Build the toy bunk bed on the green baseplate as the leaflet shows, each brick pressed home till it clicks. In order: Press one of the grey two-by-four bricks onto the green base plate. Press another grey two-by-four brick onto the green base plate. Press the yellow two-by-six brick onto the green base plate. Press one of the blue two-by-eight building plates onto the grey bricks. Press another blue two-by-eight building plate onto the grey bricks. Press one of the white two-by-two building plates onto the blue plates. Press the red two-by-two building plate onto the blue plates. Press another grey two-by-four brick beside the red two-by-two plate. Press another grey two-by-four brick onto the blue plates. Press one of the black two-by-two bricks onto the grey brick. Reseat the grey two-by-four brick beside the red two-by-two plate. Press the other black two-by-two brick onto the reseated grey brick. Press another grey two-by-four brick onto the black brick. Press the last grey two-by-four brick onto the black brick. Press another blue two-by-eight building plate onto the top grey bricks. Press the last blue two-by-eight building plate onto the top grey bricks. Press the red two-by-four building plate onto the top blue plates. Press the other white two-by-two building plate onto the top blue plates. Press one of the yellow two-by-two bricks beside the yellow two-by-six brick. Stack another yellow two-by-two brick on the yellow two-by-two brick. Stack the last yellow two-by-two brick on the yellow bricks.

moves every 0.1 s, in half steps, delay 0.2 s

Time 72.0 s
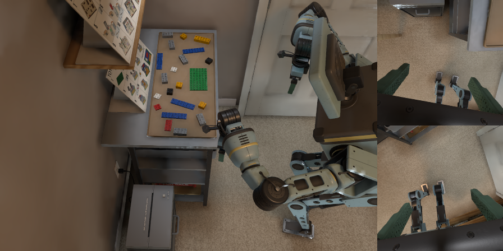C556 R616794508500600500528500596110e642754579 L536811431501600500529500596110e566767361

hold
B501499502
B503496506
B506491512
B509487519
B512483525
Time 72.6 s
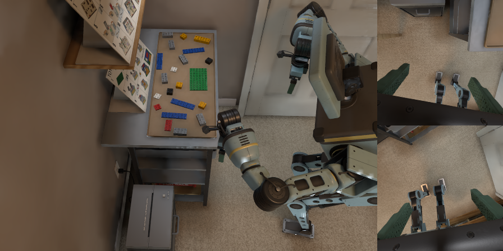C556 R614794509500600500526500596110e639754580 L535811430501600500527500596110e567767361

B516479530
B518476535
B520473540
B522471544
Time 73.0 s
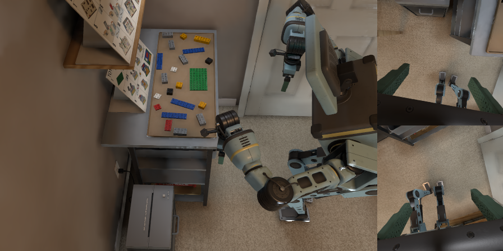C556 R605794513500600500518500598110e623754586 L533811428501600500518500598110e571767362

B524469547
B526466550
B527465553
B528465553
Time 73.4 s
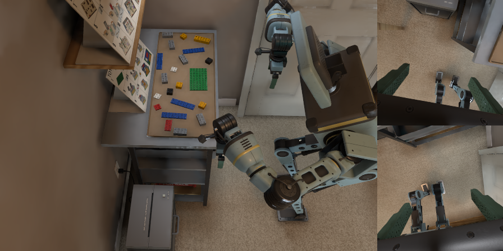C556 R589794517500600500503500600110e597754593 L530811423501600500504500600110e578767363

B528464554
B527464554
B527465553
B526466551
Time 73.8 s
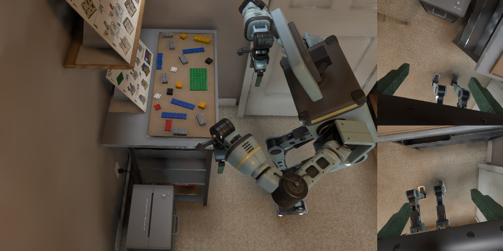C556 R570794520500600500487500599110e565754595 L528811417501600500487500599110e585767365

B525467549
B524469545
B522472542
B519475538
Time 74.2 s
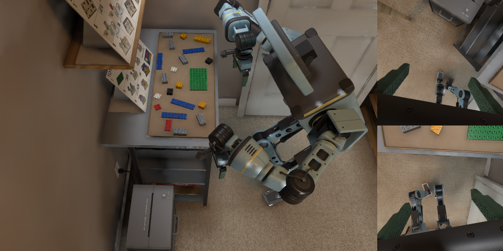C556 R553794519500600500472500596110e537754593 L526811411501600500472500596110e590767368

B516478533
B514481528
B511485522
B508489516
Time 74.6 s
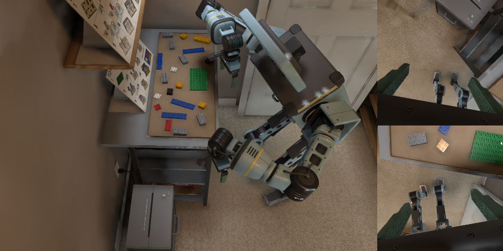C556 R541794517500600500462500593110e517754589 L526811407501600501462500593110e594767371

B505493510
hold
hold
hold
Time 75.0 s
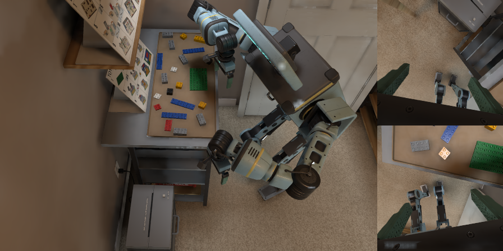C556 R537794516500600500459500591110e511754587 L526811405501600501459500591110e595767372

hold
hold
R484502501500506500460
R469504505500514500460
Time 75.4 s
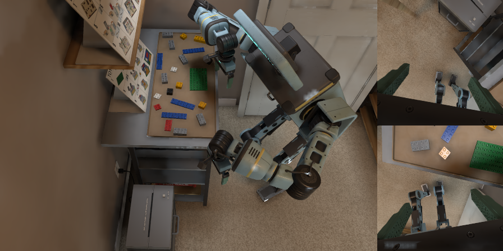C556 R537794516500600500459500591110e511754587 L526811405501600501459500591110e595767372

R459512527500530500460
R454518551500548500460
R449522571499562502468
R447524581499570502500e545536592
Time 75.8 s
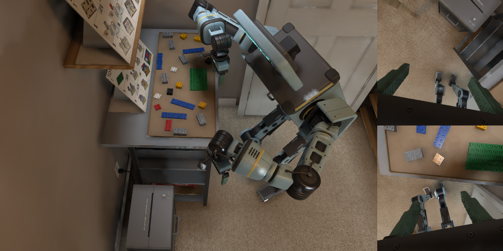C556 R529797522500600500481500598060e513759595 L526811405501600501459500591110e595767372

R447526586500572500500e553536589
R449524586500570500500
R449524586500568500500
R450526589500570500500
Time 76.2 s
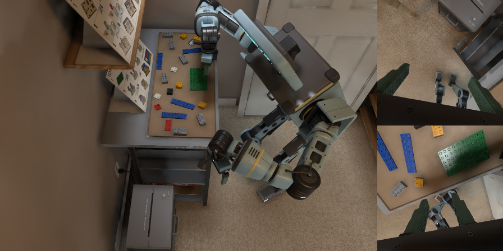C556 R517802540500600500534500594043e524767615 L526811405501600501459500591110e595768372

R451526590502570501500
R454524589502568501500
R454524589500568500500
R453524591500570500500
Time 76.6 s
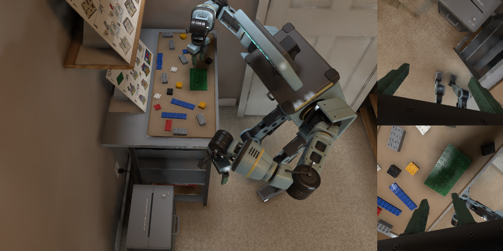C556 R507808560500600500577500564043e537777627 L526811405501600501459500591110e595768372

R455524592502570501500
R456524590502570501500
R456526590502570501500
R455526592502572501500
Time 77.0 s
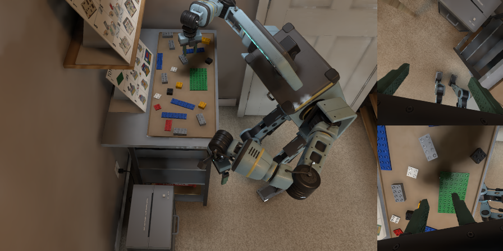C556 R497813580501600500599499515043e548782633 L526811405501600501459500591110e595768372

R457526592499574502500e524514511 Le498500499
R458526591499574502500e519512507
R458526591502574501500e512506503
R458526591502574501500e504502500
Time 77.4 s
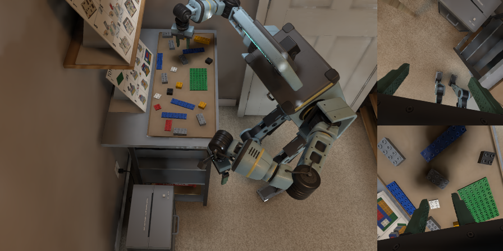C556 R488819600500600499592499460043e553784636 L526811405501600501459500591110e595768372

R458526591502576501500e498502499
R458526591500578500500
R458528591500578500500
R459528589501574503500
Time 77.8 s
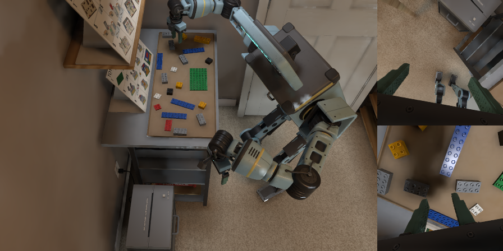C556 R479825621501600500554499416043e553784636 L526811405501600501459500591110e595768372

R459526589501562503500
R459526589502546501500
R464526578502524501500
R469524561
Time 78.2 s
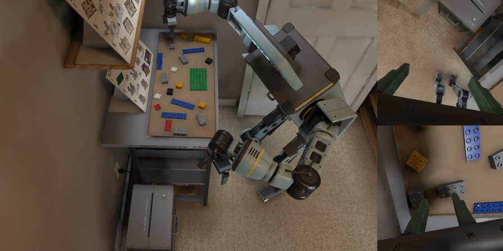C556 R471831641501600499509499400043e547783633 L526811405501600501459500591110e595767372

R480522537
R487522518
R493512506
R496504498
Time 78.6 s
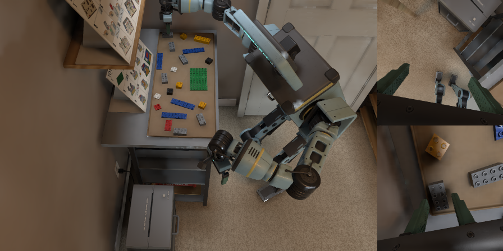C556 R467837651500600500506500400043e541782630 L526811405501600501459500591110e595767372

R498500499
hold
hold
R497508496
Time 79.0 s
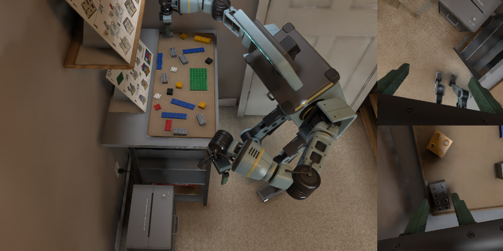C556 R466837651500600500507500400043e540782630 L526811405501600501459500591110e595767372

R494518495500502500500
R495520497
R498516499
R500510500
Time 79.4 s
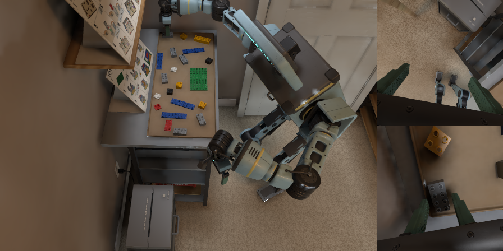C556 R465840651500600500506500400043e539783629 L526811405501600501459500591110e595767372

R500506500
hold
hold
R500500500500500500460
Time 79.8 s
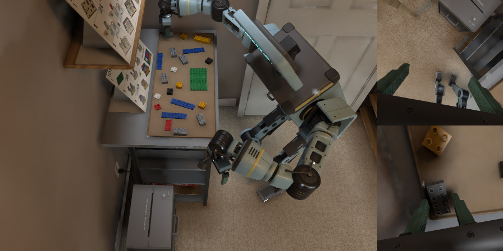C556 R465842651500600500506500400043e539783629 L526811405501600501459500591110e595767372

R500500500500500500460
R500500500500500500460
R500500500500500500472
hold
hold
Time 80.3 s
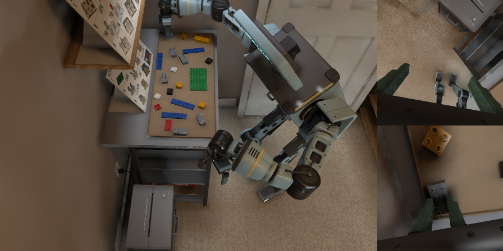C556 R465842651500600500506500400025e539783629 L526811405501600501459500591110e595767372

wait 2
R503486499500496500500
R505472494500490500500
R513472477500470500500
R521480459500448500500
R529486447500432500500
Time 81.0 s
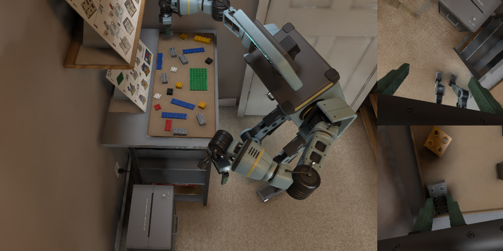C556 R466838649500600500512500401025e542782631 L526811405501600501459500591110e595767372

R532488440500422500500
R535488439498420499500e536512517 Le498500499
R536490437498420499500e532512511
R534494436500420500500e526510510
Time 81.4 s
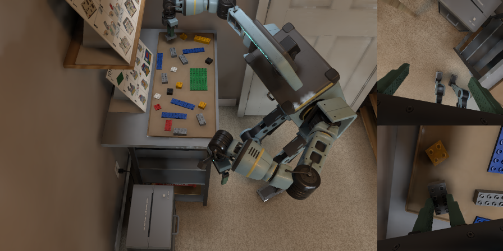C556 R473835637499600501561501421025e551784635 L526811405501600501459500591110e595767372

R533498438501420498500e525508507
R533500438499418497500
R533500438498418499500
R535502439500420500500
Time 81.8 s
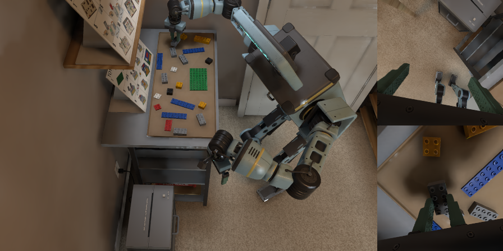C556 R480833624499600501596501471025e557786637 L526811405501600501459500591110e595767372

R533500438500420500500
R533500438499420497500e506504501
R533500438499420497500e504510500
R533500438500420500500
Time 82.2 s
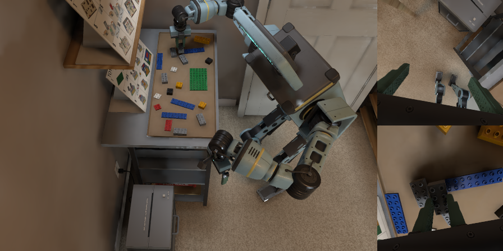C556 R488834610499600501595500532025e560786638 L526811405501600501459500591110e595767372

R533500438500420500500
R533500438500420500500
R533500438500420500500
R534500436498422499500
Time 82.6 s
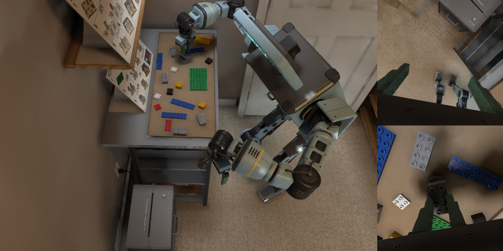C556 R495834597500600500559500581025e560786638 L526811405501600501459500591110e595767372

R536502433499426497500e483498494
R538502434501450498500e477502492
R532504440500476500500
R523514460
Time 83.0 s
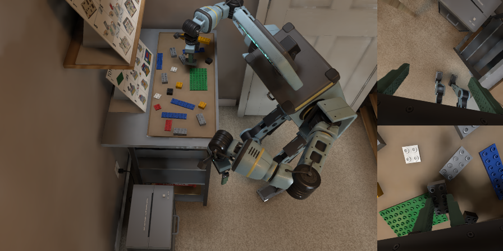C556 R503834582500600500506500600025e556786637 L526811405501600501459500591110e595767372

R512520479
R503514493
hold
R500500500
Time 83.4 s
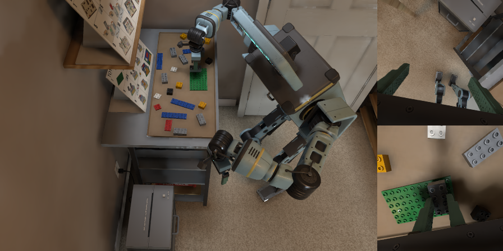C556 R507837575500600500500500600025e554785636 L526811405501600501459500591110e595767372

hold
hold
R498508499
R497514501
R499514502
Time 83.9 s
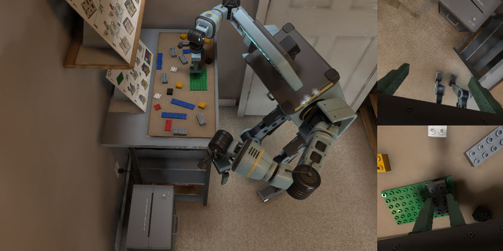C556 R507837575500600500500500600025e554785636 L526811405501600501459500591110e595767372

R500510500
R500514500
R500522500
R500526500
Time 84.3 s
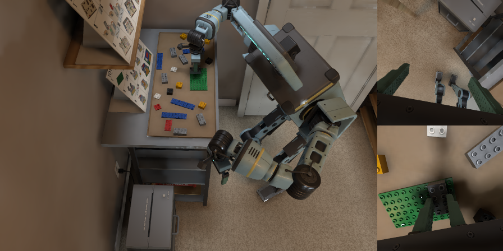C556 R507839575500600500500500600025e554785636 L526811405501600501459500591110e595767372

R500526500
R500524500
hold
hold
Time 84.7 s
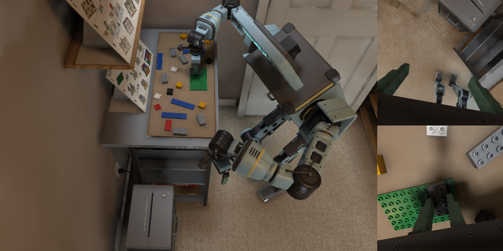C556 R507841575500600500500500600025e554785636 L526811405500600501459500591110e595767372

R500512500
R502502501500500500510
R500500500500500500507
hold
hold
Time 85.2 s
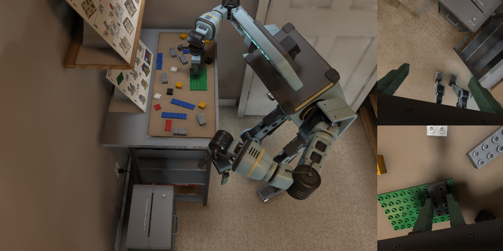C556 R507841575499600500500500600034e554785636 L526811405501600501459500591110e595767372

hold
R500496500
R500488500
R494468493500502500500
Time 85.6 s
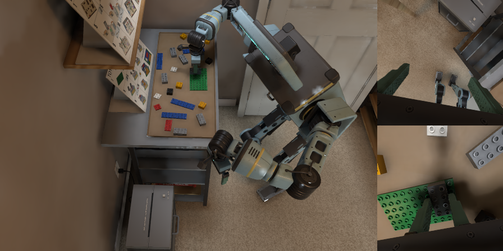C556 R507841575500600500500500600032e554785636 L526811405501600501459500591110e595767372

R484452482500506500511
R464464459500514500500
R446486437500522500500
R439496427499524497500
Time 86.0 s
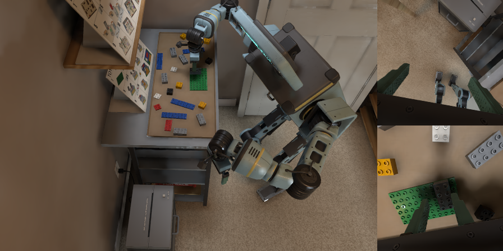C556 R503833570499600500506500600043e547783633 L526811405501600501459500591110e595767372

R437496427498524499500e417474441 Le502500501
R437496427499524502500
R436496428501526503500
R436498428500524500500
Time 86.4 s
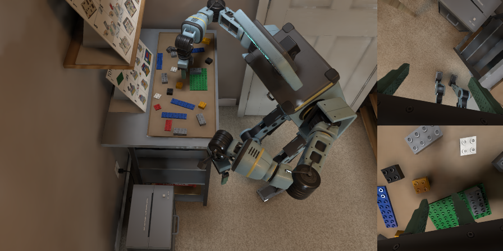C556 R489832554500600500524500597043e529778621 L526811405501600501459500591110e595767372

R440500430500520500500
R453512445499514502500
R467524462
R482528483e488500483
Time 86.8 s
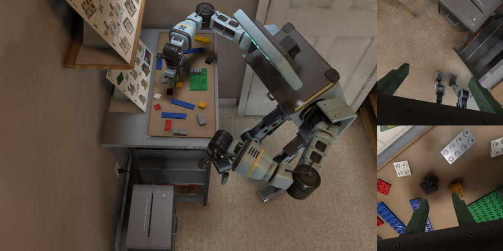C556 R476833539500600500539499592043e516776606 L526811405501600501459500591110e595767372

R495526496
R500514500
hold
hold
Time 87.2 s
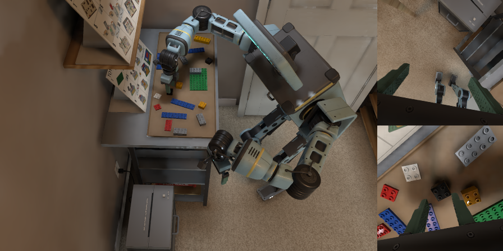C556 R474838537500600500539500592043e514776603 L526811405501600501459500591110e595767372

R500500500 B500501501
B499504509
B497510525
B495517543
B493522555
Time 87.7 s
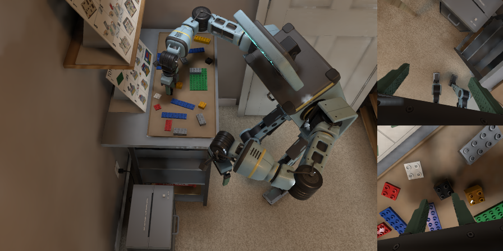C556 R474838531500600500536500593043e512777598 L530811401501600500456500590110e601767370

B492525562
B492526563
B492523558
B494519548
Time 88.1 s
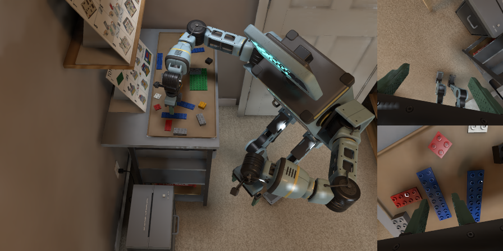C556 R481838494500600500519500598043e506776567 L560811376500600501441500581110e634767359

B496513533
B498506515
hold
hold
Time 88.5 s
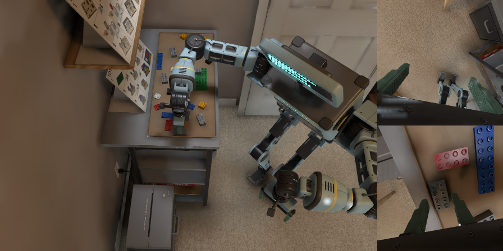C556 R488838474500600500508500600043e505776549 L579811365500600501432499574110e655767356

hold
hold
hold
hold
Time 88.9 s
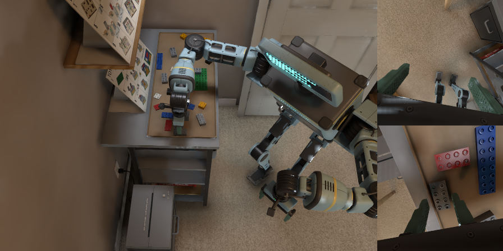C556 R487838474500600500508500600043e504776550 L578811366500600501433500574110e654767356

hold
R499508502
R498516504
R498518504
R499514502
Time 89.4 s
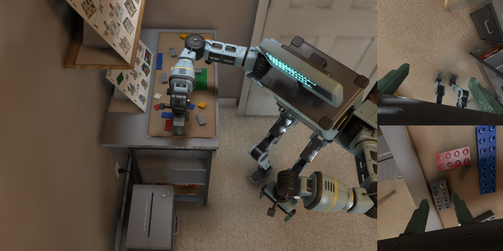C556 R488839475500600500508500600043e505777550 L578811366500600501433500574110e654767356

R500510500
R500506500
R500504500
hold
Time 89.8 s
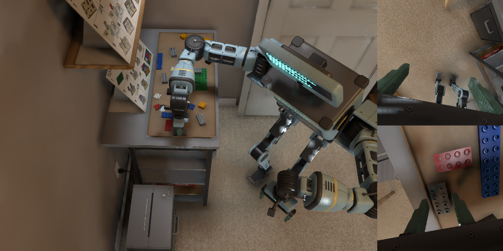C556 R487842475500600500508500600043e504778550 L578811366500600501433500574110e654767356

hold
R500500500500500500460
R500500500500500500460
R500500500500500500460
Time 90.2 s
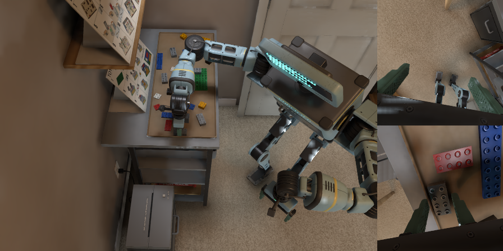C556 R487842475500600500508500600043e504778550 L578811366500600501433500574110e654767356

R500500500500500500471
hold
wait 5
R501484503
R503470512
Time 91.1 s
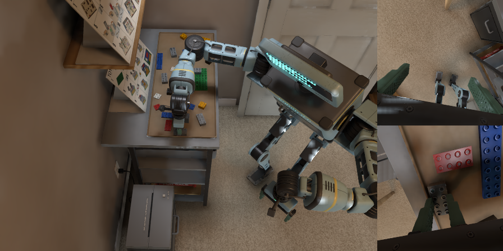C556 R487842475500600500508500600025e504778550 L578811366500600501433500574110e654767356

R511474538
R518486566501498498500
R520492589501496498500
R524496600500496500500
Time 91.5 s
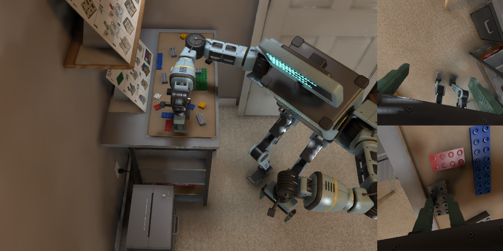C556 R489838481500600500508500600025e507778558 L578811365500600501433500574110e654767356

R527498603500496500500
R527496603
R525496602501496498500
R525498602
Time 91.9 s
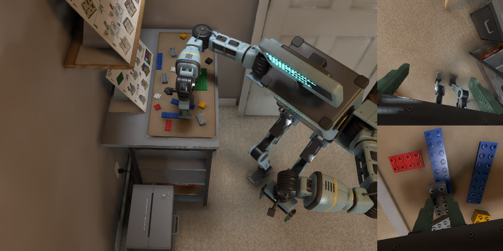C556 R494836503500600499505501600025e519781579 L578811366500600501433500574110e654767356

R525498602502496501500e580524575
R526498605502496501500e587528569
R527498603e593532566
R524498600501498498500
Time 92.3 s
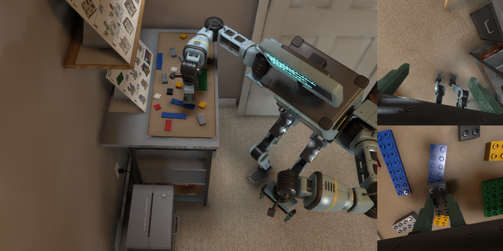C556 R500836525499600500502500600025e537786597 L578811366500600501433500574110e654767356

R523500588
R519502573
R511510547
R505518522
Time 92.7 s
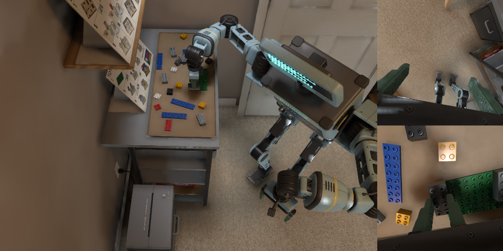C556 R506835546500600500501500600025e555791607 L578811366500600501433500574110e654767356

R501514507500498500500e508508502
hold
hold
hold
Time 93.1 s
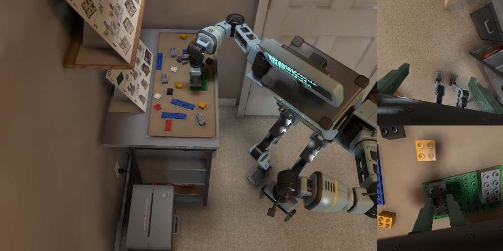C556 R507838550500600500500500600025e558792608 L578811365500600501433500574110e654767356

R500504500
R500508500500502500500
R499510502
R500510500
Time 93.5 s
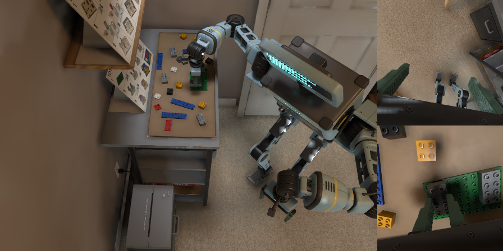C556 R507838551500600500500500600025e558792608 L578811366500600501433500574110e654767356

R500512500
R500518500
R500524500
R500526500
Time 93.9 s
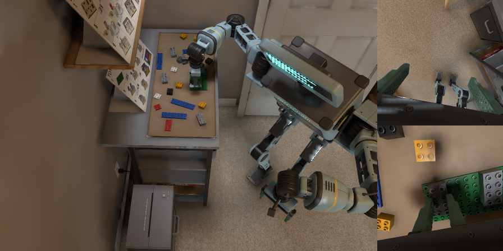C556 R507840551500600500501500600025e558792608 L578811365500600501433500574110e654767356

R500522500
R500520500
R500512500
R500502500
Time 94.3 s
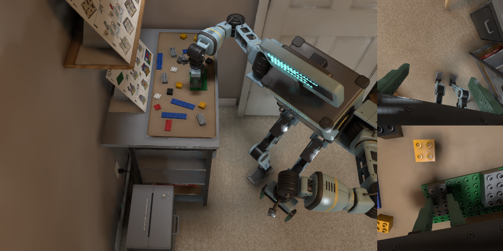C556 R507841551499600500501500600025e558791608 L579811365500600501433500574110e654767356

hold
R500500500
hold
hold
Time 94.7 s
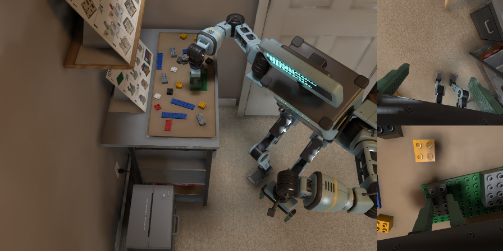C556 R506841551500600500501500600025e558791608 L578811366500600501433500574110e654767356

R500500500500500500510
R500500500500500500507
hold
hold
R499494502500502500500
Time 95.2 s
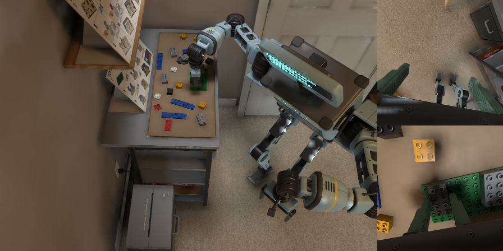C556 R507841551500600500501500600032e558791608 L578811366500600501433500574110e654767356

R502480505500508500500e501506498
R502476519500524500500e515512505
R504486535500544500500e529510509
R507496552500562500511e542492513
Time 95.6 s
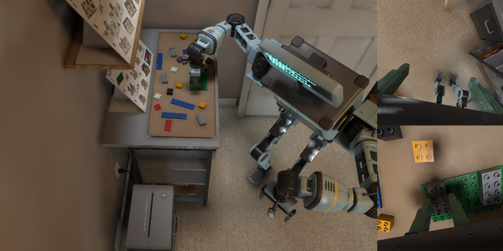C556 R507838552500600500506500600032e560792608 L578811365500600501433500574110e654767356

R507498561500574500500e549484514
R508498563500580500500e550492512
R509500566500582500500e550498510
R509500566500582500500e548506507
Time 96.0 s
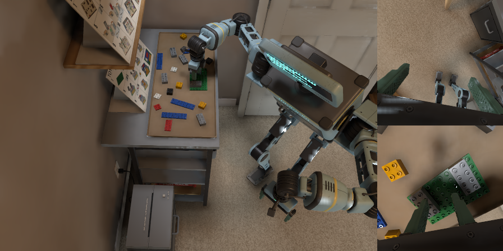C556 R508836563500600500552500585043e570791611 L578811366500600501433500574110e654767356

R507498565500580500500e543482507 Le500500500
R507500565500580500500
R509500566500582500500
R508498563500582500500e530496501
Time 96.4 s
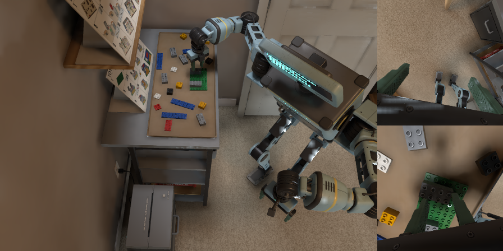C556 R510836578500600500592500538043e580788612 L578811366500600501433500574110e654767356

R508498563500580500500e529504500
R507500565500580500500e529504500
R509500566500582500500e522500499
R510498564500582500500e522502499
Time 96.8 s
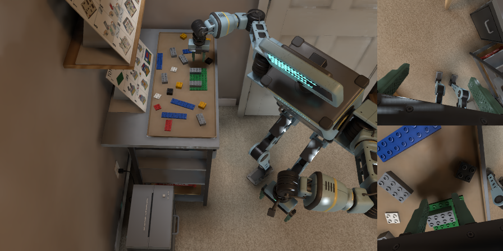C556 R512836592500600500597500477043e587788612 L578811366500600501433500574110e654768356

R509500566500580500500e516504499
R507500565500580500500e512504499
R507498565500582500500e509496500
R507498565500582500500e509496500
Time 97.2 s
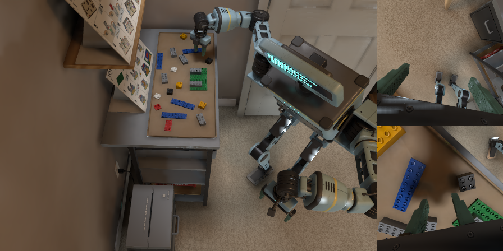C556 R513836607500600500565500424043e591789612 L578811366501600501433500574110e654768356

R508500563501580498500e504498500
R509500566501580498500e500500500
R507500570500582500500e496502500
R509500570500566500500e496502500
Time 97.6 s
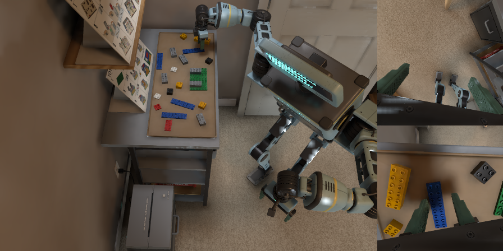C556 R515836621500600500509500400043e592788612 L578811366500600501433500574110e654767356

R509498570502536501500e493496501
R508504559502516501500e493496501
R505514537e496500500
R502516519e496508500
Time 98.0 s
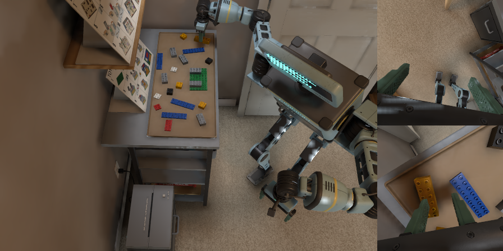C556 R517835636500600500468499405043e590788612 L578811366500600501433500574110e654767356

R501508507e500502500
hold
hold
hold
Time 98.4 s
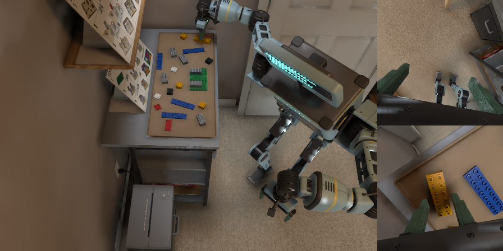C556 R518838640500600500467500406043e590789612 L578811366500600501433500574110e654767356

R501506498
R501514498
R501514498
R500512500
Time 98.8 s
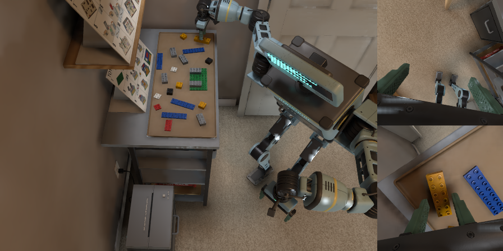C556 R518839640500600500467500405043e590789612 L578811366500600501433500574110e654767356

R500510500
R500506500
hold
R500500500500500500460
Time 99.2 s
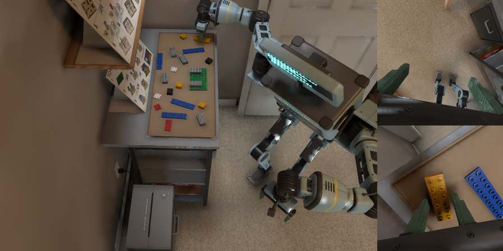C556 R518841640500600500467500405043e590790612 L578811366500600501433500574110e654767356

R500500500500500500460
R500500500500500500464
hold
hold
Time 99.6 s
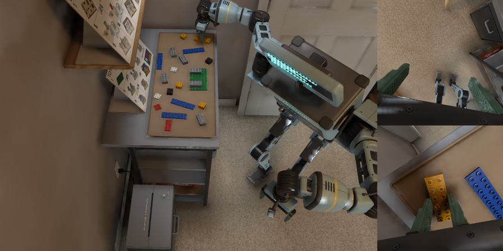C556 R518841640500600500467500405025e590790612 L578811366500600501433500574110e654767356

hold
R500488496500496500500
R501474489500490500500e502494501
R503474466500472500500e512498499
R505482443500452500500e521496499
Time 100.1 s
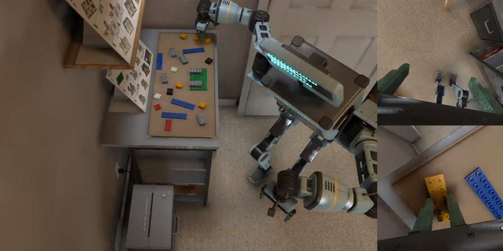C556 R518840639500600500470500405025e591789612 L578811366500600501433500574110e654767356

R506486426500438500500e521498499
R505488418500432500500e516498499
R505490414500428500500e512498499
R506490412498428499500e507500499
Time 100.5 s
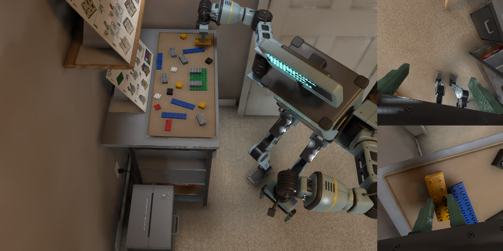C556 R519836626500600501508501400025e595789612 L578811366500600501433500574110e654768356

R506490412498428499500e504496500
R505490414498426499500e502496501
R506490412500426500500e491498500
R506490412500428500500e488498501
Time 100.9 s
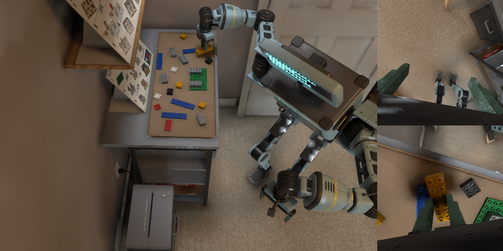C556 R520833607500600501559501419025e597788612 L578811366500600501433500574110e654767356

R505492414498428499500e479502501
R505498414498428499500e477502502
R504504411500432500500e466500502
R504508411500440500500e462502502
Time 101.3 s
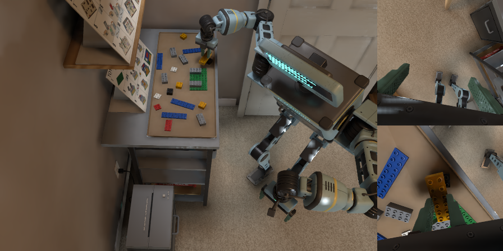C556 R521832587500600500593500463025e593788612 L578811366500600501433500574110e654768356

R499516422498462499500e459502503
R495522440498486499500e461504499
R487522465
R486518487
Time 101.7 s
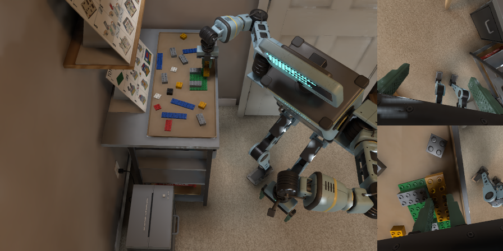C556 R521834569500600500600500500025e584788613 L578810365500600501433500574110e654767356

R490508498
hold
hold
hold
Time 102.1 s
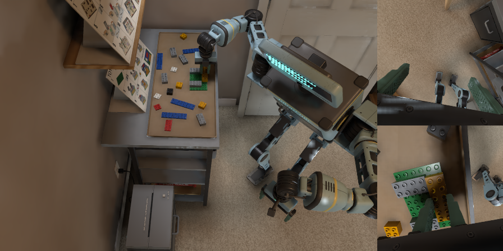C556 R519837567500600500600500500025e581788612 L578811366500600501433500574110e654768356

R499502502
R498504504
R498506504
R497506501
R498506499
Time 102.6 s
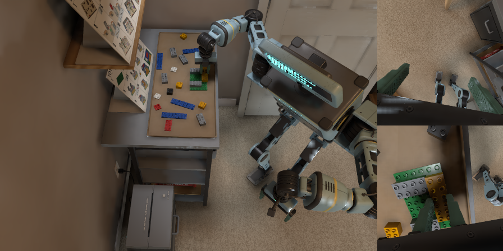C556 R519838567500600500600500499025e581788612 L578811366500600501433500574110e654768356

R500508500
R500516500
R500524500
R499532502e502506501
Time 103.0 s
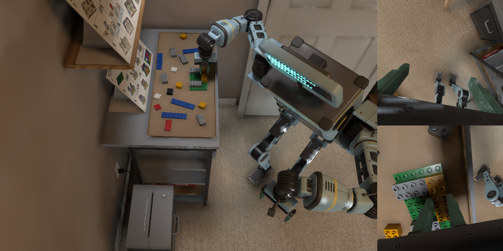C556 R519839567500600500600500499025e581788612 L578811365500600501433500574110e654768356

R499534502e503510499
R499532502 Le500500500
R499528502e502504501
R499516502e501506498
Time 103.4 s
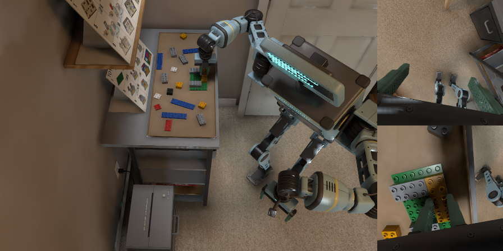C556 R519841567499600500600501499025e581788612 L579812365500600501433500574110e654768356

R500504500e502504501
R500500500e503502499
hold
hold
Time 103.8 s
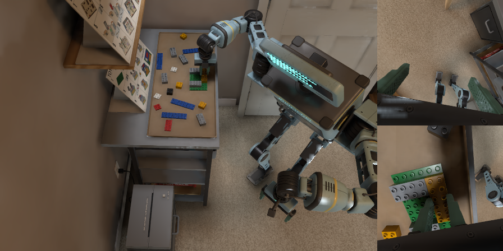C556 R519841567500600500600500499025e581788612 L578811365500600501433500574110e654767356

hold
hold
R499500502500498500510
R499500502500498500507
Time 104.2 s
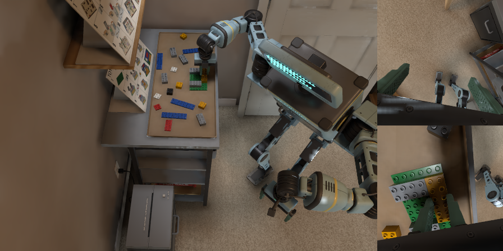C556 R519841567500600500600500499025e581789612 L578811365500600501433500574110e654768356

R500500500500500500500
hold
R500498500
R500484500
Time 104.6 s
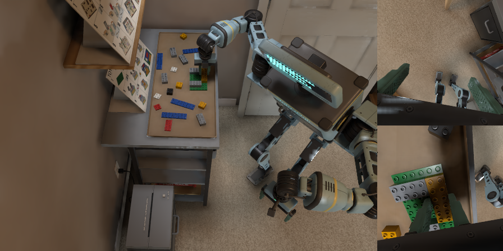C556 R519841567500600500600500500032e581789612 L578811366500600501433500574110e654768356

R500466500
R499446502500502500500e494492499
R498434510500510500511e499484502
R489450541500536500500
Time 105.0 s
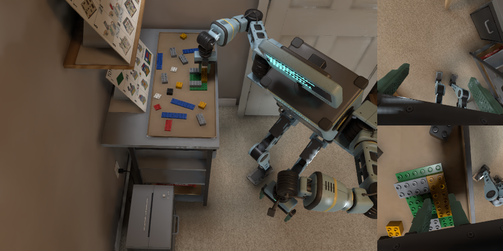C556 R519833567500600500600500499032e581787612 L578811366500600501433500574110e654768356

R481476575500566500500
R476492590498578499500e524492500
R476498590500580500500e512498499
R476498590501580498500e504498500
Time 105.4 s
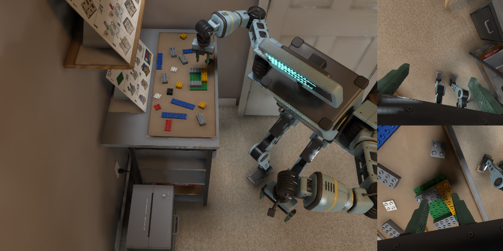C556 R515826581500600499591500459043e585784613 L578811366500600501433500574110e654768356

R475498592500580500500e500494500
R475498592502580501500e494488499
R475498592502578501500e489490499
R475502592500564500500e480496500
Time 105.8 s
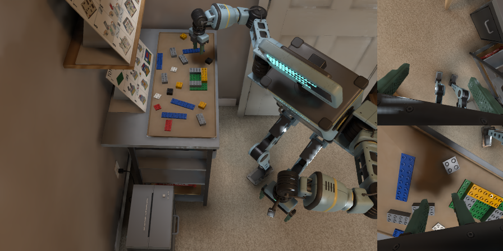C556 R509826601500600499550499414043e585783613 L578811366500600501433500574110e654768356

R475512587500548500500e476498500
R483538556502526501500e489508499
R493558521e496518500
R498552504502500501500
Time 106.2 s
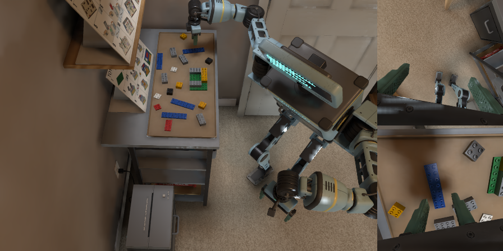C556 R505829618500600499515499401043e581783612 L578811366500600501433500574110e654768356

R500536500
R500518500
hold
hold
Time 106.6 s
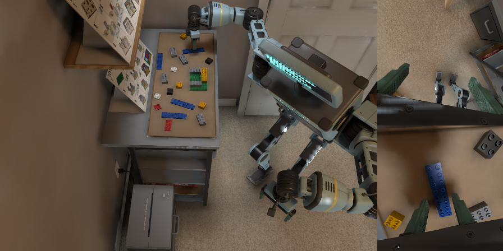C556 R505838619500600500515500401043e582785612 L578811366500600501433500574110e654768356

R501514498
R503530499
R503532499
R501526498
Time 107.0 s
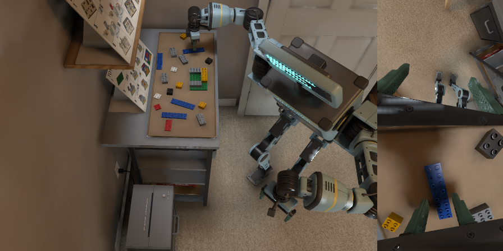C556 R505841619500600500515500401043e582786612 L578811366500600501433500574110e654768356

R500518500e500510500
R500510500e500508500
Re500502500
hold
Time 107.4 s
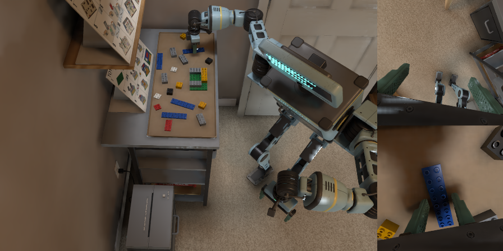C556 R505845618500600500515500401043e582787612 L578811366500600501433500574110e654768356

hold
R500500500500500500460
R500500500500500500460
R500500500500500500464
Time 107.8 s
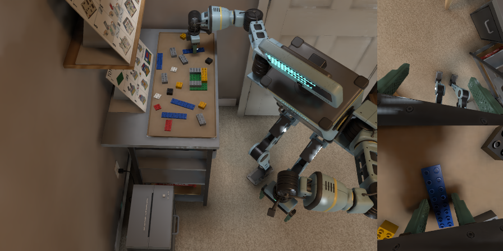C556 R505845618500600500515500401036e582787612 L578811366500600501433500574110e654768356

hold
hold
hold
R500486500
R500468500
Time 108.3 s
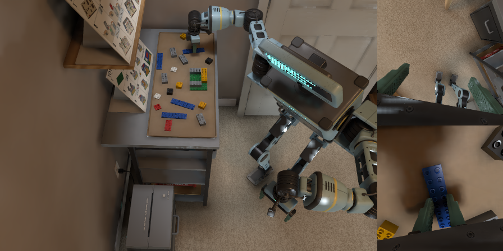C556 R505845618500600500515500401025e582787612 L578811366500600501433500574110e654768356

R501450494500494500500e500488500
R500440480500484500500e496486500
R498454453500460500500e496488500
R495476425500438500500e496492500
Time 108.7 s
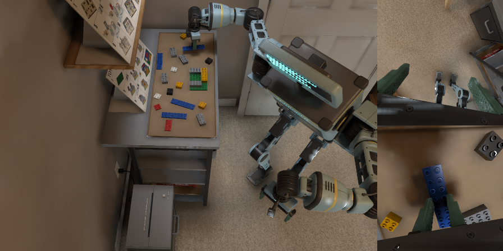C556 R505835617500600500521500402025e582785613 L578811366501600501433500574110e654768356

R497490412500430500500e489498499
R496492410500428500500e483500499
R495494412500428500500e477502498
R497494412500428500500e470502497
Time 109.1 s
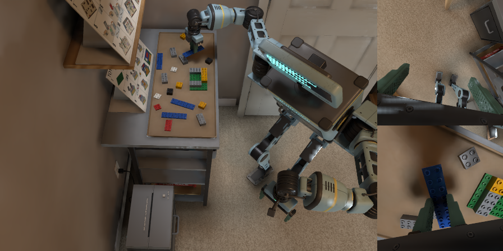C556 R504831599499600500566501425025e580784612 L578811366501600501433500574110e654768356

R497494412498428499500e469498496
R497496412498430499500e459500494
R496494410500434500500e455504492
R495496412500440500500e450496490
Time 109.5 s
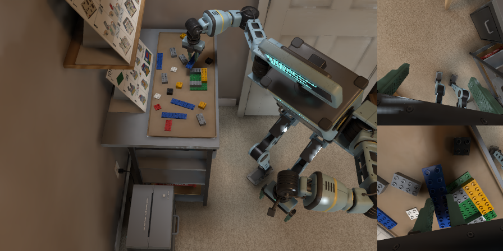C556 R503830579500600500596500470025e573784612 L578811366501600501433500574110e654768356

R497512430500464500500e461502493
R498526453498488499500
R499532478498498499500
R501528494500500500500
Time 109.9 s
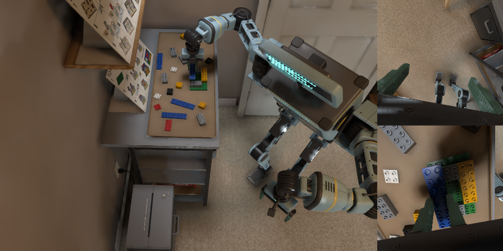C556 R503832564500600500600500499025e564784610 L578811366500600501433500574110e654767356

R500514500
hold
hold
R500502500
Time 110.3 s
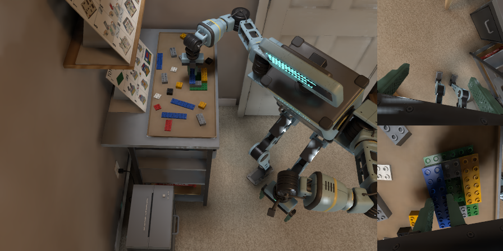C556 R503836563500600500600500499025e564784610 L578811366500600501433500574110e654767356

R502504501500498500500
R502504501
R500504500
R500506500
R500508500
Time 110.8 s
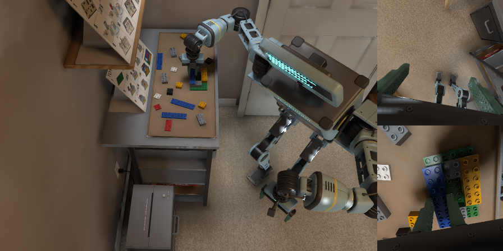C556 R503837563500600500600500500025e564784610 L578811366500600501433500574110e654767356

R500514500
R499518502
R499522502
R499526502
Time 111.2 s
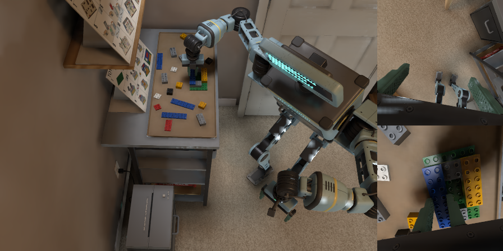C556 R503838563500600500600500500025e564783610 L578811365500600501433500574110e654767356

hold
hold
R499512502
R499502502
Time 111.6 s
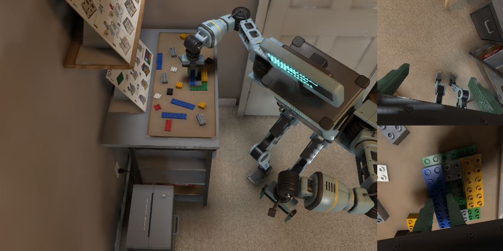C556 R503839563500600500600500500025e564783610 L579811365500600501433500574110e654767356

R500500500
hold
hold
R500500500500500500510
R500500500500500500507
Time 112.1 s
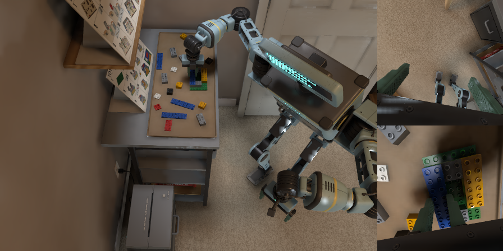C556 R503839563500600500600500500025e564783610 L578811366500600501433500574110e654767356

hold
hold
R500492500
R500478500e500506500
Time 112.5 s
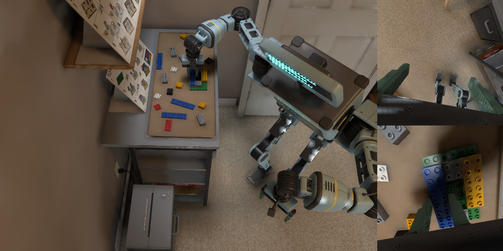C556 R503839563500600500600500500032e564783610 L578811366500600501433500574110e654767356

R500460500e496506498
R500442500e493500497
R495444482500484500511
R487462452500458500500
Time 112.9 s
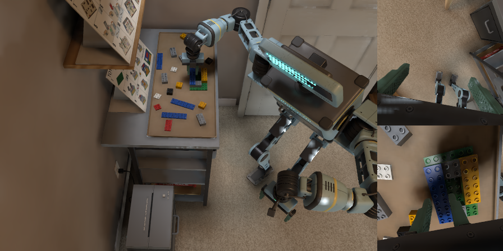C556 R503833563500600500600500500032e564783610 L578811366500600501433500574110e654768356

R478482428501438498500
R475494420501430498500
R476498418500430500500
R476500418499430502500
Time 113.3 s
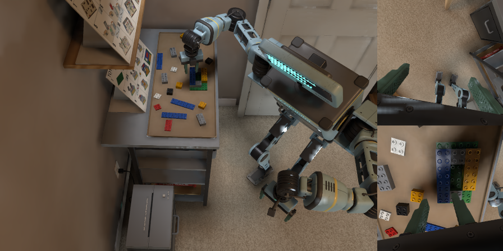C556 R499825552500600500594500534043e551782605 L578811366500600501433500574110e654768356

R476502418500430500500
R475500420500430500500
R475504420499438502500
R477514421500454500500
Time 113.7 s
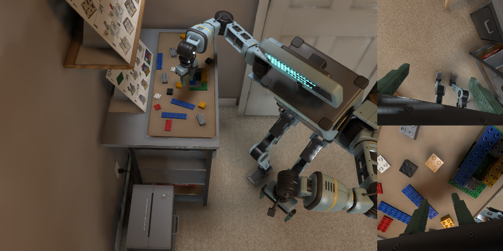C556 R494825534500600500563499578043e535781596 L578811366500600501433500574110e654768356

R482532439500472500500
R491550472
R498552495
R501540503
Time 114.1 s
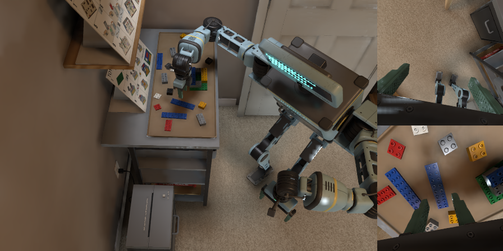C556 R490830519500600500536499593043e525782587 L578811365501600501433500574110e654768356

R501524503
hold
hold
hold
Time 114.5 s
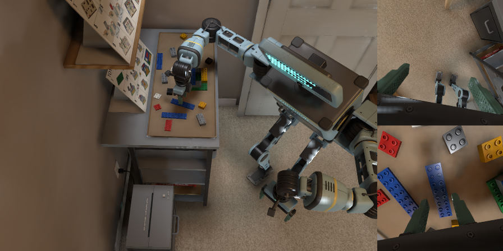C556 R490838519500600500537500593043e526783588 L578811366500600501433500574110e654768356

hold
R498514499
R498528499500498500500
R500532500
R502528501
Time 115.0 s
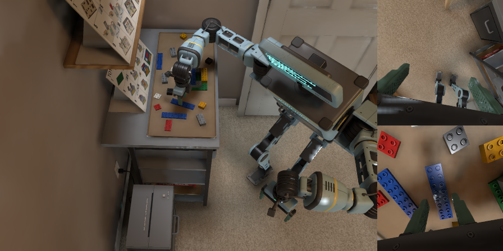C556 R490841519500600500536500593043e526783588 L578811366500600501433500574110e654768356

R500518500
R500510500
hold
hold
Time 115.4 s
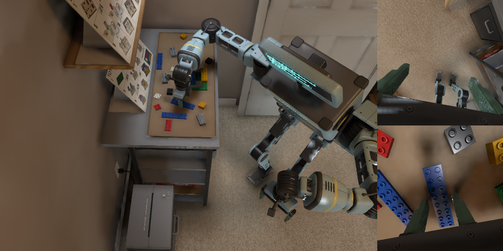C556 R490845519500600500536500593043e525783587 L578811366500600501433500574110e654768356

R500500500500500500460
R500500500500500500460
R500500500500500500465
hold
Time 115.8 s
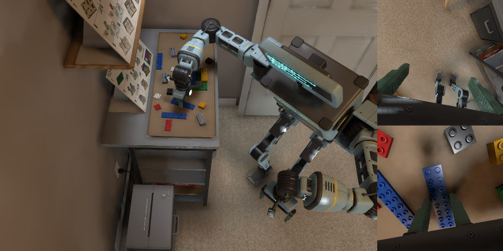C556 R490845519500600500536500593025e525783587 L578811366500600501433500574110e654768356

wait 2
R501486503500504500500
R504470511500510500500
R514462531500526500500
R526464552500544500500
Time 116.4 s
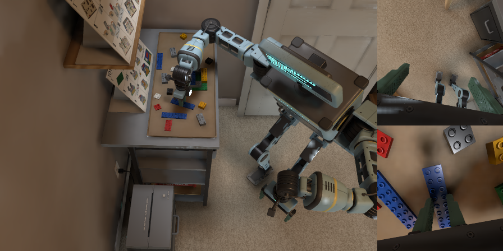C556 R490843520500600500538500592025e526783588 L578811366500600501433500574110e654768356

R536466570500560500500
R540470580500570500500e576490555
R542480586498576499500
R542490586499576497500
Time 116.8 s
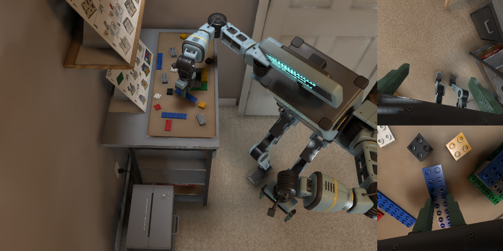C556 R496835532499600500569500572025e540780599 L578811366500600501433500574110e654768356

R541494587501576498500
R541496583501572498500e592488534
R538498575500554500500e584496524
R530502563500534500500e571498518
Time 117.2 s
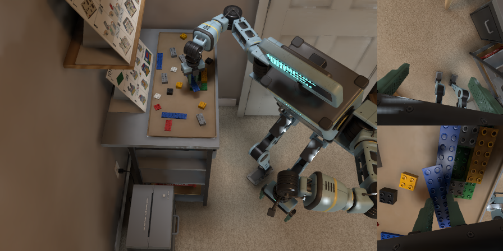C556 R505833551500600500597500522025e561777609 L578811366500600501433500574110e654768356

R519510540500516500500
R509518519
R504514506
hold
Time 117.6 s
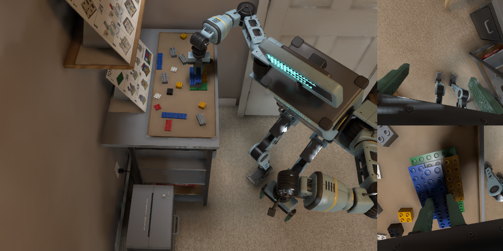C556 R511834562500600499600500500025e572776611 L578811366500600501433500574110e654768356

hold
hold
R499506502
R499510502
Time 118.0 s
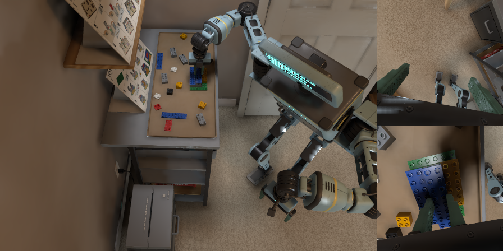C556 R511835563500600500600500500025e572776611 L578811366500600501433500574110e654768356

R499510502
R497508501
R498506499
R498506499
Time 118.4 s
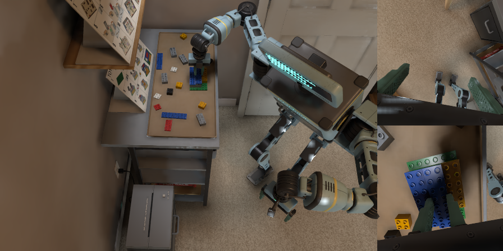C556 R511837563500600500600500500025e572776611 L578811366500600501433500574110e654768356

R500506500
R500506500
hold
hold
R500504500501500498510
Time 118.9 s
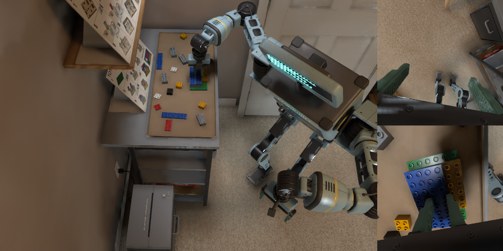C556 R511838563500600500600500500025e571776611 L578811365500600501433500574110e654768356

R500500500501500498507
R500492500500500500500
R500486500
R500488500
hold
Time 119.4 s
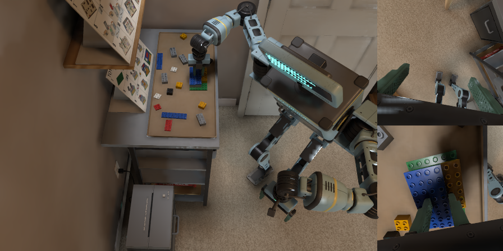C556 R511837563500600500600500500032e571776611 L578811366500600501433500574110e654768356

hold
R500500500500500500477
hold
hold
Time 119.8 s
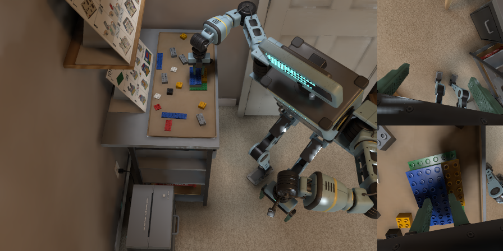C556 R511836563500600500600500500032e571776611 L578811366500600501433500574110e654768356

hold
R500502500
R500512500
R500522500e496508498
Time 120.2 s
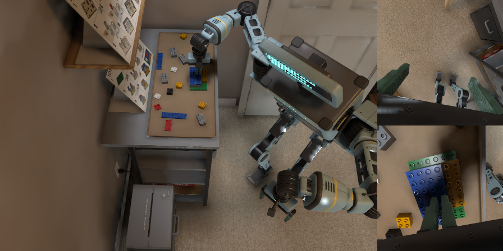C556 R511836563500600500600500500007e571776611 L578811366500600501433500574110e654768356

R500524500
R500528500
hold
R500524500
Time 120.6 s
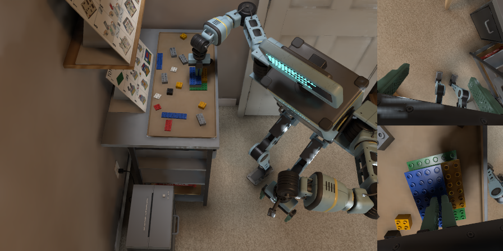C556 R511838563499600500600501500007e571776611 L579811365500600501433500574110e654768356

hold
hold
R500508500
R500490500
R500460500e505502503
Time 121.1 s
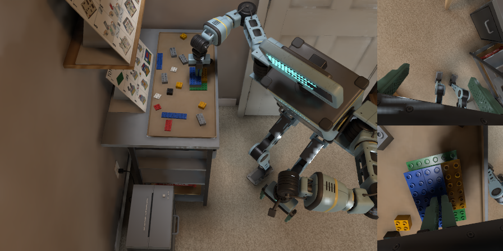C556 R511838563500600500600500500007e571776611 L579811365500600501433500574110e654768356

R495436497500496500535
R470444484500480500500
R443464467500462500500
R424484456500450500500e410510476
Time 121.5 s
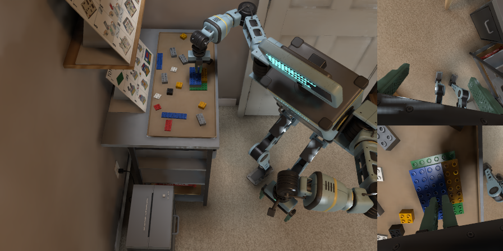C556 R510829563500600500600500503024e568776610 L578811366500600501433500574110e654768356

R416496452500446500500e402514465
R413500450500444500500e406512460
R415500451500444500500e409512453
R415500451502444501500
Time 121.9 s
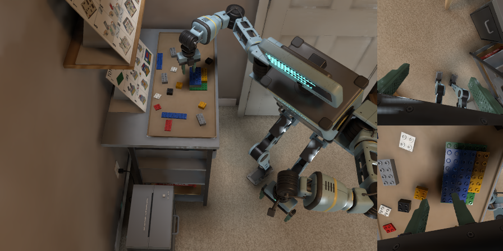C556 R493826553500600500592500540042e547778603 L578811366500600501433500574110e654768356

R415500449501444503500
R415500449499442502500
R415500451499446502500
R416508454501460503500
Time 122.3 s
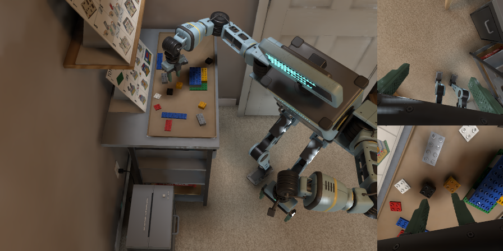C556 R474826542501600500566500575042e529781591 L578811366500600501433500574110e654768356

R426520459501476503500
R455540474500488500500
R484556492
R496550503
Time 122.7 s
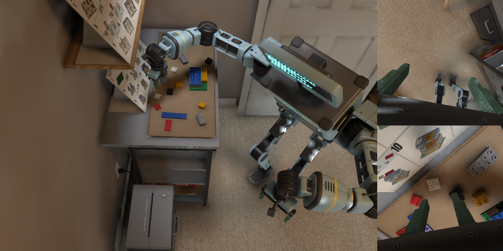C556 R457829532501600500544500590042e518784578 L578811365500600501433500574110e654768356

R499532502
R500514500
hold
hold
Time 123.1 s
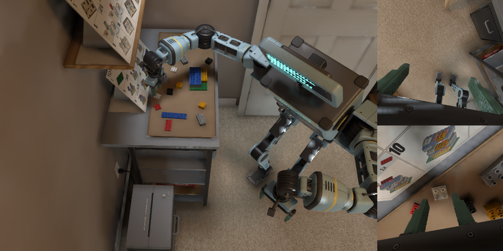C556 R456838532501600500543500590042e518785579 L578811366500600501433500574110e654768356

R499514502
R499528502
R499532502
R500528500
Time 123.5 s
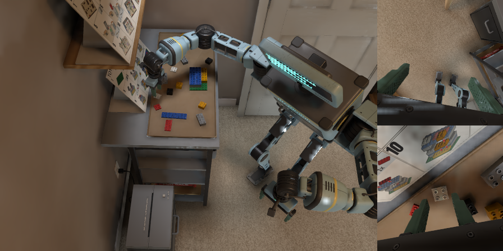C556 R456840532501600500543500590042e518786579 L578811366500600501433500574110e654768356

R500518500
R500508500
hold
hold
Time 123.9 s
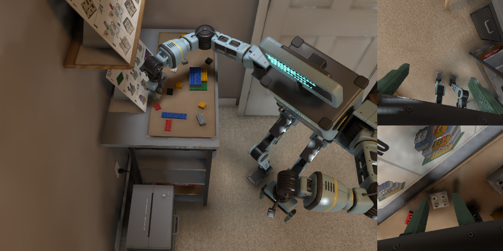C556 R456845532501600500543500590042e518786579 L578811366500600501433500574110e654768356

R500500500500500500460
R500500500500500500460
R500500500500500500460
hold
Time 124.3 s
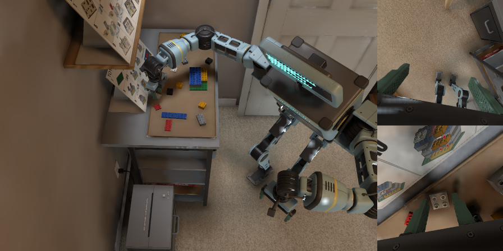C556 R456845532501600500543500590033e518786579 L578811366500600501433500574110e654768356

hold
hold
R502486501
R507472503
R523462513500494500500
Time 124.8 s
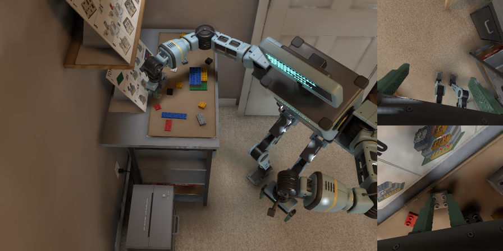C556 R456845533501600500543500590025e518786579 L578811366500600501433500574110e654768356

R543462522500486500500
R564470534500482500500
R578482541500478500500
R583490543500476500500e566480562
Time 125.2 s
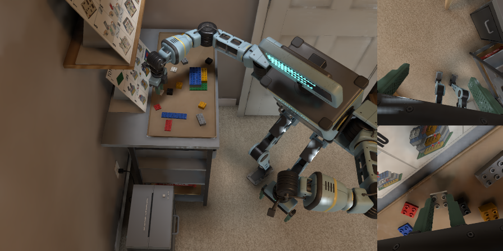C556 R463837536500600500537500593025e525782587 L578811365500600501433500574110e654768356

R583492543501476498500e570486557
R583490543499476497500e575482553
R583492543501476498500e576482546
R583492543501476498500e583484545
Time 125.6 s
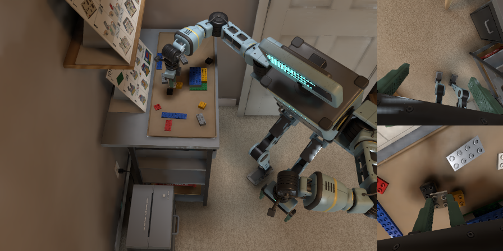C556 R481834545500600500520500598025e541778600 L578811366500600501433500574110e654768356

R582492543499476497500e585486540
R573494538498484499500e580486531
R558498532500492500500e567494522
R537508520501496498500e541496512
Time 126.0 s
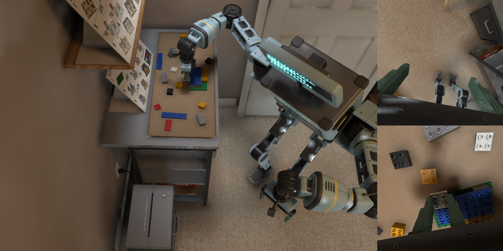C556 R499833555500600500503500600025e559775608 L578811366500600501433500574110e654768356

R517516510
R505512503
hold
R500500500
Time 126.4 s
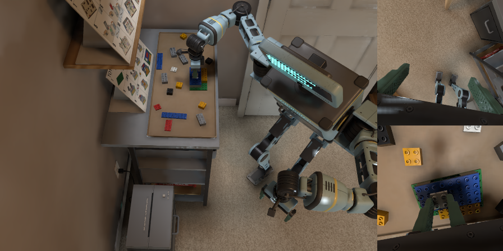C556 R506834559500600500500500600025e564774609 L578811366500600501433500574110e654768356

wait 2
R499506502
R499510502
R499512502
R500510500
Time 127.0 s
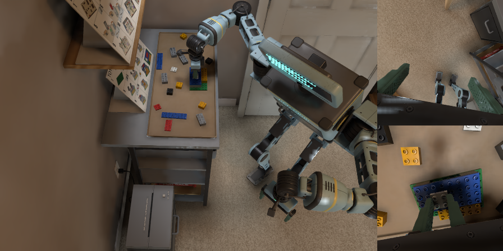C556 R506835559501600500500500600025e564774609 L578811366500600501433500574110e654768356

R500514500
R500522500
R500518500
hold
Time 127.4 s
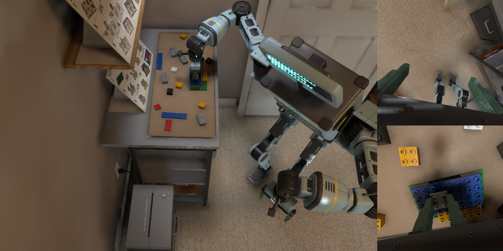C556 R506837559500600500500500600025e564774609 L578811365500600501433500574110e654768356

R500508500
R500504500
R500502500
hold
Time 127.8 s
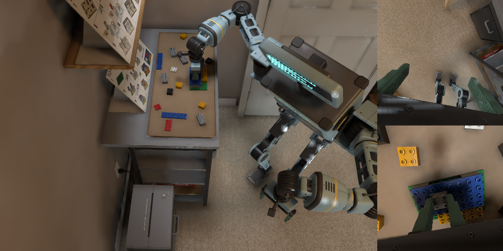C556 R506837559500600500500500600025e564774609 L578811366500600501433500574110e654768356

hold
R500502500500500500510
R500502500500500500507
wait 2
R498494499
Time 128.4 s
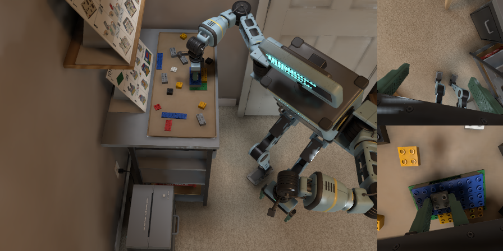C556 R506837559500600500500500600031e564774609 L578811365500600501433500574110e654768356

R496480498
R483474483500496500500
R460482463500488500500e442512482
R439492445500482500511e418522473
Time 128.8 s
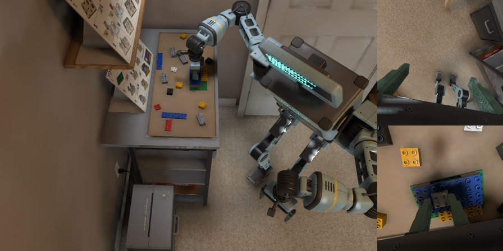C556 R505834557500600500499500600032e562773609 L578811366500600501433500574110e654768356

R428498433500478500500
R421502428500478500500
R421504428500478500500
R421504428499476502500
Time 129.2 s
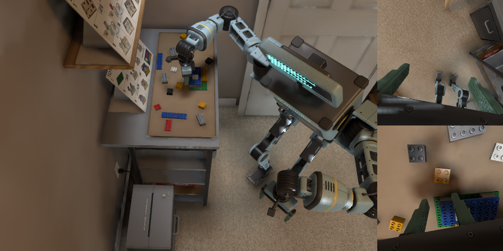C556 R490833544501600500484500599043e542778600 L578811366500600501433500574110e654768356

R421504428499476502500
R421502428501476503500
R421502428502478501500
R428504433500482500500
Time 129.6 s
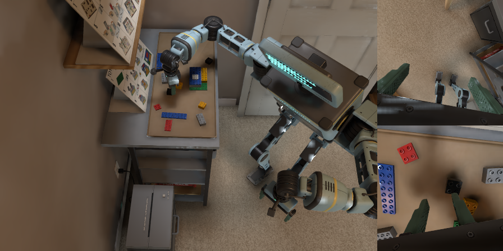C556 R472834528500600500466500594043e523783585 L578811366500600501433500574110e654768356

R437506442499488502500
R454512461e470508451
R476520480e485498475
R491518496e496500494
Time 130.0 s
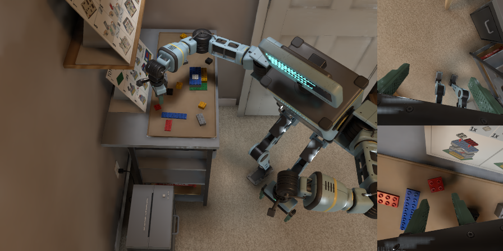C556 R459836515501600500457500590043e512787570 L578811365500600501433500574110e654768356

hold
R500502500
R500500500
hold
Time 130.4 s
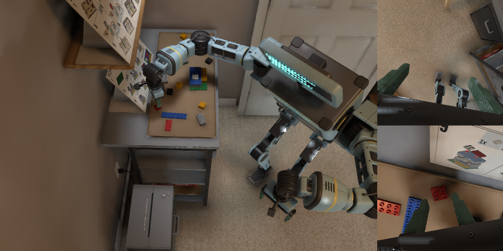C556 R457838514500600500458500591043e512787569 L578811366500600501433500574110e654768356

R498508499
R497520496500498500500
R499528497
R499528497
R500522500
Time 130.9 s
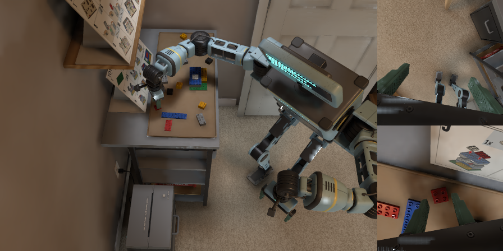C556 R457842514500600500457500590043e512788569 L578811366500600501433500574110e654768356

R500514500
R500506500
hold
R500500500500500500460
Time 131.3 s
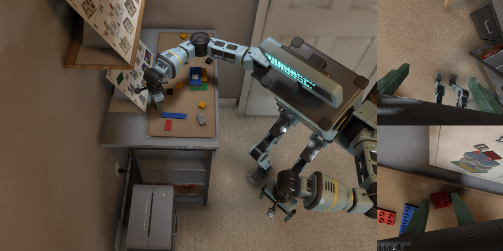C556 R457845514500600500457500590043e512789568 L578811366500600501433500574110e654768356

R500500500500500500460
R500500500500500500465
hold
hold
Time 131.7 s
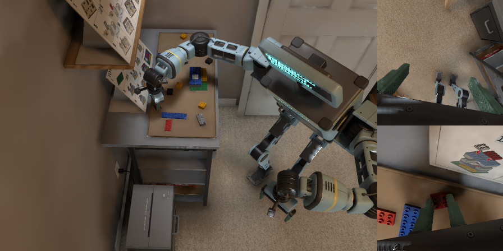C556 R457845514500600500457500590025e512789568 L578811366500600501433500574110e654768356

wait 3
R503486504500504500500
R509472509500510500500
R522472524500528500500
R536478541500548500500
R549482556500564500500
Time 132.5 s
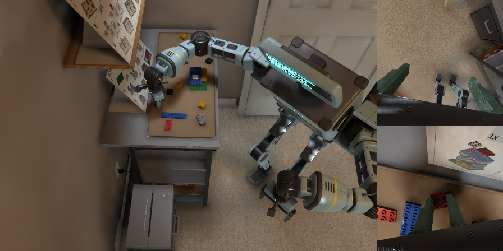C556 R458842515500600500462500593025e513787572 L578811365500600501433500574110e654768356

R555484561499572497500
R557484562499576497500
R557486562501576498500
R557488562500574500500
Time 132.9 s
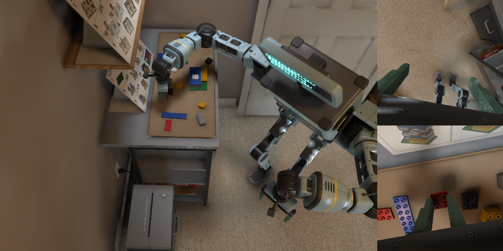C556 R469838527500600500511500599025e524783586 L578811366500600501433500574110e654768356

R557490562498574499500e563478554
R557490562499576497500e567486551
R557488562500576500500
R557490562500576500500
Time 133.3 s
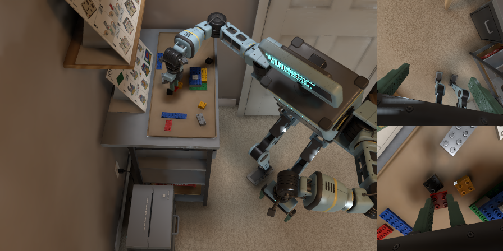C556 R482835541500600500564500577025e538778598 L578811366500600501433500574110e654768356

R557490562499574497500
R556490564499574497500
R556492564500570500500e585486531
R554496558500546500500e579492524
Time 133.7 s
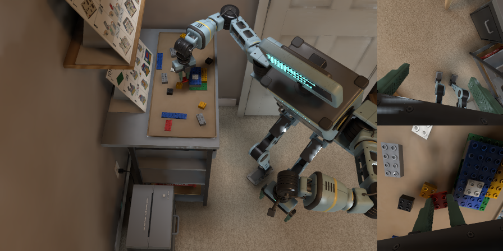C556 R495832555500600500595500530025e555773607 L578811366500600501433500574110e654768356

R547500551500522500500e571494518
R529508531501508498500
R513516515
R505514504
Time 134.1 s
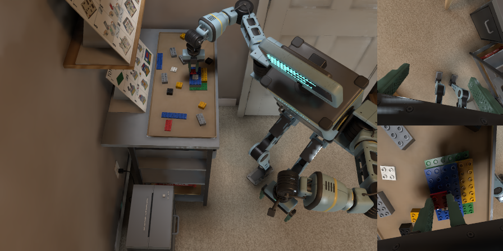C556 R506832567499600500600501500025e570772610 L578811366500600501433500574110e654768356

hold
hold
hold
R500504500
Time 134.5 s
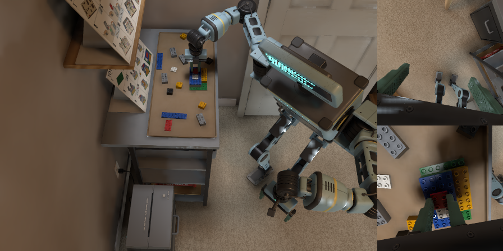C556 R507834568500600500600500500025e571772611 L578811366500600501433500574110e654768356

R500508500
R500508500
R498506499
R499506497
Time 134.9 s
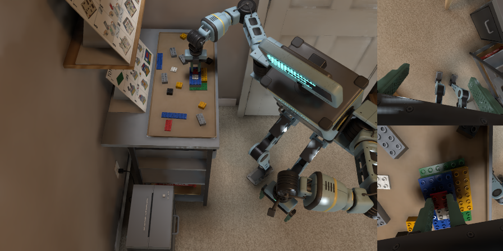C556 R507835568500600500600500500025e571772611 L578811366500600501433500574110e654768356

R499510497
R500516500
R500520500
R500520500500502500500
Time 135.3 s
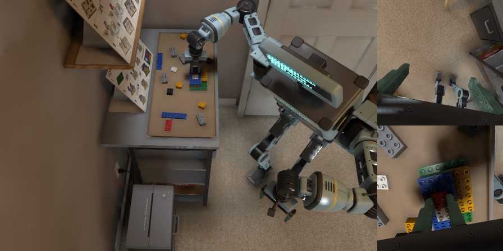C556 R507837567500600500600500500025e570772610 L578811365500600501433500574110e654768356

R500512500
R500508500
R500502500
hold
hold
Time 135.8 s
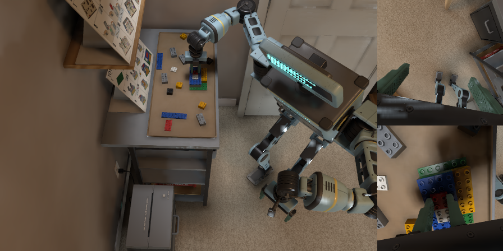C556 R507837567500600500600500499025e570772610 L578811366500600501433500574110e654768356

R500502500500500500510
R500502500500500500507
hold
hold
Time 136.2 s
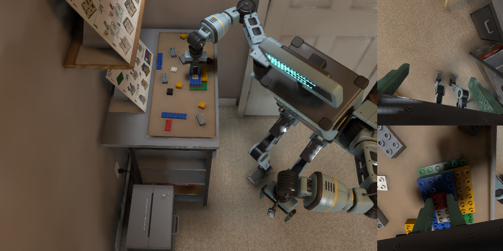C556 R507838567500600500600500499032e570772610 L578811366500600501433500574110e654768356

R500498500
R500484500
R499468502e505504503
R499446502
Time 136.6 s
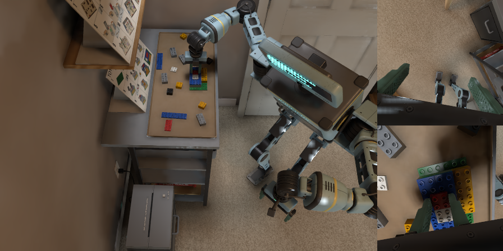C556 R507836567500600500600500499032e570771610 L578811366500600501433500574110e654768356

R494434508500498500511
R476454537500494500500
R453480567500492500500e492504498
R442496581500490500500e486506498
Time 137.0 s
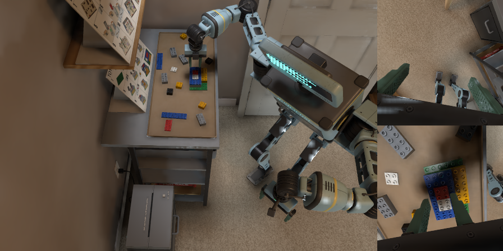C556 R504825571500600500600500501043e571771611 L578811365500600501433500574110e654768356

R441502583500488500500e478506496
R441504583500488500500e469508495
R443504584500488500500e466508493
R441506583502488501500e459506489
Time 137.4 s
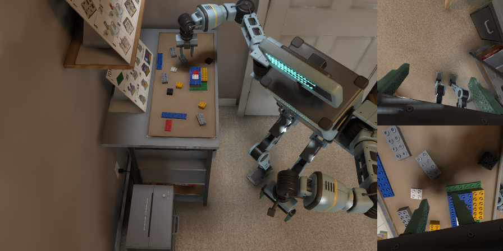C556 R492824589500600499600500510043e566772610 L578811366500600501433500574110e654768356

R441506583502488501500e458506487
R442512581502492501500e450508483
R448522573502494501500e447510482
R468542545e466514488
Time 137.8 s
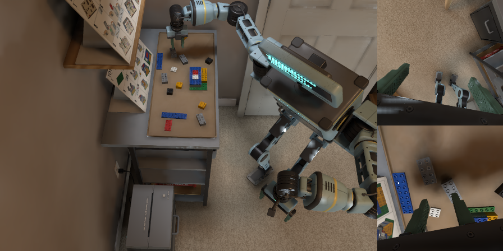C556 R479826607500600499598500518043e556774607 L578811366500600501433500574110e654768356

R488558516
R496550503
R500534500
R500516500
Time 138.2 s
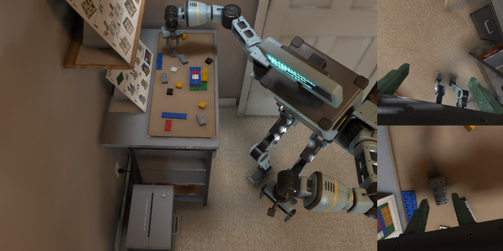C556 R475836613500600499598500519043e552776605 L578811366500600501433500574110e654768356

hold
R500500500
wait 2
R503500495
R504502486
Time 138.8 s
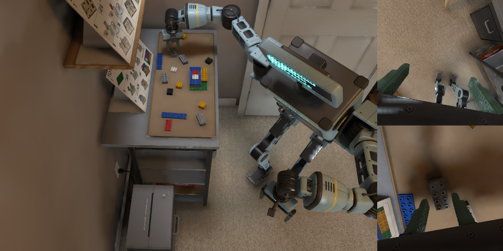C556 R475838613500600500598500519043e552777605 L578811366500600501433500574110e654768356

R503502484
R502502486
R502506492
R500512496
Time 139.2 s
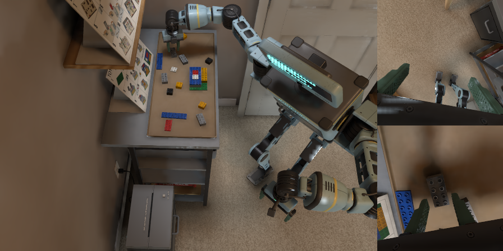C556 R476839610500600500598500519043e553776606 L578811366500600501433500574110e654768356

R500512500
R500512500
R500510500
R500506500
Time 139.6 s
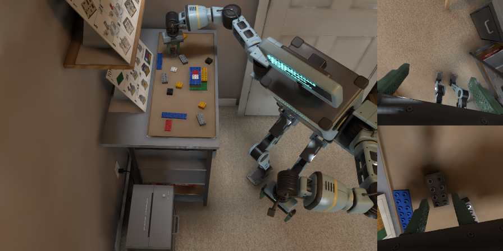C556 R476841610500600500598500519043e552776606 L578811366500600501433500574110e654768356

hold
hold
R500500500500500500460
R500500500500500500460
R500500500500500500464
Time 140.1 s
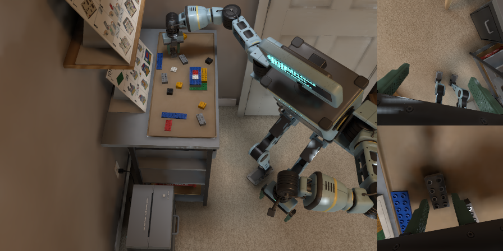C556 R476842610500600500598500519042e552776606 L578811366500600501433500574110e654768356

hold
hold
hold
R500484500
R501468498500498500500e504500502
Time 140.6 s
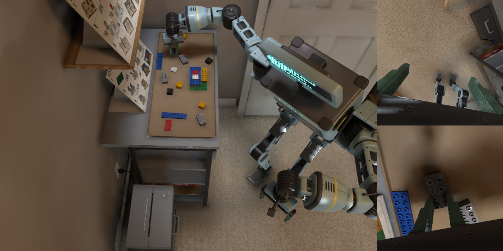C556 R476842610500600500598500519025e552776606 L578811366500600501433500574110e654768356

R509452491500490500500e511498505
R517446482500476500500
R533460462500452500500
R547482447500432500500
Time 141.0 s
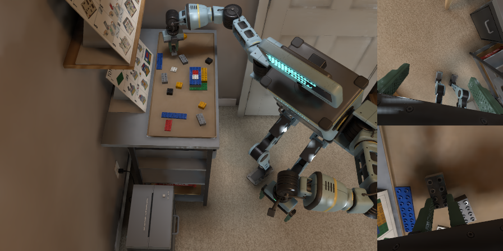C556 R477834608500600500597500525025e555775607 L578811366500600501433500574110e654768356

R554490441500424500500e544498514
R555490439500422500500e539502511
R553490439500422500500e540498510
R553490439501420498500e536498508
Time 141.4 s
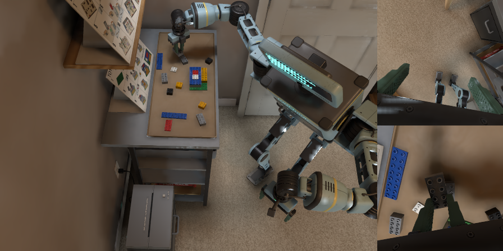C556 R487829597499600500572500569025e565774610 L578811366501600501433500574110e654768356

R556490438499420497500e528506506
R555492439499426497500
R548500445498446499500
R542510453498470499500
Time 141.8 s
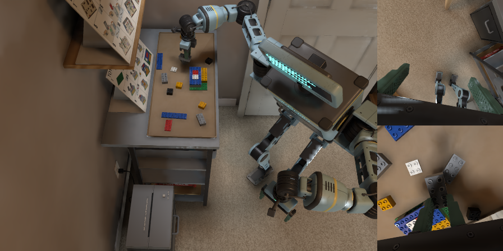C556 R499827583500600500521500598025e572774611 L578811366500600501433500574110e654768356

R524518472498488499500
R510522489500496500500
R501516498
hold
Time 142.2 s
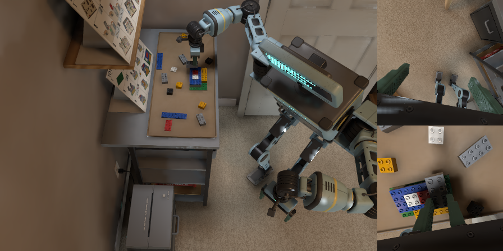C556 R506829575500600500500500600025e575774611 L578811365500600501433500574110e654768356

hold
R500500500
R500502500
R500506500500502500500
R500508500
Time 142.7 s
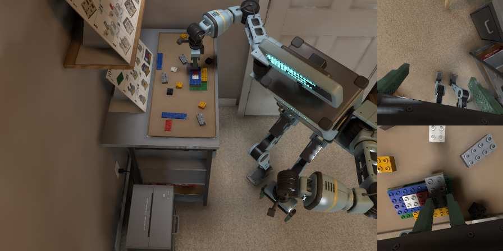C556 R506831575500600500500500600025e575774611 L578811366500600501433500574110e654768356

R500508500
R501506498e500506500
R501506498e500506500
R500508500e498504499
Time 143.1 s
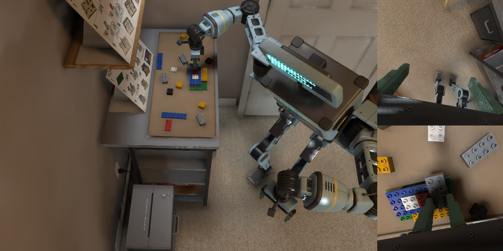C556 R506833575500600500501500600025e574774611 L578811366500600501433500574110e654768356

R500512500e497506501
R500520500e497506501
R500526500
R497524501
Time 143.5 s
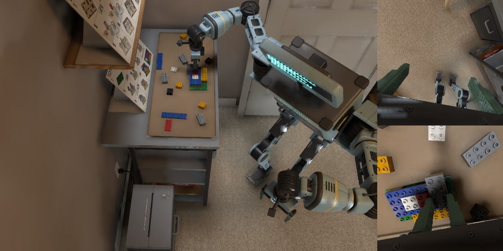C556 R507834575499600500501500600025e574775612 L578811365500600501433500574110e654767356

R500524500
R500522500
R500512500
R500504500
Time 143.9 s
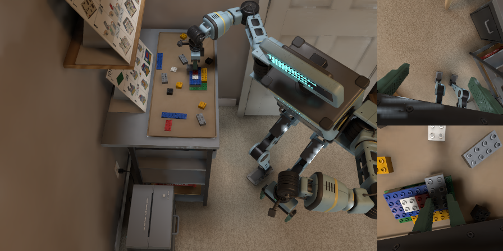C556 R506834575499600500501500600025e574775612 L579811365500600501433500574110e654768356

R500502500
hold
hold
R500502500498500499510
R500502500500500500507
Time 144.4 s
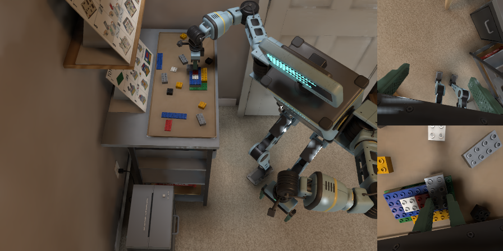C556 R506834575500600500501500600025e574775612 L578811365500600501433500574110e654767356

hold
hold
R501494498498502499500
R500478496
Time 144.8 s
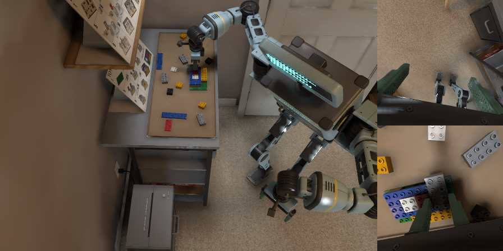C556 R506835575500600500501500600032e574775612 L578811366500600501433500574110e654767356

R500474480500510500500
R503482451500524500500
R506492426500536500511e463504494
R507498410500544500500
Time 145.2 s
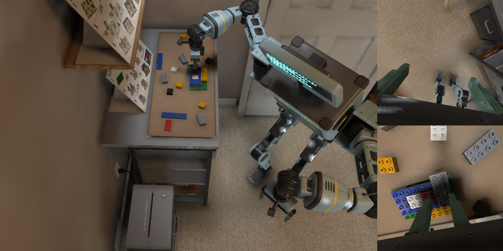C556 R507830570500600500510500599032e572774611 L578811366500600501433500574110e654767356

R507504404500548500500
R508506402498548499500
R509506400498548499500
R508508402498550499500e417516466
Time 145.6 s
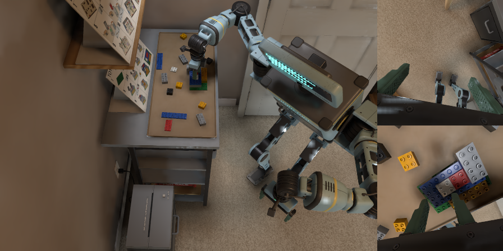C556 R508831549500600500544500590043e559774608 L578811366500600501433500574110e654768356

R506508401500550500500e411522459
R508506402500550500500e409524449
R509506400498550499500
R509506400498548499500
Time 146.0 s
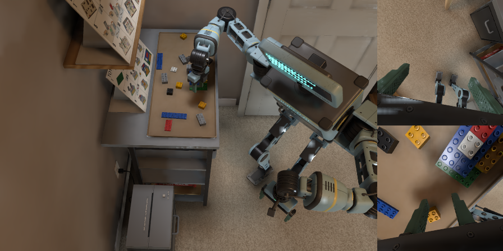C556 R510832528500600501573499568043e539778599 L578811366501600501433500574110e654768356

R508508402500546500500
R508506402499546502500
R507508409498536499500
R507510424498518499500
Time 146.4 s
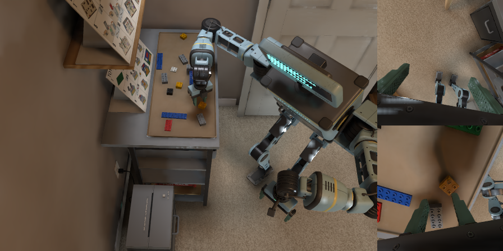C556 R512834506500600500593500538043e521784582 L578811366501600501433500574110e654768356

R505514447
R502520472
R501518489
R501510498500500500500
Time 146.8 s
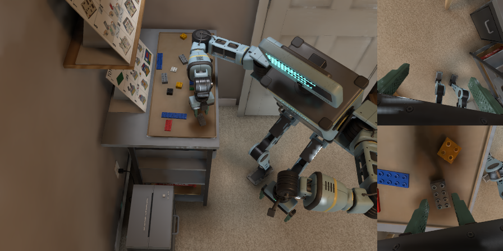C556 R513837493500600500595500530043e513787571 L578811365500600501433500574110e654768356

hold
hold
hold
R501508503
R503514504
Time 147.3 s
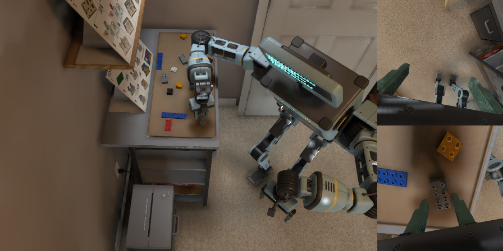C556 R513838493500600500595500530043e513788570 L578811366500600501433500574110e654768356

R503516504
R499512502
R500510500
R500506500
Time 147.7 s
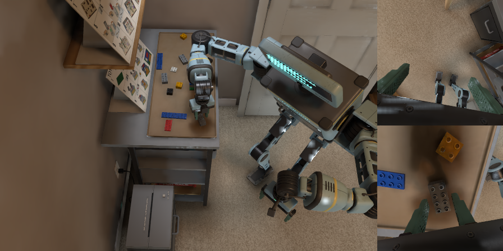C556 R514841494500600500595500530043e513788571 L578811366500600501433500574110e654768356

hold
hold
R500500500500500500460
R500502500500500500460
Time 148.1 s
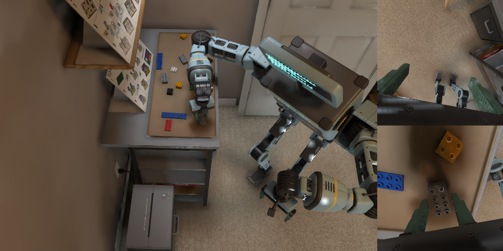C556 R513842494500600500595500530043e513789571 L578811366500600501433500574110e654768356

R500500500500500500464
R500500500
hold
hold
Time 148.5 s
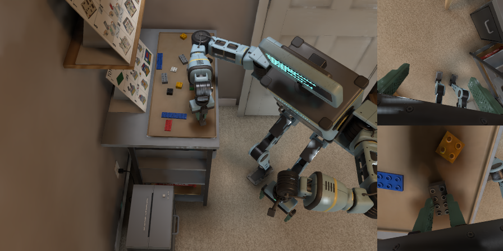C556 R513842494500600500595500530025e513789571 L578811366500600501433500574110e654768356

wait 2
R500486500500498500500
R499470506500494500500
R496462527500480500500
R493462552500464500500
R491468575500450500500
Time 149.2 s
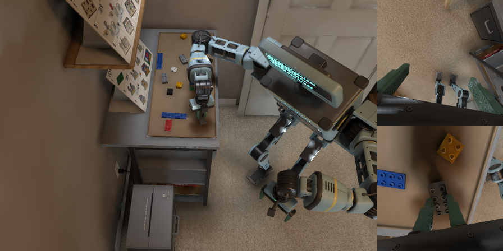C556 R513838495500600500594500534025e514787573 L578811365500600501433500574110e654768356

R489478590500438500500
R488484596500432500500
R488486596502430501500e577480571
R486488595502430501500e580482564
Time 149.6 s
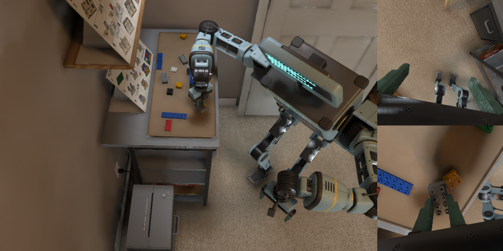C556 R511831512500600499573501569025e528780590 L578811366500600501433500574110e654768356

R486488595500432500500e584482557
R487488598502432501500e585484551
R488490596502436501500
R490494583503456499500
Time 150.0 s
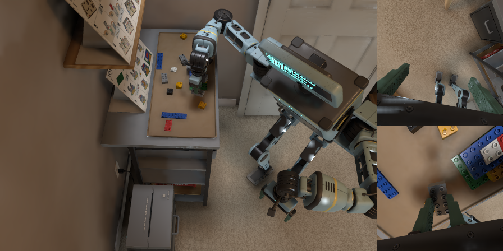C556 R508829533500600499529501596025e547777603 L578811366500600501433500574110e654768356

R492502565501478498500
R495512540500490500500
R497520516
R498514504502500501500
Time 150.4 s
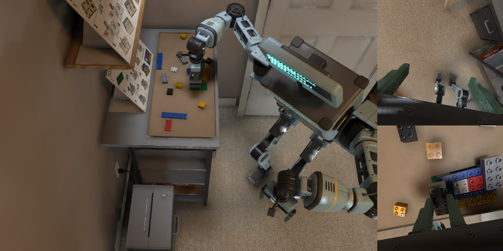C556 R506828550501600499501501600025e558775608 L578811366500600501433500574110e654768356

hold
hold
hold
R500508500
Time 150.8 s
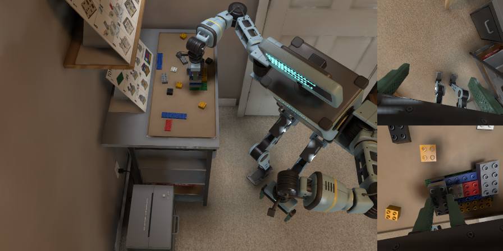C556 R506831551500600500501500600025e558775608 L578811366500600501433500574110e654768356

R500514500
R502514501
R502510501
R500512500
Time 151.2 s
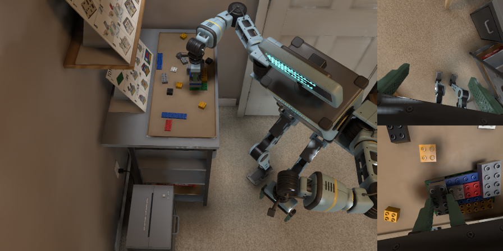C556 R506833551500600500501500600025e558774608 L578811366500600501433500574110e654768356

R500518500
R500524500e496506498
R500526500e496506498
R500524500e498504499
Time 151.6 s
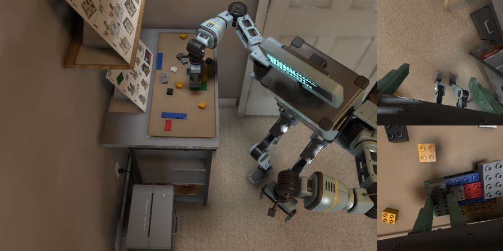C556 R506834551499600500501500600025e558775608 L578811365500600501433500574110e654768356

R500520500
R500512500
R500504500
R500502500
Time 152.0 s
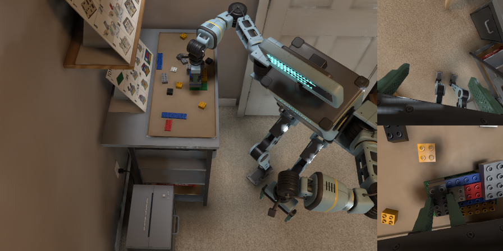C556 R506834551499600500501500600025e558775608 L578811365500600501433500574110e654768356

hold
hold
R500502500500500500510
R500502500500500500507
hold
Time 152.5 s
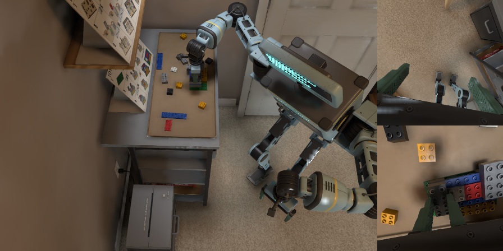C556 R506834551500600500501500600026e559775608 L578811366500600501433500574110e654768356

R500500500
R498492499
R495480497
R479478493500502500500
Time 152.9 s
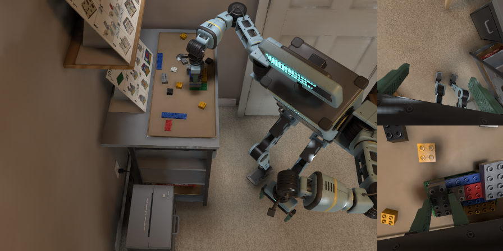C556 R506834551500600500501500600032e558775608 L578811366500600501433500574110e654768356

R457486484498506499500
R436496477501508498517
R422504473500508500500
R418512468500508500500
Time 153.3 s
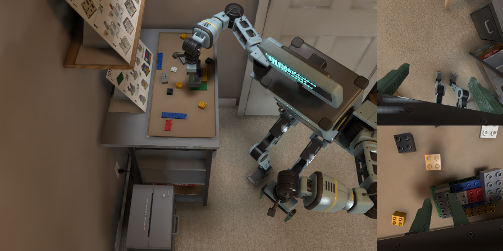C556 R497831548500600500504500600041e550776604 L578811366500600501433500574110e654768356

R418516468500508500500
R424518473499506502500
R435518478501506503500
R453518482
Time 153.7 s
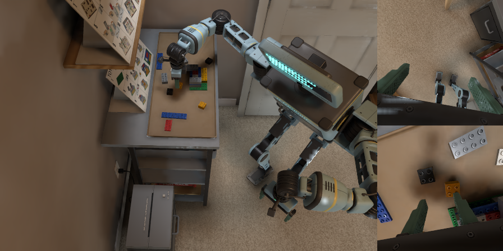C556 R480834541501600500510500600049e535779596 L578811365500600501433500574110e654768356

R474518490
R488516497
hold
hold
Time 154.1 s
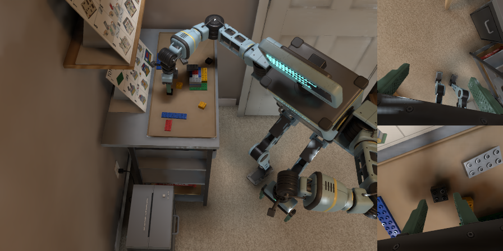C556 R473838539500600500512500599049e529781591 L578811366500600501433500574110e654768356

hold
R500512500
R498526499
R498534499
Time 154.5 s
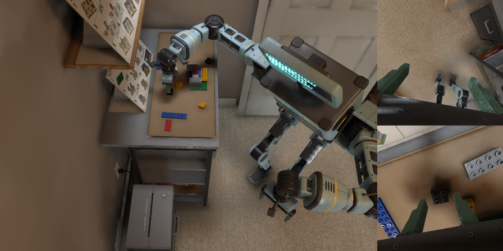C556 R473839539500600500512500599049e529781591 L578811366500600501433500574110e654768356

R500532500
R500518500
hold
hold
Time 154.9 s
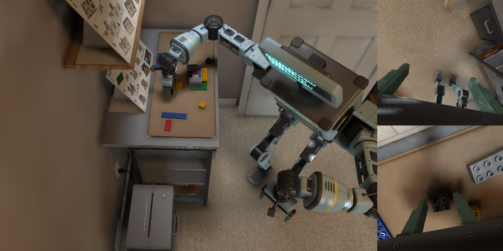C556 R472845539500600500512500599049e529781591 L578811366500600501433500574110e654768356

R500500500500498500460
R500500500500498500460
R500500500500500500460
R500500500500500500466
hold
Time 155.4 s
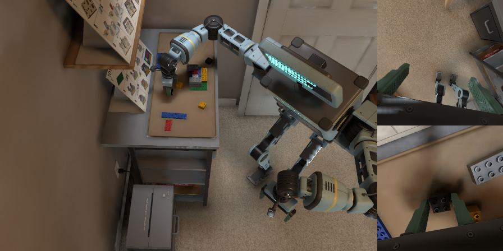C556 R472845539500600500511500599031e529781591 L578811366500600501433500574110e654768356

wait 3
R502486501
R507470503
R526458510500498500500
R549454518500496500500e535492529
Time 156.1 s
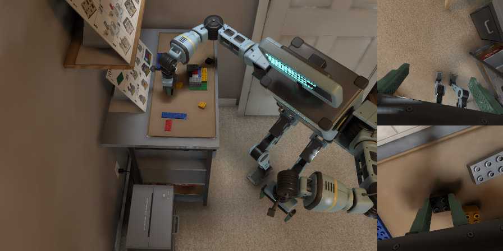C556 R473843539500600500511500599030e530781591 L578811366500600501433500574110e654768356

R568452525498494499500e552492540
R579456528499492497500
R585464531501490498500
R588470530501490498500
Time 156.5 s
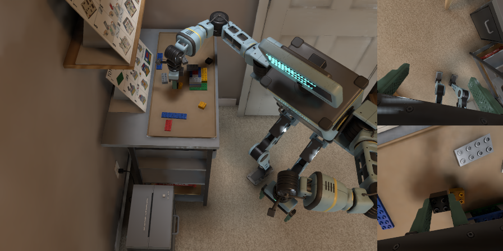C556 R484833543499600500507500600030e541778600 L578811366500600501433500574110e654768356

R579480528
R566492524501496498500e561496526
R542506515
R521514507498498499500
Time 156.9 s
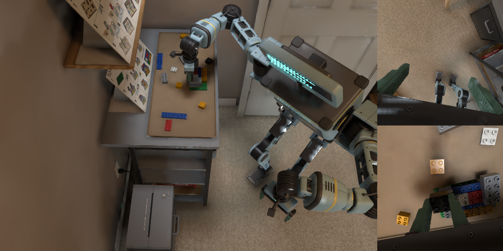C556 R502827549500600500502500600030e556775607 L578811366500600501433500574110e654768356

R507512503
hold
R500500500
hold
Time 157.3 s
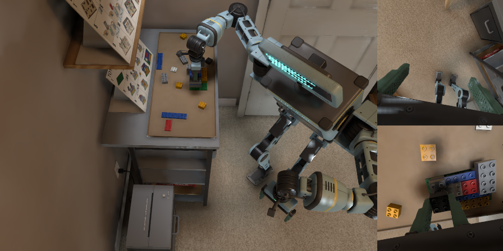C556 R506829551500600499500501600030e559775608 L578811366500600501433500574110e654768356

R500502500
R500506500
R500510500
R498510499
R498510499
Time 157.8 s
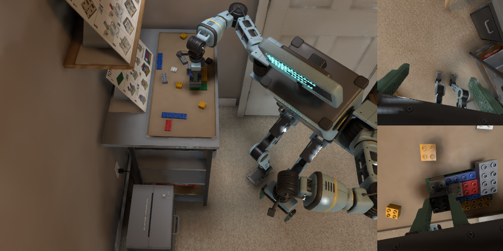C556 R507830551500600500500500600030e559775608 L578811366500600501433500574110e654768356

R500514500
R500518500
R500518500
hold
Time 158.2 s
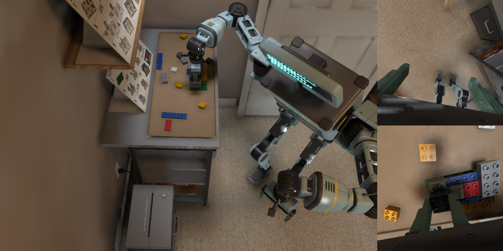C556 R506832551500600500500500600031e559775608 L578811365500600501433500574110e654768356

R500508500
R500504500
hold
hold
R500500500500500500500
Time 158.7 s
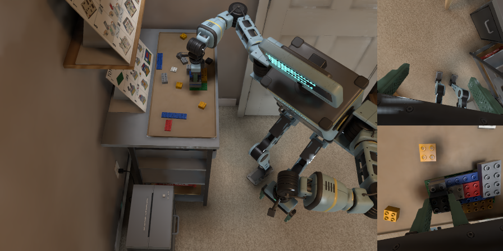C556 R506832551500600500500500600030e559775608 L578811366500600501433500574110e654768356

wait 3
R500500500500500500510
R500500500500500500509
hold
hold
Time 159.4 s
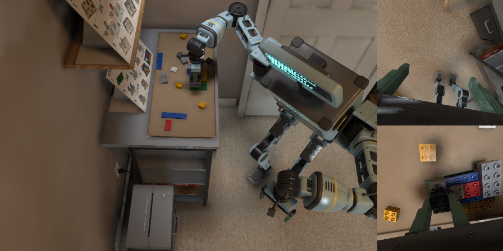C556 R506832551500600500500500600040e559775608 L578811366500600501433500574110e654768356

R500496500
R500486500501500498500
R500470504
R498454508
R496450522
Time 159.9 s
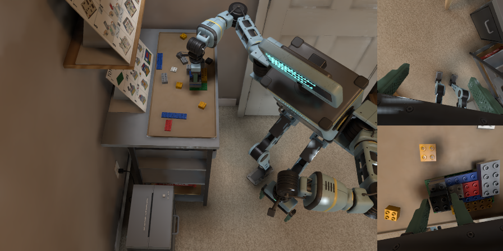C556 R506830551500600500500500600039e559775608 L578811366500600501433500574110e654768356

R492468551e527502508
R489488576e542504513
R486496586e545500512
R488502578e536498508
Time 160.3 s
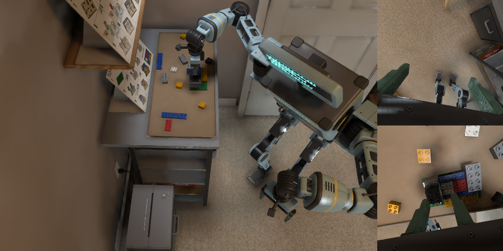C556 R505822559500600500500500600039e565775610 L578811365500600501433500574110e654768356

R491518558e524500505
R495528535e516502503
R497528516e508502502
R498522504e502502501
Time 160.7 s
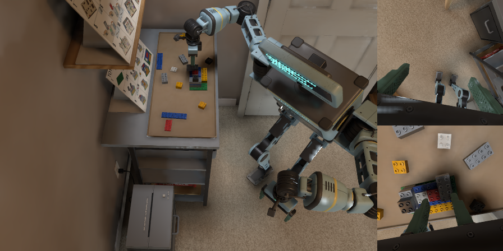C556 R503824574501600500500500600039e571775611 L578811366500600501433500574110e654768356

Re500500500
hold
hold
hold
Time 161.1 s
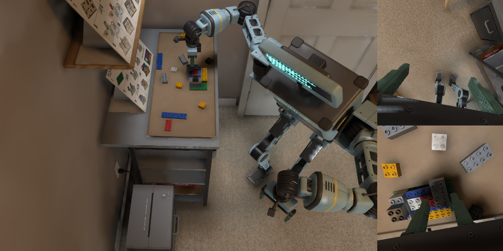C556 R502828575500600500500500600039e571775611 L578811366500600501433500574110e654768356

hold
R499500497
B500500498
R498500495500498500500 B501500497
R496500494 B501500496
R495500491500498500500 B501500495
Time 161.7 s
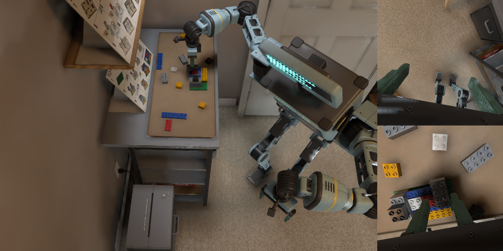C556 R502827575500600500500500600039e571775611 L578811366500600501433500574110e653768356

R495500491500498500500 B501500494
R494500489500498500500 B501500493
R493500486500498500500 B502500492
R493500486500496500500 B502501492
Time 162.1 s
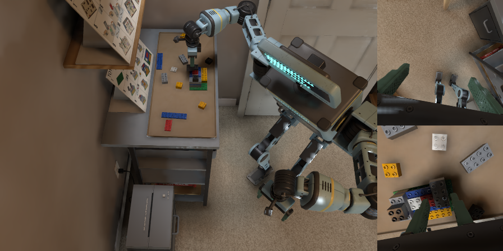C556 R502827575500600500500500600039e570775612 L575811366500600501434500575110e650768355

R492500485500496500500 B502501491
R491500482500496500500 B502500489
R489500482500494500500 B502500488
R488502479500494500500e479508497 B502500488
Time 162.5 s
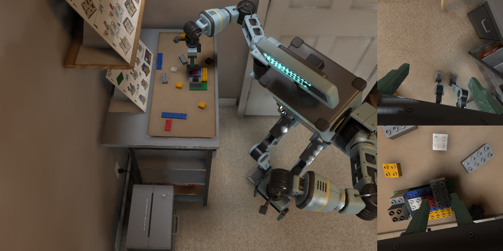C556 R502827575500600500500500600039e570775612 L571811367500600501436500577110e646768354

R490500478500496500500 B503500487
R489500475500494500500 B503501486
R488500474500494500500 B503501485
R488500474500494500500 B503500484
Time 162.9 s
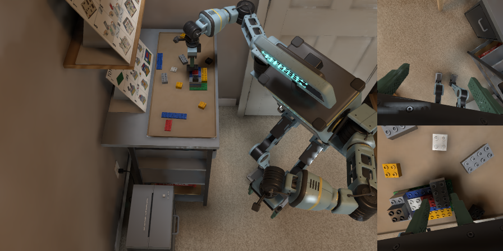C556 R502827575500600500500500600039e569776613 L566811370500600501439500579110e639768353

R486500474500494500500 B504500483
R484500473500492500500 B504500483
R486500469500492500500 B504501482
R486500469499492502500 B504501482
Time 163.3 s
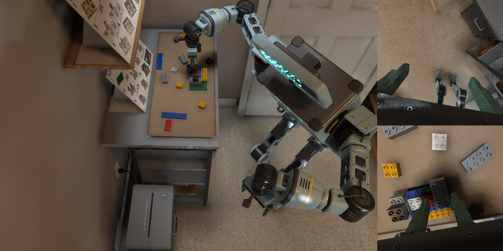C556 R502828575501600500500500600039e568776615 L558811373501600501443500582110e631768352

R484500468499492502500 B504501481
R483500466500492500500 B504500480
R483500466500492500500 B504500479
R483500466500492500500 B504500479
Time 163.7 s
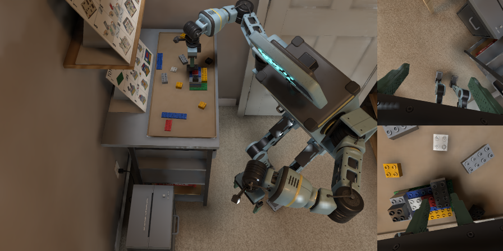C556 R502827574500600500500500600039e567777616 L550811376501600501448500586110e621768352

R484500464500492500500 B504501478
R482500463500492500500 B504501478
R482500463500492500500 B505501478
R482500463500490500500 B505500477
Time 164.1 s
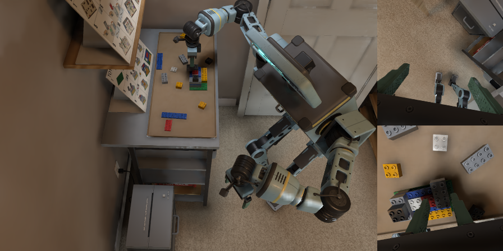C556 R502828575500600500500500600039e566778618 L541811381501600501454500589110e611768352

R481500460500490500500 B505500476
R481500460500490500500 B505500476
R481500460500490500500 B505501476
R481500460500490500500 B505501476
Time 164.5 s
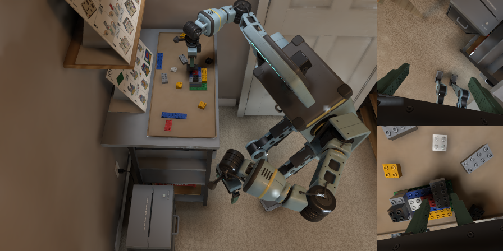C556 R502828575500600500500500600039e565779619 L532811387501600501460500592110e599768353

R481500460500490500500 B505501476
R479500459500490500500 B505500476
R480500458500490500500 B505500475
R480500458500490500500 B505501475
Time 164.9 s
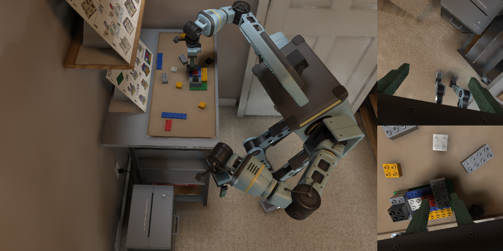C556 R502827575500600500500500600039e564781620 L523811394501600501467500595110e587768355

R480500458500490500500 B505501475
R480500458500490500500 B505501475
R481500460500490500500 B505500475
R481500460499490502500e464504483 B505500476
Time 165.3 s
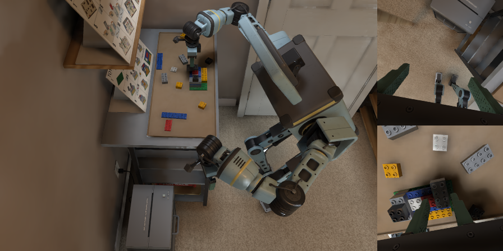C556 R502827574500600500500500600039e563784620 L514811402501600500475500597110e575768358

R479500459499492502500e464500483 B505501476
R479500459500492500500 B505501475
R482500458500490500500 B505501475
R481500460500490500500 B505500476
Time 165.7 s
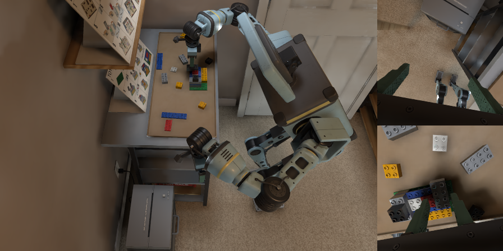C556 R502827575500600500501500600039e562785621 L505811410501600500482500598110e563768362

R480500462500490500500 B505500477
R480500462500490500500 B505500477
R483500461500490500500 B505501477
R483500461500492500500 B504501477
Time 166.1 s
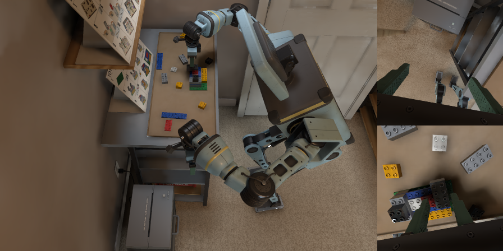C556 R502828575500600500500500600039e562786621 L498811419501600500489500599110e552768367

R482500463500492500500 B504501478
R483500466500490500500 B504500478
R483500466500490500500 B505500479
R483500466498492499500 B505501479
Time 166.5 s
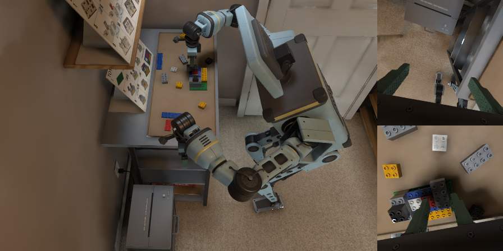C556 R502827575500600500500500600039e562787621 L492811428501600500496500600110e542768372

R483500466500492500500 B504501480
R485500466500492500500 B504500481
R488500470499494502500e475496484 B504500481
R486500474499494502500e476496485 B503501482
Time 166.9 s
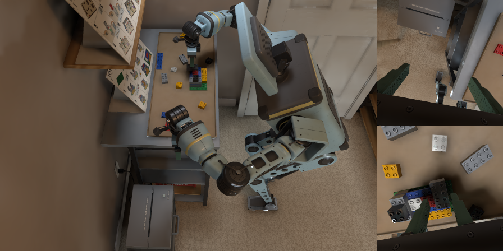C556 R502827574500600500500500600039e562788621 L486811436501600500503500600110e533768377

R485500471500492500500e475498484 B503501483
R488500470500494500500 B504500483
R486500474500494500500 B504500484
R486500478500494500500 B503500485
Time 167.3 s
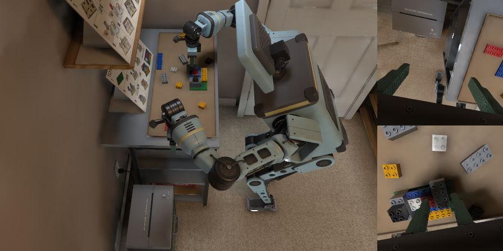C556 R502827574500600500500500600039e562787621 L482811443501600500508500600110e526768382

R489500477500494500500 B503500486
R491498476500494500500 B502501486
R490500480500496500500 B502501487
R490500480500496500500 B502500488
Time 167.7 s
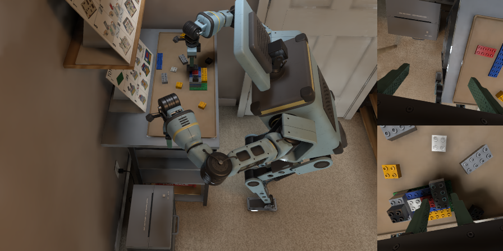C556 R502827575500600500500500600039e562788620 L479811450501600500513500599110e520768386

R491500482500496500500 B503500490
R493500486500496500500 B502500490
R493500486500496500500 B502500491
R495500487500496500500 B502500492
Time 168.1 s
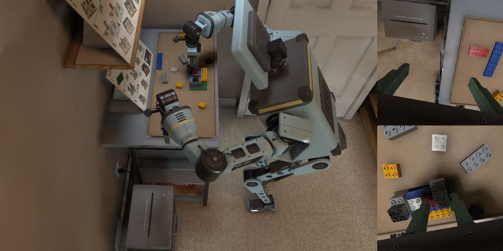C556 R502827575500600500501500600039e563788620 L477811455501600500516500599110e516768390

R494500489 B501501493
R493500490500498500500 B501501494
R496500489 B501500495
R497500492500498500500 B501500496
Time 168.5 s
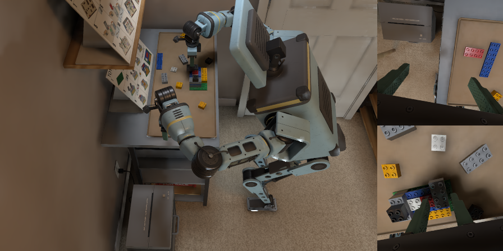C556 R502828575500600500501500600039e563788620 L475811459501600500519500598110e513768392

B501500497
R499500497
B500500499
hold
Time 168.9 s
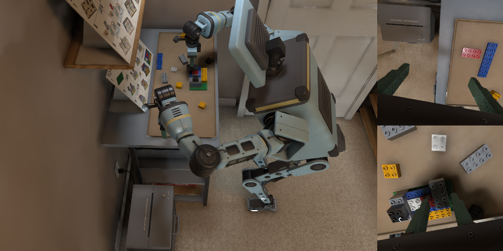C556 R502827575500600500501500600039e563788620 L475811460501600500520500598110e512768393

R500500500
hold
hold
L507502512503502504460
L517504530503504508460
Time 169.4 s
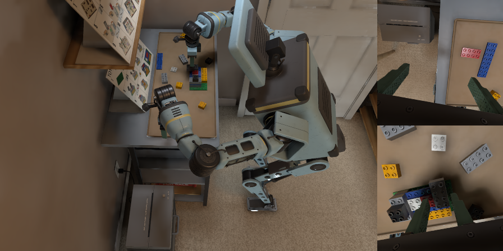C556 R502828575500600500501500600039e563788620 L475811460501600500520500598110e512768393

L526506548505508513460
L532510564509510518460
L541512577510512520460
L546512586512514521460e489496528
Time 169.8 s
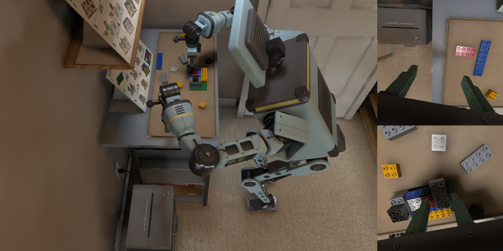C556 R502828575500600500501500600039e563788620 L479812468493600504524498597067e511768395

L549512589513516524460e488494536
L549510589513516524468e486494544
L549510589513514524500
L549512589511514523500
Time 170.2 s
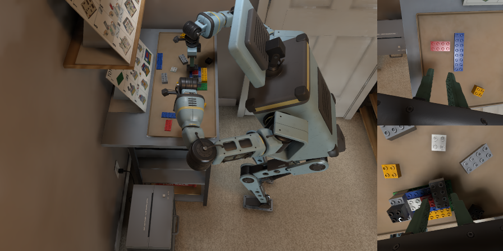C556 R502827575500600500501500600039e563788620 L489815487477596514535495593010e508767403

L549512589511516523500
L548510591513516524500
L549510589513514524500e491500580
L551510590513514524500e496494584
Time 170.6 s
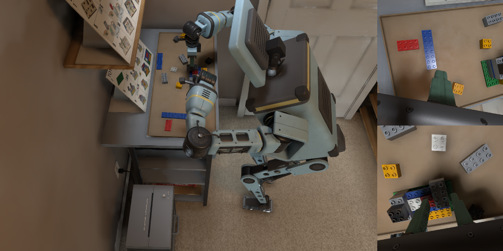C556 R502828575500600500501500600039e563788620 L500817506463589526547494588000e504768418

L551508590513514524500
L550508587511514523500
L552508588511516523500
R500502500 L551508590513516524500e518506594
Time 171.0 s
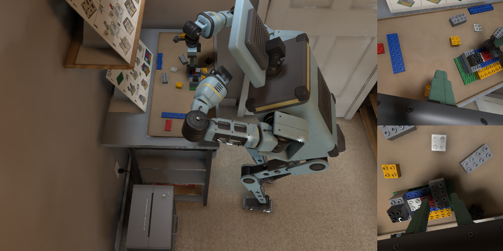C556 R502828575500600500501500600039e563788620 L511819526451578538557495582000e505768438

R501512498e500500500 L548510591513514524500e523506592
R501524498e504510502 L540514589512514521500e526514585
R501528498 L511526576508510515500e521524563
R500526500 L480534561e512526536
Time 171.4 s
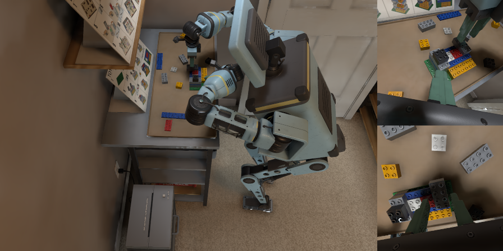C556 R502829575500600500501500600039e563789620 L522822546443565551566499575000e509770459

R500522500 L466534544501502503500e506526520
R500518500 L468528531e502520510
R500512500 L475520521e503512508
R500506500 L482512514
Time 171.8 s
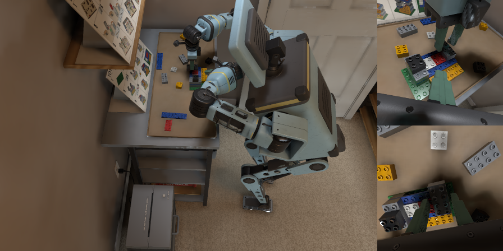C556 R502835575501600500501500600039e564791620 L519829558442560554568501573000e512776465

R500504500 L490508507
hold
hold
R500500500500500500460
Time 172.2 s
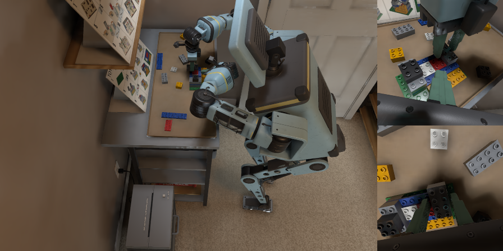C556 R502836575500600500501500600039e564792620 L516831561442560555569500573000e512777466

hold
hold
hold
hold
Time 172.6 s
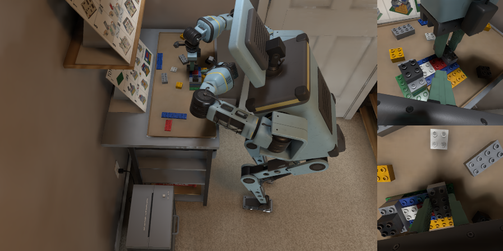C556 R502836575500600500501500600030e564792620 L516831561442560555569500573000e512777465

hold
L490504511
L482508520
L480512519
L484512515
L489514508
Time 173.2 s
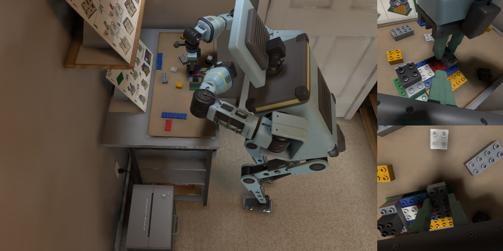C556 R502836575500600500501500600030e564792620 L513832564442560555569500573000e512778467

L493514506
L496512503
L499510502
L500510500
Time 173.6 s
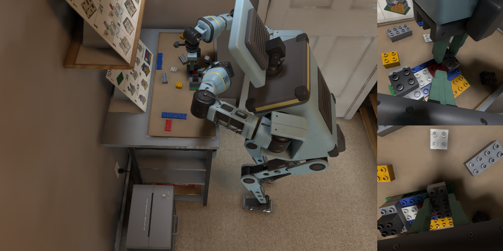C556 R502836575500600500501500600030e564792620 L511835566442560555569500573000e513781468

L502508501
L500506500
L500508500
hold
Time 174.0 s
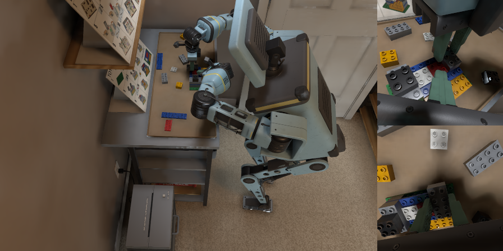C556 R502836575500600500501500600030e564792620 L511836566442560555568500573000e513782468

hold
hold
L500514500
L500518500e501504503
L500524500e500504500
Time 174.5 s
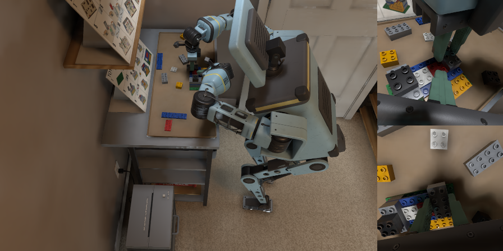C556 R502836575500600500501500600030e564792620 L511836566441559555568500573000e513782468

L500528500
R500498500
R500496500
R500494500
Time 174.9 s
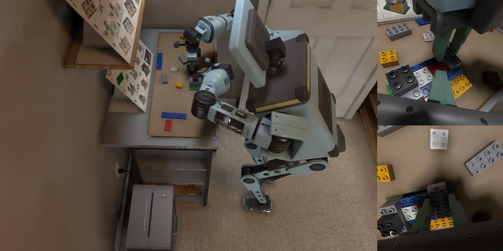C556 R502836575500600500501500600030e564792620 L511837566440558556569501573000e513782468

R500490500
R500488500
R500486500
R500484500
R500482500
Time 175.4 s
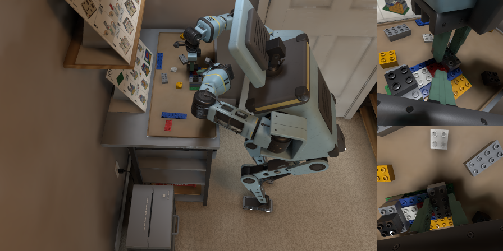C556 R502836575500600500501500600031e564792620 L511837566440558556569501573000e513782468

hold
hold
hold
hold
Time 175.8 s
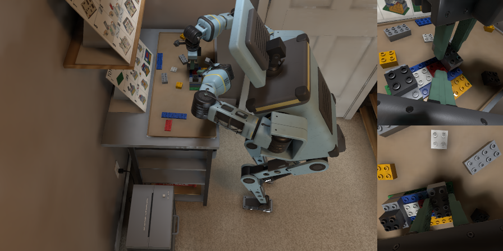C556 R503833574500600500501500600030e564791620 L511837566440558556569501573000e513782468

hold
hold
R496502503
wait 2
R497502501
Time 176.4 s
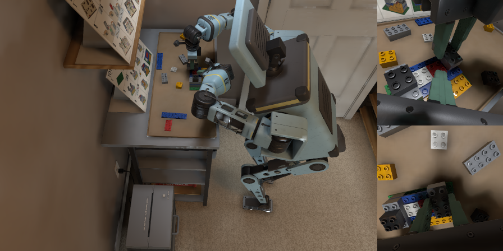C556 R502834575500600500501500600030e563791620 L511837566440558556569500573000e513782468

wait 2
L499518497
L499508497
L499496497
L502486496
L509478491
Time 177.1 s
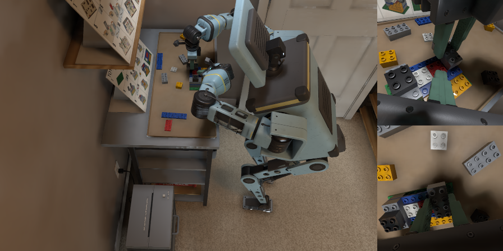C556 R502834575500600500501500600030e563791620 L511836566441559555569500573000e513781468

L517474483e497478492
L529468471e495470487
R500502500 L540460461e493470481
L548452450e494466480
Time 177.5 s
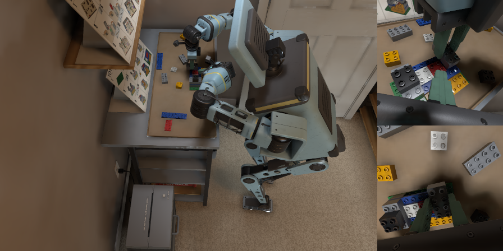C556 R502834575500600500501500600030e563791620 L514831563442560555569500573000e512777466

L549454437498498495500e491466472
L528466421493494486500e484474455
Re500498500 L501478408488488479500e478478434
R504500500e500500500 L485488400483486475500e477484421
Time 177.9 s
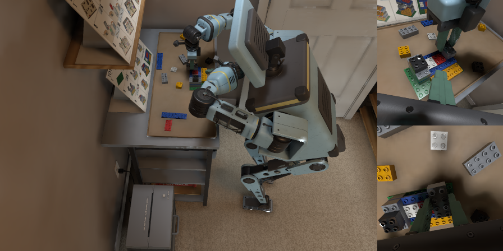C556 R502834575500600500501500600030e563791620 L524822551443563554568499573000e509770458

R509498500 L480492400482486472540e479490413
R513496501 L479492399482486472540e484492411
R514498502 L479492399482486472540e490492409
R514502502 L479492399482486472540e494498409
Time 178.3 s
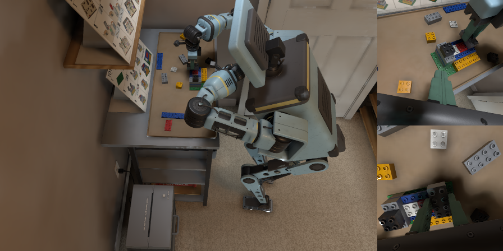C556 R503833575500600500501500600030e565791621 L521819529452578540560496580013e505767440

R510502502 L479492399482486472540e499496407
L479492398482486472540
L479492398482484472540
L479492398483484470532
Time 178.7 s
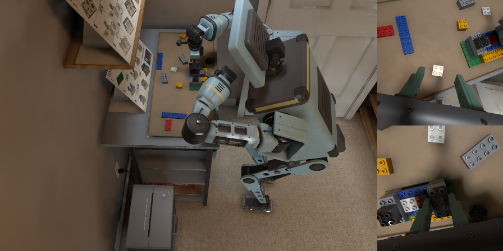C556 R506833575500600500501500600030e566791622 L516817507466591525550495586070e505766420

L480490400483486470500
L483490408484488473500
L485490418484488477500e520496443
L487492432487490481500
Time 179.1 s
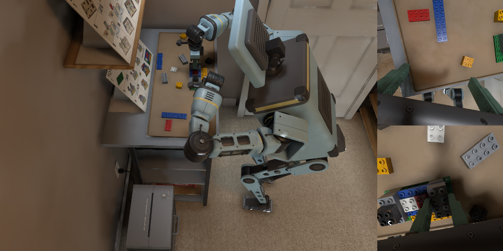C556 R506834575500600500501500600030e566791622 L512814486485598511540496591110e508768402

L490494447490492484500
L494498462493494488500
L496498476494496493500
L497498488
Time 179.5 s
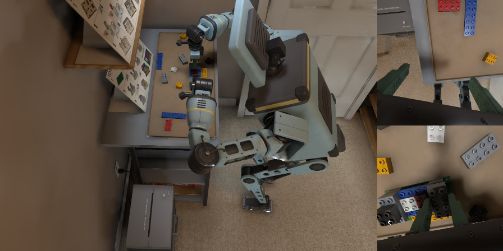C556 R506834575500600500501500600030e566791622 L509813472498600502534499594110e511768394

hold
hold
hold
hold
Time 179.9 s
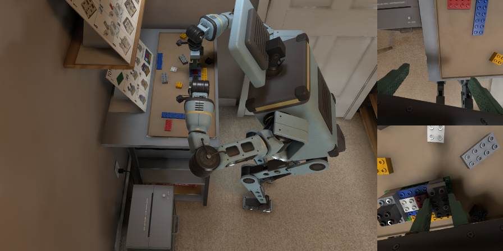C556 R506834575500600500501500600030e566791622 L509812469500600500532500595110e512768393

R501500498
R503498499
R503498499
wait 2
R500504500
R501506498500498500500
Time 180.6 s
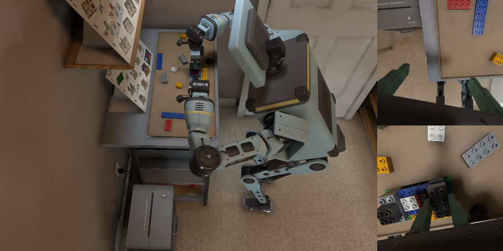C556 R506833575500600500501500600030e566791622 L509812470500600500532500595110e512768393

R501508498
R499508497
R499508497
R500508500
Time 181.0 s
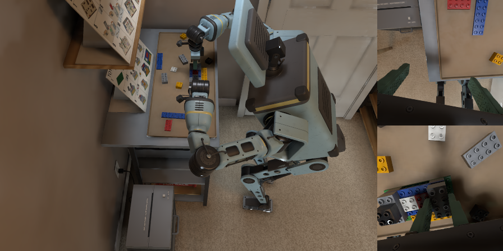C556 R506835575500600500500500600030e566791622 L509812470500600500532500595110e512768393

R500514500
R500522500
R500526500
R500530500
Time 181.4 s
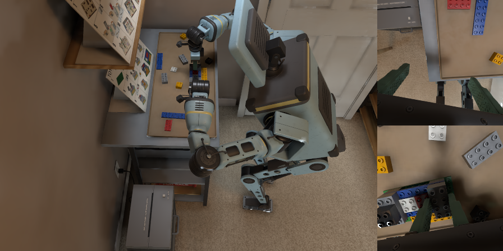C556 R506835575500600500500500600031e566791622 L509812469500600500532500595110e512768393

hold
hold
R500512500
R500506500
R500504500
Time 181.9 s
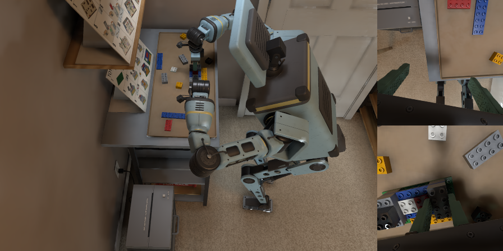C556 R506836575500600500500500600031e566792622 L509812469500600500532500595110e512768393

hold
hold
R500500500500500500500
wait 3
R500500500500500500510
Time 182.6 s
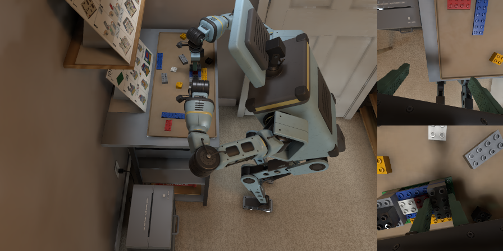C556 R506836575500600500500500600030e567792622 L509812470500600500532500595110e512768393

R500500500500500500509
hold
hold
R500496500
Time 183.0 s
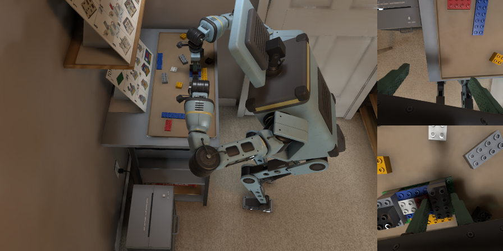C556 R506836575500600500500500600039e567792622 L509812469500600500532500595110e512768393

R500484500
R500466500
R500446500
R503432504498500499509
R508428515e505460504
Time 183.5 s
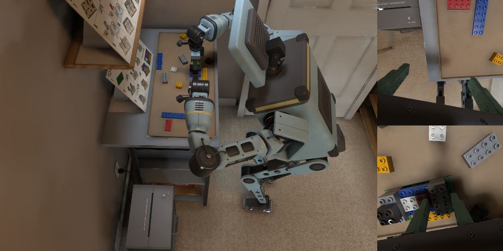C556 R506831575500600500500500600039e566789621 L509812470500600500532500595110e512768393

R510452520e516460512
R507506514e514486509
R501544503
R498544499
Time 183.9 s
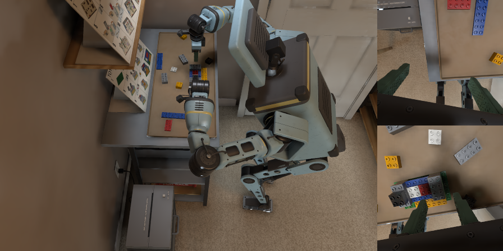C556 R508819578500600500500500600048e568783623 L509813469500600500532500595110e512768393

R500528500
R502512501
R502504501
hold
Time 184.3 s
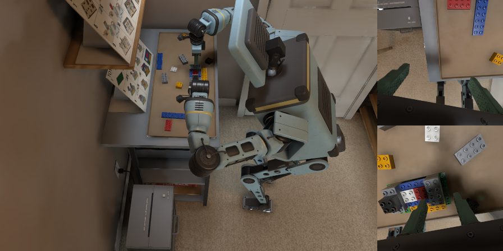C556 R508827578500600500500500600048e569786623 L509813470500600500532500595110e512768393

hold
R501500503
R504500506 B500501502
R511500514500502500500 B501503506
R517500521500504500500 B502505509
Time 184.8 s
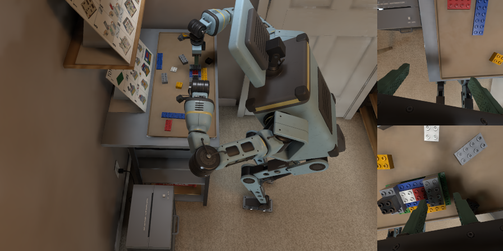C556 R508827578500600500500500600048e569786624 L509812469500600500532500595110e512768392

R520500527500506500500 B503506511
R526500534500506500500 B503507514
R532500541500506500500 B503509516
R536498546502506501500 B503510518
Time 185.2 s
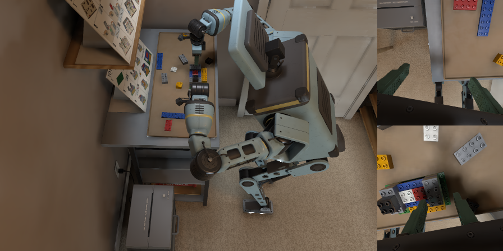C556 R508827578500600500500500600048e569786623 L508813464500600500530500596110e513768387

R539498549503508499500 B504511520
R542500553501510498500 B504511522
R541502554498510499500 B504512522
R543500555500508500500 B504512522
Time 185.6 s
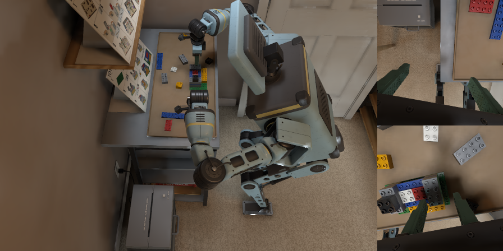C556 R508827578500600500500500600048e571785621 L507812454500600500524500597110e517768376

R543500553500508500500 B504512522
R542500553500508500500 B504511522
R538500551500508500500 B504511520
R535500547500508500500 B504510519
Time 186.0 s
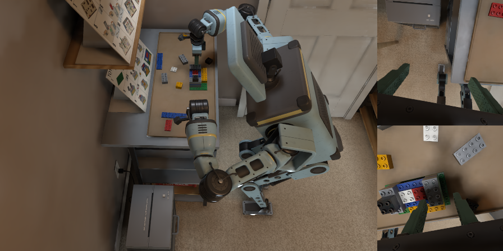C556 R508827578500600500500500600048e573784618 L507813441500600500517500598110e522768365

R533500542501506498500 B503509517
R528500535501506498500 B503508515
R523500531500506500500 B502506512
R518500524 B502505509
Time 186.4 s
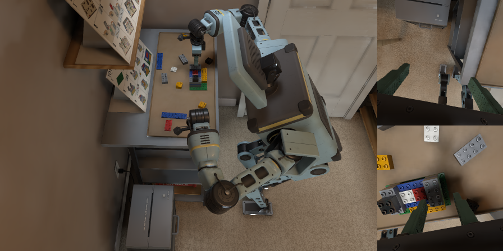C556 R508827578500600500500500600048e575783614 L507813431500600500512500599110e526768356

R512500517500502500500 B501503506
R507500508 B501502504
hold
hold
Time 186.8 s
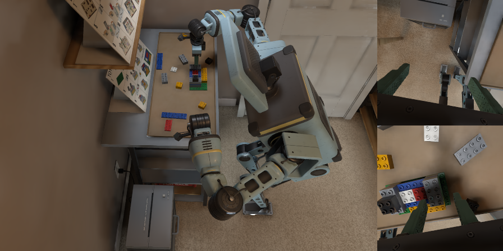C556 R508827578500600500500500600048e576782613 L508813427500600500509500600110e528768353

hold
hold
hold
R509502509500510500500
R520506518500522500500
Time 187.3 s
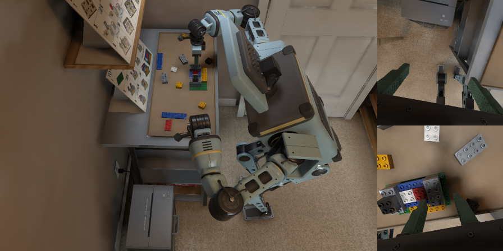C556 R508827578500600500500500600048e576782613 L507812427500600500509500600110e528768353

R532510530500536500500
R540514541500548500500
R550520550500558500500
R554524554500560500500
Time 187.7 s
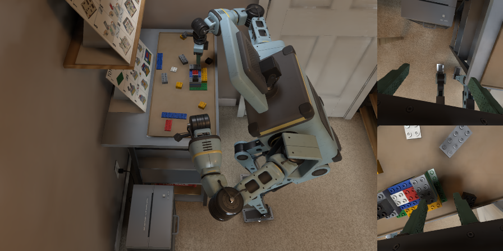C556 R514829584500600500525500597048e585780614 L507812426500600500509500600110e528768353

R550528548500550500500
R539528538500534500500
R524526524500518500500e533496496
R512522512e514504498
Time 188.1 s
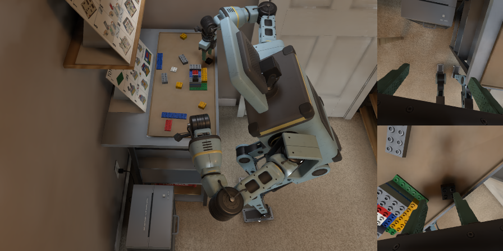C556 R525835594500600500559500581048e600776612 L508812426500600500509500600110e528768353

R505512504
R500504500500500500500
hold
hold
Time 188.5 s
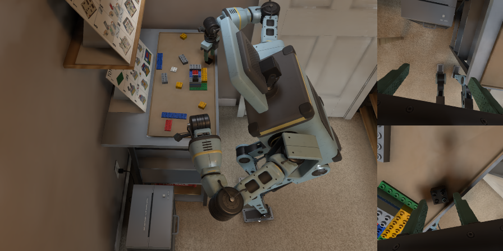C556 R526838596500600500561500579048e602777612 L507812426500600500509500600110e528768353

R497512501
R497526501
R499532502
R499528502
R500518500
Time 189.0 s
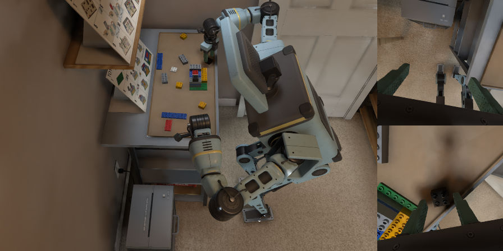C556 R526842596500600500561500579048e601777612 L507813426500600500509500600110e528768353

hold
hold
R500498500500500500460
R500498500500500500460
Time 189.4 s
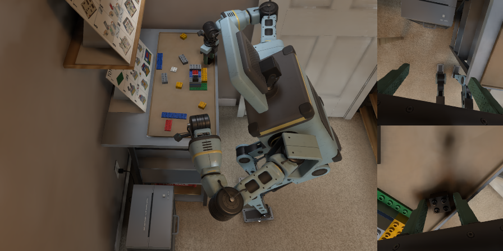C556 R526845596500600500561500579048e600777612 L507812426500600500509500600110e528768353

R500500500500500500460
R500500500500500500466
hold
hold
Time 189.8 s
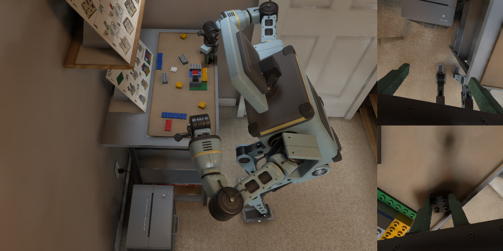C556 R526845596500600500561500579030e600777612 L507812426500600500509500600110e528768353

R498486499
R495470496500506500500
R486458482500524500500
R472450469500542500500
R461446460500558500500
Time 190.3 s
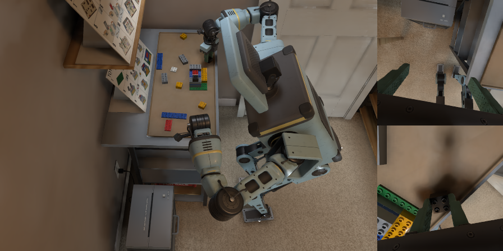C556 R524839594500600500568500574030e599777612 L508812427500600500509500600110e528768353

R456446453498568499500
R455462450498570499500
R455478450500570500500
R456490453500560500500
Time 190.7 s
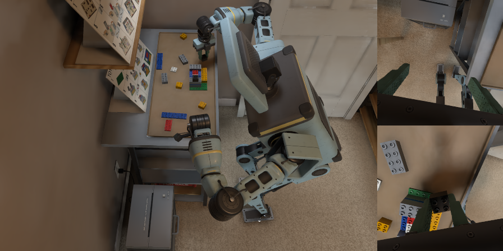C556 R515828585500600500594500534030e587779614 L507812426500600500509500600110e528768353

R462496458500546500500
R475508473499526502500
R486516487
R495512496
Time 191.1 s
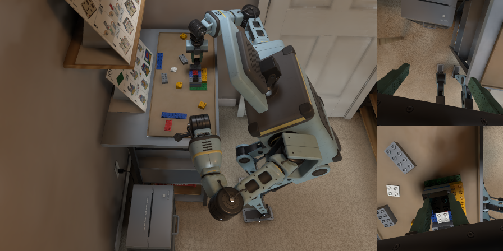C556 R507828576500600500600500500030e575782613 L507813426500600500509500600110e528768353

hold
hold
R500506500
R500512500
R500512500
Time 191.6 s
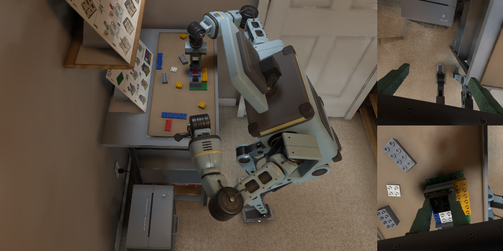C556 R507829575500600500600500500030e574783613 L507812426500600500509500600110e528768353

R500510500
R500512500
R500518500
R500518500
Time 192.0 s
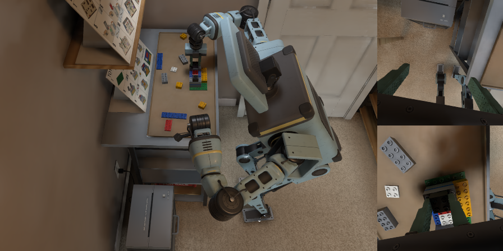C556 R507831575499600500600501500030e574783613 L508812426500600500509500600110e528768353

hold
R500508500
R500504500
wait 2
R500500500500500500500
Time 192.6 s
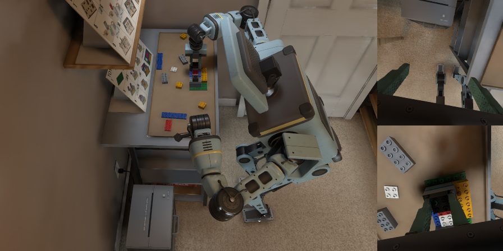C556 R507832575499600500600501500030e574783613 L507813426500600500509500600110e528768353

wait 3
R500500500500500500510
R500500500500500500509
hold
hold
R500496500
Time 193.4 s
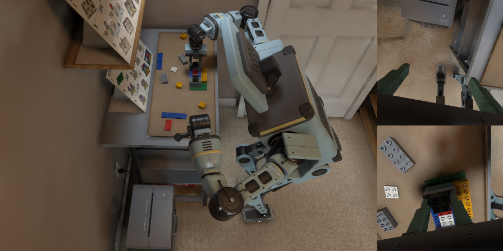C556 R507832575499600500600501500039e575783613 L507812426500600500509500600110e528768353

R500484500501500498500
R497470505501496498500
R488460516500490500500
R476466533500480500509
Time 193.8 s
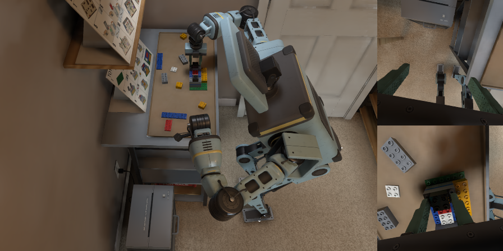C556 R506829576500600500600500501039e574783613 L507812426500600500509500600110e528768353

R462492553500468500500
R453516568500460500500
R448534573500456500500
R453540567500462500500
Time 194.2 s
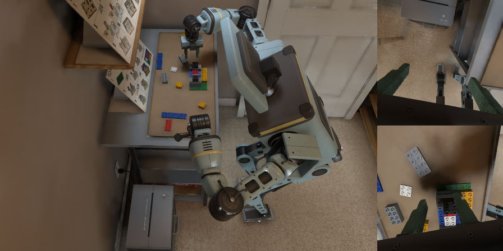C556 R499826587500600500597500523048e571783612 L507812426500600500509500600110e528768353

R462542553502476501500
R474540536502488501500
R487534518502494501500
R496524505
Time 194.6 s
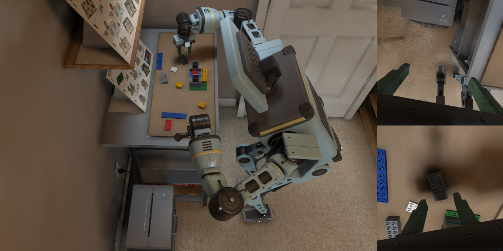C556 R490835598500600499591500542048e566786611 L507813426500600500509500600110e528768353

R500512500
hold
hold
R499512502500502500500
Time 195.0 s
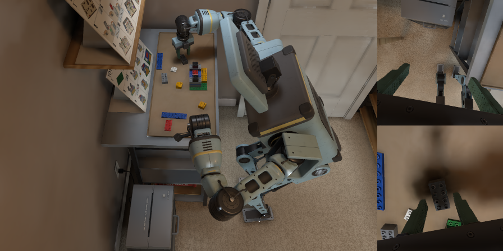C556 R490838599500600500590500543048e566786611 L507812426500600500509500600110e528768353

R497526501
R497532501
R500530500
R500518500
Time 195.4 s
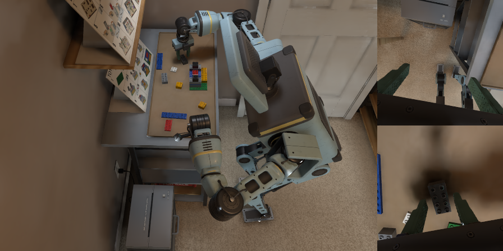C556 R490843599500600500591500542048e566787611 L507812426500600500509500600110e528768353

R500506500
hold
R500500500500500500460
R500500500500500500460
R500500500500500500460
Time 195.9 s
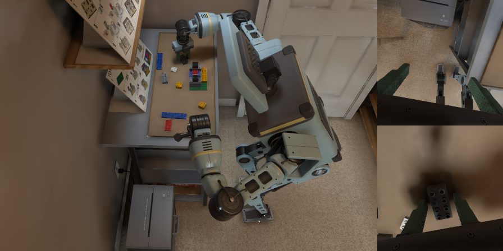C556 R490845599500600500591500542048e566788611 L507812426500600500509500600110e528768353

R500500500500500500469
hold
hold
R501486498500498500500
R504470495500494500500
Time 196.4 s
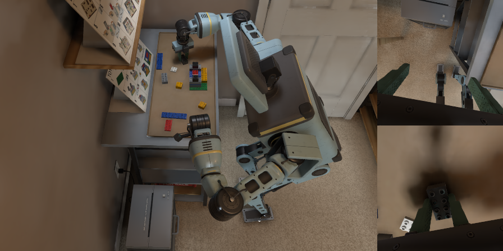C556 R490845599500600500591500542030e566788611 L507812426500600500509500600110e528768353

R511456485500478500500
R517446473500460500500
R524436463500446500500
R528432458500436500500
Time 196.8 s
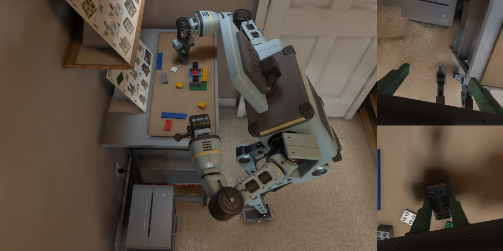C556 R491838597500600500585500553030e568786611 L507812427500600500509500600110e528768353

R532444455501432498500
R531462453499432497500
R530478454498432499500
R529490456500434500500
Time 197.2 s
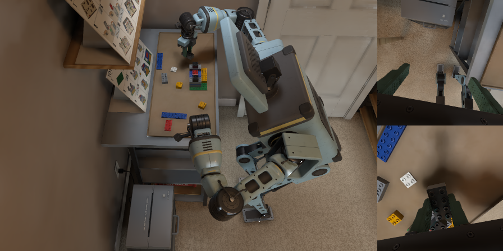C556 R498825587500600500550500587030e570784612 L508812426500600500509500600110e528768353

R529496456500444500500
R526500459500458500500
R517508473500478500500
R509516486498492499500
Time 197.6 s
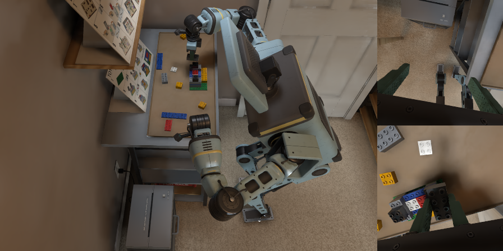C556 R504822578500600500507500600030e572783612 L507812426500600500509500600110e528768353

R504512495
hold
hold
hold
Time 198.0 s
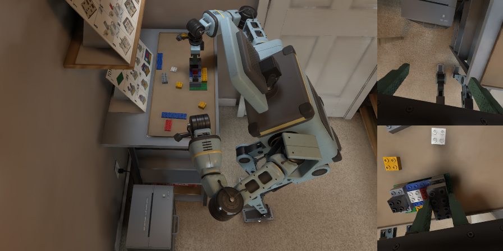C556 R506825575500600499500501600030e572783612 L507813427500600500509500600110e528768353

R500506500
R500512500502502501500
R500512500
R500508500
R500512500
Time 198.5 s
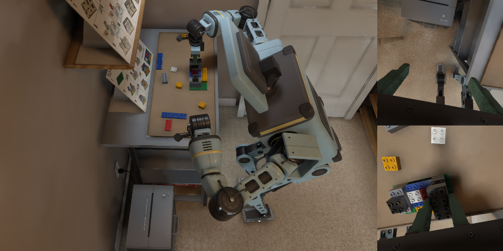C556 R506826575500600500501500600030e573783612 L507812426500600500509500600110e528768353

R500520500
R500518500
R500514500499500497500
R500510500
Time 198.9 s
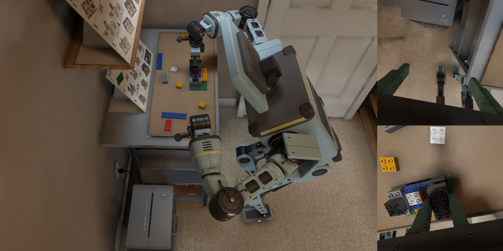C556 R506827575499600500501500600031e573783612 L508812426500600500509500600110e528768353

R500506500
hold
hold
R500500500500500500500
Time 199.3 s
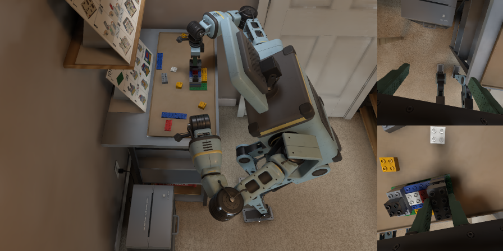C556 R506827575500600500501500600030e573783612 L508813426500600500509500600110e528768353

hold
hold
hold
R500500500500500500510
R500500500500500500509
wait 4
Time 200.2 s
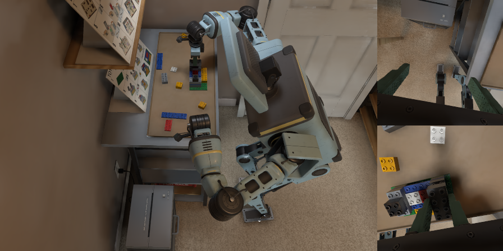C556 R506827575500600500501500600040e573783612 L507812426500600500509500600110e528768353

hold
R500490500
R498476499500502500500
R486468496500516500500
R468468492498534499509
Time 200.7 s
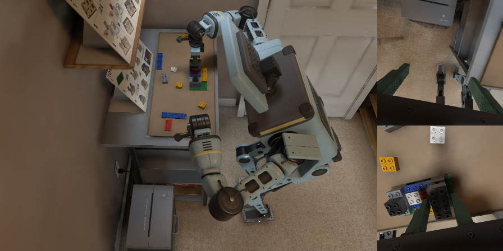C556 R506826575500600500501500600039e572783612 L507812427500600500509500600110e528768353

R451478486498552499500
R438492482501568498500
R432504479501576498500
R432512479500578500500
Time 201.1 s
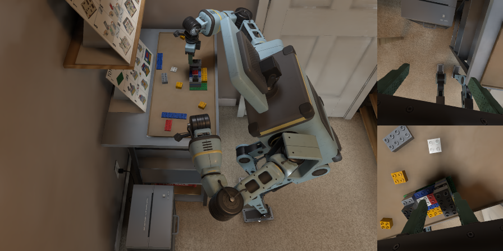C556 R498820573500600500531500595048e560787609 L507812426500600500509500600110e528768353

R432524479501578503500
R432534479502578501500e446514470
R431540479500578500500
R430540480499576502500
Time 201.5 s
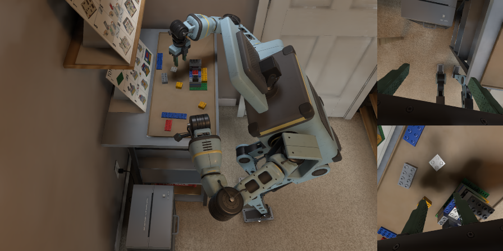C556 R483824568500600500579500561048e546791602 L508812426500600500509500600110e528768353

R436542481499558502500
R443542485502536501500
R463536489502518501500
R483530494
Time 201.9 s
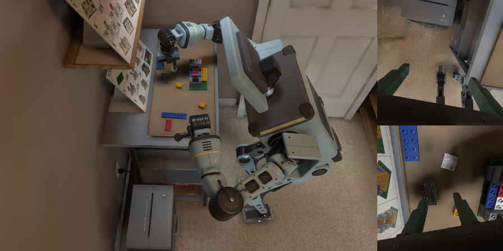C556 R468833564500600500599500516048e535795594 L507813426500600500509500600110e528768353

R496518500
hold
hold
hold
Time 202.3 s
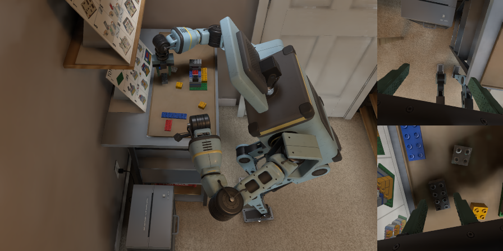C556 R465838563500600500599500511048e534797593 L508812427500600500509500600110e528768353

R500514500
R498526499
R498532499500498500500
R501530498
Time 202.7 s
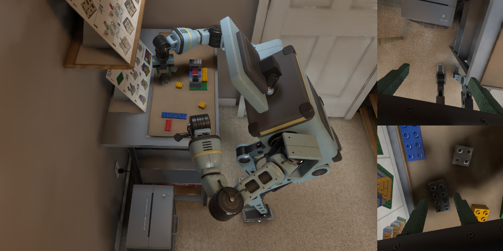C556 R464841563500600500599500511048e534798593 L507812426500600500509500600110e528768353

R501518498
hold
R500500500
R500500500500500500460
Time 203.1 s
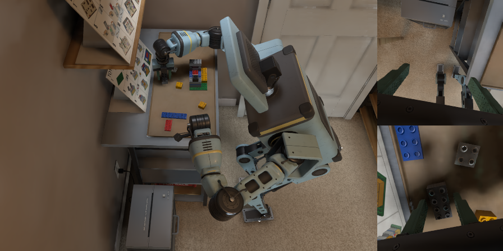C556 R464845562500600500599500512048e535799593 L507812426500600500509500600110e528768353

R500500500500500500460
R500500500500500500460
R500500500500500500468
hold
hold
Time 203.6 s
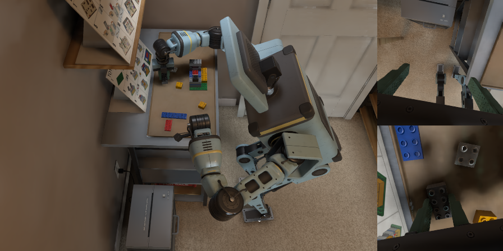C556 R464845562500600500599500512030e535799593 L507812426500600500509500600110e528768353

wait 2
R502486501500498500500
R507472499500492500500
R525464494500474500500
R543462489500454500500
R555462486500440500500
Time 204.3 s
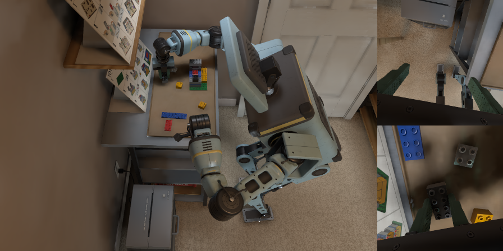C556 R466841562500600500598500517030e536797594 L507813426500600500509500600110e528768353

R561462482498432499500
R564460481499430497500
R564460481501428498500
R564462481500428500500
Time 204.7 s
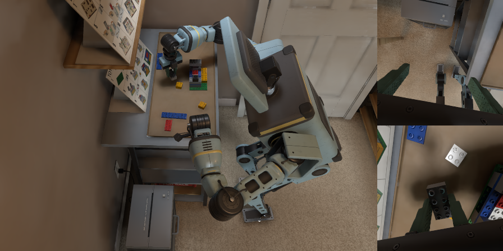C556 R478833559499600500580501560030e543794600 L507812426500600500509500600110e528768353

R564464481500428500500
R564472481501428498500
R564482481501430498500
R563490483499444497500e530484516
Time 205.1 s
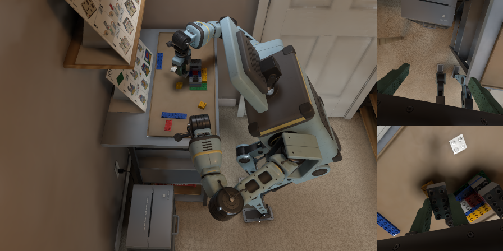C556 R492825555499600500537500593030e549791604 L508812426500600500509500600110e528768353

R556496484499462497500
R538506489500482500500
R518516495500494500500
R505512498
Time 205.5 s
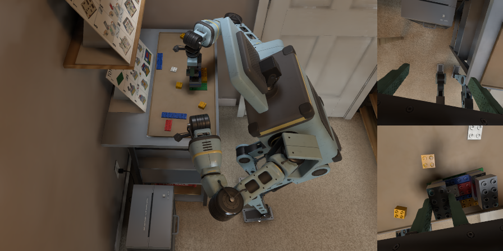C556 R505823551500600500501500600030e555788607 L508812426500600500509500600110e528768353

hold
R500500500
hold
R500502500
R500506500
R502510501
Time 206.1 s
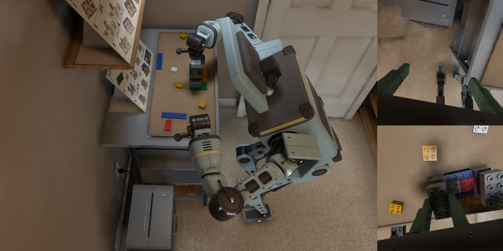C556 R506825551500600500500500600030e555789607 L507812426500600500509500600110e528768353

R502510501
R500510500
R500514500
R500520500
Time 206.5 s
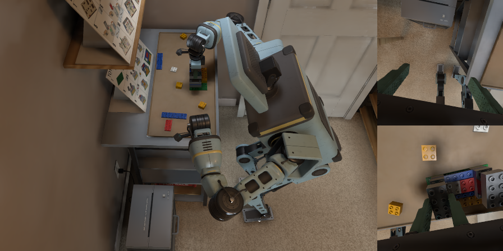C556 R506827551500600500500500600030e556789607 L507812426500600500509500600110e528768353

R500518500
hold
R500512500
R500506500
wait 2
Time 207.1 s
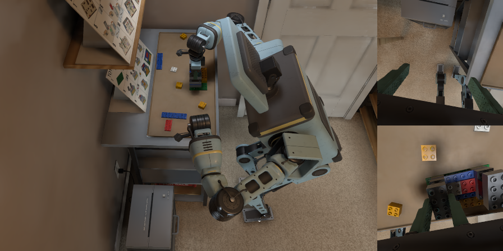C556 R506827551500600500500500600030e556789607 L508813426500600500509500600110e528768353

R500500500500500500500
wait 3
R500500500500500500510
R500500500500500500509
hold
R500490500
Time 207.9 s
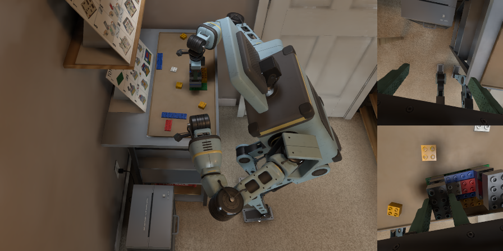C556 R506827551500600500500500600040e556789608 L507812426500600500509500600110e528768353

R500478500
R496460494
R492446485499502497495
R477460459e442496473
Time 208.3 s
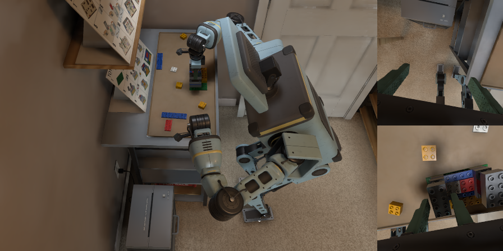C556 R506824551500600500500500600039e555789607 L507812427500600500509500600110e528768353

R461484431500504500500e424490460
R456506420e421488452
R457520418500504500500e427488448
R456526420500506500500e432490446
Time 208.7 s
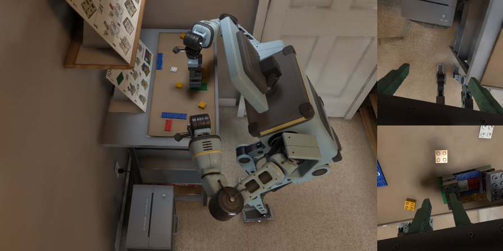C556 R500817540500600500502500600034e540787599 L507813426500600500509500600110e528768353

R456530420499506502500e438498444
R458532421499504502500
R456530420499504502500
R456530420
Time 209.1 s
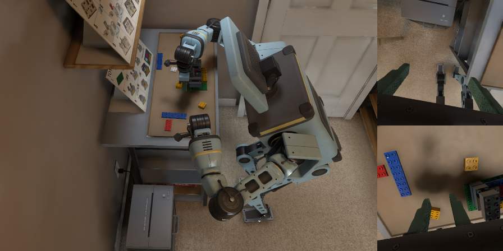C556 R491823522500600500506500600034e525786586 L507812426500600500509500600110e528768353

R458532421500504500500
R466538436
R476542456
R488538479
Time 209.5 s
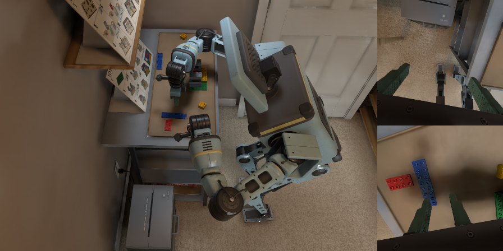C556 R481830505501600500509499600034e515790571 L507813426500600500509500600110e528768353

R496530494
R500518500
hold
hold
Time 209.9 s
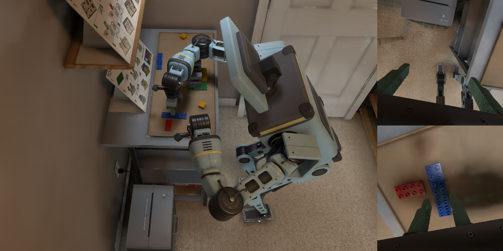C556 R479838501500600500509500600034e514793569 L507812427500600500509500600110e528768353

R498514499
R498528499
R500532500
R500526500
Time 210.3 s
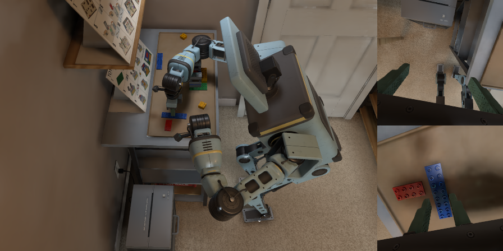C556 R479840500500600500509500600034e514795569 L508812426500600500509500600110e528768353

R500518500
R500510500
hold
hold
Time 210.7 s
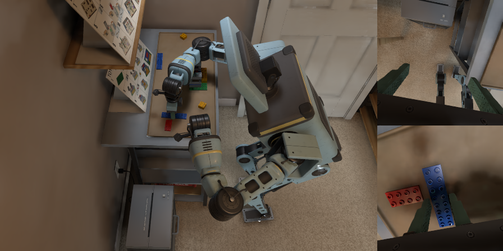C556 R479845500500600500509500600034e514797569 L507812426500600500509500600110e528768353

R500500500500500500465
hold
hold
hold
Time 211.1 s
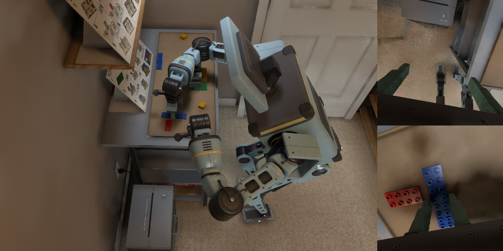C556 R479845500500600500509500600025e514797569 L507812426500600500509500600110e528768353

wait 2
R501484503500502500500
R504470511500506500500
R512464532500522500500
R520462551500540500500
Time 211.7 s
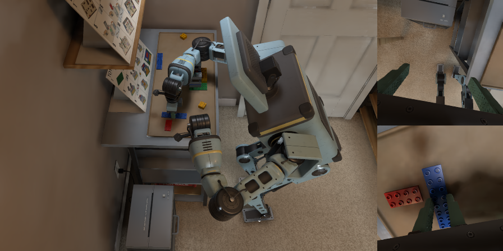C556 R479843501500600500510500600025e515795570 L507813426500600500509500600110e528768353

R525458569500554500500e536476561
R529458580500560500500e543474564
R532458583500562500500e551478566
R532456583498562499500e554478560
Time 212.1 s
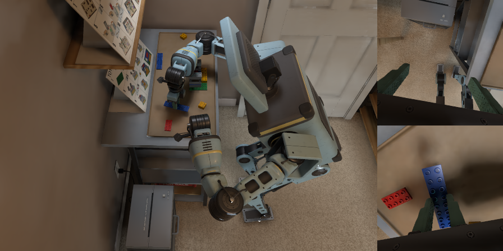C556 R484834513500600500542500591025e522791582 L507813426500600500509500600110e528768353

R532456583499564497500
R532458583501564498500
R532460583500564500500
R533466586500566500500
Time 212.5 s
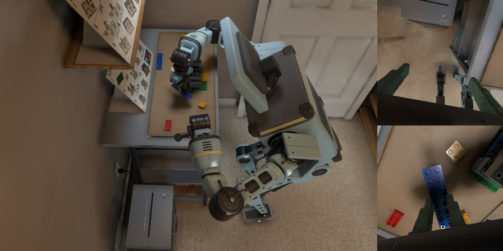C556 R491825532500600500579500561025e535786595 L507813426500600500509500600110e528768353

R534478589501566498500
R534488589501564498500
R530494578500544500500
R522498566500522500500
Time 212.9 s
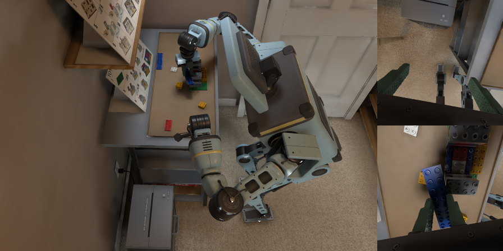C556 R498819551500600500599500515025e552784606 L507812426500600500509500600110e528768353

R514508542
R507516519
R503512508
R501504503
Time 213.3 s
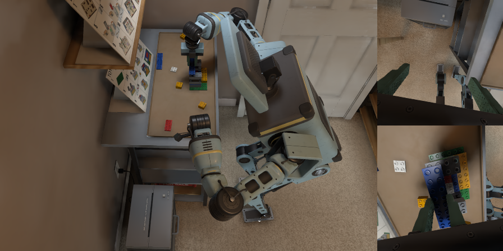C556 R502819563500600500600500500025e561783610 L508812427500600500509500600110e528768353

hold
hold
R498506499
R498510499
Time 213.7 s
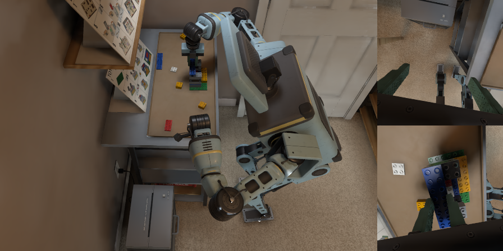C556 R503820563500600500600500500025e562783610 L507812426500600500509500600110e528768353

R501512498
R501510498
R500512500500502500500
R500518500
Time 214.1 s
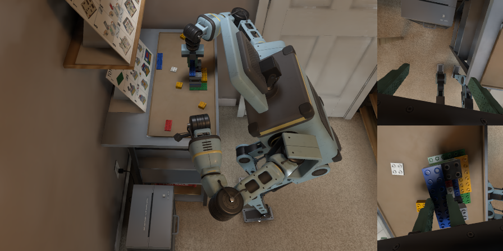C556 R503822563500600500600500500025e562784610 L507812426500600500509500600110e528768353

R500524500
R500528500
hold
hold
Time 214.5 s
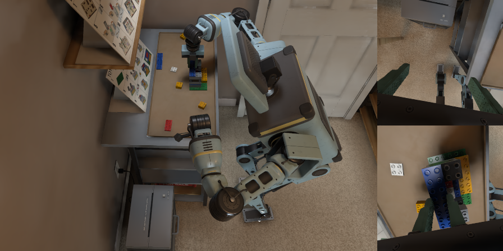C556 R503823563499600500600501499025e562784610 L508812426500600500509500600110e528768353

R500512500
R500504500
R500502500
hold
hold
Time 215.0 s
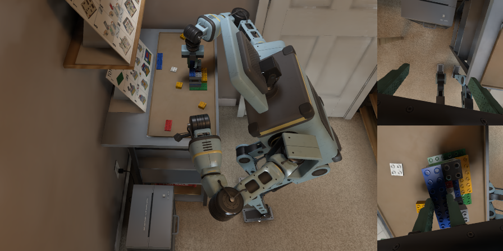C556 R502823563500600500600500499025e562784610 L507813426500600500509500600110e528768353

R500502500500500500510
R500502500500500500507
hold
hold
R500492500
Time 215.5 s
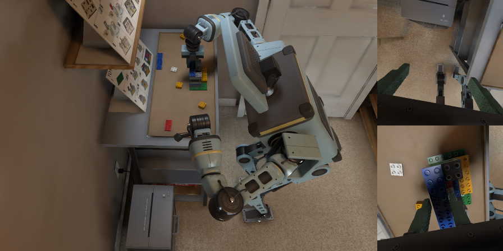C556 R503824563500600500600500499032e562784610 L507812426500600500509500600110e528768353

R500478500
R500458500
R500440500e485486495
R483442512500500500503e477484492
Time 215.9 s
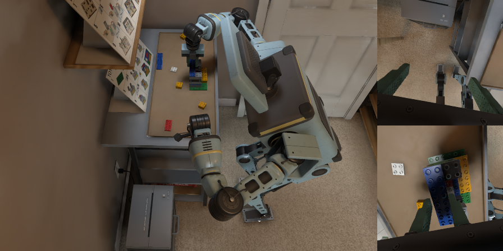C556 R503819563500600500600500499032e561783610 L507812426500600500509500600110e528768353

R454462532e470492488
R433486548e467500487
R426504554e467500487
R425518556
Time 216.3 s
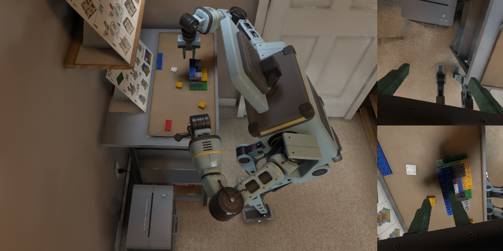C556 R494810569500600500600500499035e556781607 L507812426500600500509500600110e528768353

R426528554500498500500
R427534552
R426536554
R427538552
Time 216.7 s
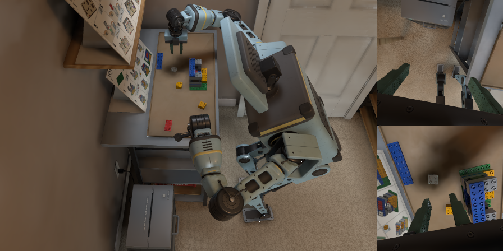C556 R478815581501600499600499500035e548783604 L507812426500600500509500600110e528768353

R427538552
R430540551
R433546548
R453556535
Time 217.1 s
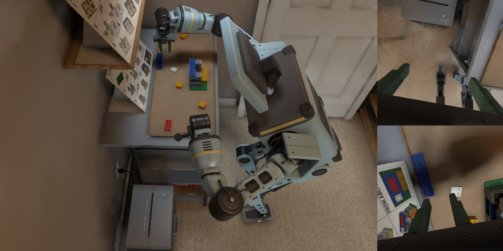C556 R462823593501600499600499500035e537784597 L507812426500600500509500600110e528768353

R477564516
R493558506
R499540502
R500522500
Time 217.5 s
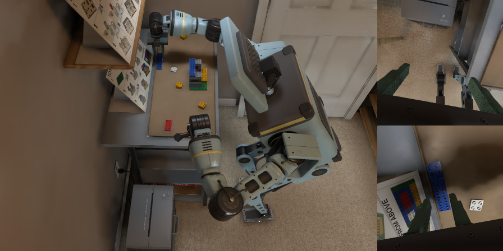C556 R456835597501600499600499500035e532788593 L507812427500600500509500600110e528768353

R500510500
hold
hold
hold
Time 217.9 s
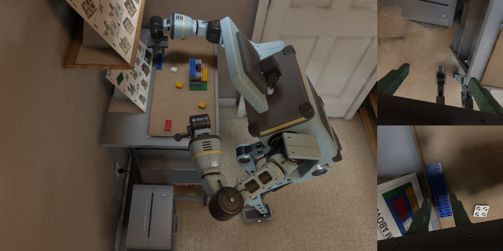C556 R456838597500600500600500500035e533789593 L507812426500600500509500600110e528768353

R501514503
R501528503
R501530503
R500526500
R500518500
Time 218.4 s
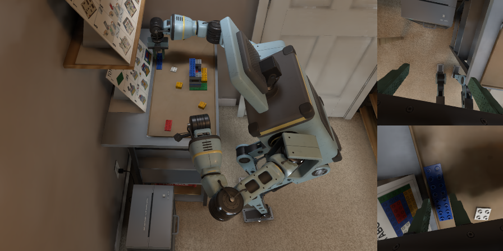C556 R456842598500600500600500500035e533791593 L507813426500600500509500600110e528768353

R500508500
hold
R498500499502498501465
hold
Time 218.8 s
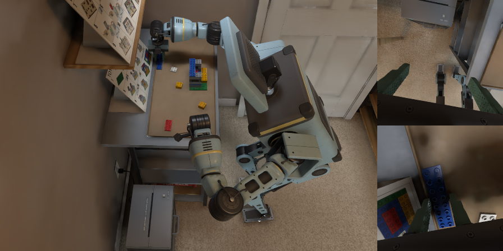C556 R456845598500600500600500500035e533792593 L507812426500600500509500600110e528768353

R500500500500500500500
hold
hold
hold
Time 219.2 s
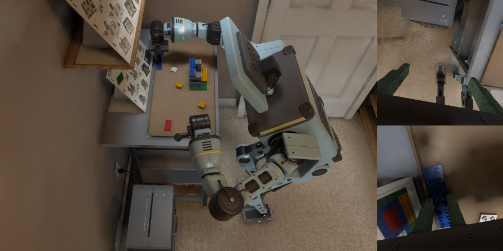C556 R456845597500600500600500501025e533792593 L507812426500600500509500600110e528768353

R500486500
R500468500
R500446500
R504432497
R516424490
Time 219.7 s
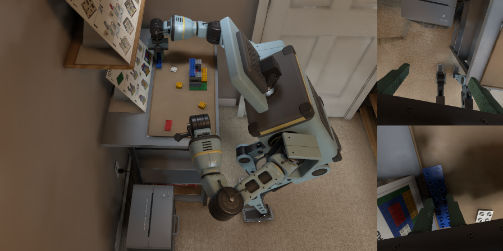C556 R456839598500600500600500501025e533790593 L507813426500600500509500600110e528768353

R531424481
R552438469e542478533
R570454460
R577460452
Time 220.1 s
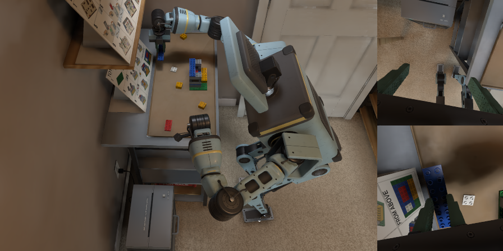C556 R462823593499600501600501501025e538784598 L507813426500600500509500600110e528768353

R577462452
R577462452
R577462452
R578464450
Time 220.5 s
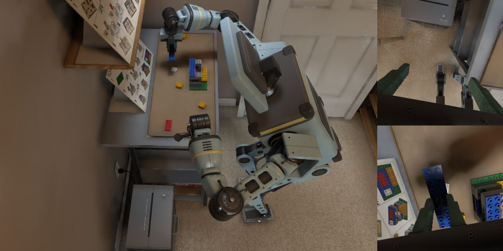C556 R479814583499600501600501501025e550783605 L507812426500600500509500600110e528768353

R578468450
R579478449
R582492448499502497500
R580506451
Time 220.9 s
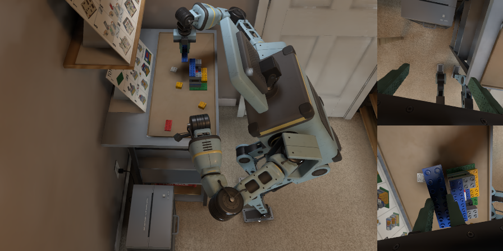C556 R497807572499600501600501501025e559781609 L507812426500600500509500600110e528768353

R569518455
R542540471
R513556491
R501550498
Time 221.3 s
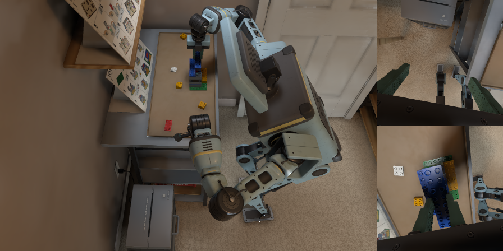C556 R511812564500600501600500500025e566781611 L508812426500600500509500600110e528768353

R500534500
R500516500
hold
hold
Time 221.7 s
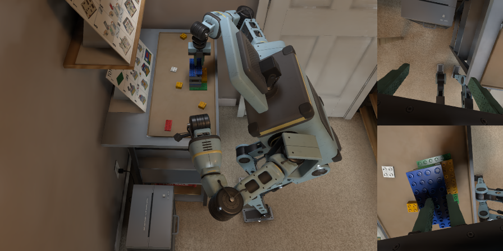C556 R511819563500600500600500500025e569782612 L507812426500600500509500600110e528768353

R498506499
R498510499
R498510499
R497506501
R497506501
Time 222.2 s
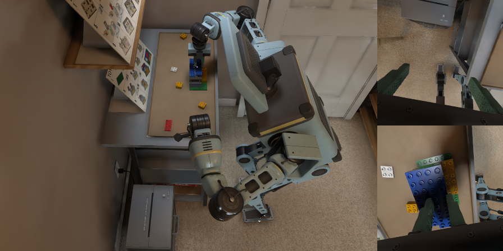C556 R511821563500600500600500500025e569783612 L507812426500600500509500600110e528768353

R498508499
hold
R500506500
hold
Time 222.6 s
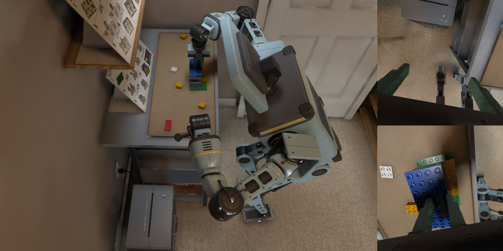C556 R510822563500600500600500500025e568783612 L508812426500600500509500600110e528768353

hold
R500504500500500500510
R500500500500500500507
R500492500
R500484500500500500474
hold
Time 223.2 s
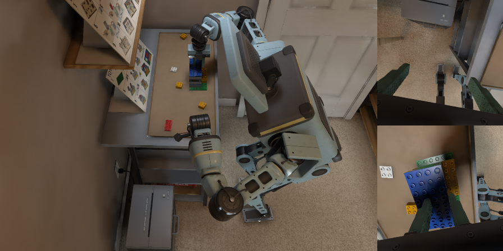C556 R510822563500600500600500500035e568783612 L507813427500600500509500600110e528768353

hold
R500500500
hold
hold
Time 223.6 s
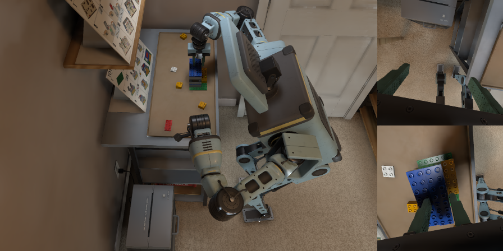C556 R510820563500600500600500500021e568783611 L507812426500600500509500600110e528768353

R500502500
R500512500
R500522500
R500522500
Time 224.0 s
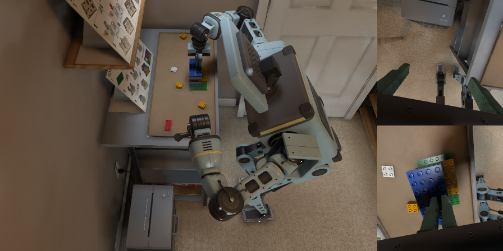C556 R510821563500600500600500500007e568783611 L507812426500600500509500600110e528768353

R500528500
hold
hold
R500508500
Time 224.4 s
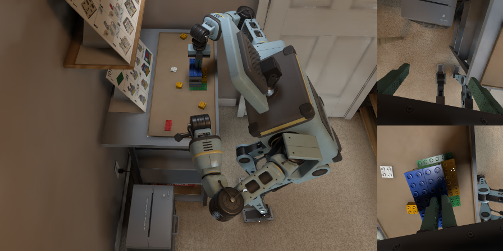C556 R511822563499600500600501500008e569783612 L508812426500600500509500600110e528768353

R500488500
R500458500
R498434495499500502535e480486495
R484444464e449486485
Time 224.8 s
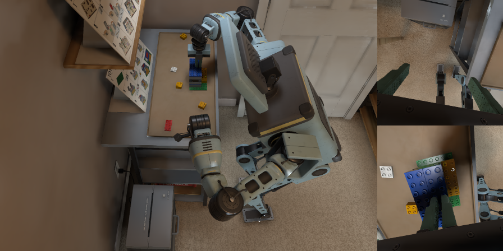C556 R510820563500600500600500500007e568783611 L507813427500600500509500600110e528768353

R467466434500502500500e419492475
R457486416501504498500
R456498411501504498500
R455510408500504500500
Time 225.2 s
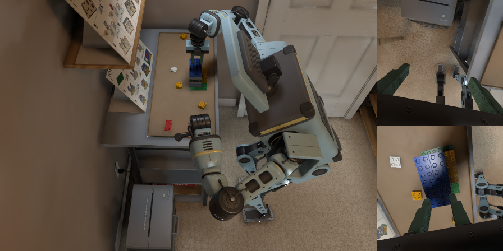C556 R506810554500600500600500499043e552781606 L508813426500600500509500600110e528768353

R456520409500504500500e419494447
R456524409497504501500e429486445
R456524411499504502500e432494442
R456524411e433502436
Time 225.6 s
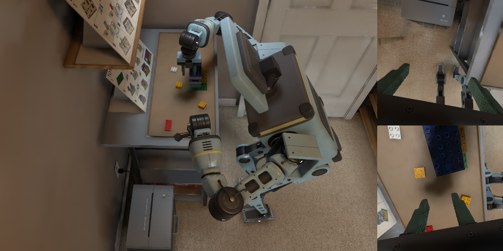C556 R496813533501600501600499496042e533780594 L507812427500600500509500600110e528768353

R456524411499504502500
R457524412
R457526412500504500500
R456524411500504500500
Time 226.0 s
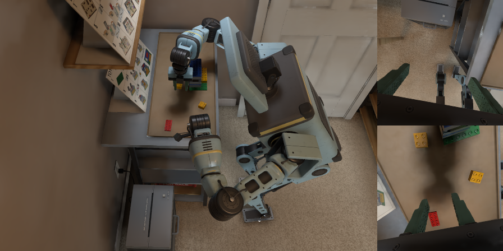C556 R486818514500600500600500493042e519781578 L507812426500600500509500600110e528768353

R456526411
R458532414499502502500
R463538423
R475552453
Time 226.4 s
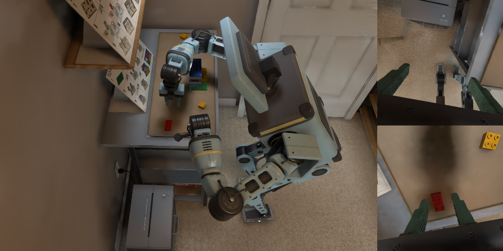C556 R476824494501600501600499491042e509783560 L507812426500600500509500600110e528768353

R490562484
R497552501
R501534503
R501516503
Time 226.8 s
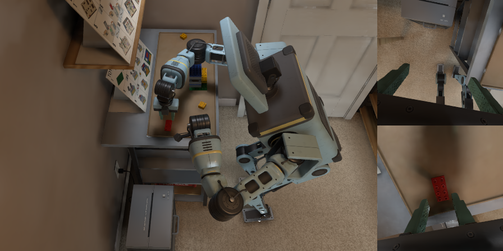C556 R472835485500600501599500490042e507788554 L507813426500600500509500600110e528768353

hold
R500500500
hold
R500502500
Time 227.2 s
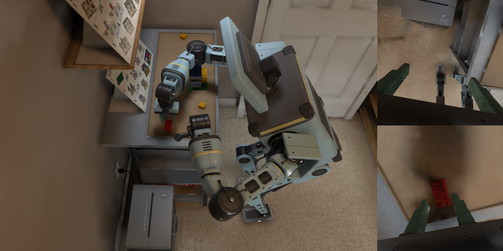C556 R472838486500600500600500490042e507790554 L507812426500600500509500600110e528768353

R500512500
R503526499
R503530499
R500526500
R499516502
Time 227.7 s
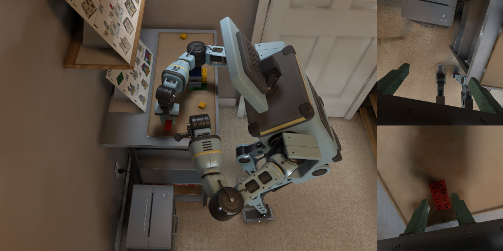C556 R473843485500600500600500490042e508792554 L507813426500600500509500600110e528768353

R500510500
hold
hold
R500500500500500500460
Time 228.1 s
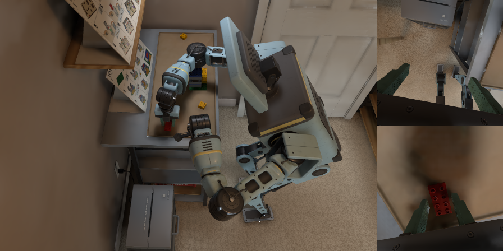C556 R473845486500600500600500490042e508793554 L507812426500600500509500600110e528768353

R500500500500500500460
R500500500500500500464
hold
hold
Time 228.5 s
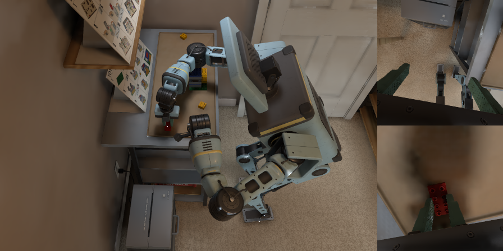C556 R473845486500600500600500490025e508793554 L507812426500600500509500600110e528768353

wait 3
R503486504e500488504
R504470511e501478512
R512464530
R522466552500498500500
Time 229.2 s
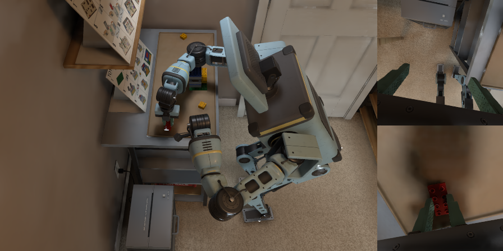C556 R473842487500600500600500490025e508791556 L507812426500600500509500600110e528768353

R529464571
R533462580501496498500
R534462582
R534462582500496500500
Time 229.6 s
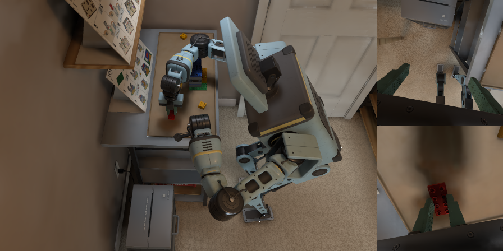C556 R479834501499600500600501492025e514787569 L507813427500600500509500600110e528768353

R534462582
R535462585501498498500
R535462585501496498500
R534464582
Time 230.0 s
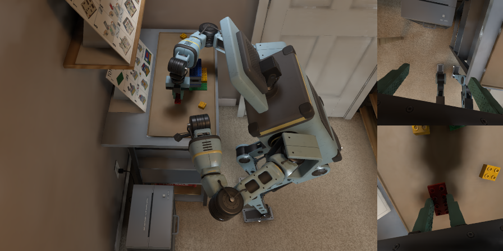C556 R487826519499600500600501494025e524784585 L507813426500600500509500600110e528768353

R534466584501498498500e565484559
R535470585501496498500e572484558
R536480588
R535490589500498500500
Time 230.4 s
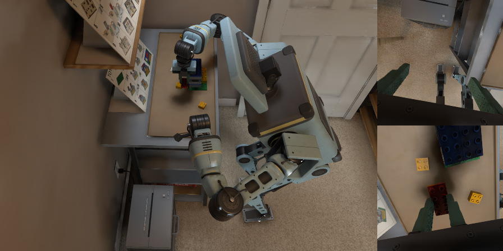C556 R494818538500600500600500497025e539781598 L507812426500600500509500600110e528768353

R537496590500496500500
R536494588
R532496577501498498500
R526502563
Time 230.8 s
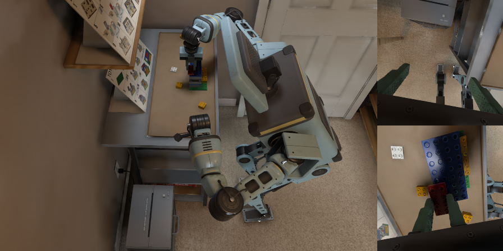C556 R503816557499600500600501499025e558781608 L507813427500600500509500600110e528768353

R516510541
R507516519
R502512505
hold
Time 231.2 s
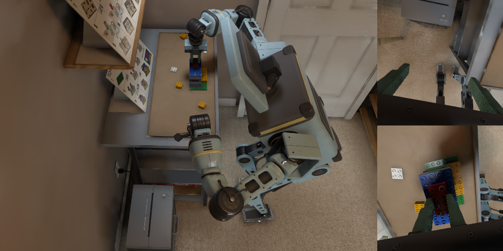C556 R507818567500600500600500500025e567781611 L508812427500600500509500600110e528768353

hold
R500506500
R500510500
R500510500
R500510500
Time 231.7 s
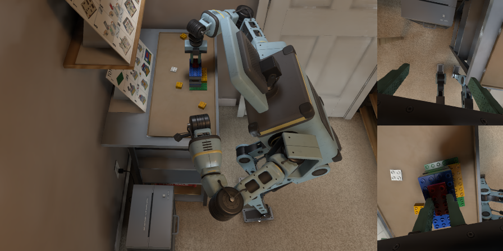C556 R507820567500600500600500500025e568781611 L507812426500600500509500600110e528768353

R500514500
R500520500
R500526500
R500530500
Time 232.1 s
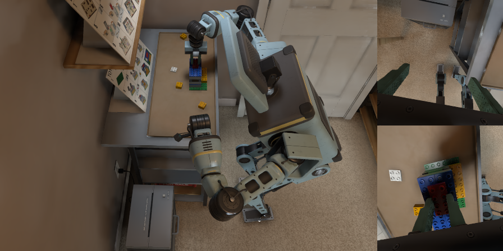C556 R507821567500600500600500500025e568782611 L508812426500600500509500600110e528768353

hold
hold
R500514500
R500504500
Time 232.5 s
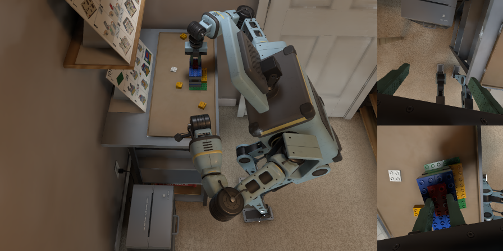C556 R507822567499600500600501499025e568782611 L508812426500600500509500600110e528768353

R500502500
hold
hold
R502502501500500500510
R500502500500500500507
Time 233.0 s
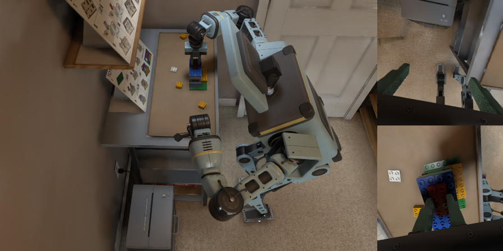C556 R507822567500600500600500499025e568782611 L508812426500600500509500600110e528768353

hold
R500500500
R500492500
R500478500
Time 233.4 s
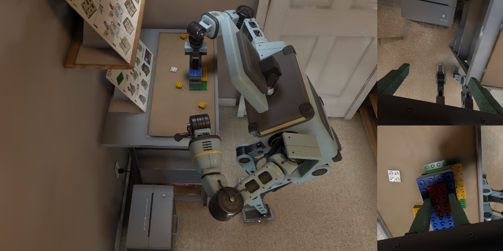C556 R507822567500600500600500499032e568782611 L507812426500600500509500600110e528768353

R500456500
R500436500500498500500
R487442505500480500511
R465466514500452500500
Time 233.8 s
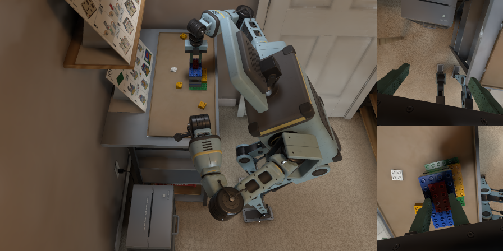C556 R507815567500600500600500500032e566781611 L507812426500600500509500600110e528768353

R450486523501432498500e468494489 Le502500501
R446496526501424498500
R446506526500424500500
R446520526502424501500
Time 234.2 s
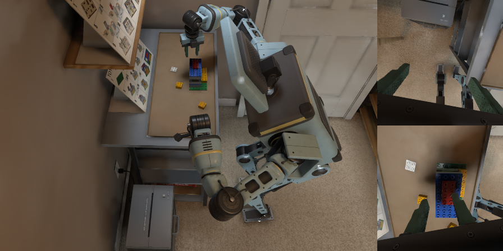C556 R498808571500600500593500538043e559780609 L507813427500600500509500600110e528768353

R444536525501424503500
R444554525499424502500
R446568526502434501500
R447576524502450501500
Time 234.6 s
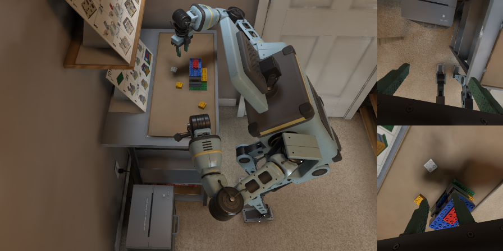C556 R486814576500600499557500582043e553782606 L507812426500600500509500600110e528768353

R459578516502470501500e482512492
R481576509
R496560503
R502542501499500502500
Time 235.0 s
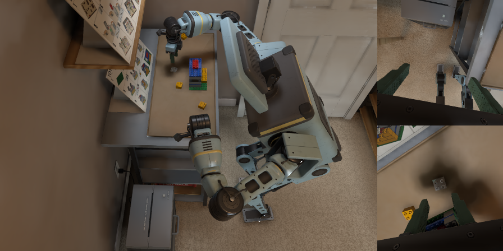C556 R477830581501600500528499596043e549785605 L507813426500600500509500600110e528768353

R500524500
hold
hold
hold
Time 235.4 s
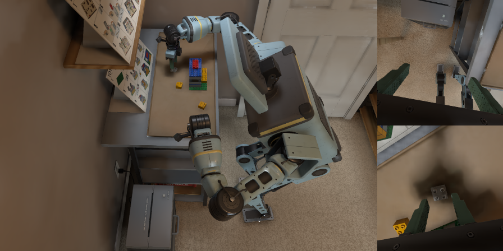C556 R477838581500600500528500596043e550787605 L507812426500600500509500600110e528768353

R498514499
R498526499
R498530499
R500526500500498500500
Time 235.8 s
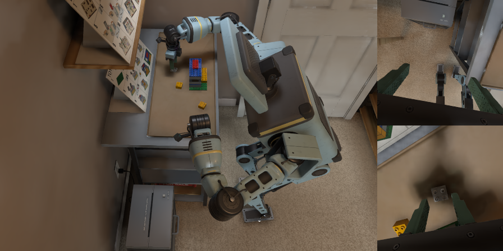C556 R477840581500600500528500596043e550788605 L508812426500600500509500600110e528768353

R500518500
R500508500
hold
hold
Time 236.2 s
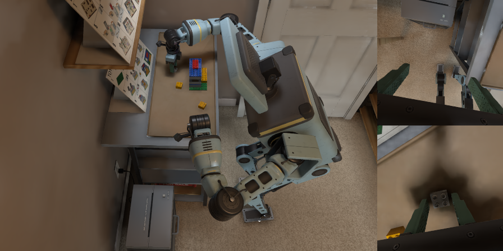C556 R476845581500600500527500596043e550789605 L507812426500600500509500600110e528768353

R500500500500500500460
R500500500500500500460
R500500500500500500460
R500500500500500500472
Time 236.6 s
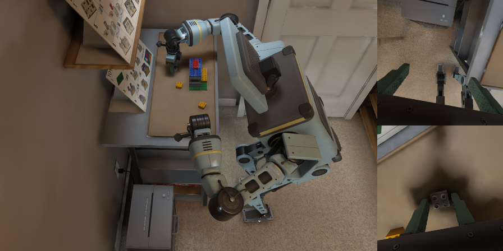C556 R476845581500600500527500596028e550789605 L507812426500600500509500600110e528768353

hold
hold
R501486498
R505468494
R519452482500496500500
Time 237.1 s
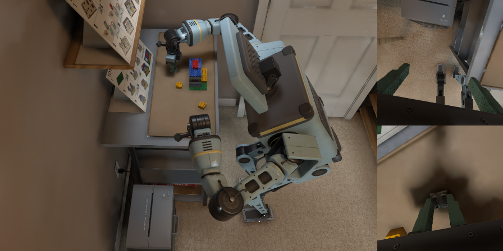C556 R476845581500600500527500596025e550789605 L507813426500600500509500600110e528768353

R531442471500490500500
R541434460500488500500
R547428451500486500500
R551428449499486497500
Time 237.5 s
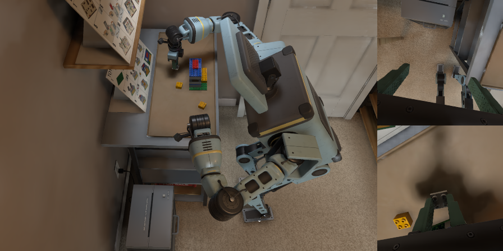C556 R481834576499600500522500597025e553786606 L507812426500600500509500600110e528768353

R553430448499484497500
R558448441501482498500
R565470436500482500500e509486504
R562488438498486499500
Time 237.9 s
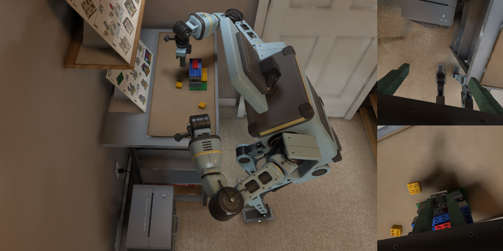C556 R493818564499600500511500599025e554783607 L507813426500600500509500600110e528768353

R551500447498490499500
R531512466499494497500
R515518483
R505514494
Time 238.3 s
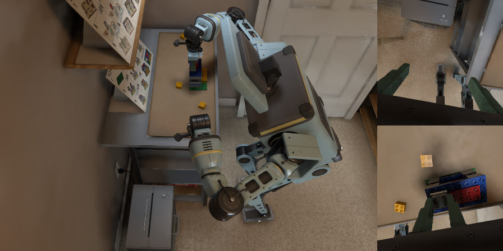C556 R505816552499600501501500600025e555781607 L508812426500600500509500600110e528768353

hold
hold
R500504500
R500510500
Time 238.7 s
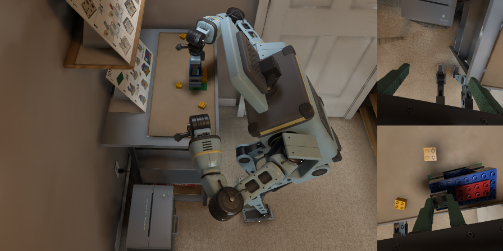C556 R506818551500600500501500600025e555782607 L507812426500600500509500600110e528768353

R500512500
R500510500
R500516500
R500524500
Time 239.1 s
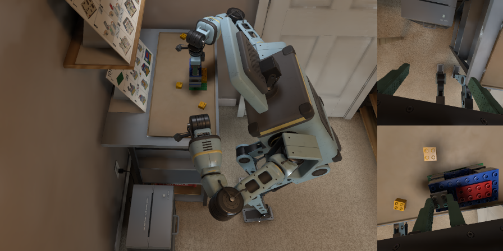C556 R506820551500600500501500600025e556782607 L507812426500600500509500600110e528768353

R500522500
R500514500
R500508500
R500504500
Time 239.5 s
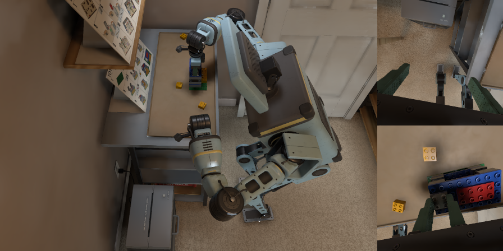C556 R506822551500600500501500600025e556783608 L508812426500600500509500600110e528768353

R500502500
R500502500500502500500
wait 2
R500502500500500500510
R500502500500500500507
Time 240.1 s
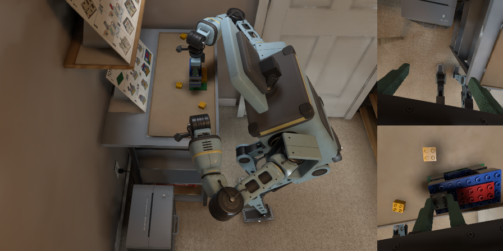C556 R506822551500600500501500600025e556783608 L507812426500600500509500600110e528768353

hold
hold
R500498500
R500484500
R500468500
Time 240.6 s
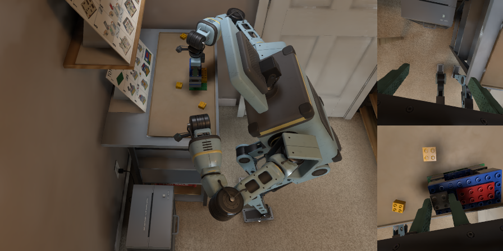C556 R506822551500600500501500600032e556783608 L507812426500600500509500600110e528768353

R501446498
R502436490500504500517
R511452459500518500500e464478483
R519478427499534497500
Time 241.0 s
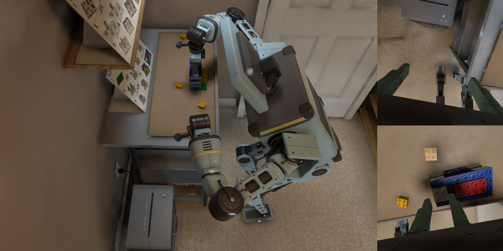C556 R506811550499600500503500600032e553780606 L507812427500600500509500600110e528768353

R522510415501538498500
R520536414500536500500
R520552419498536499500
R520560423498534499500
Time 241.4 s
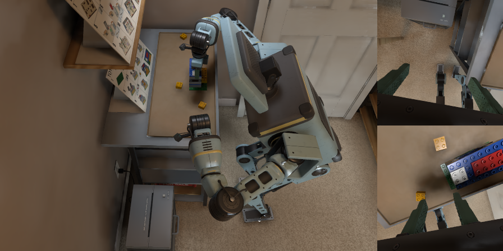C556 R511812533500600501528500596049e541779600 L507813426500600500509500600110e528768353

R518566429499526502500e453514463
R515568439500516500500
R511570463500508500500
R504568486
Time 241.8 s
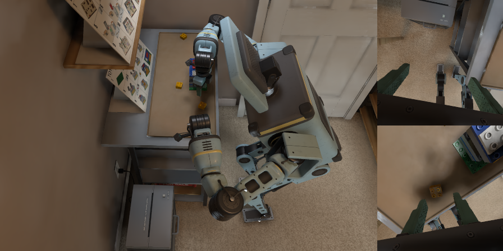C556 R515826517500600501547499588049e531783592 L507812426500600500509500600110e528768353

R500550500
R499532502
R500514500
R500504500
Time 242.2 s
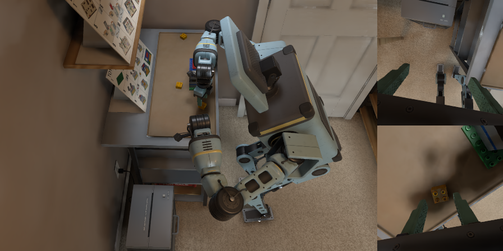C556 R515838516500600500548500588049e530789591 L508812427500600500509500600110e528768353

hold
hold
R499512502
R499526502
R499532502
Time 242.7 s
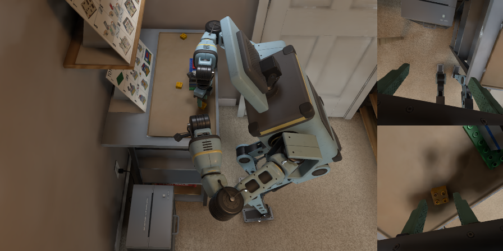C556 R515839516500600500548500588049e530790591 L507812426500600500509500600110e528768353

R500530500
R500518500
hold
hold
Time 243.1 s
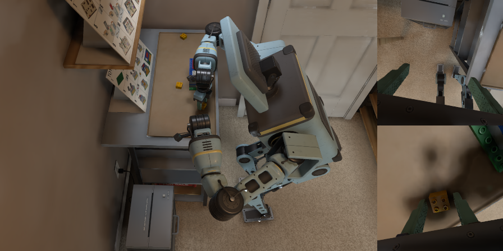C556 R515845516500600500548500588049e531793591 L507812426500600500509500600110e528768353

R500500500500502500460
R500500500500502500460
R500500500500500500460
R500500500500500500469
hold
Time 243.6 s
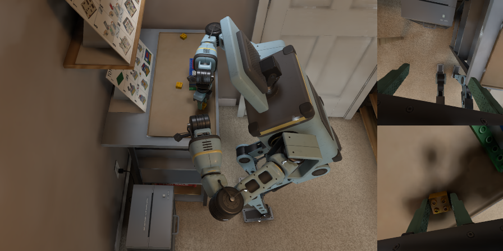C556 R515845516500600500548500588031e531793591 L507812426500600500509500600110e528768353

hold
R501486503500498500500
R501470507
R502456523500492500500
R506446540500486500500
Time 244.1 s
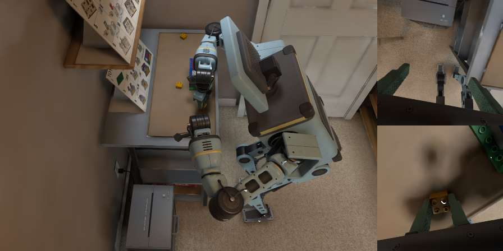C556 R515843516500600500548500588030e532791592 L507813426500600500509500600110e528768353

R509440557500482500500
R509436566500480500500
R510434569501480498500
R511436571501480498500
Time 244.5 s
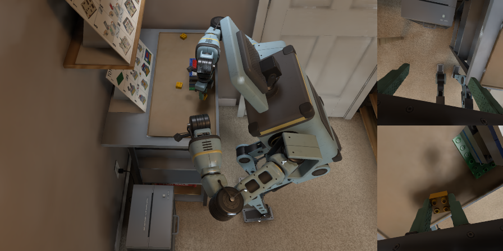C556 R516831526499600500538500593030e542785600 L507813426500600500509500600110e528768353

R510452578501476498500
R511470585500474500500
R514492588500472500500
R514514588502472501500
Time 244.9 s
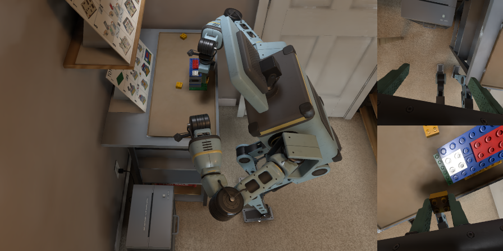C556 R519819543500600500521500598030e559781609 L507813426500600500509500600110e528768352

R510542578502478501500
R506564562500486500500
R500566547
R495558535502498501500e524506505
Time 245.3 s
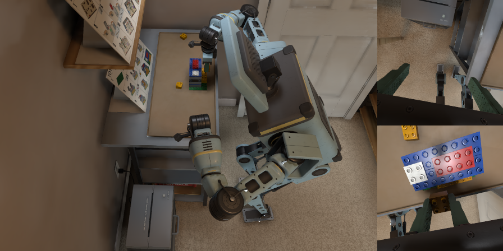C556 R521824560500600499503501600030e579781613 L508812426500600500509500600110e529768352

R489540519
R484522506
R488510501
hold
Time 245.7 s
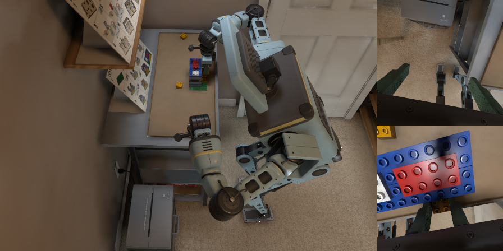C556 R520835567500600500501500600030e581782613 L507813426500600500509500600110e528768353

hold
hold
R498502499
R496506498
R496506498
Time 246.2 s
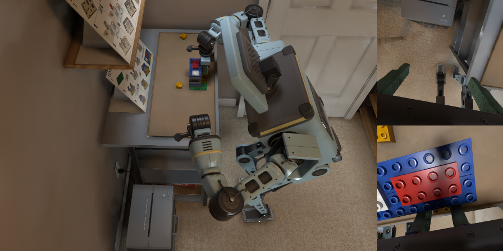C556 R519836567500600500502500600030e581782613 L507812426500600500509500600110e528768353

R498506499
R499506502
R499508502
R500514500
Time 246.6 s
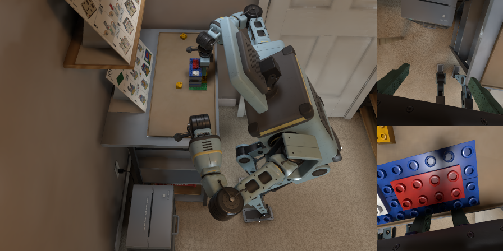C556 R518838567500600500501500600030e580782613 L507813426500600500509500600110e528768353

R500520500
R500522500
hold
R500508500
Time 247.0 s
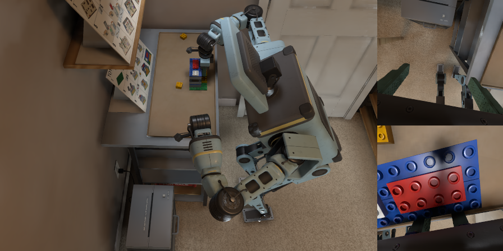C556 R518839567499600500501500600031e580782613 L508812426500600500509500600110e528768353

R500504500
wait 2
R500502500501500498510
R500502500501500498509
hold
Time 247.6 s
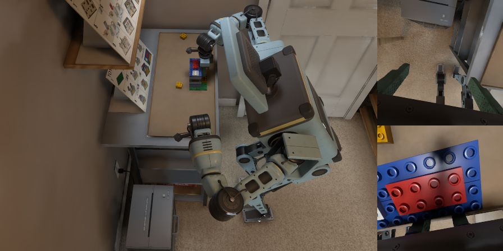C556 R518839567500600500501500600030e580782613 L508812426500600500509500600110e528768353

hold
hold
hold
hold
hold
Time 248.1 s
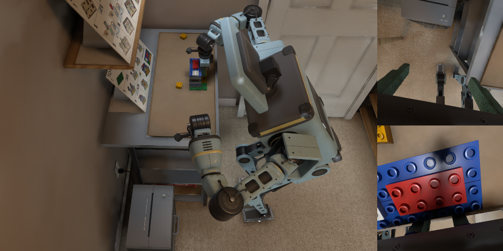C556 R518839567500600500501500600039e580782613 L507812426500600500509500600110e528768353

R500494500
R500480500
R500460500
R500440500
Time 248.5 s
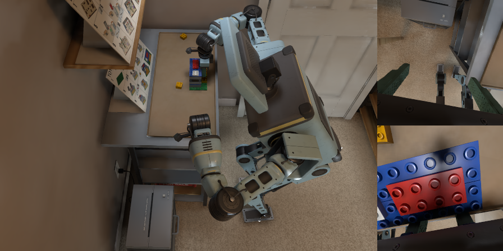C556 R518837567500600500501500600039e580782613 L507812426500600500509500600110e528768353

R498426499
R497416496
R477428487498504499500
R446458473498510499500e423498486
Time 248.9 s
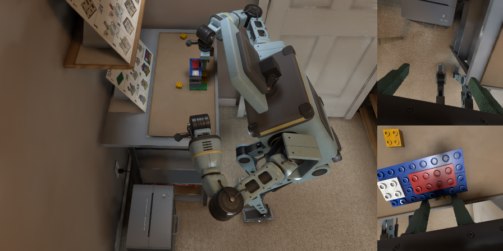C556 R518821566500600500501500600039e577781613 L507812426500600500509500600110e528768353

R423484462500514500503e404496479
R417496457500516500500e404496473
R418508457500516500500
R423520462500514500500
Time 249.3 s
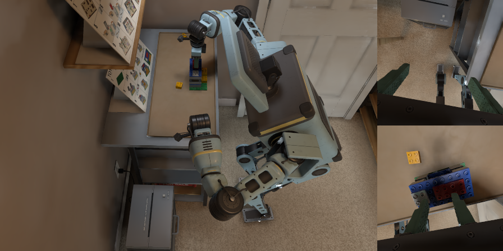C556 R503816559500600500511500599042e559781609 L507813426500600500509500600110e528768353

R434542467502512501500
R450568474501508503500
R464576483499504502500
R475570488
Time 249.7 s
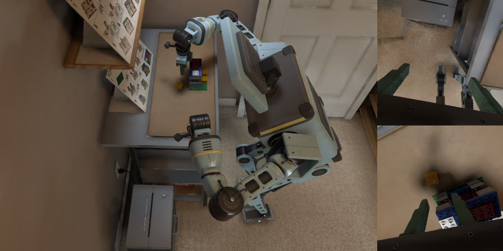C556 R489825552500600500520500598042e545784602 L507812426500600500509500600110e528768353

R484556492
R493540497
R498522499
hold
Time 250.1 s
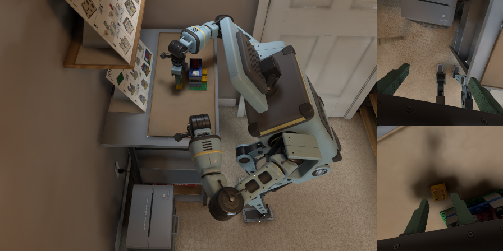C556 R485837550500600500521500598042e543788601 L507813426500600500509500600110e528768353

R502502501
hold
hold
R498508499
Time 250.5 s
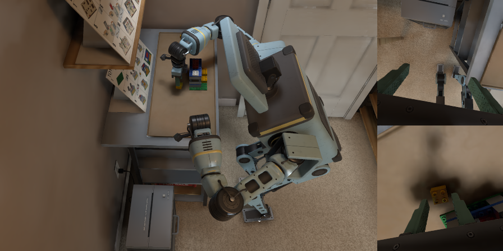C556 R485838550500600500521500598042e543788601 L507812426500600500509500600110e528768353

R498516499
R499516497
R500512500
R500510500
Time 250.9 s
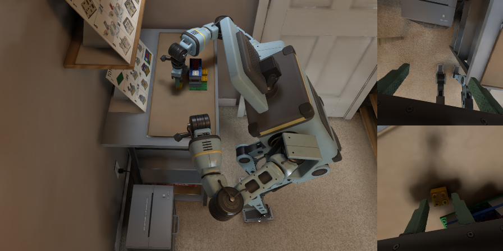C556 R485841550500600500521500598042e543789601 L507813426500600500509500600110e528768353

R500508500
hold
hold
R500500500500500500460
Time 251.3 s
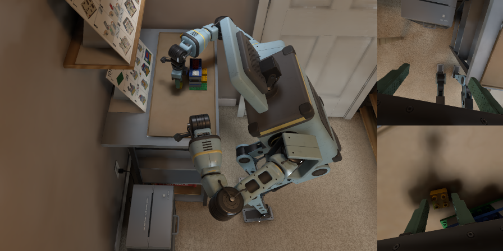C556 R485842550500600500521500598042e543790601 L507812426500600500509500600110e528768353

R500500500500500500460
R500500500500500500460
R500500500500500500471
hold
hold
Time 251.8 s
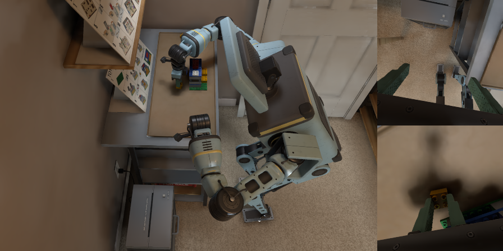C556 R485842550500600500521500598025e543790601 L507812426500600500509500600110e528768353

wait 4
R500484500
R502466501e501480503
R507444503
R512426508500498500500
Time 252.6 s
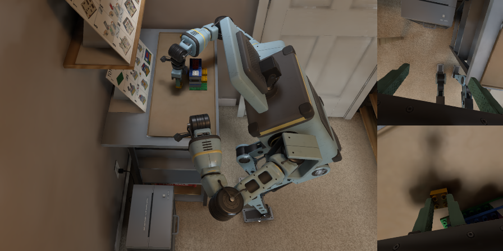C556 R485839550500600500521500598025e543788601 L507813427500600500509500600110e528768353

R519414516500496500500
R527408522500496500500
R537412529501494498500
R547422535501492498500
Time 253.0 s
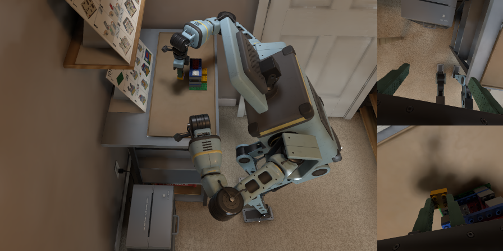C556 R489820553499600500518500598025e546782603 L507812426500600500509500600110e528768353

R562452547500490500500
R575482557500488500500
R580496564501486498500
R582502565501486498500
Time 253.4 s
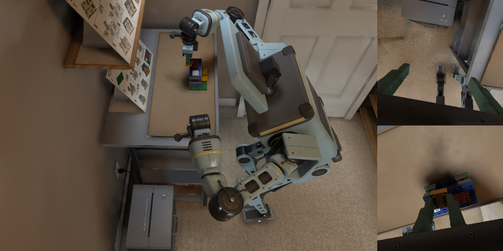C556 R502809563499600500511500599025e559780609 L507813426500600500509500600110e528768353

R579516559499488497500
R568532552498492499500
R547562537500496500500
R524586520
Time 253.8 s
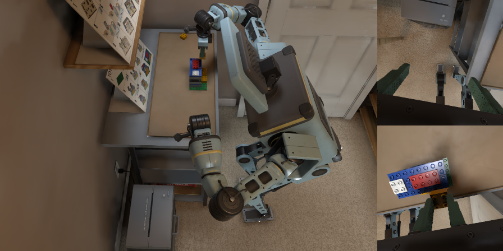C556 R519813576500600499502501600025e583780613 L508812426500600500509500600110e528768353

R505584504
R493568492
R486544487
R485524484
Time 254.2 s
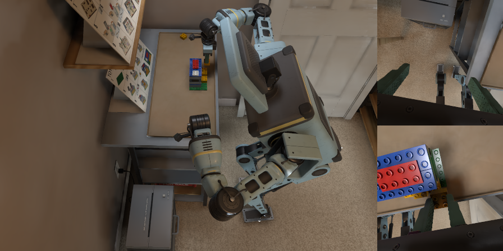C556 R521830578500600500501500600025e590780613 L507813426500600500509500600110e528768353

R491510491
hold
R500500500
hold
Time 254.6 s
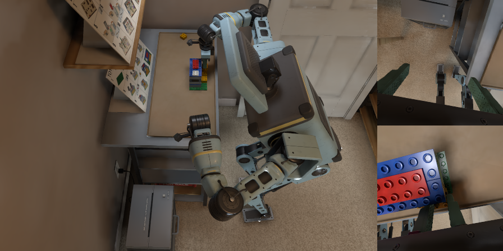C556 R519833576500600500501500600025e587781614 L507812426500600500509500600110e528768353

hold
R498500499
R498502499
R497504496
R497504496
R497504496
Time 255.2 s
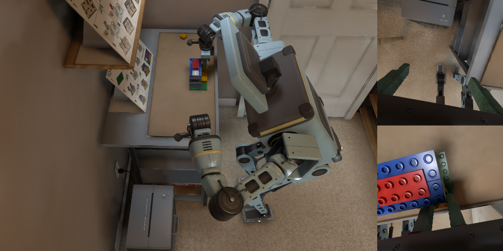C556 R519834575500600500501500600025e586781614 L507812426500600500509500600110e528768353

R496504498
R498506499
R498508499
R500506500
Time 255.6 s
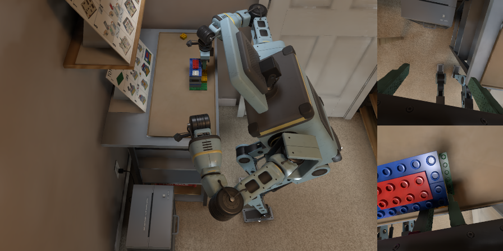C556 R518835575500600500501500600025e585781614 L507812426500600500509500600110e528768353

R500508500
hold
hold
R500504500500500500510
R500500500500500500507
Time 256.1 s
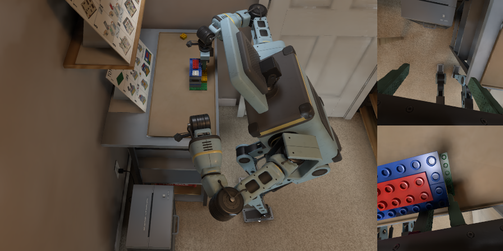C556 R518835575500600500501500600025e585781614 L508812426500600500509500600110e528768353

R500492500
R500484500
R500486500
hold
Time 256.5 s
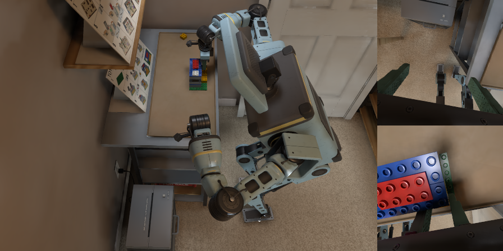C556 R518833575500600500501500600032e585781614 L507813426500600500509500600110e528768353

hold
R500500500500500500477
hold
hold
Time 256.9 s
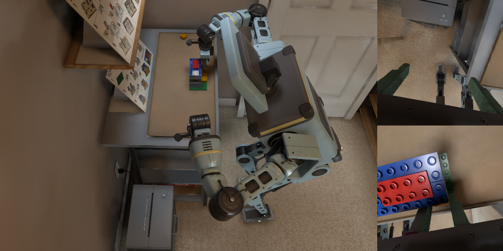C556 R518833575500600500501500600025e585781614 L507812426500600500509500600110e528768353

hold
R500502500
R500510500
R500520500
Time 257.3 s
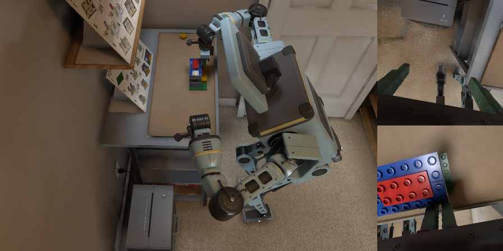C556 R518833575500600500501500600007e585781614 L507812426500600500509500600110e528768353

R500520500
R500518500
R500516500
hold
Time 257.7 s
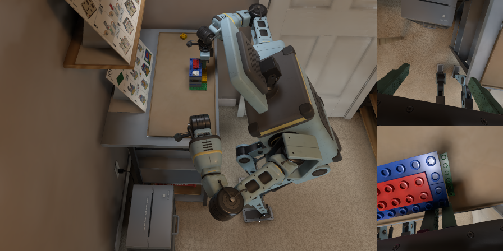C556 R518835575499600500501500600007e586781614 L508812426500600500509500600110e528768353

hold
R500500500
R500482500
R500452500500500500500
R501428498500500500540
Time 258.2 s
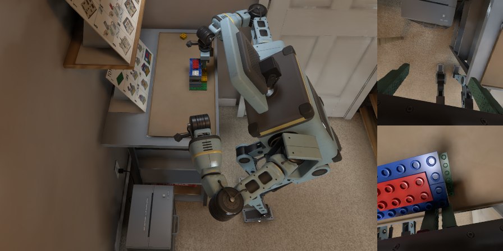C556 R518834575500600500501500600007e585781614 L507813427500600500509500600110e528768353

R500414500500500500540
R497410505500504500538
R491428524500524500500
R481456546500548500500
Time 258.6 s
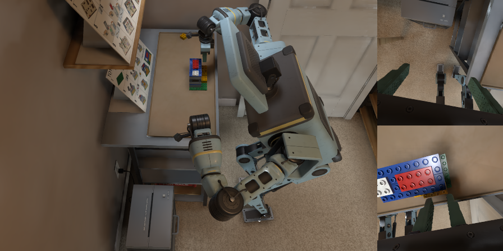C556 R518816575500600500502500600040e583780613 L507812426500600500509500600110e528768353

R475486563501564498500
R471506571501572498500
R470514574500576500500
R472516575500576500500
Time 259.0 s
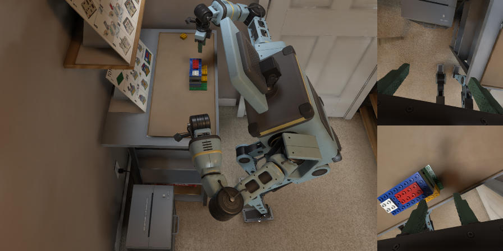C556 R513811588500600500546500589049e582780613 L507812426500600500509500600110e528768353

R472518575500574500500
R471520572502574501500
R470520574502576501500
R470520574500576500500
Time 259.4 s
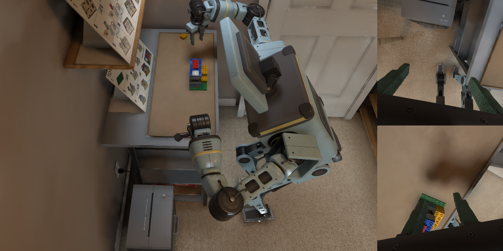C556 R507815604501600500587500550049e580780613 L507812426500600500509500600110e528768353

R470518574500574500500
R470518574502574501500
R470520574502574501500e469502495
R470520574502574501500
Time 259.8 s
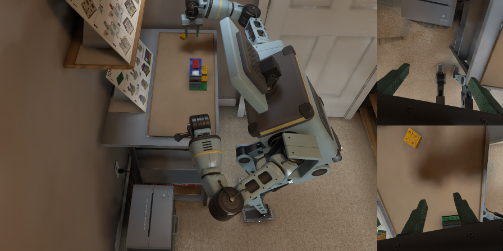C556 R500819620501600499600499494049e575782613 L507812426500600500509500600110e528768353

R470520574502576501500
R469522576502572501500
R467526575502548501500e443500485
R469532572502524501500e437490479
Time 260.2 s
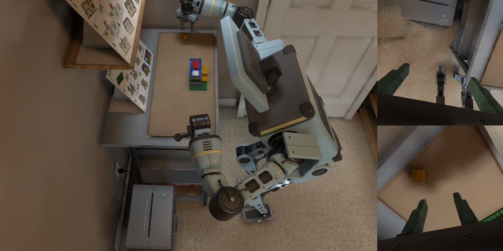C556 R494823637500600499581499442049e564783610 L508813427500600500509500600110e528768353

R479542550502510501500
R491556520
R497554505
R499536502
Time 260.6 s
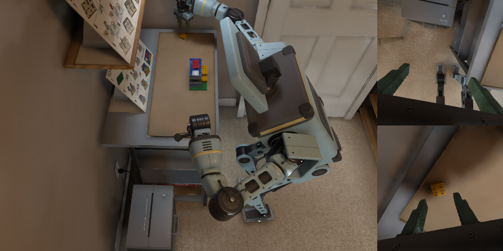C556 R490833647501600499574499432049e555784607 L507812426500600500509500600110e528768353

R500518500
hold
hold
R497512501
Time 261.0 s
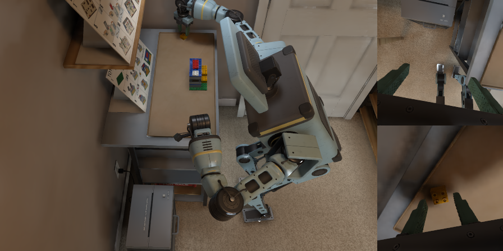C556 R490838648500600500574499433049e555785607 L507812426500600500509500600110e528768353

R497526501502498501500
R500532500
R502528501
R500518500
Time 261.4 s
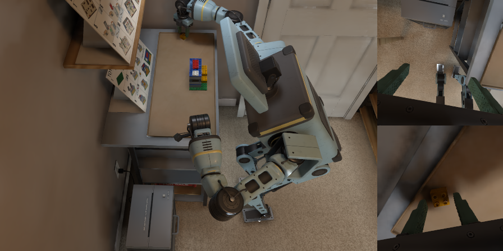C556 R490843648500600501575500433049e556787607 L507813426500600500509500600110e528768353

hold
hold
R500500500500500500460
R500500500500500500460
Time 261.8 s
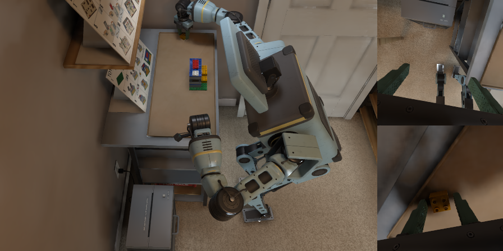C556 R490845648500600500575500433049e556787607 L507813426500600500509500600110e528768353

R500500500500500500460
hold
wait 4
R502484496500496500500
R505470489500488500500
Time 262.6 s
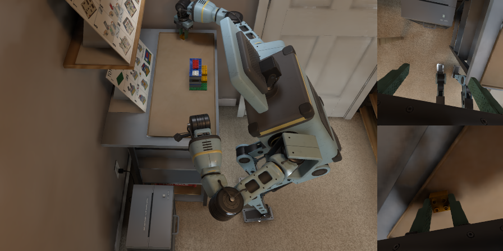C556 R490845648500600500575500433030e556787607 L507812426500600500509500600110e528768353

R515468467500468500500
R525470446498446499500
R532470431498432499500
R535470421498422499500
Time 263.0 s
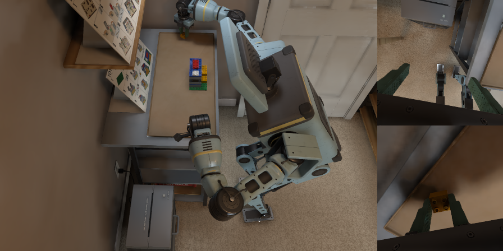C556 R492839643500600501585500448030e564785610 L507813426500600500509500600110e528768353

R535472419500418500500
R535472419498418499500
R538470418498418499500
R538470418498418499500
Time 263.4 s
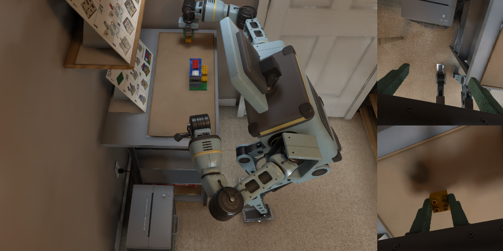C556 R499833626499600501600501504030e577782613 L507813426500600500509500600110e528768353

R536470418498418499500
R536472418499418497500
R536472418499416497500e521500503
R536470418498418499500e517504501
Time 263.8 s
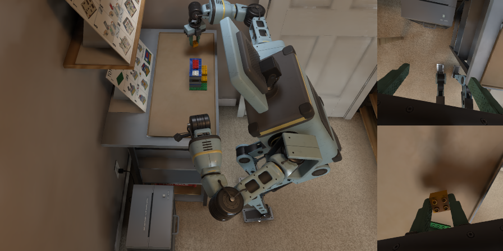C556 R507826608500600500579500561030e585780614 L507812426500600500509500600110e528768353

R536470418498418499500
R536476418500420500500
R536496418500436500500
R534518423498456499500
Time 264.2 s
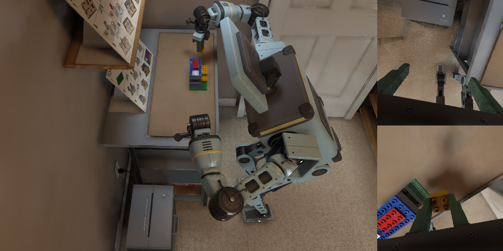C556 R516820590500600500529500596030e588780614 L508812426500600500509500600110e528768353

R522544444499478497500
R507558466
R492548483
R486528493
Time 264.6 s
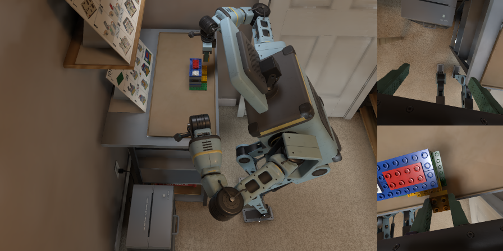C556 R521826576500600501502499600030e588780614 L508812426500600500509500600110e528768353

R487512499
R496504500
hold
hold
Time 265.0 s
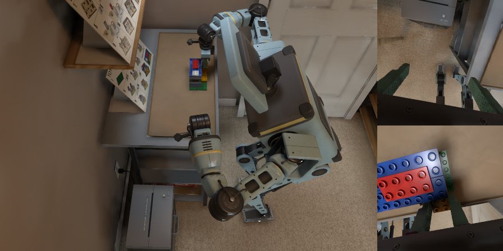C556 R519831574500600500502500600030e586781614 L507813426500600500509500600110e528768353

R497502501500498500500
R496504500
R496506500
R497506501
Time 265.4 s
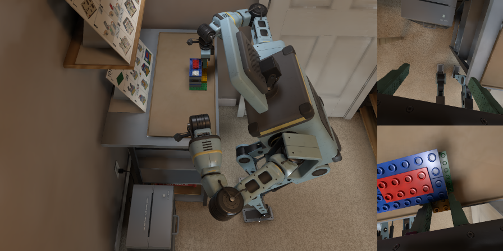C556 R519832575500600500501500600030e585781614 L507812426500600500509500600110e528768353

R500506500
R500508500
R500514500
R500520500
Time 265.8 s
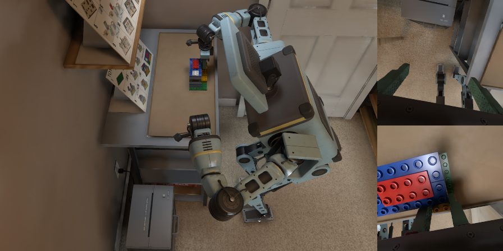C556 R519833575500600500501500600030e585781614 L507812426500600500509500600110e528768353

R500518500
hold
R500510500
R500506500
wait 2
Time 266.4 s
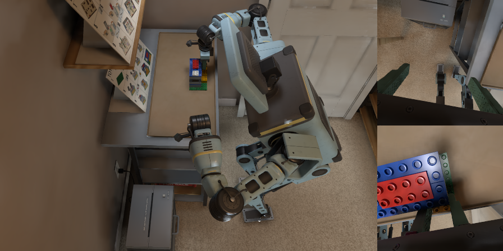C556 R518834575500600500501500600030e585781614 L508813426500600500509500600110e528768353

R500500500500500500500
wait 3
R500500500500500500510
R500500500500500500509
hold
hold
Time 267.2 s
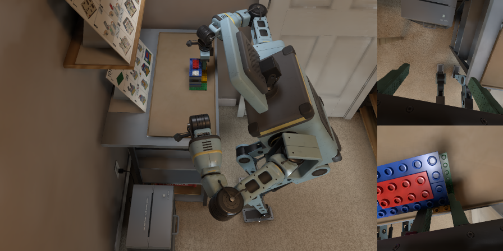C556 R519834575500600500501500600041e585781614 L507812426500600500509500600110e528768353

R500496500
R500482500
R500462500
R500440500
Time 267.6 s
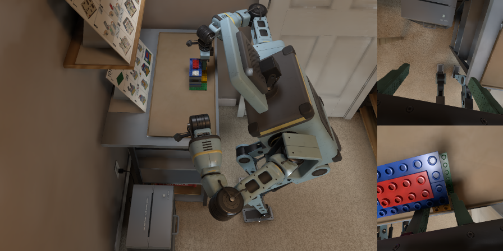C556 R519832575500600500501500600039e585781614 L507812426500600500509500600110e528768353

R511428510500500500540
R534428531498500499540
R554434550498500499540
R563440558500500500540
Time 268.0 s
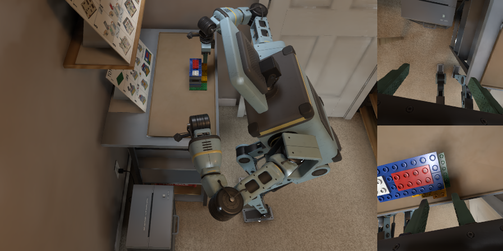C556 R522818578500600500501500600057e588779613 L507813426500600500509500600110e528768353

R563446558500500500538
R556454550
R543468540e550484488
R528490526e541478488
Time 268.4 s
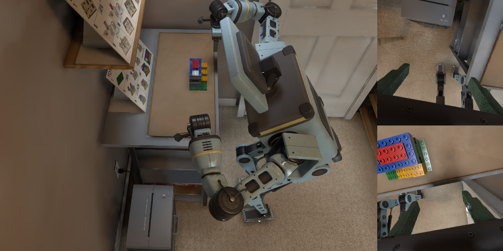C556 R535805590499600499501501600079e604778612 L508812426500600500509500600110e528768353

R516504514e528484491
R506504507
R501500503
R500500500
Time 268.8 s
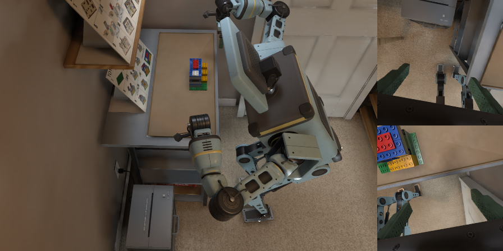C556 R539804594500600499501501600110e611774610 L508813426500600500509500600110e528768353

hold
hold
hold
hold
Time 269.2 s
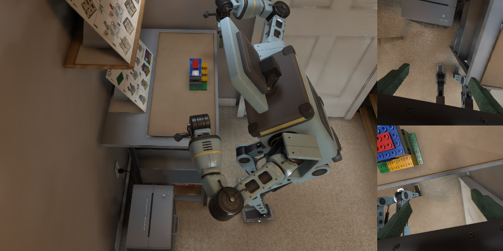C556 R539804594500600500501500600110e611774610 L507812426500600500509500600110e528768353

hold
hold
hold
hold
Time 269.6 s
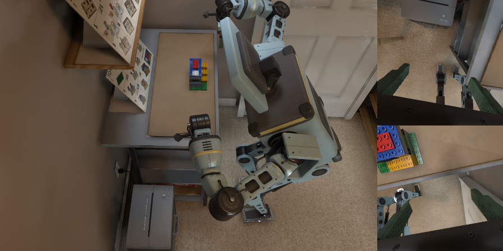C556 R539804594500600500501500600110e611774610 L507812426500600500509500600110e528768353

done
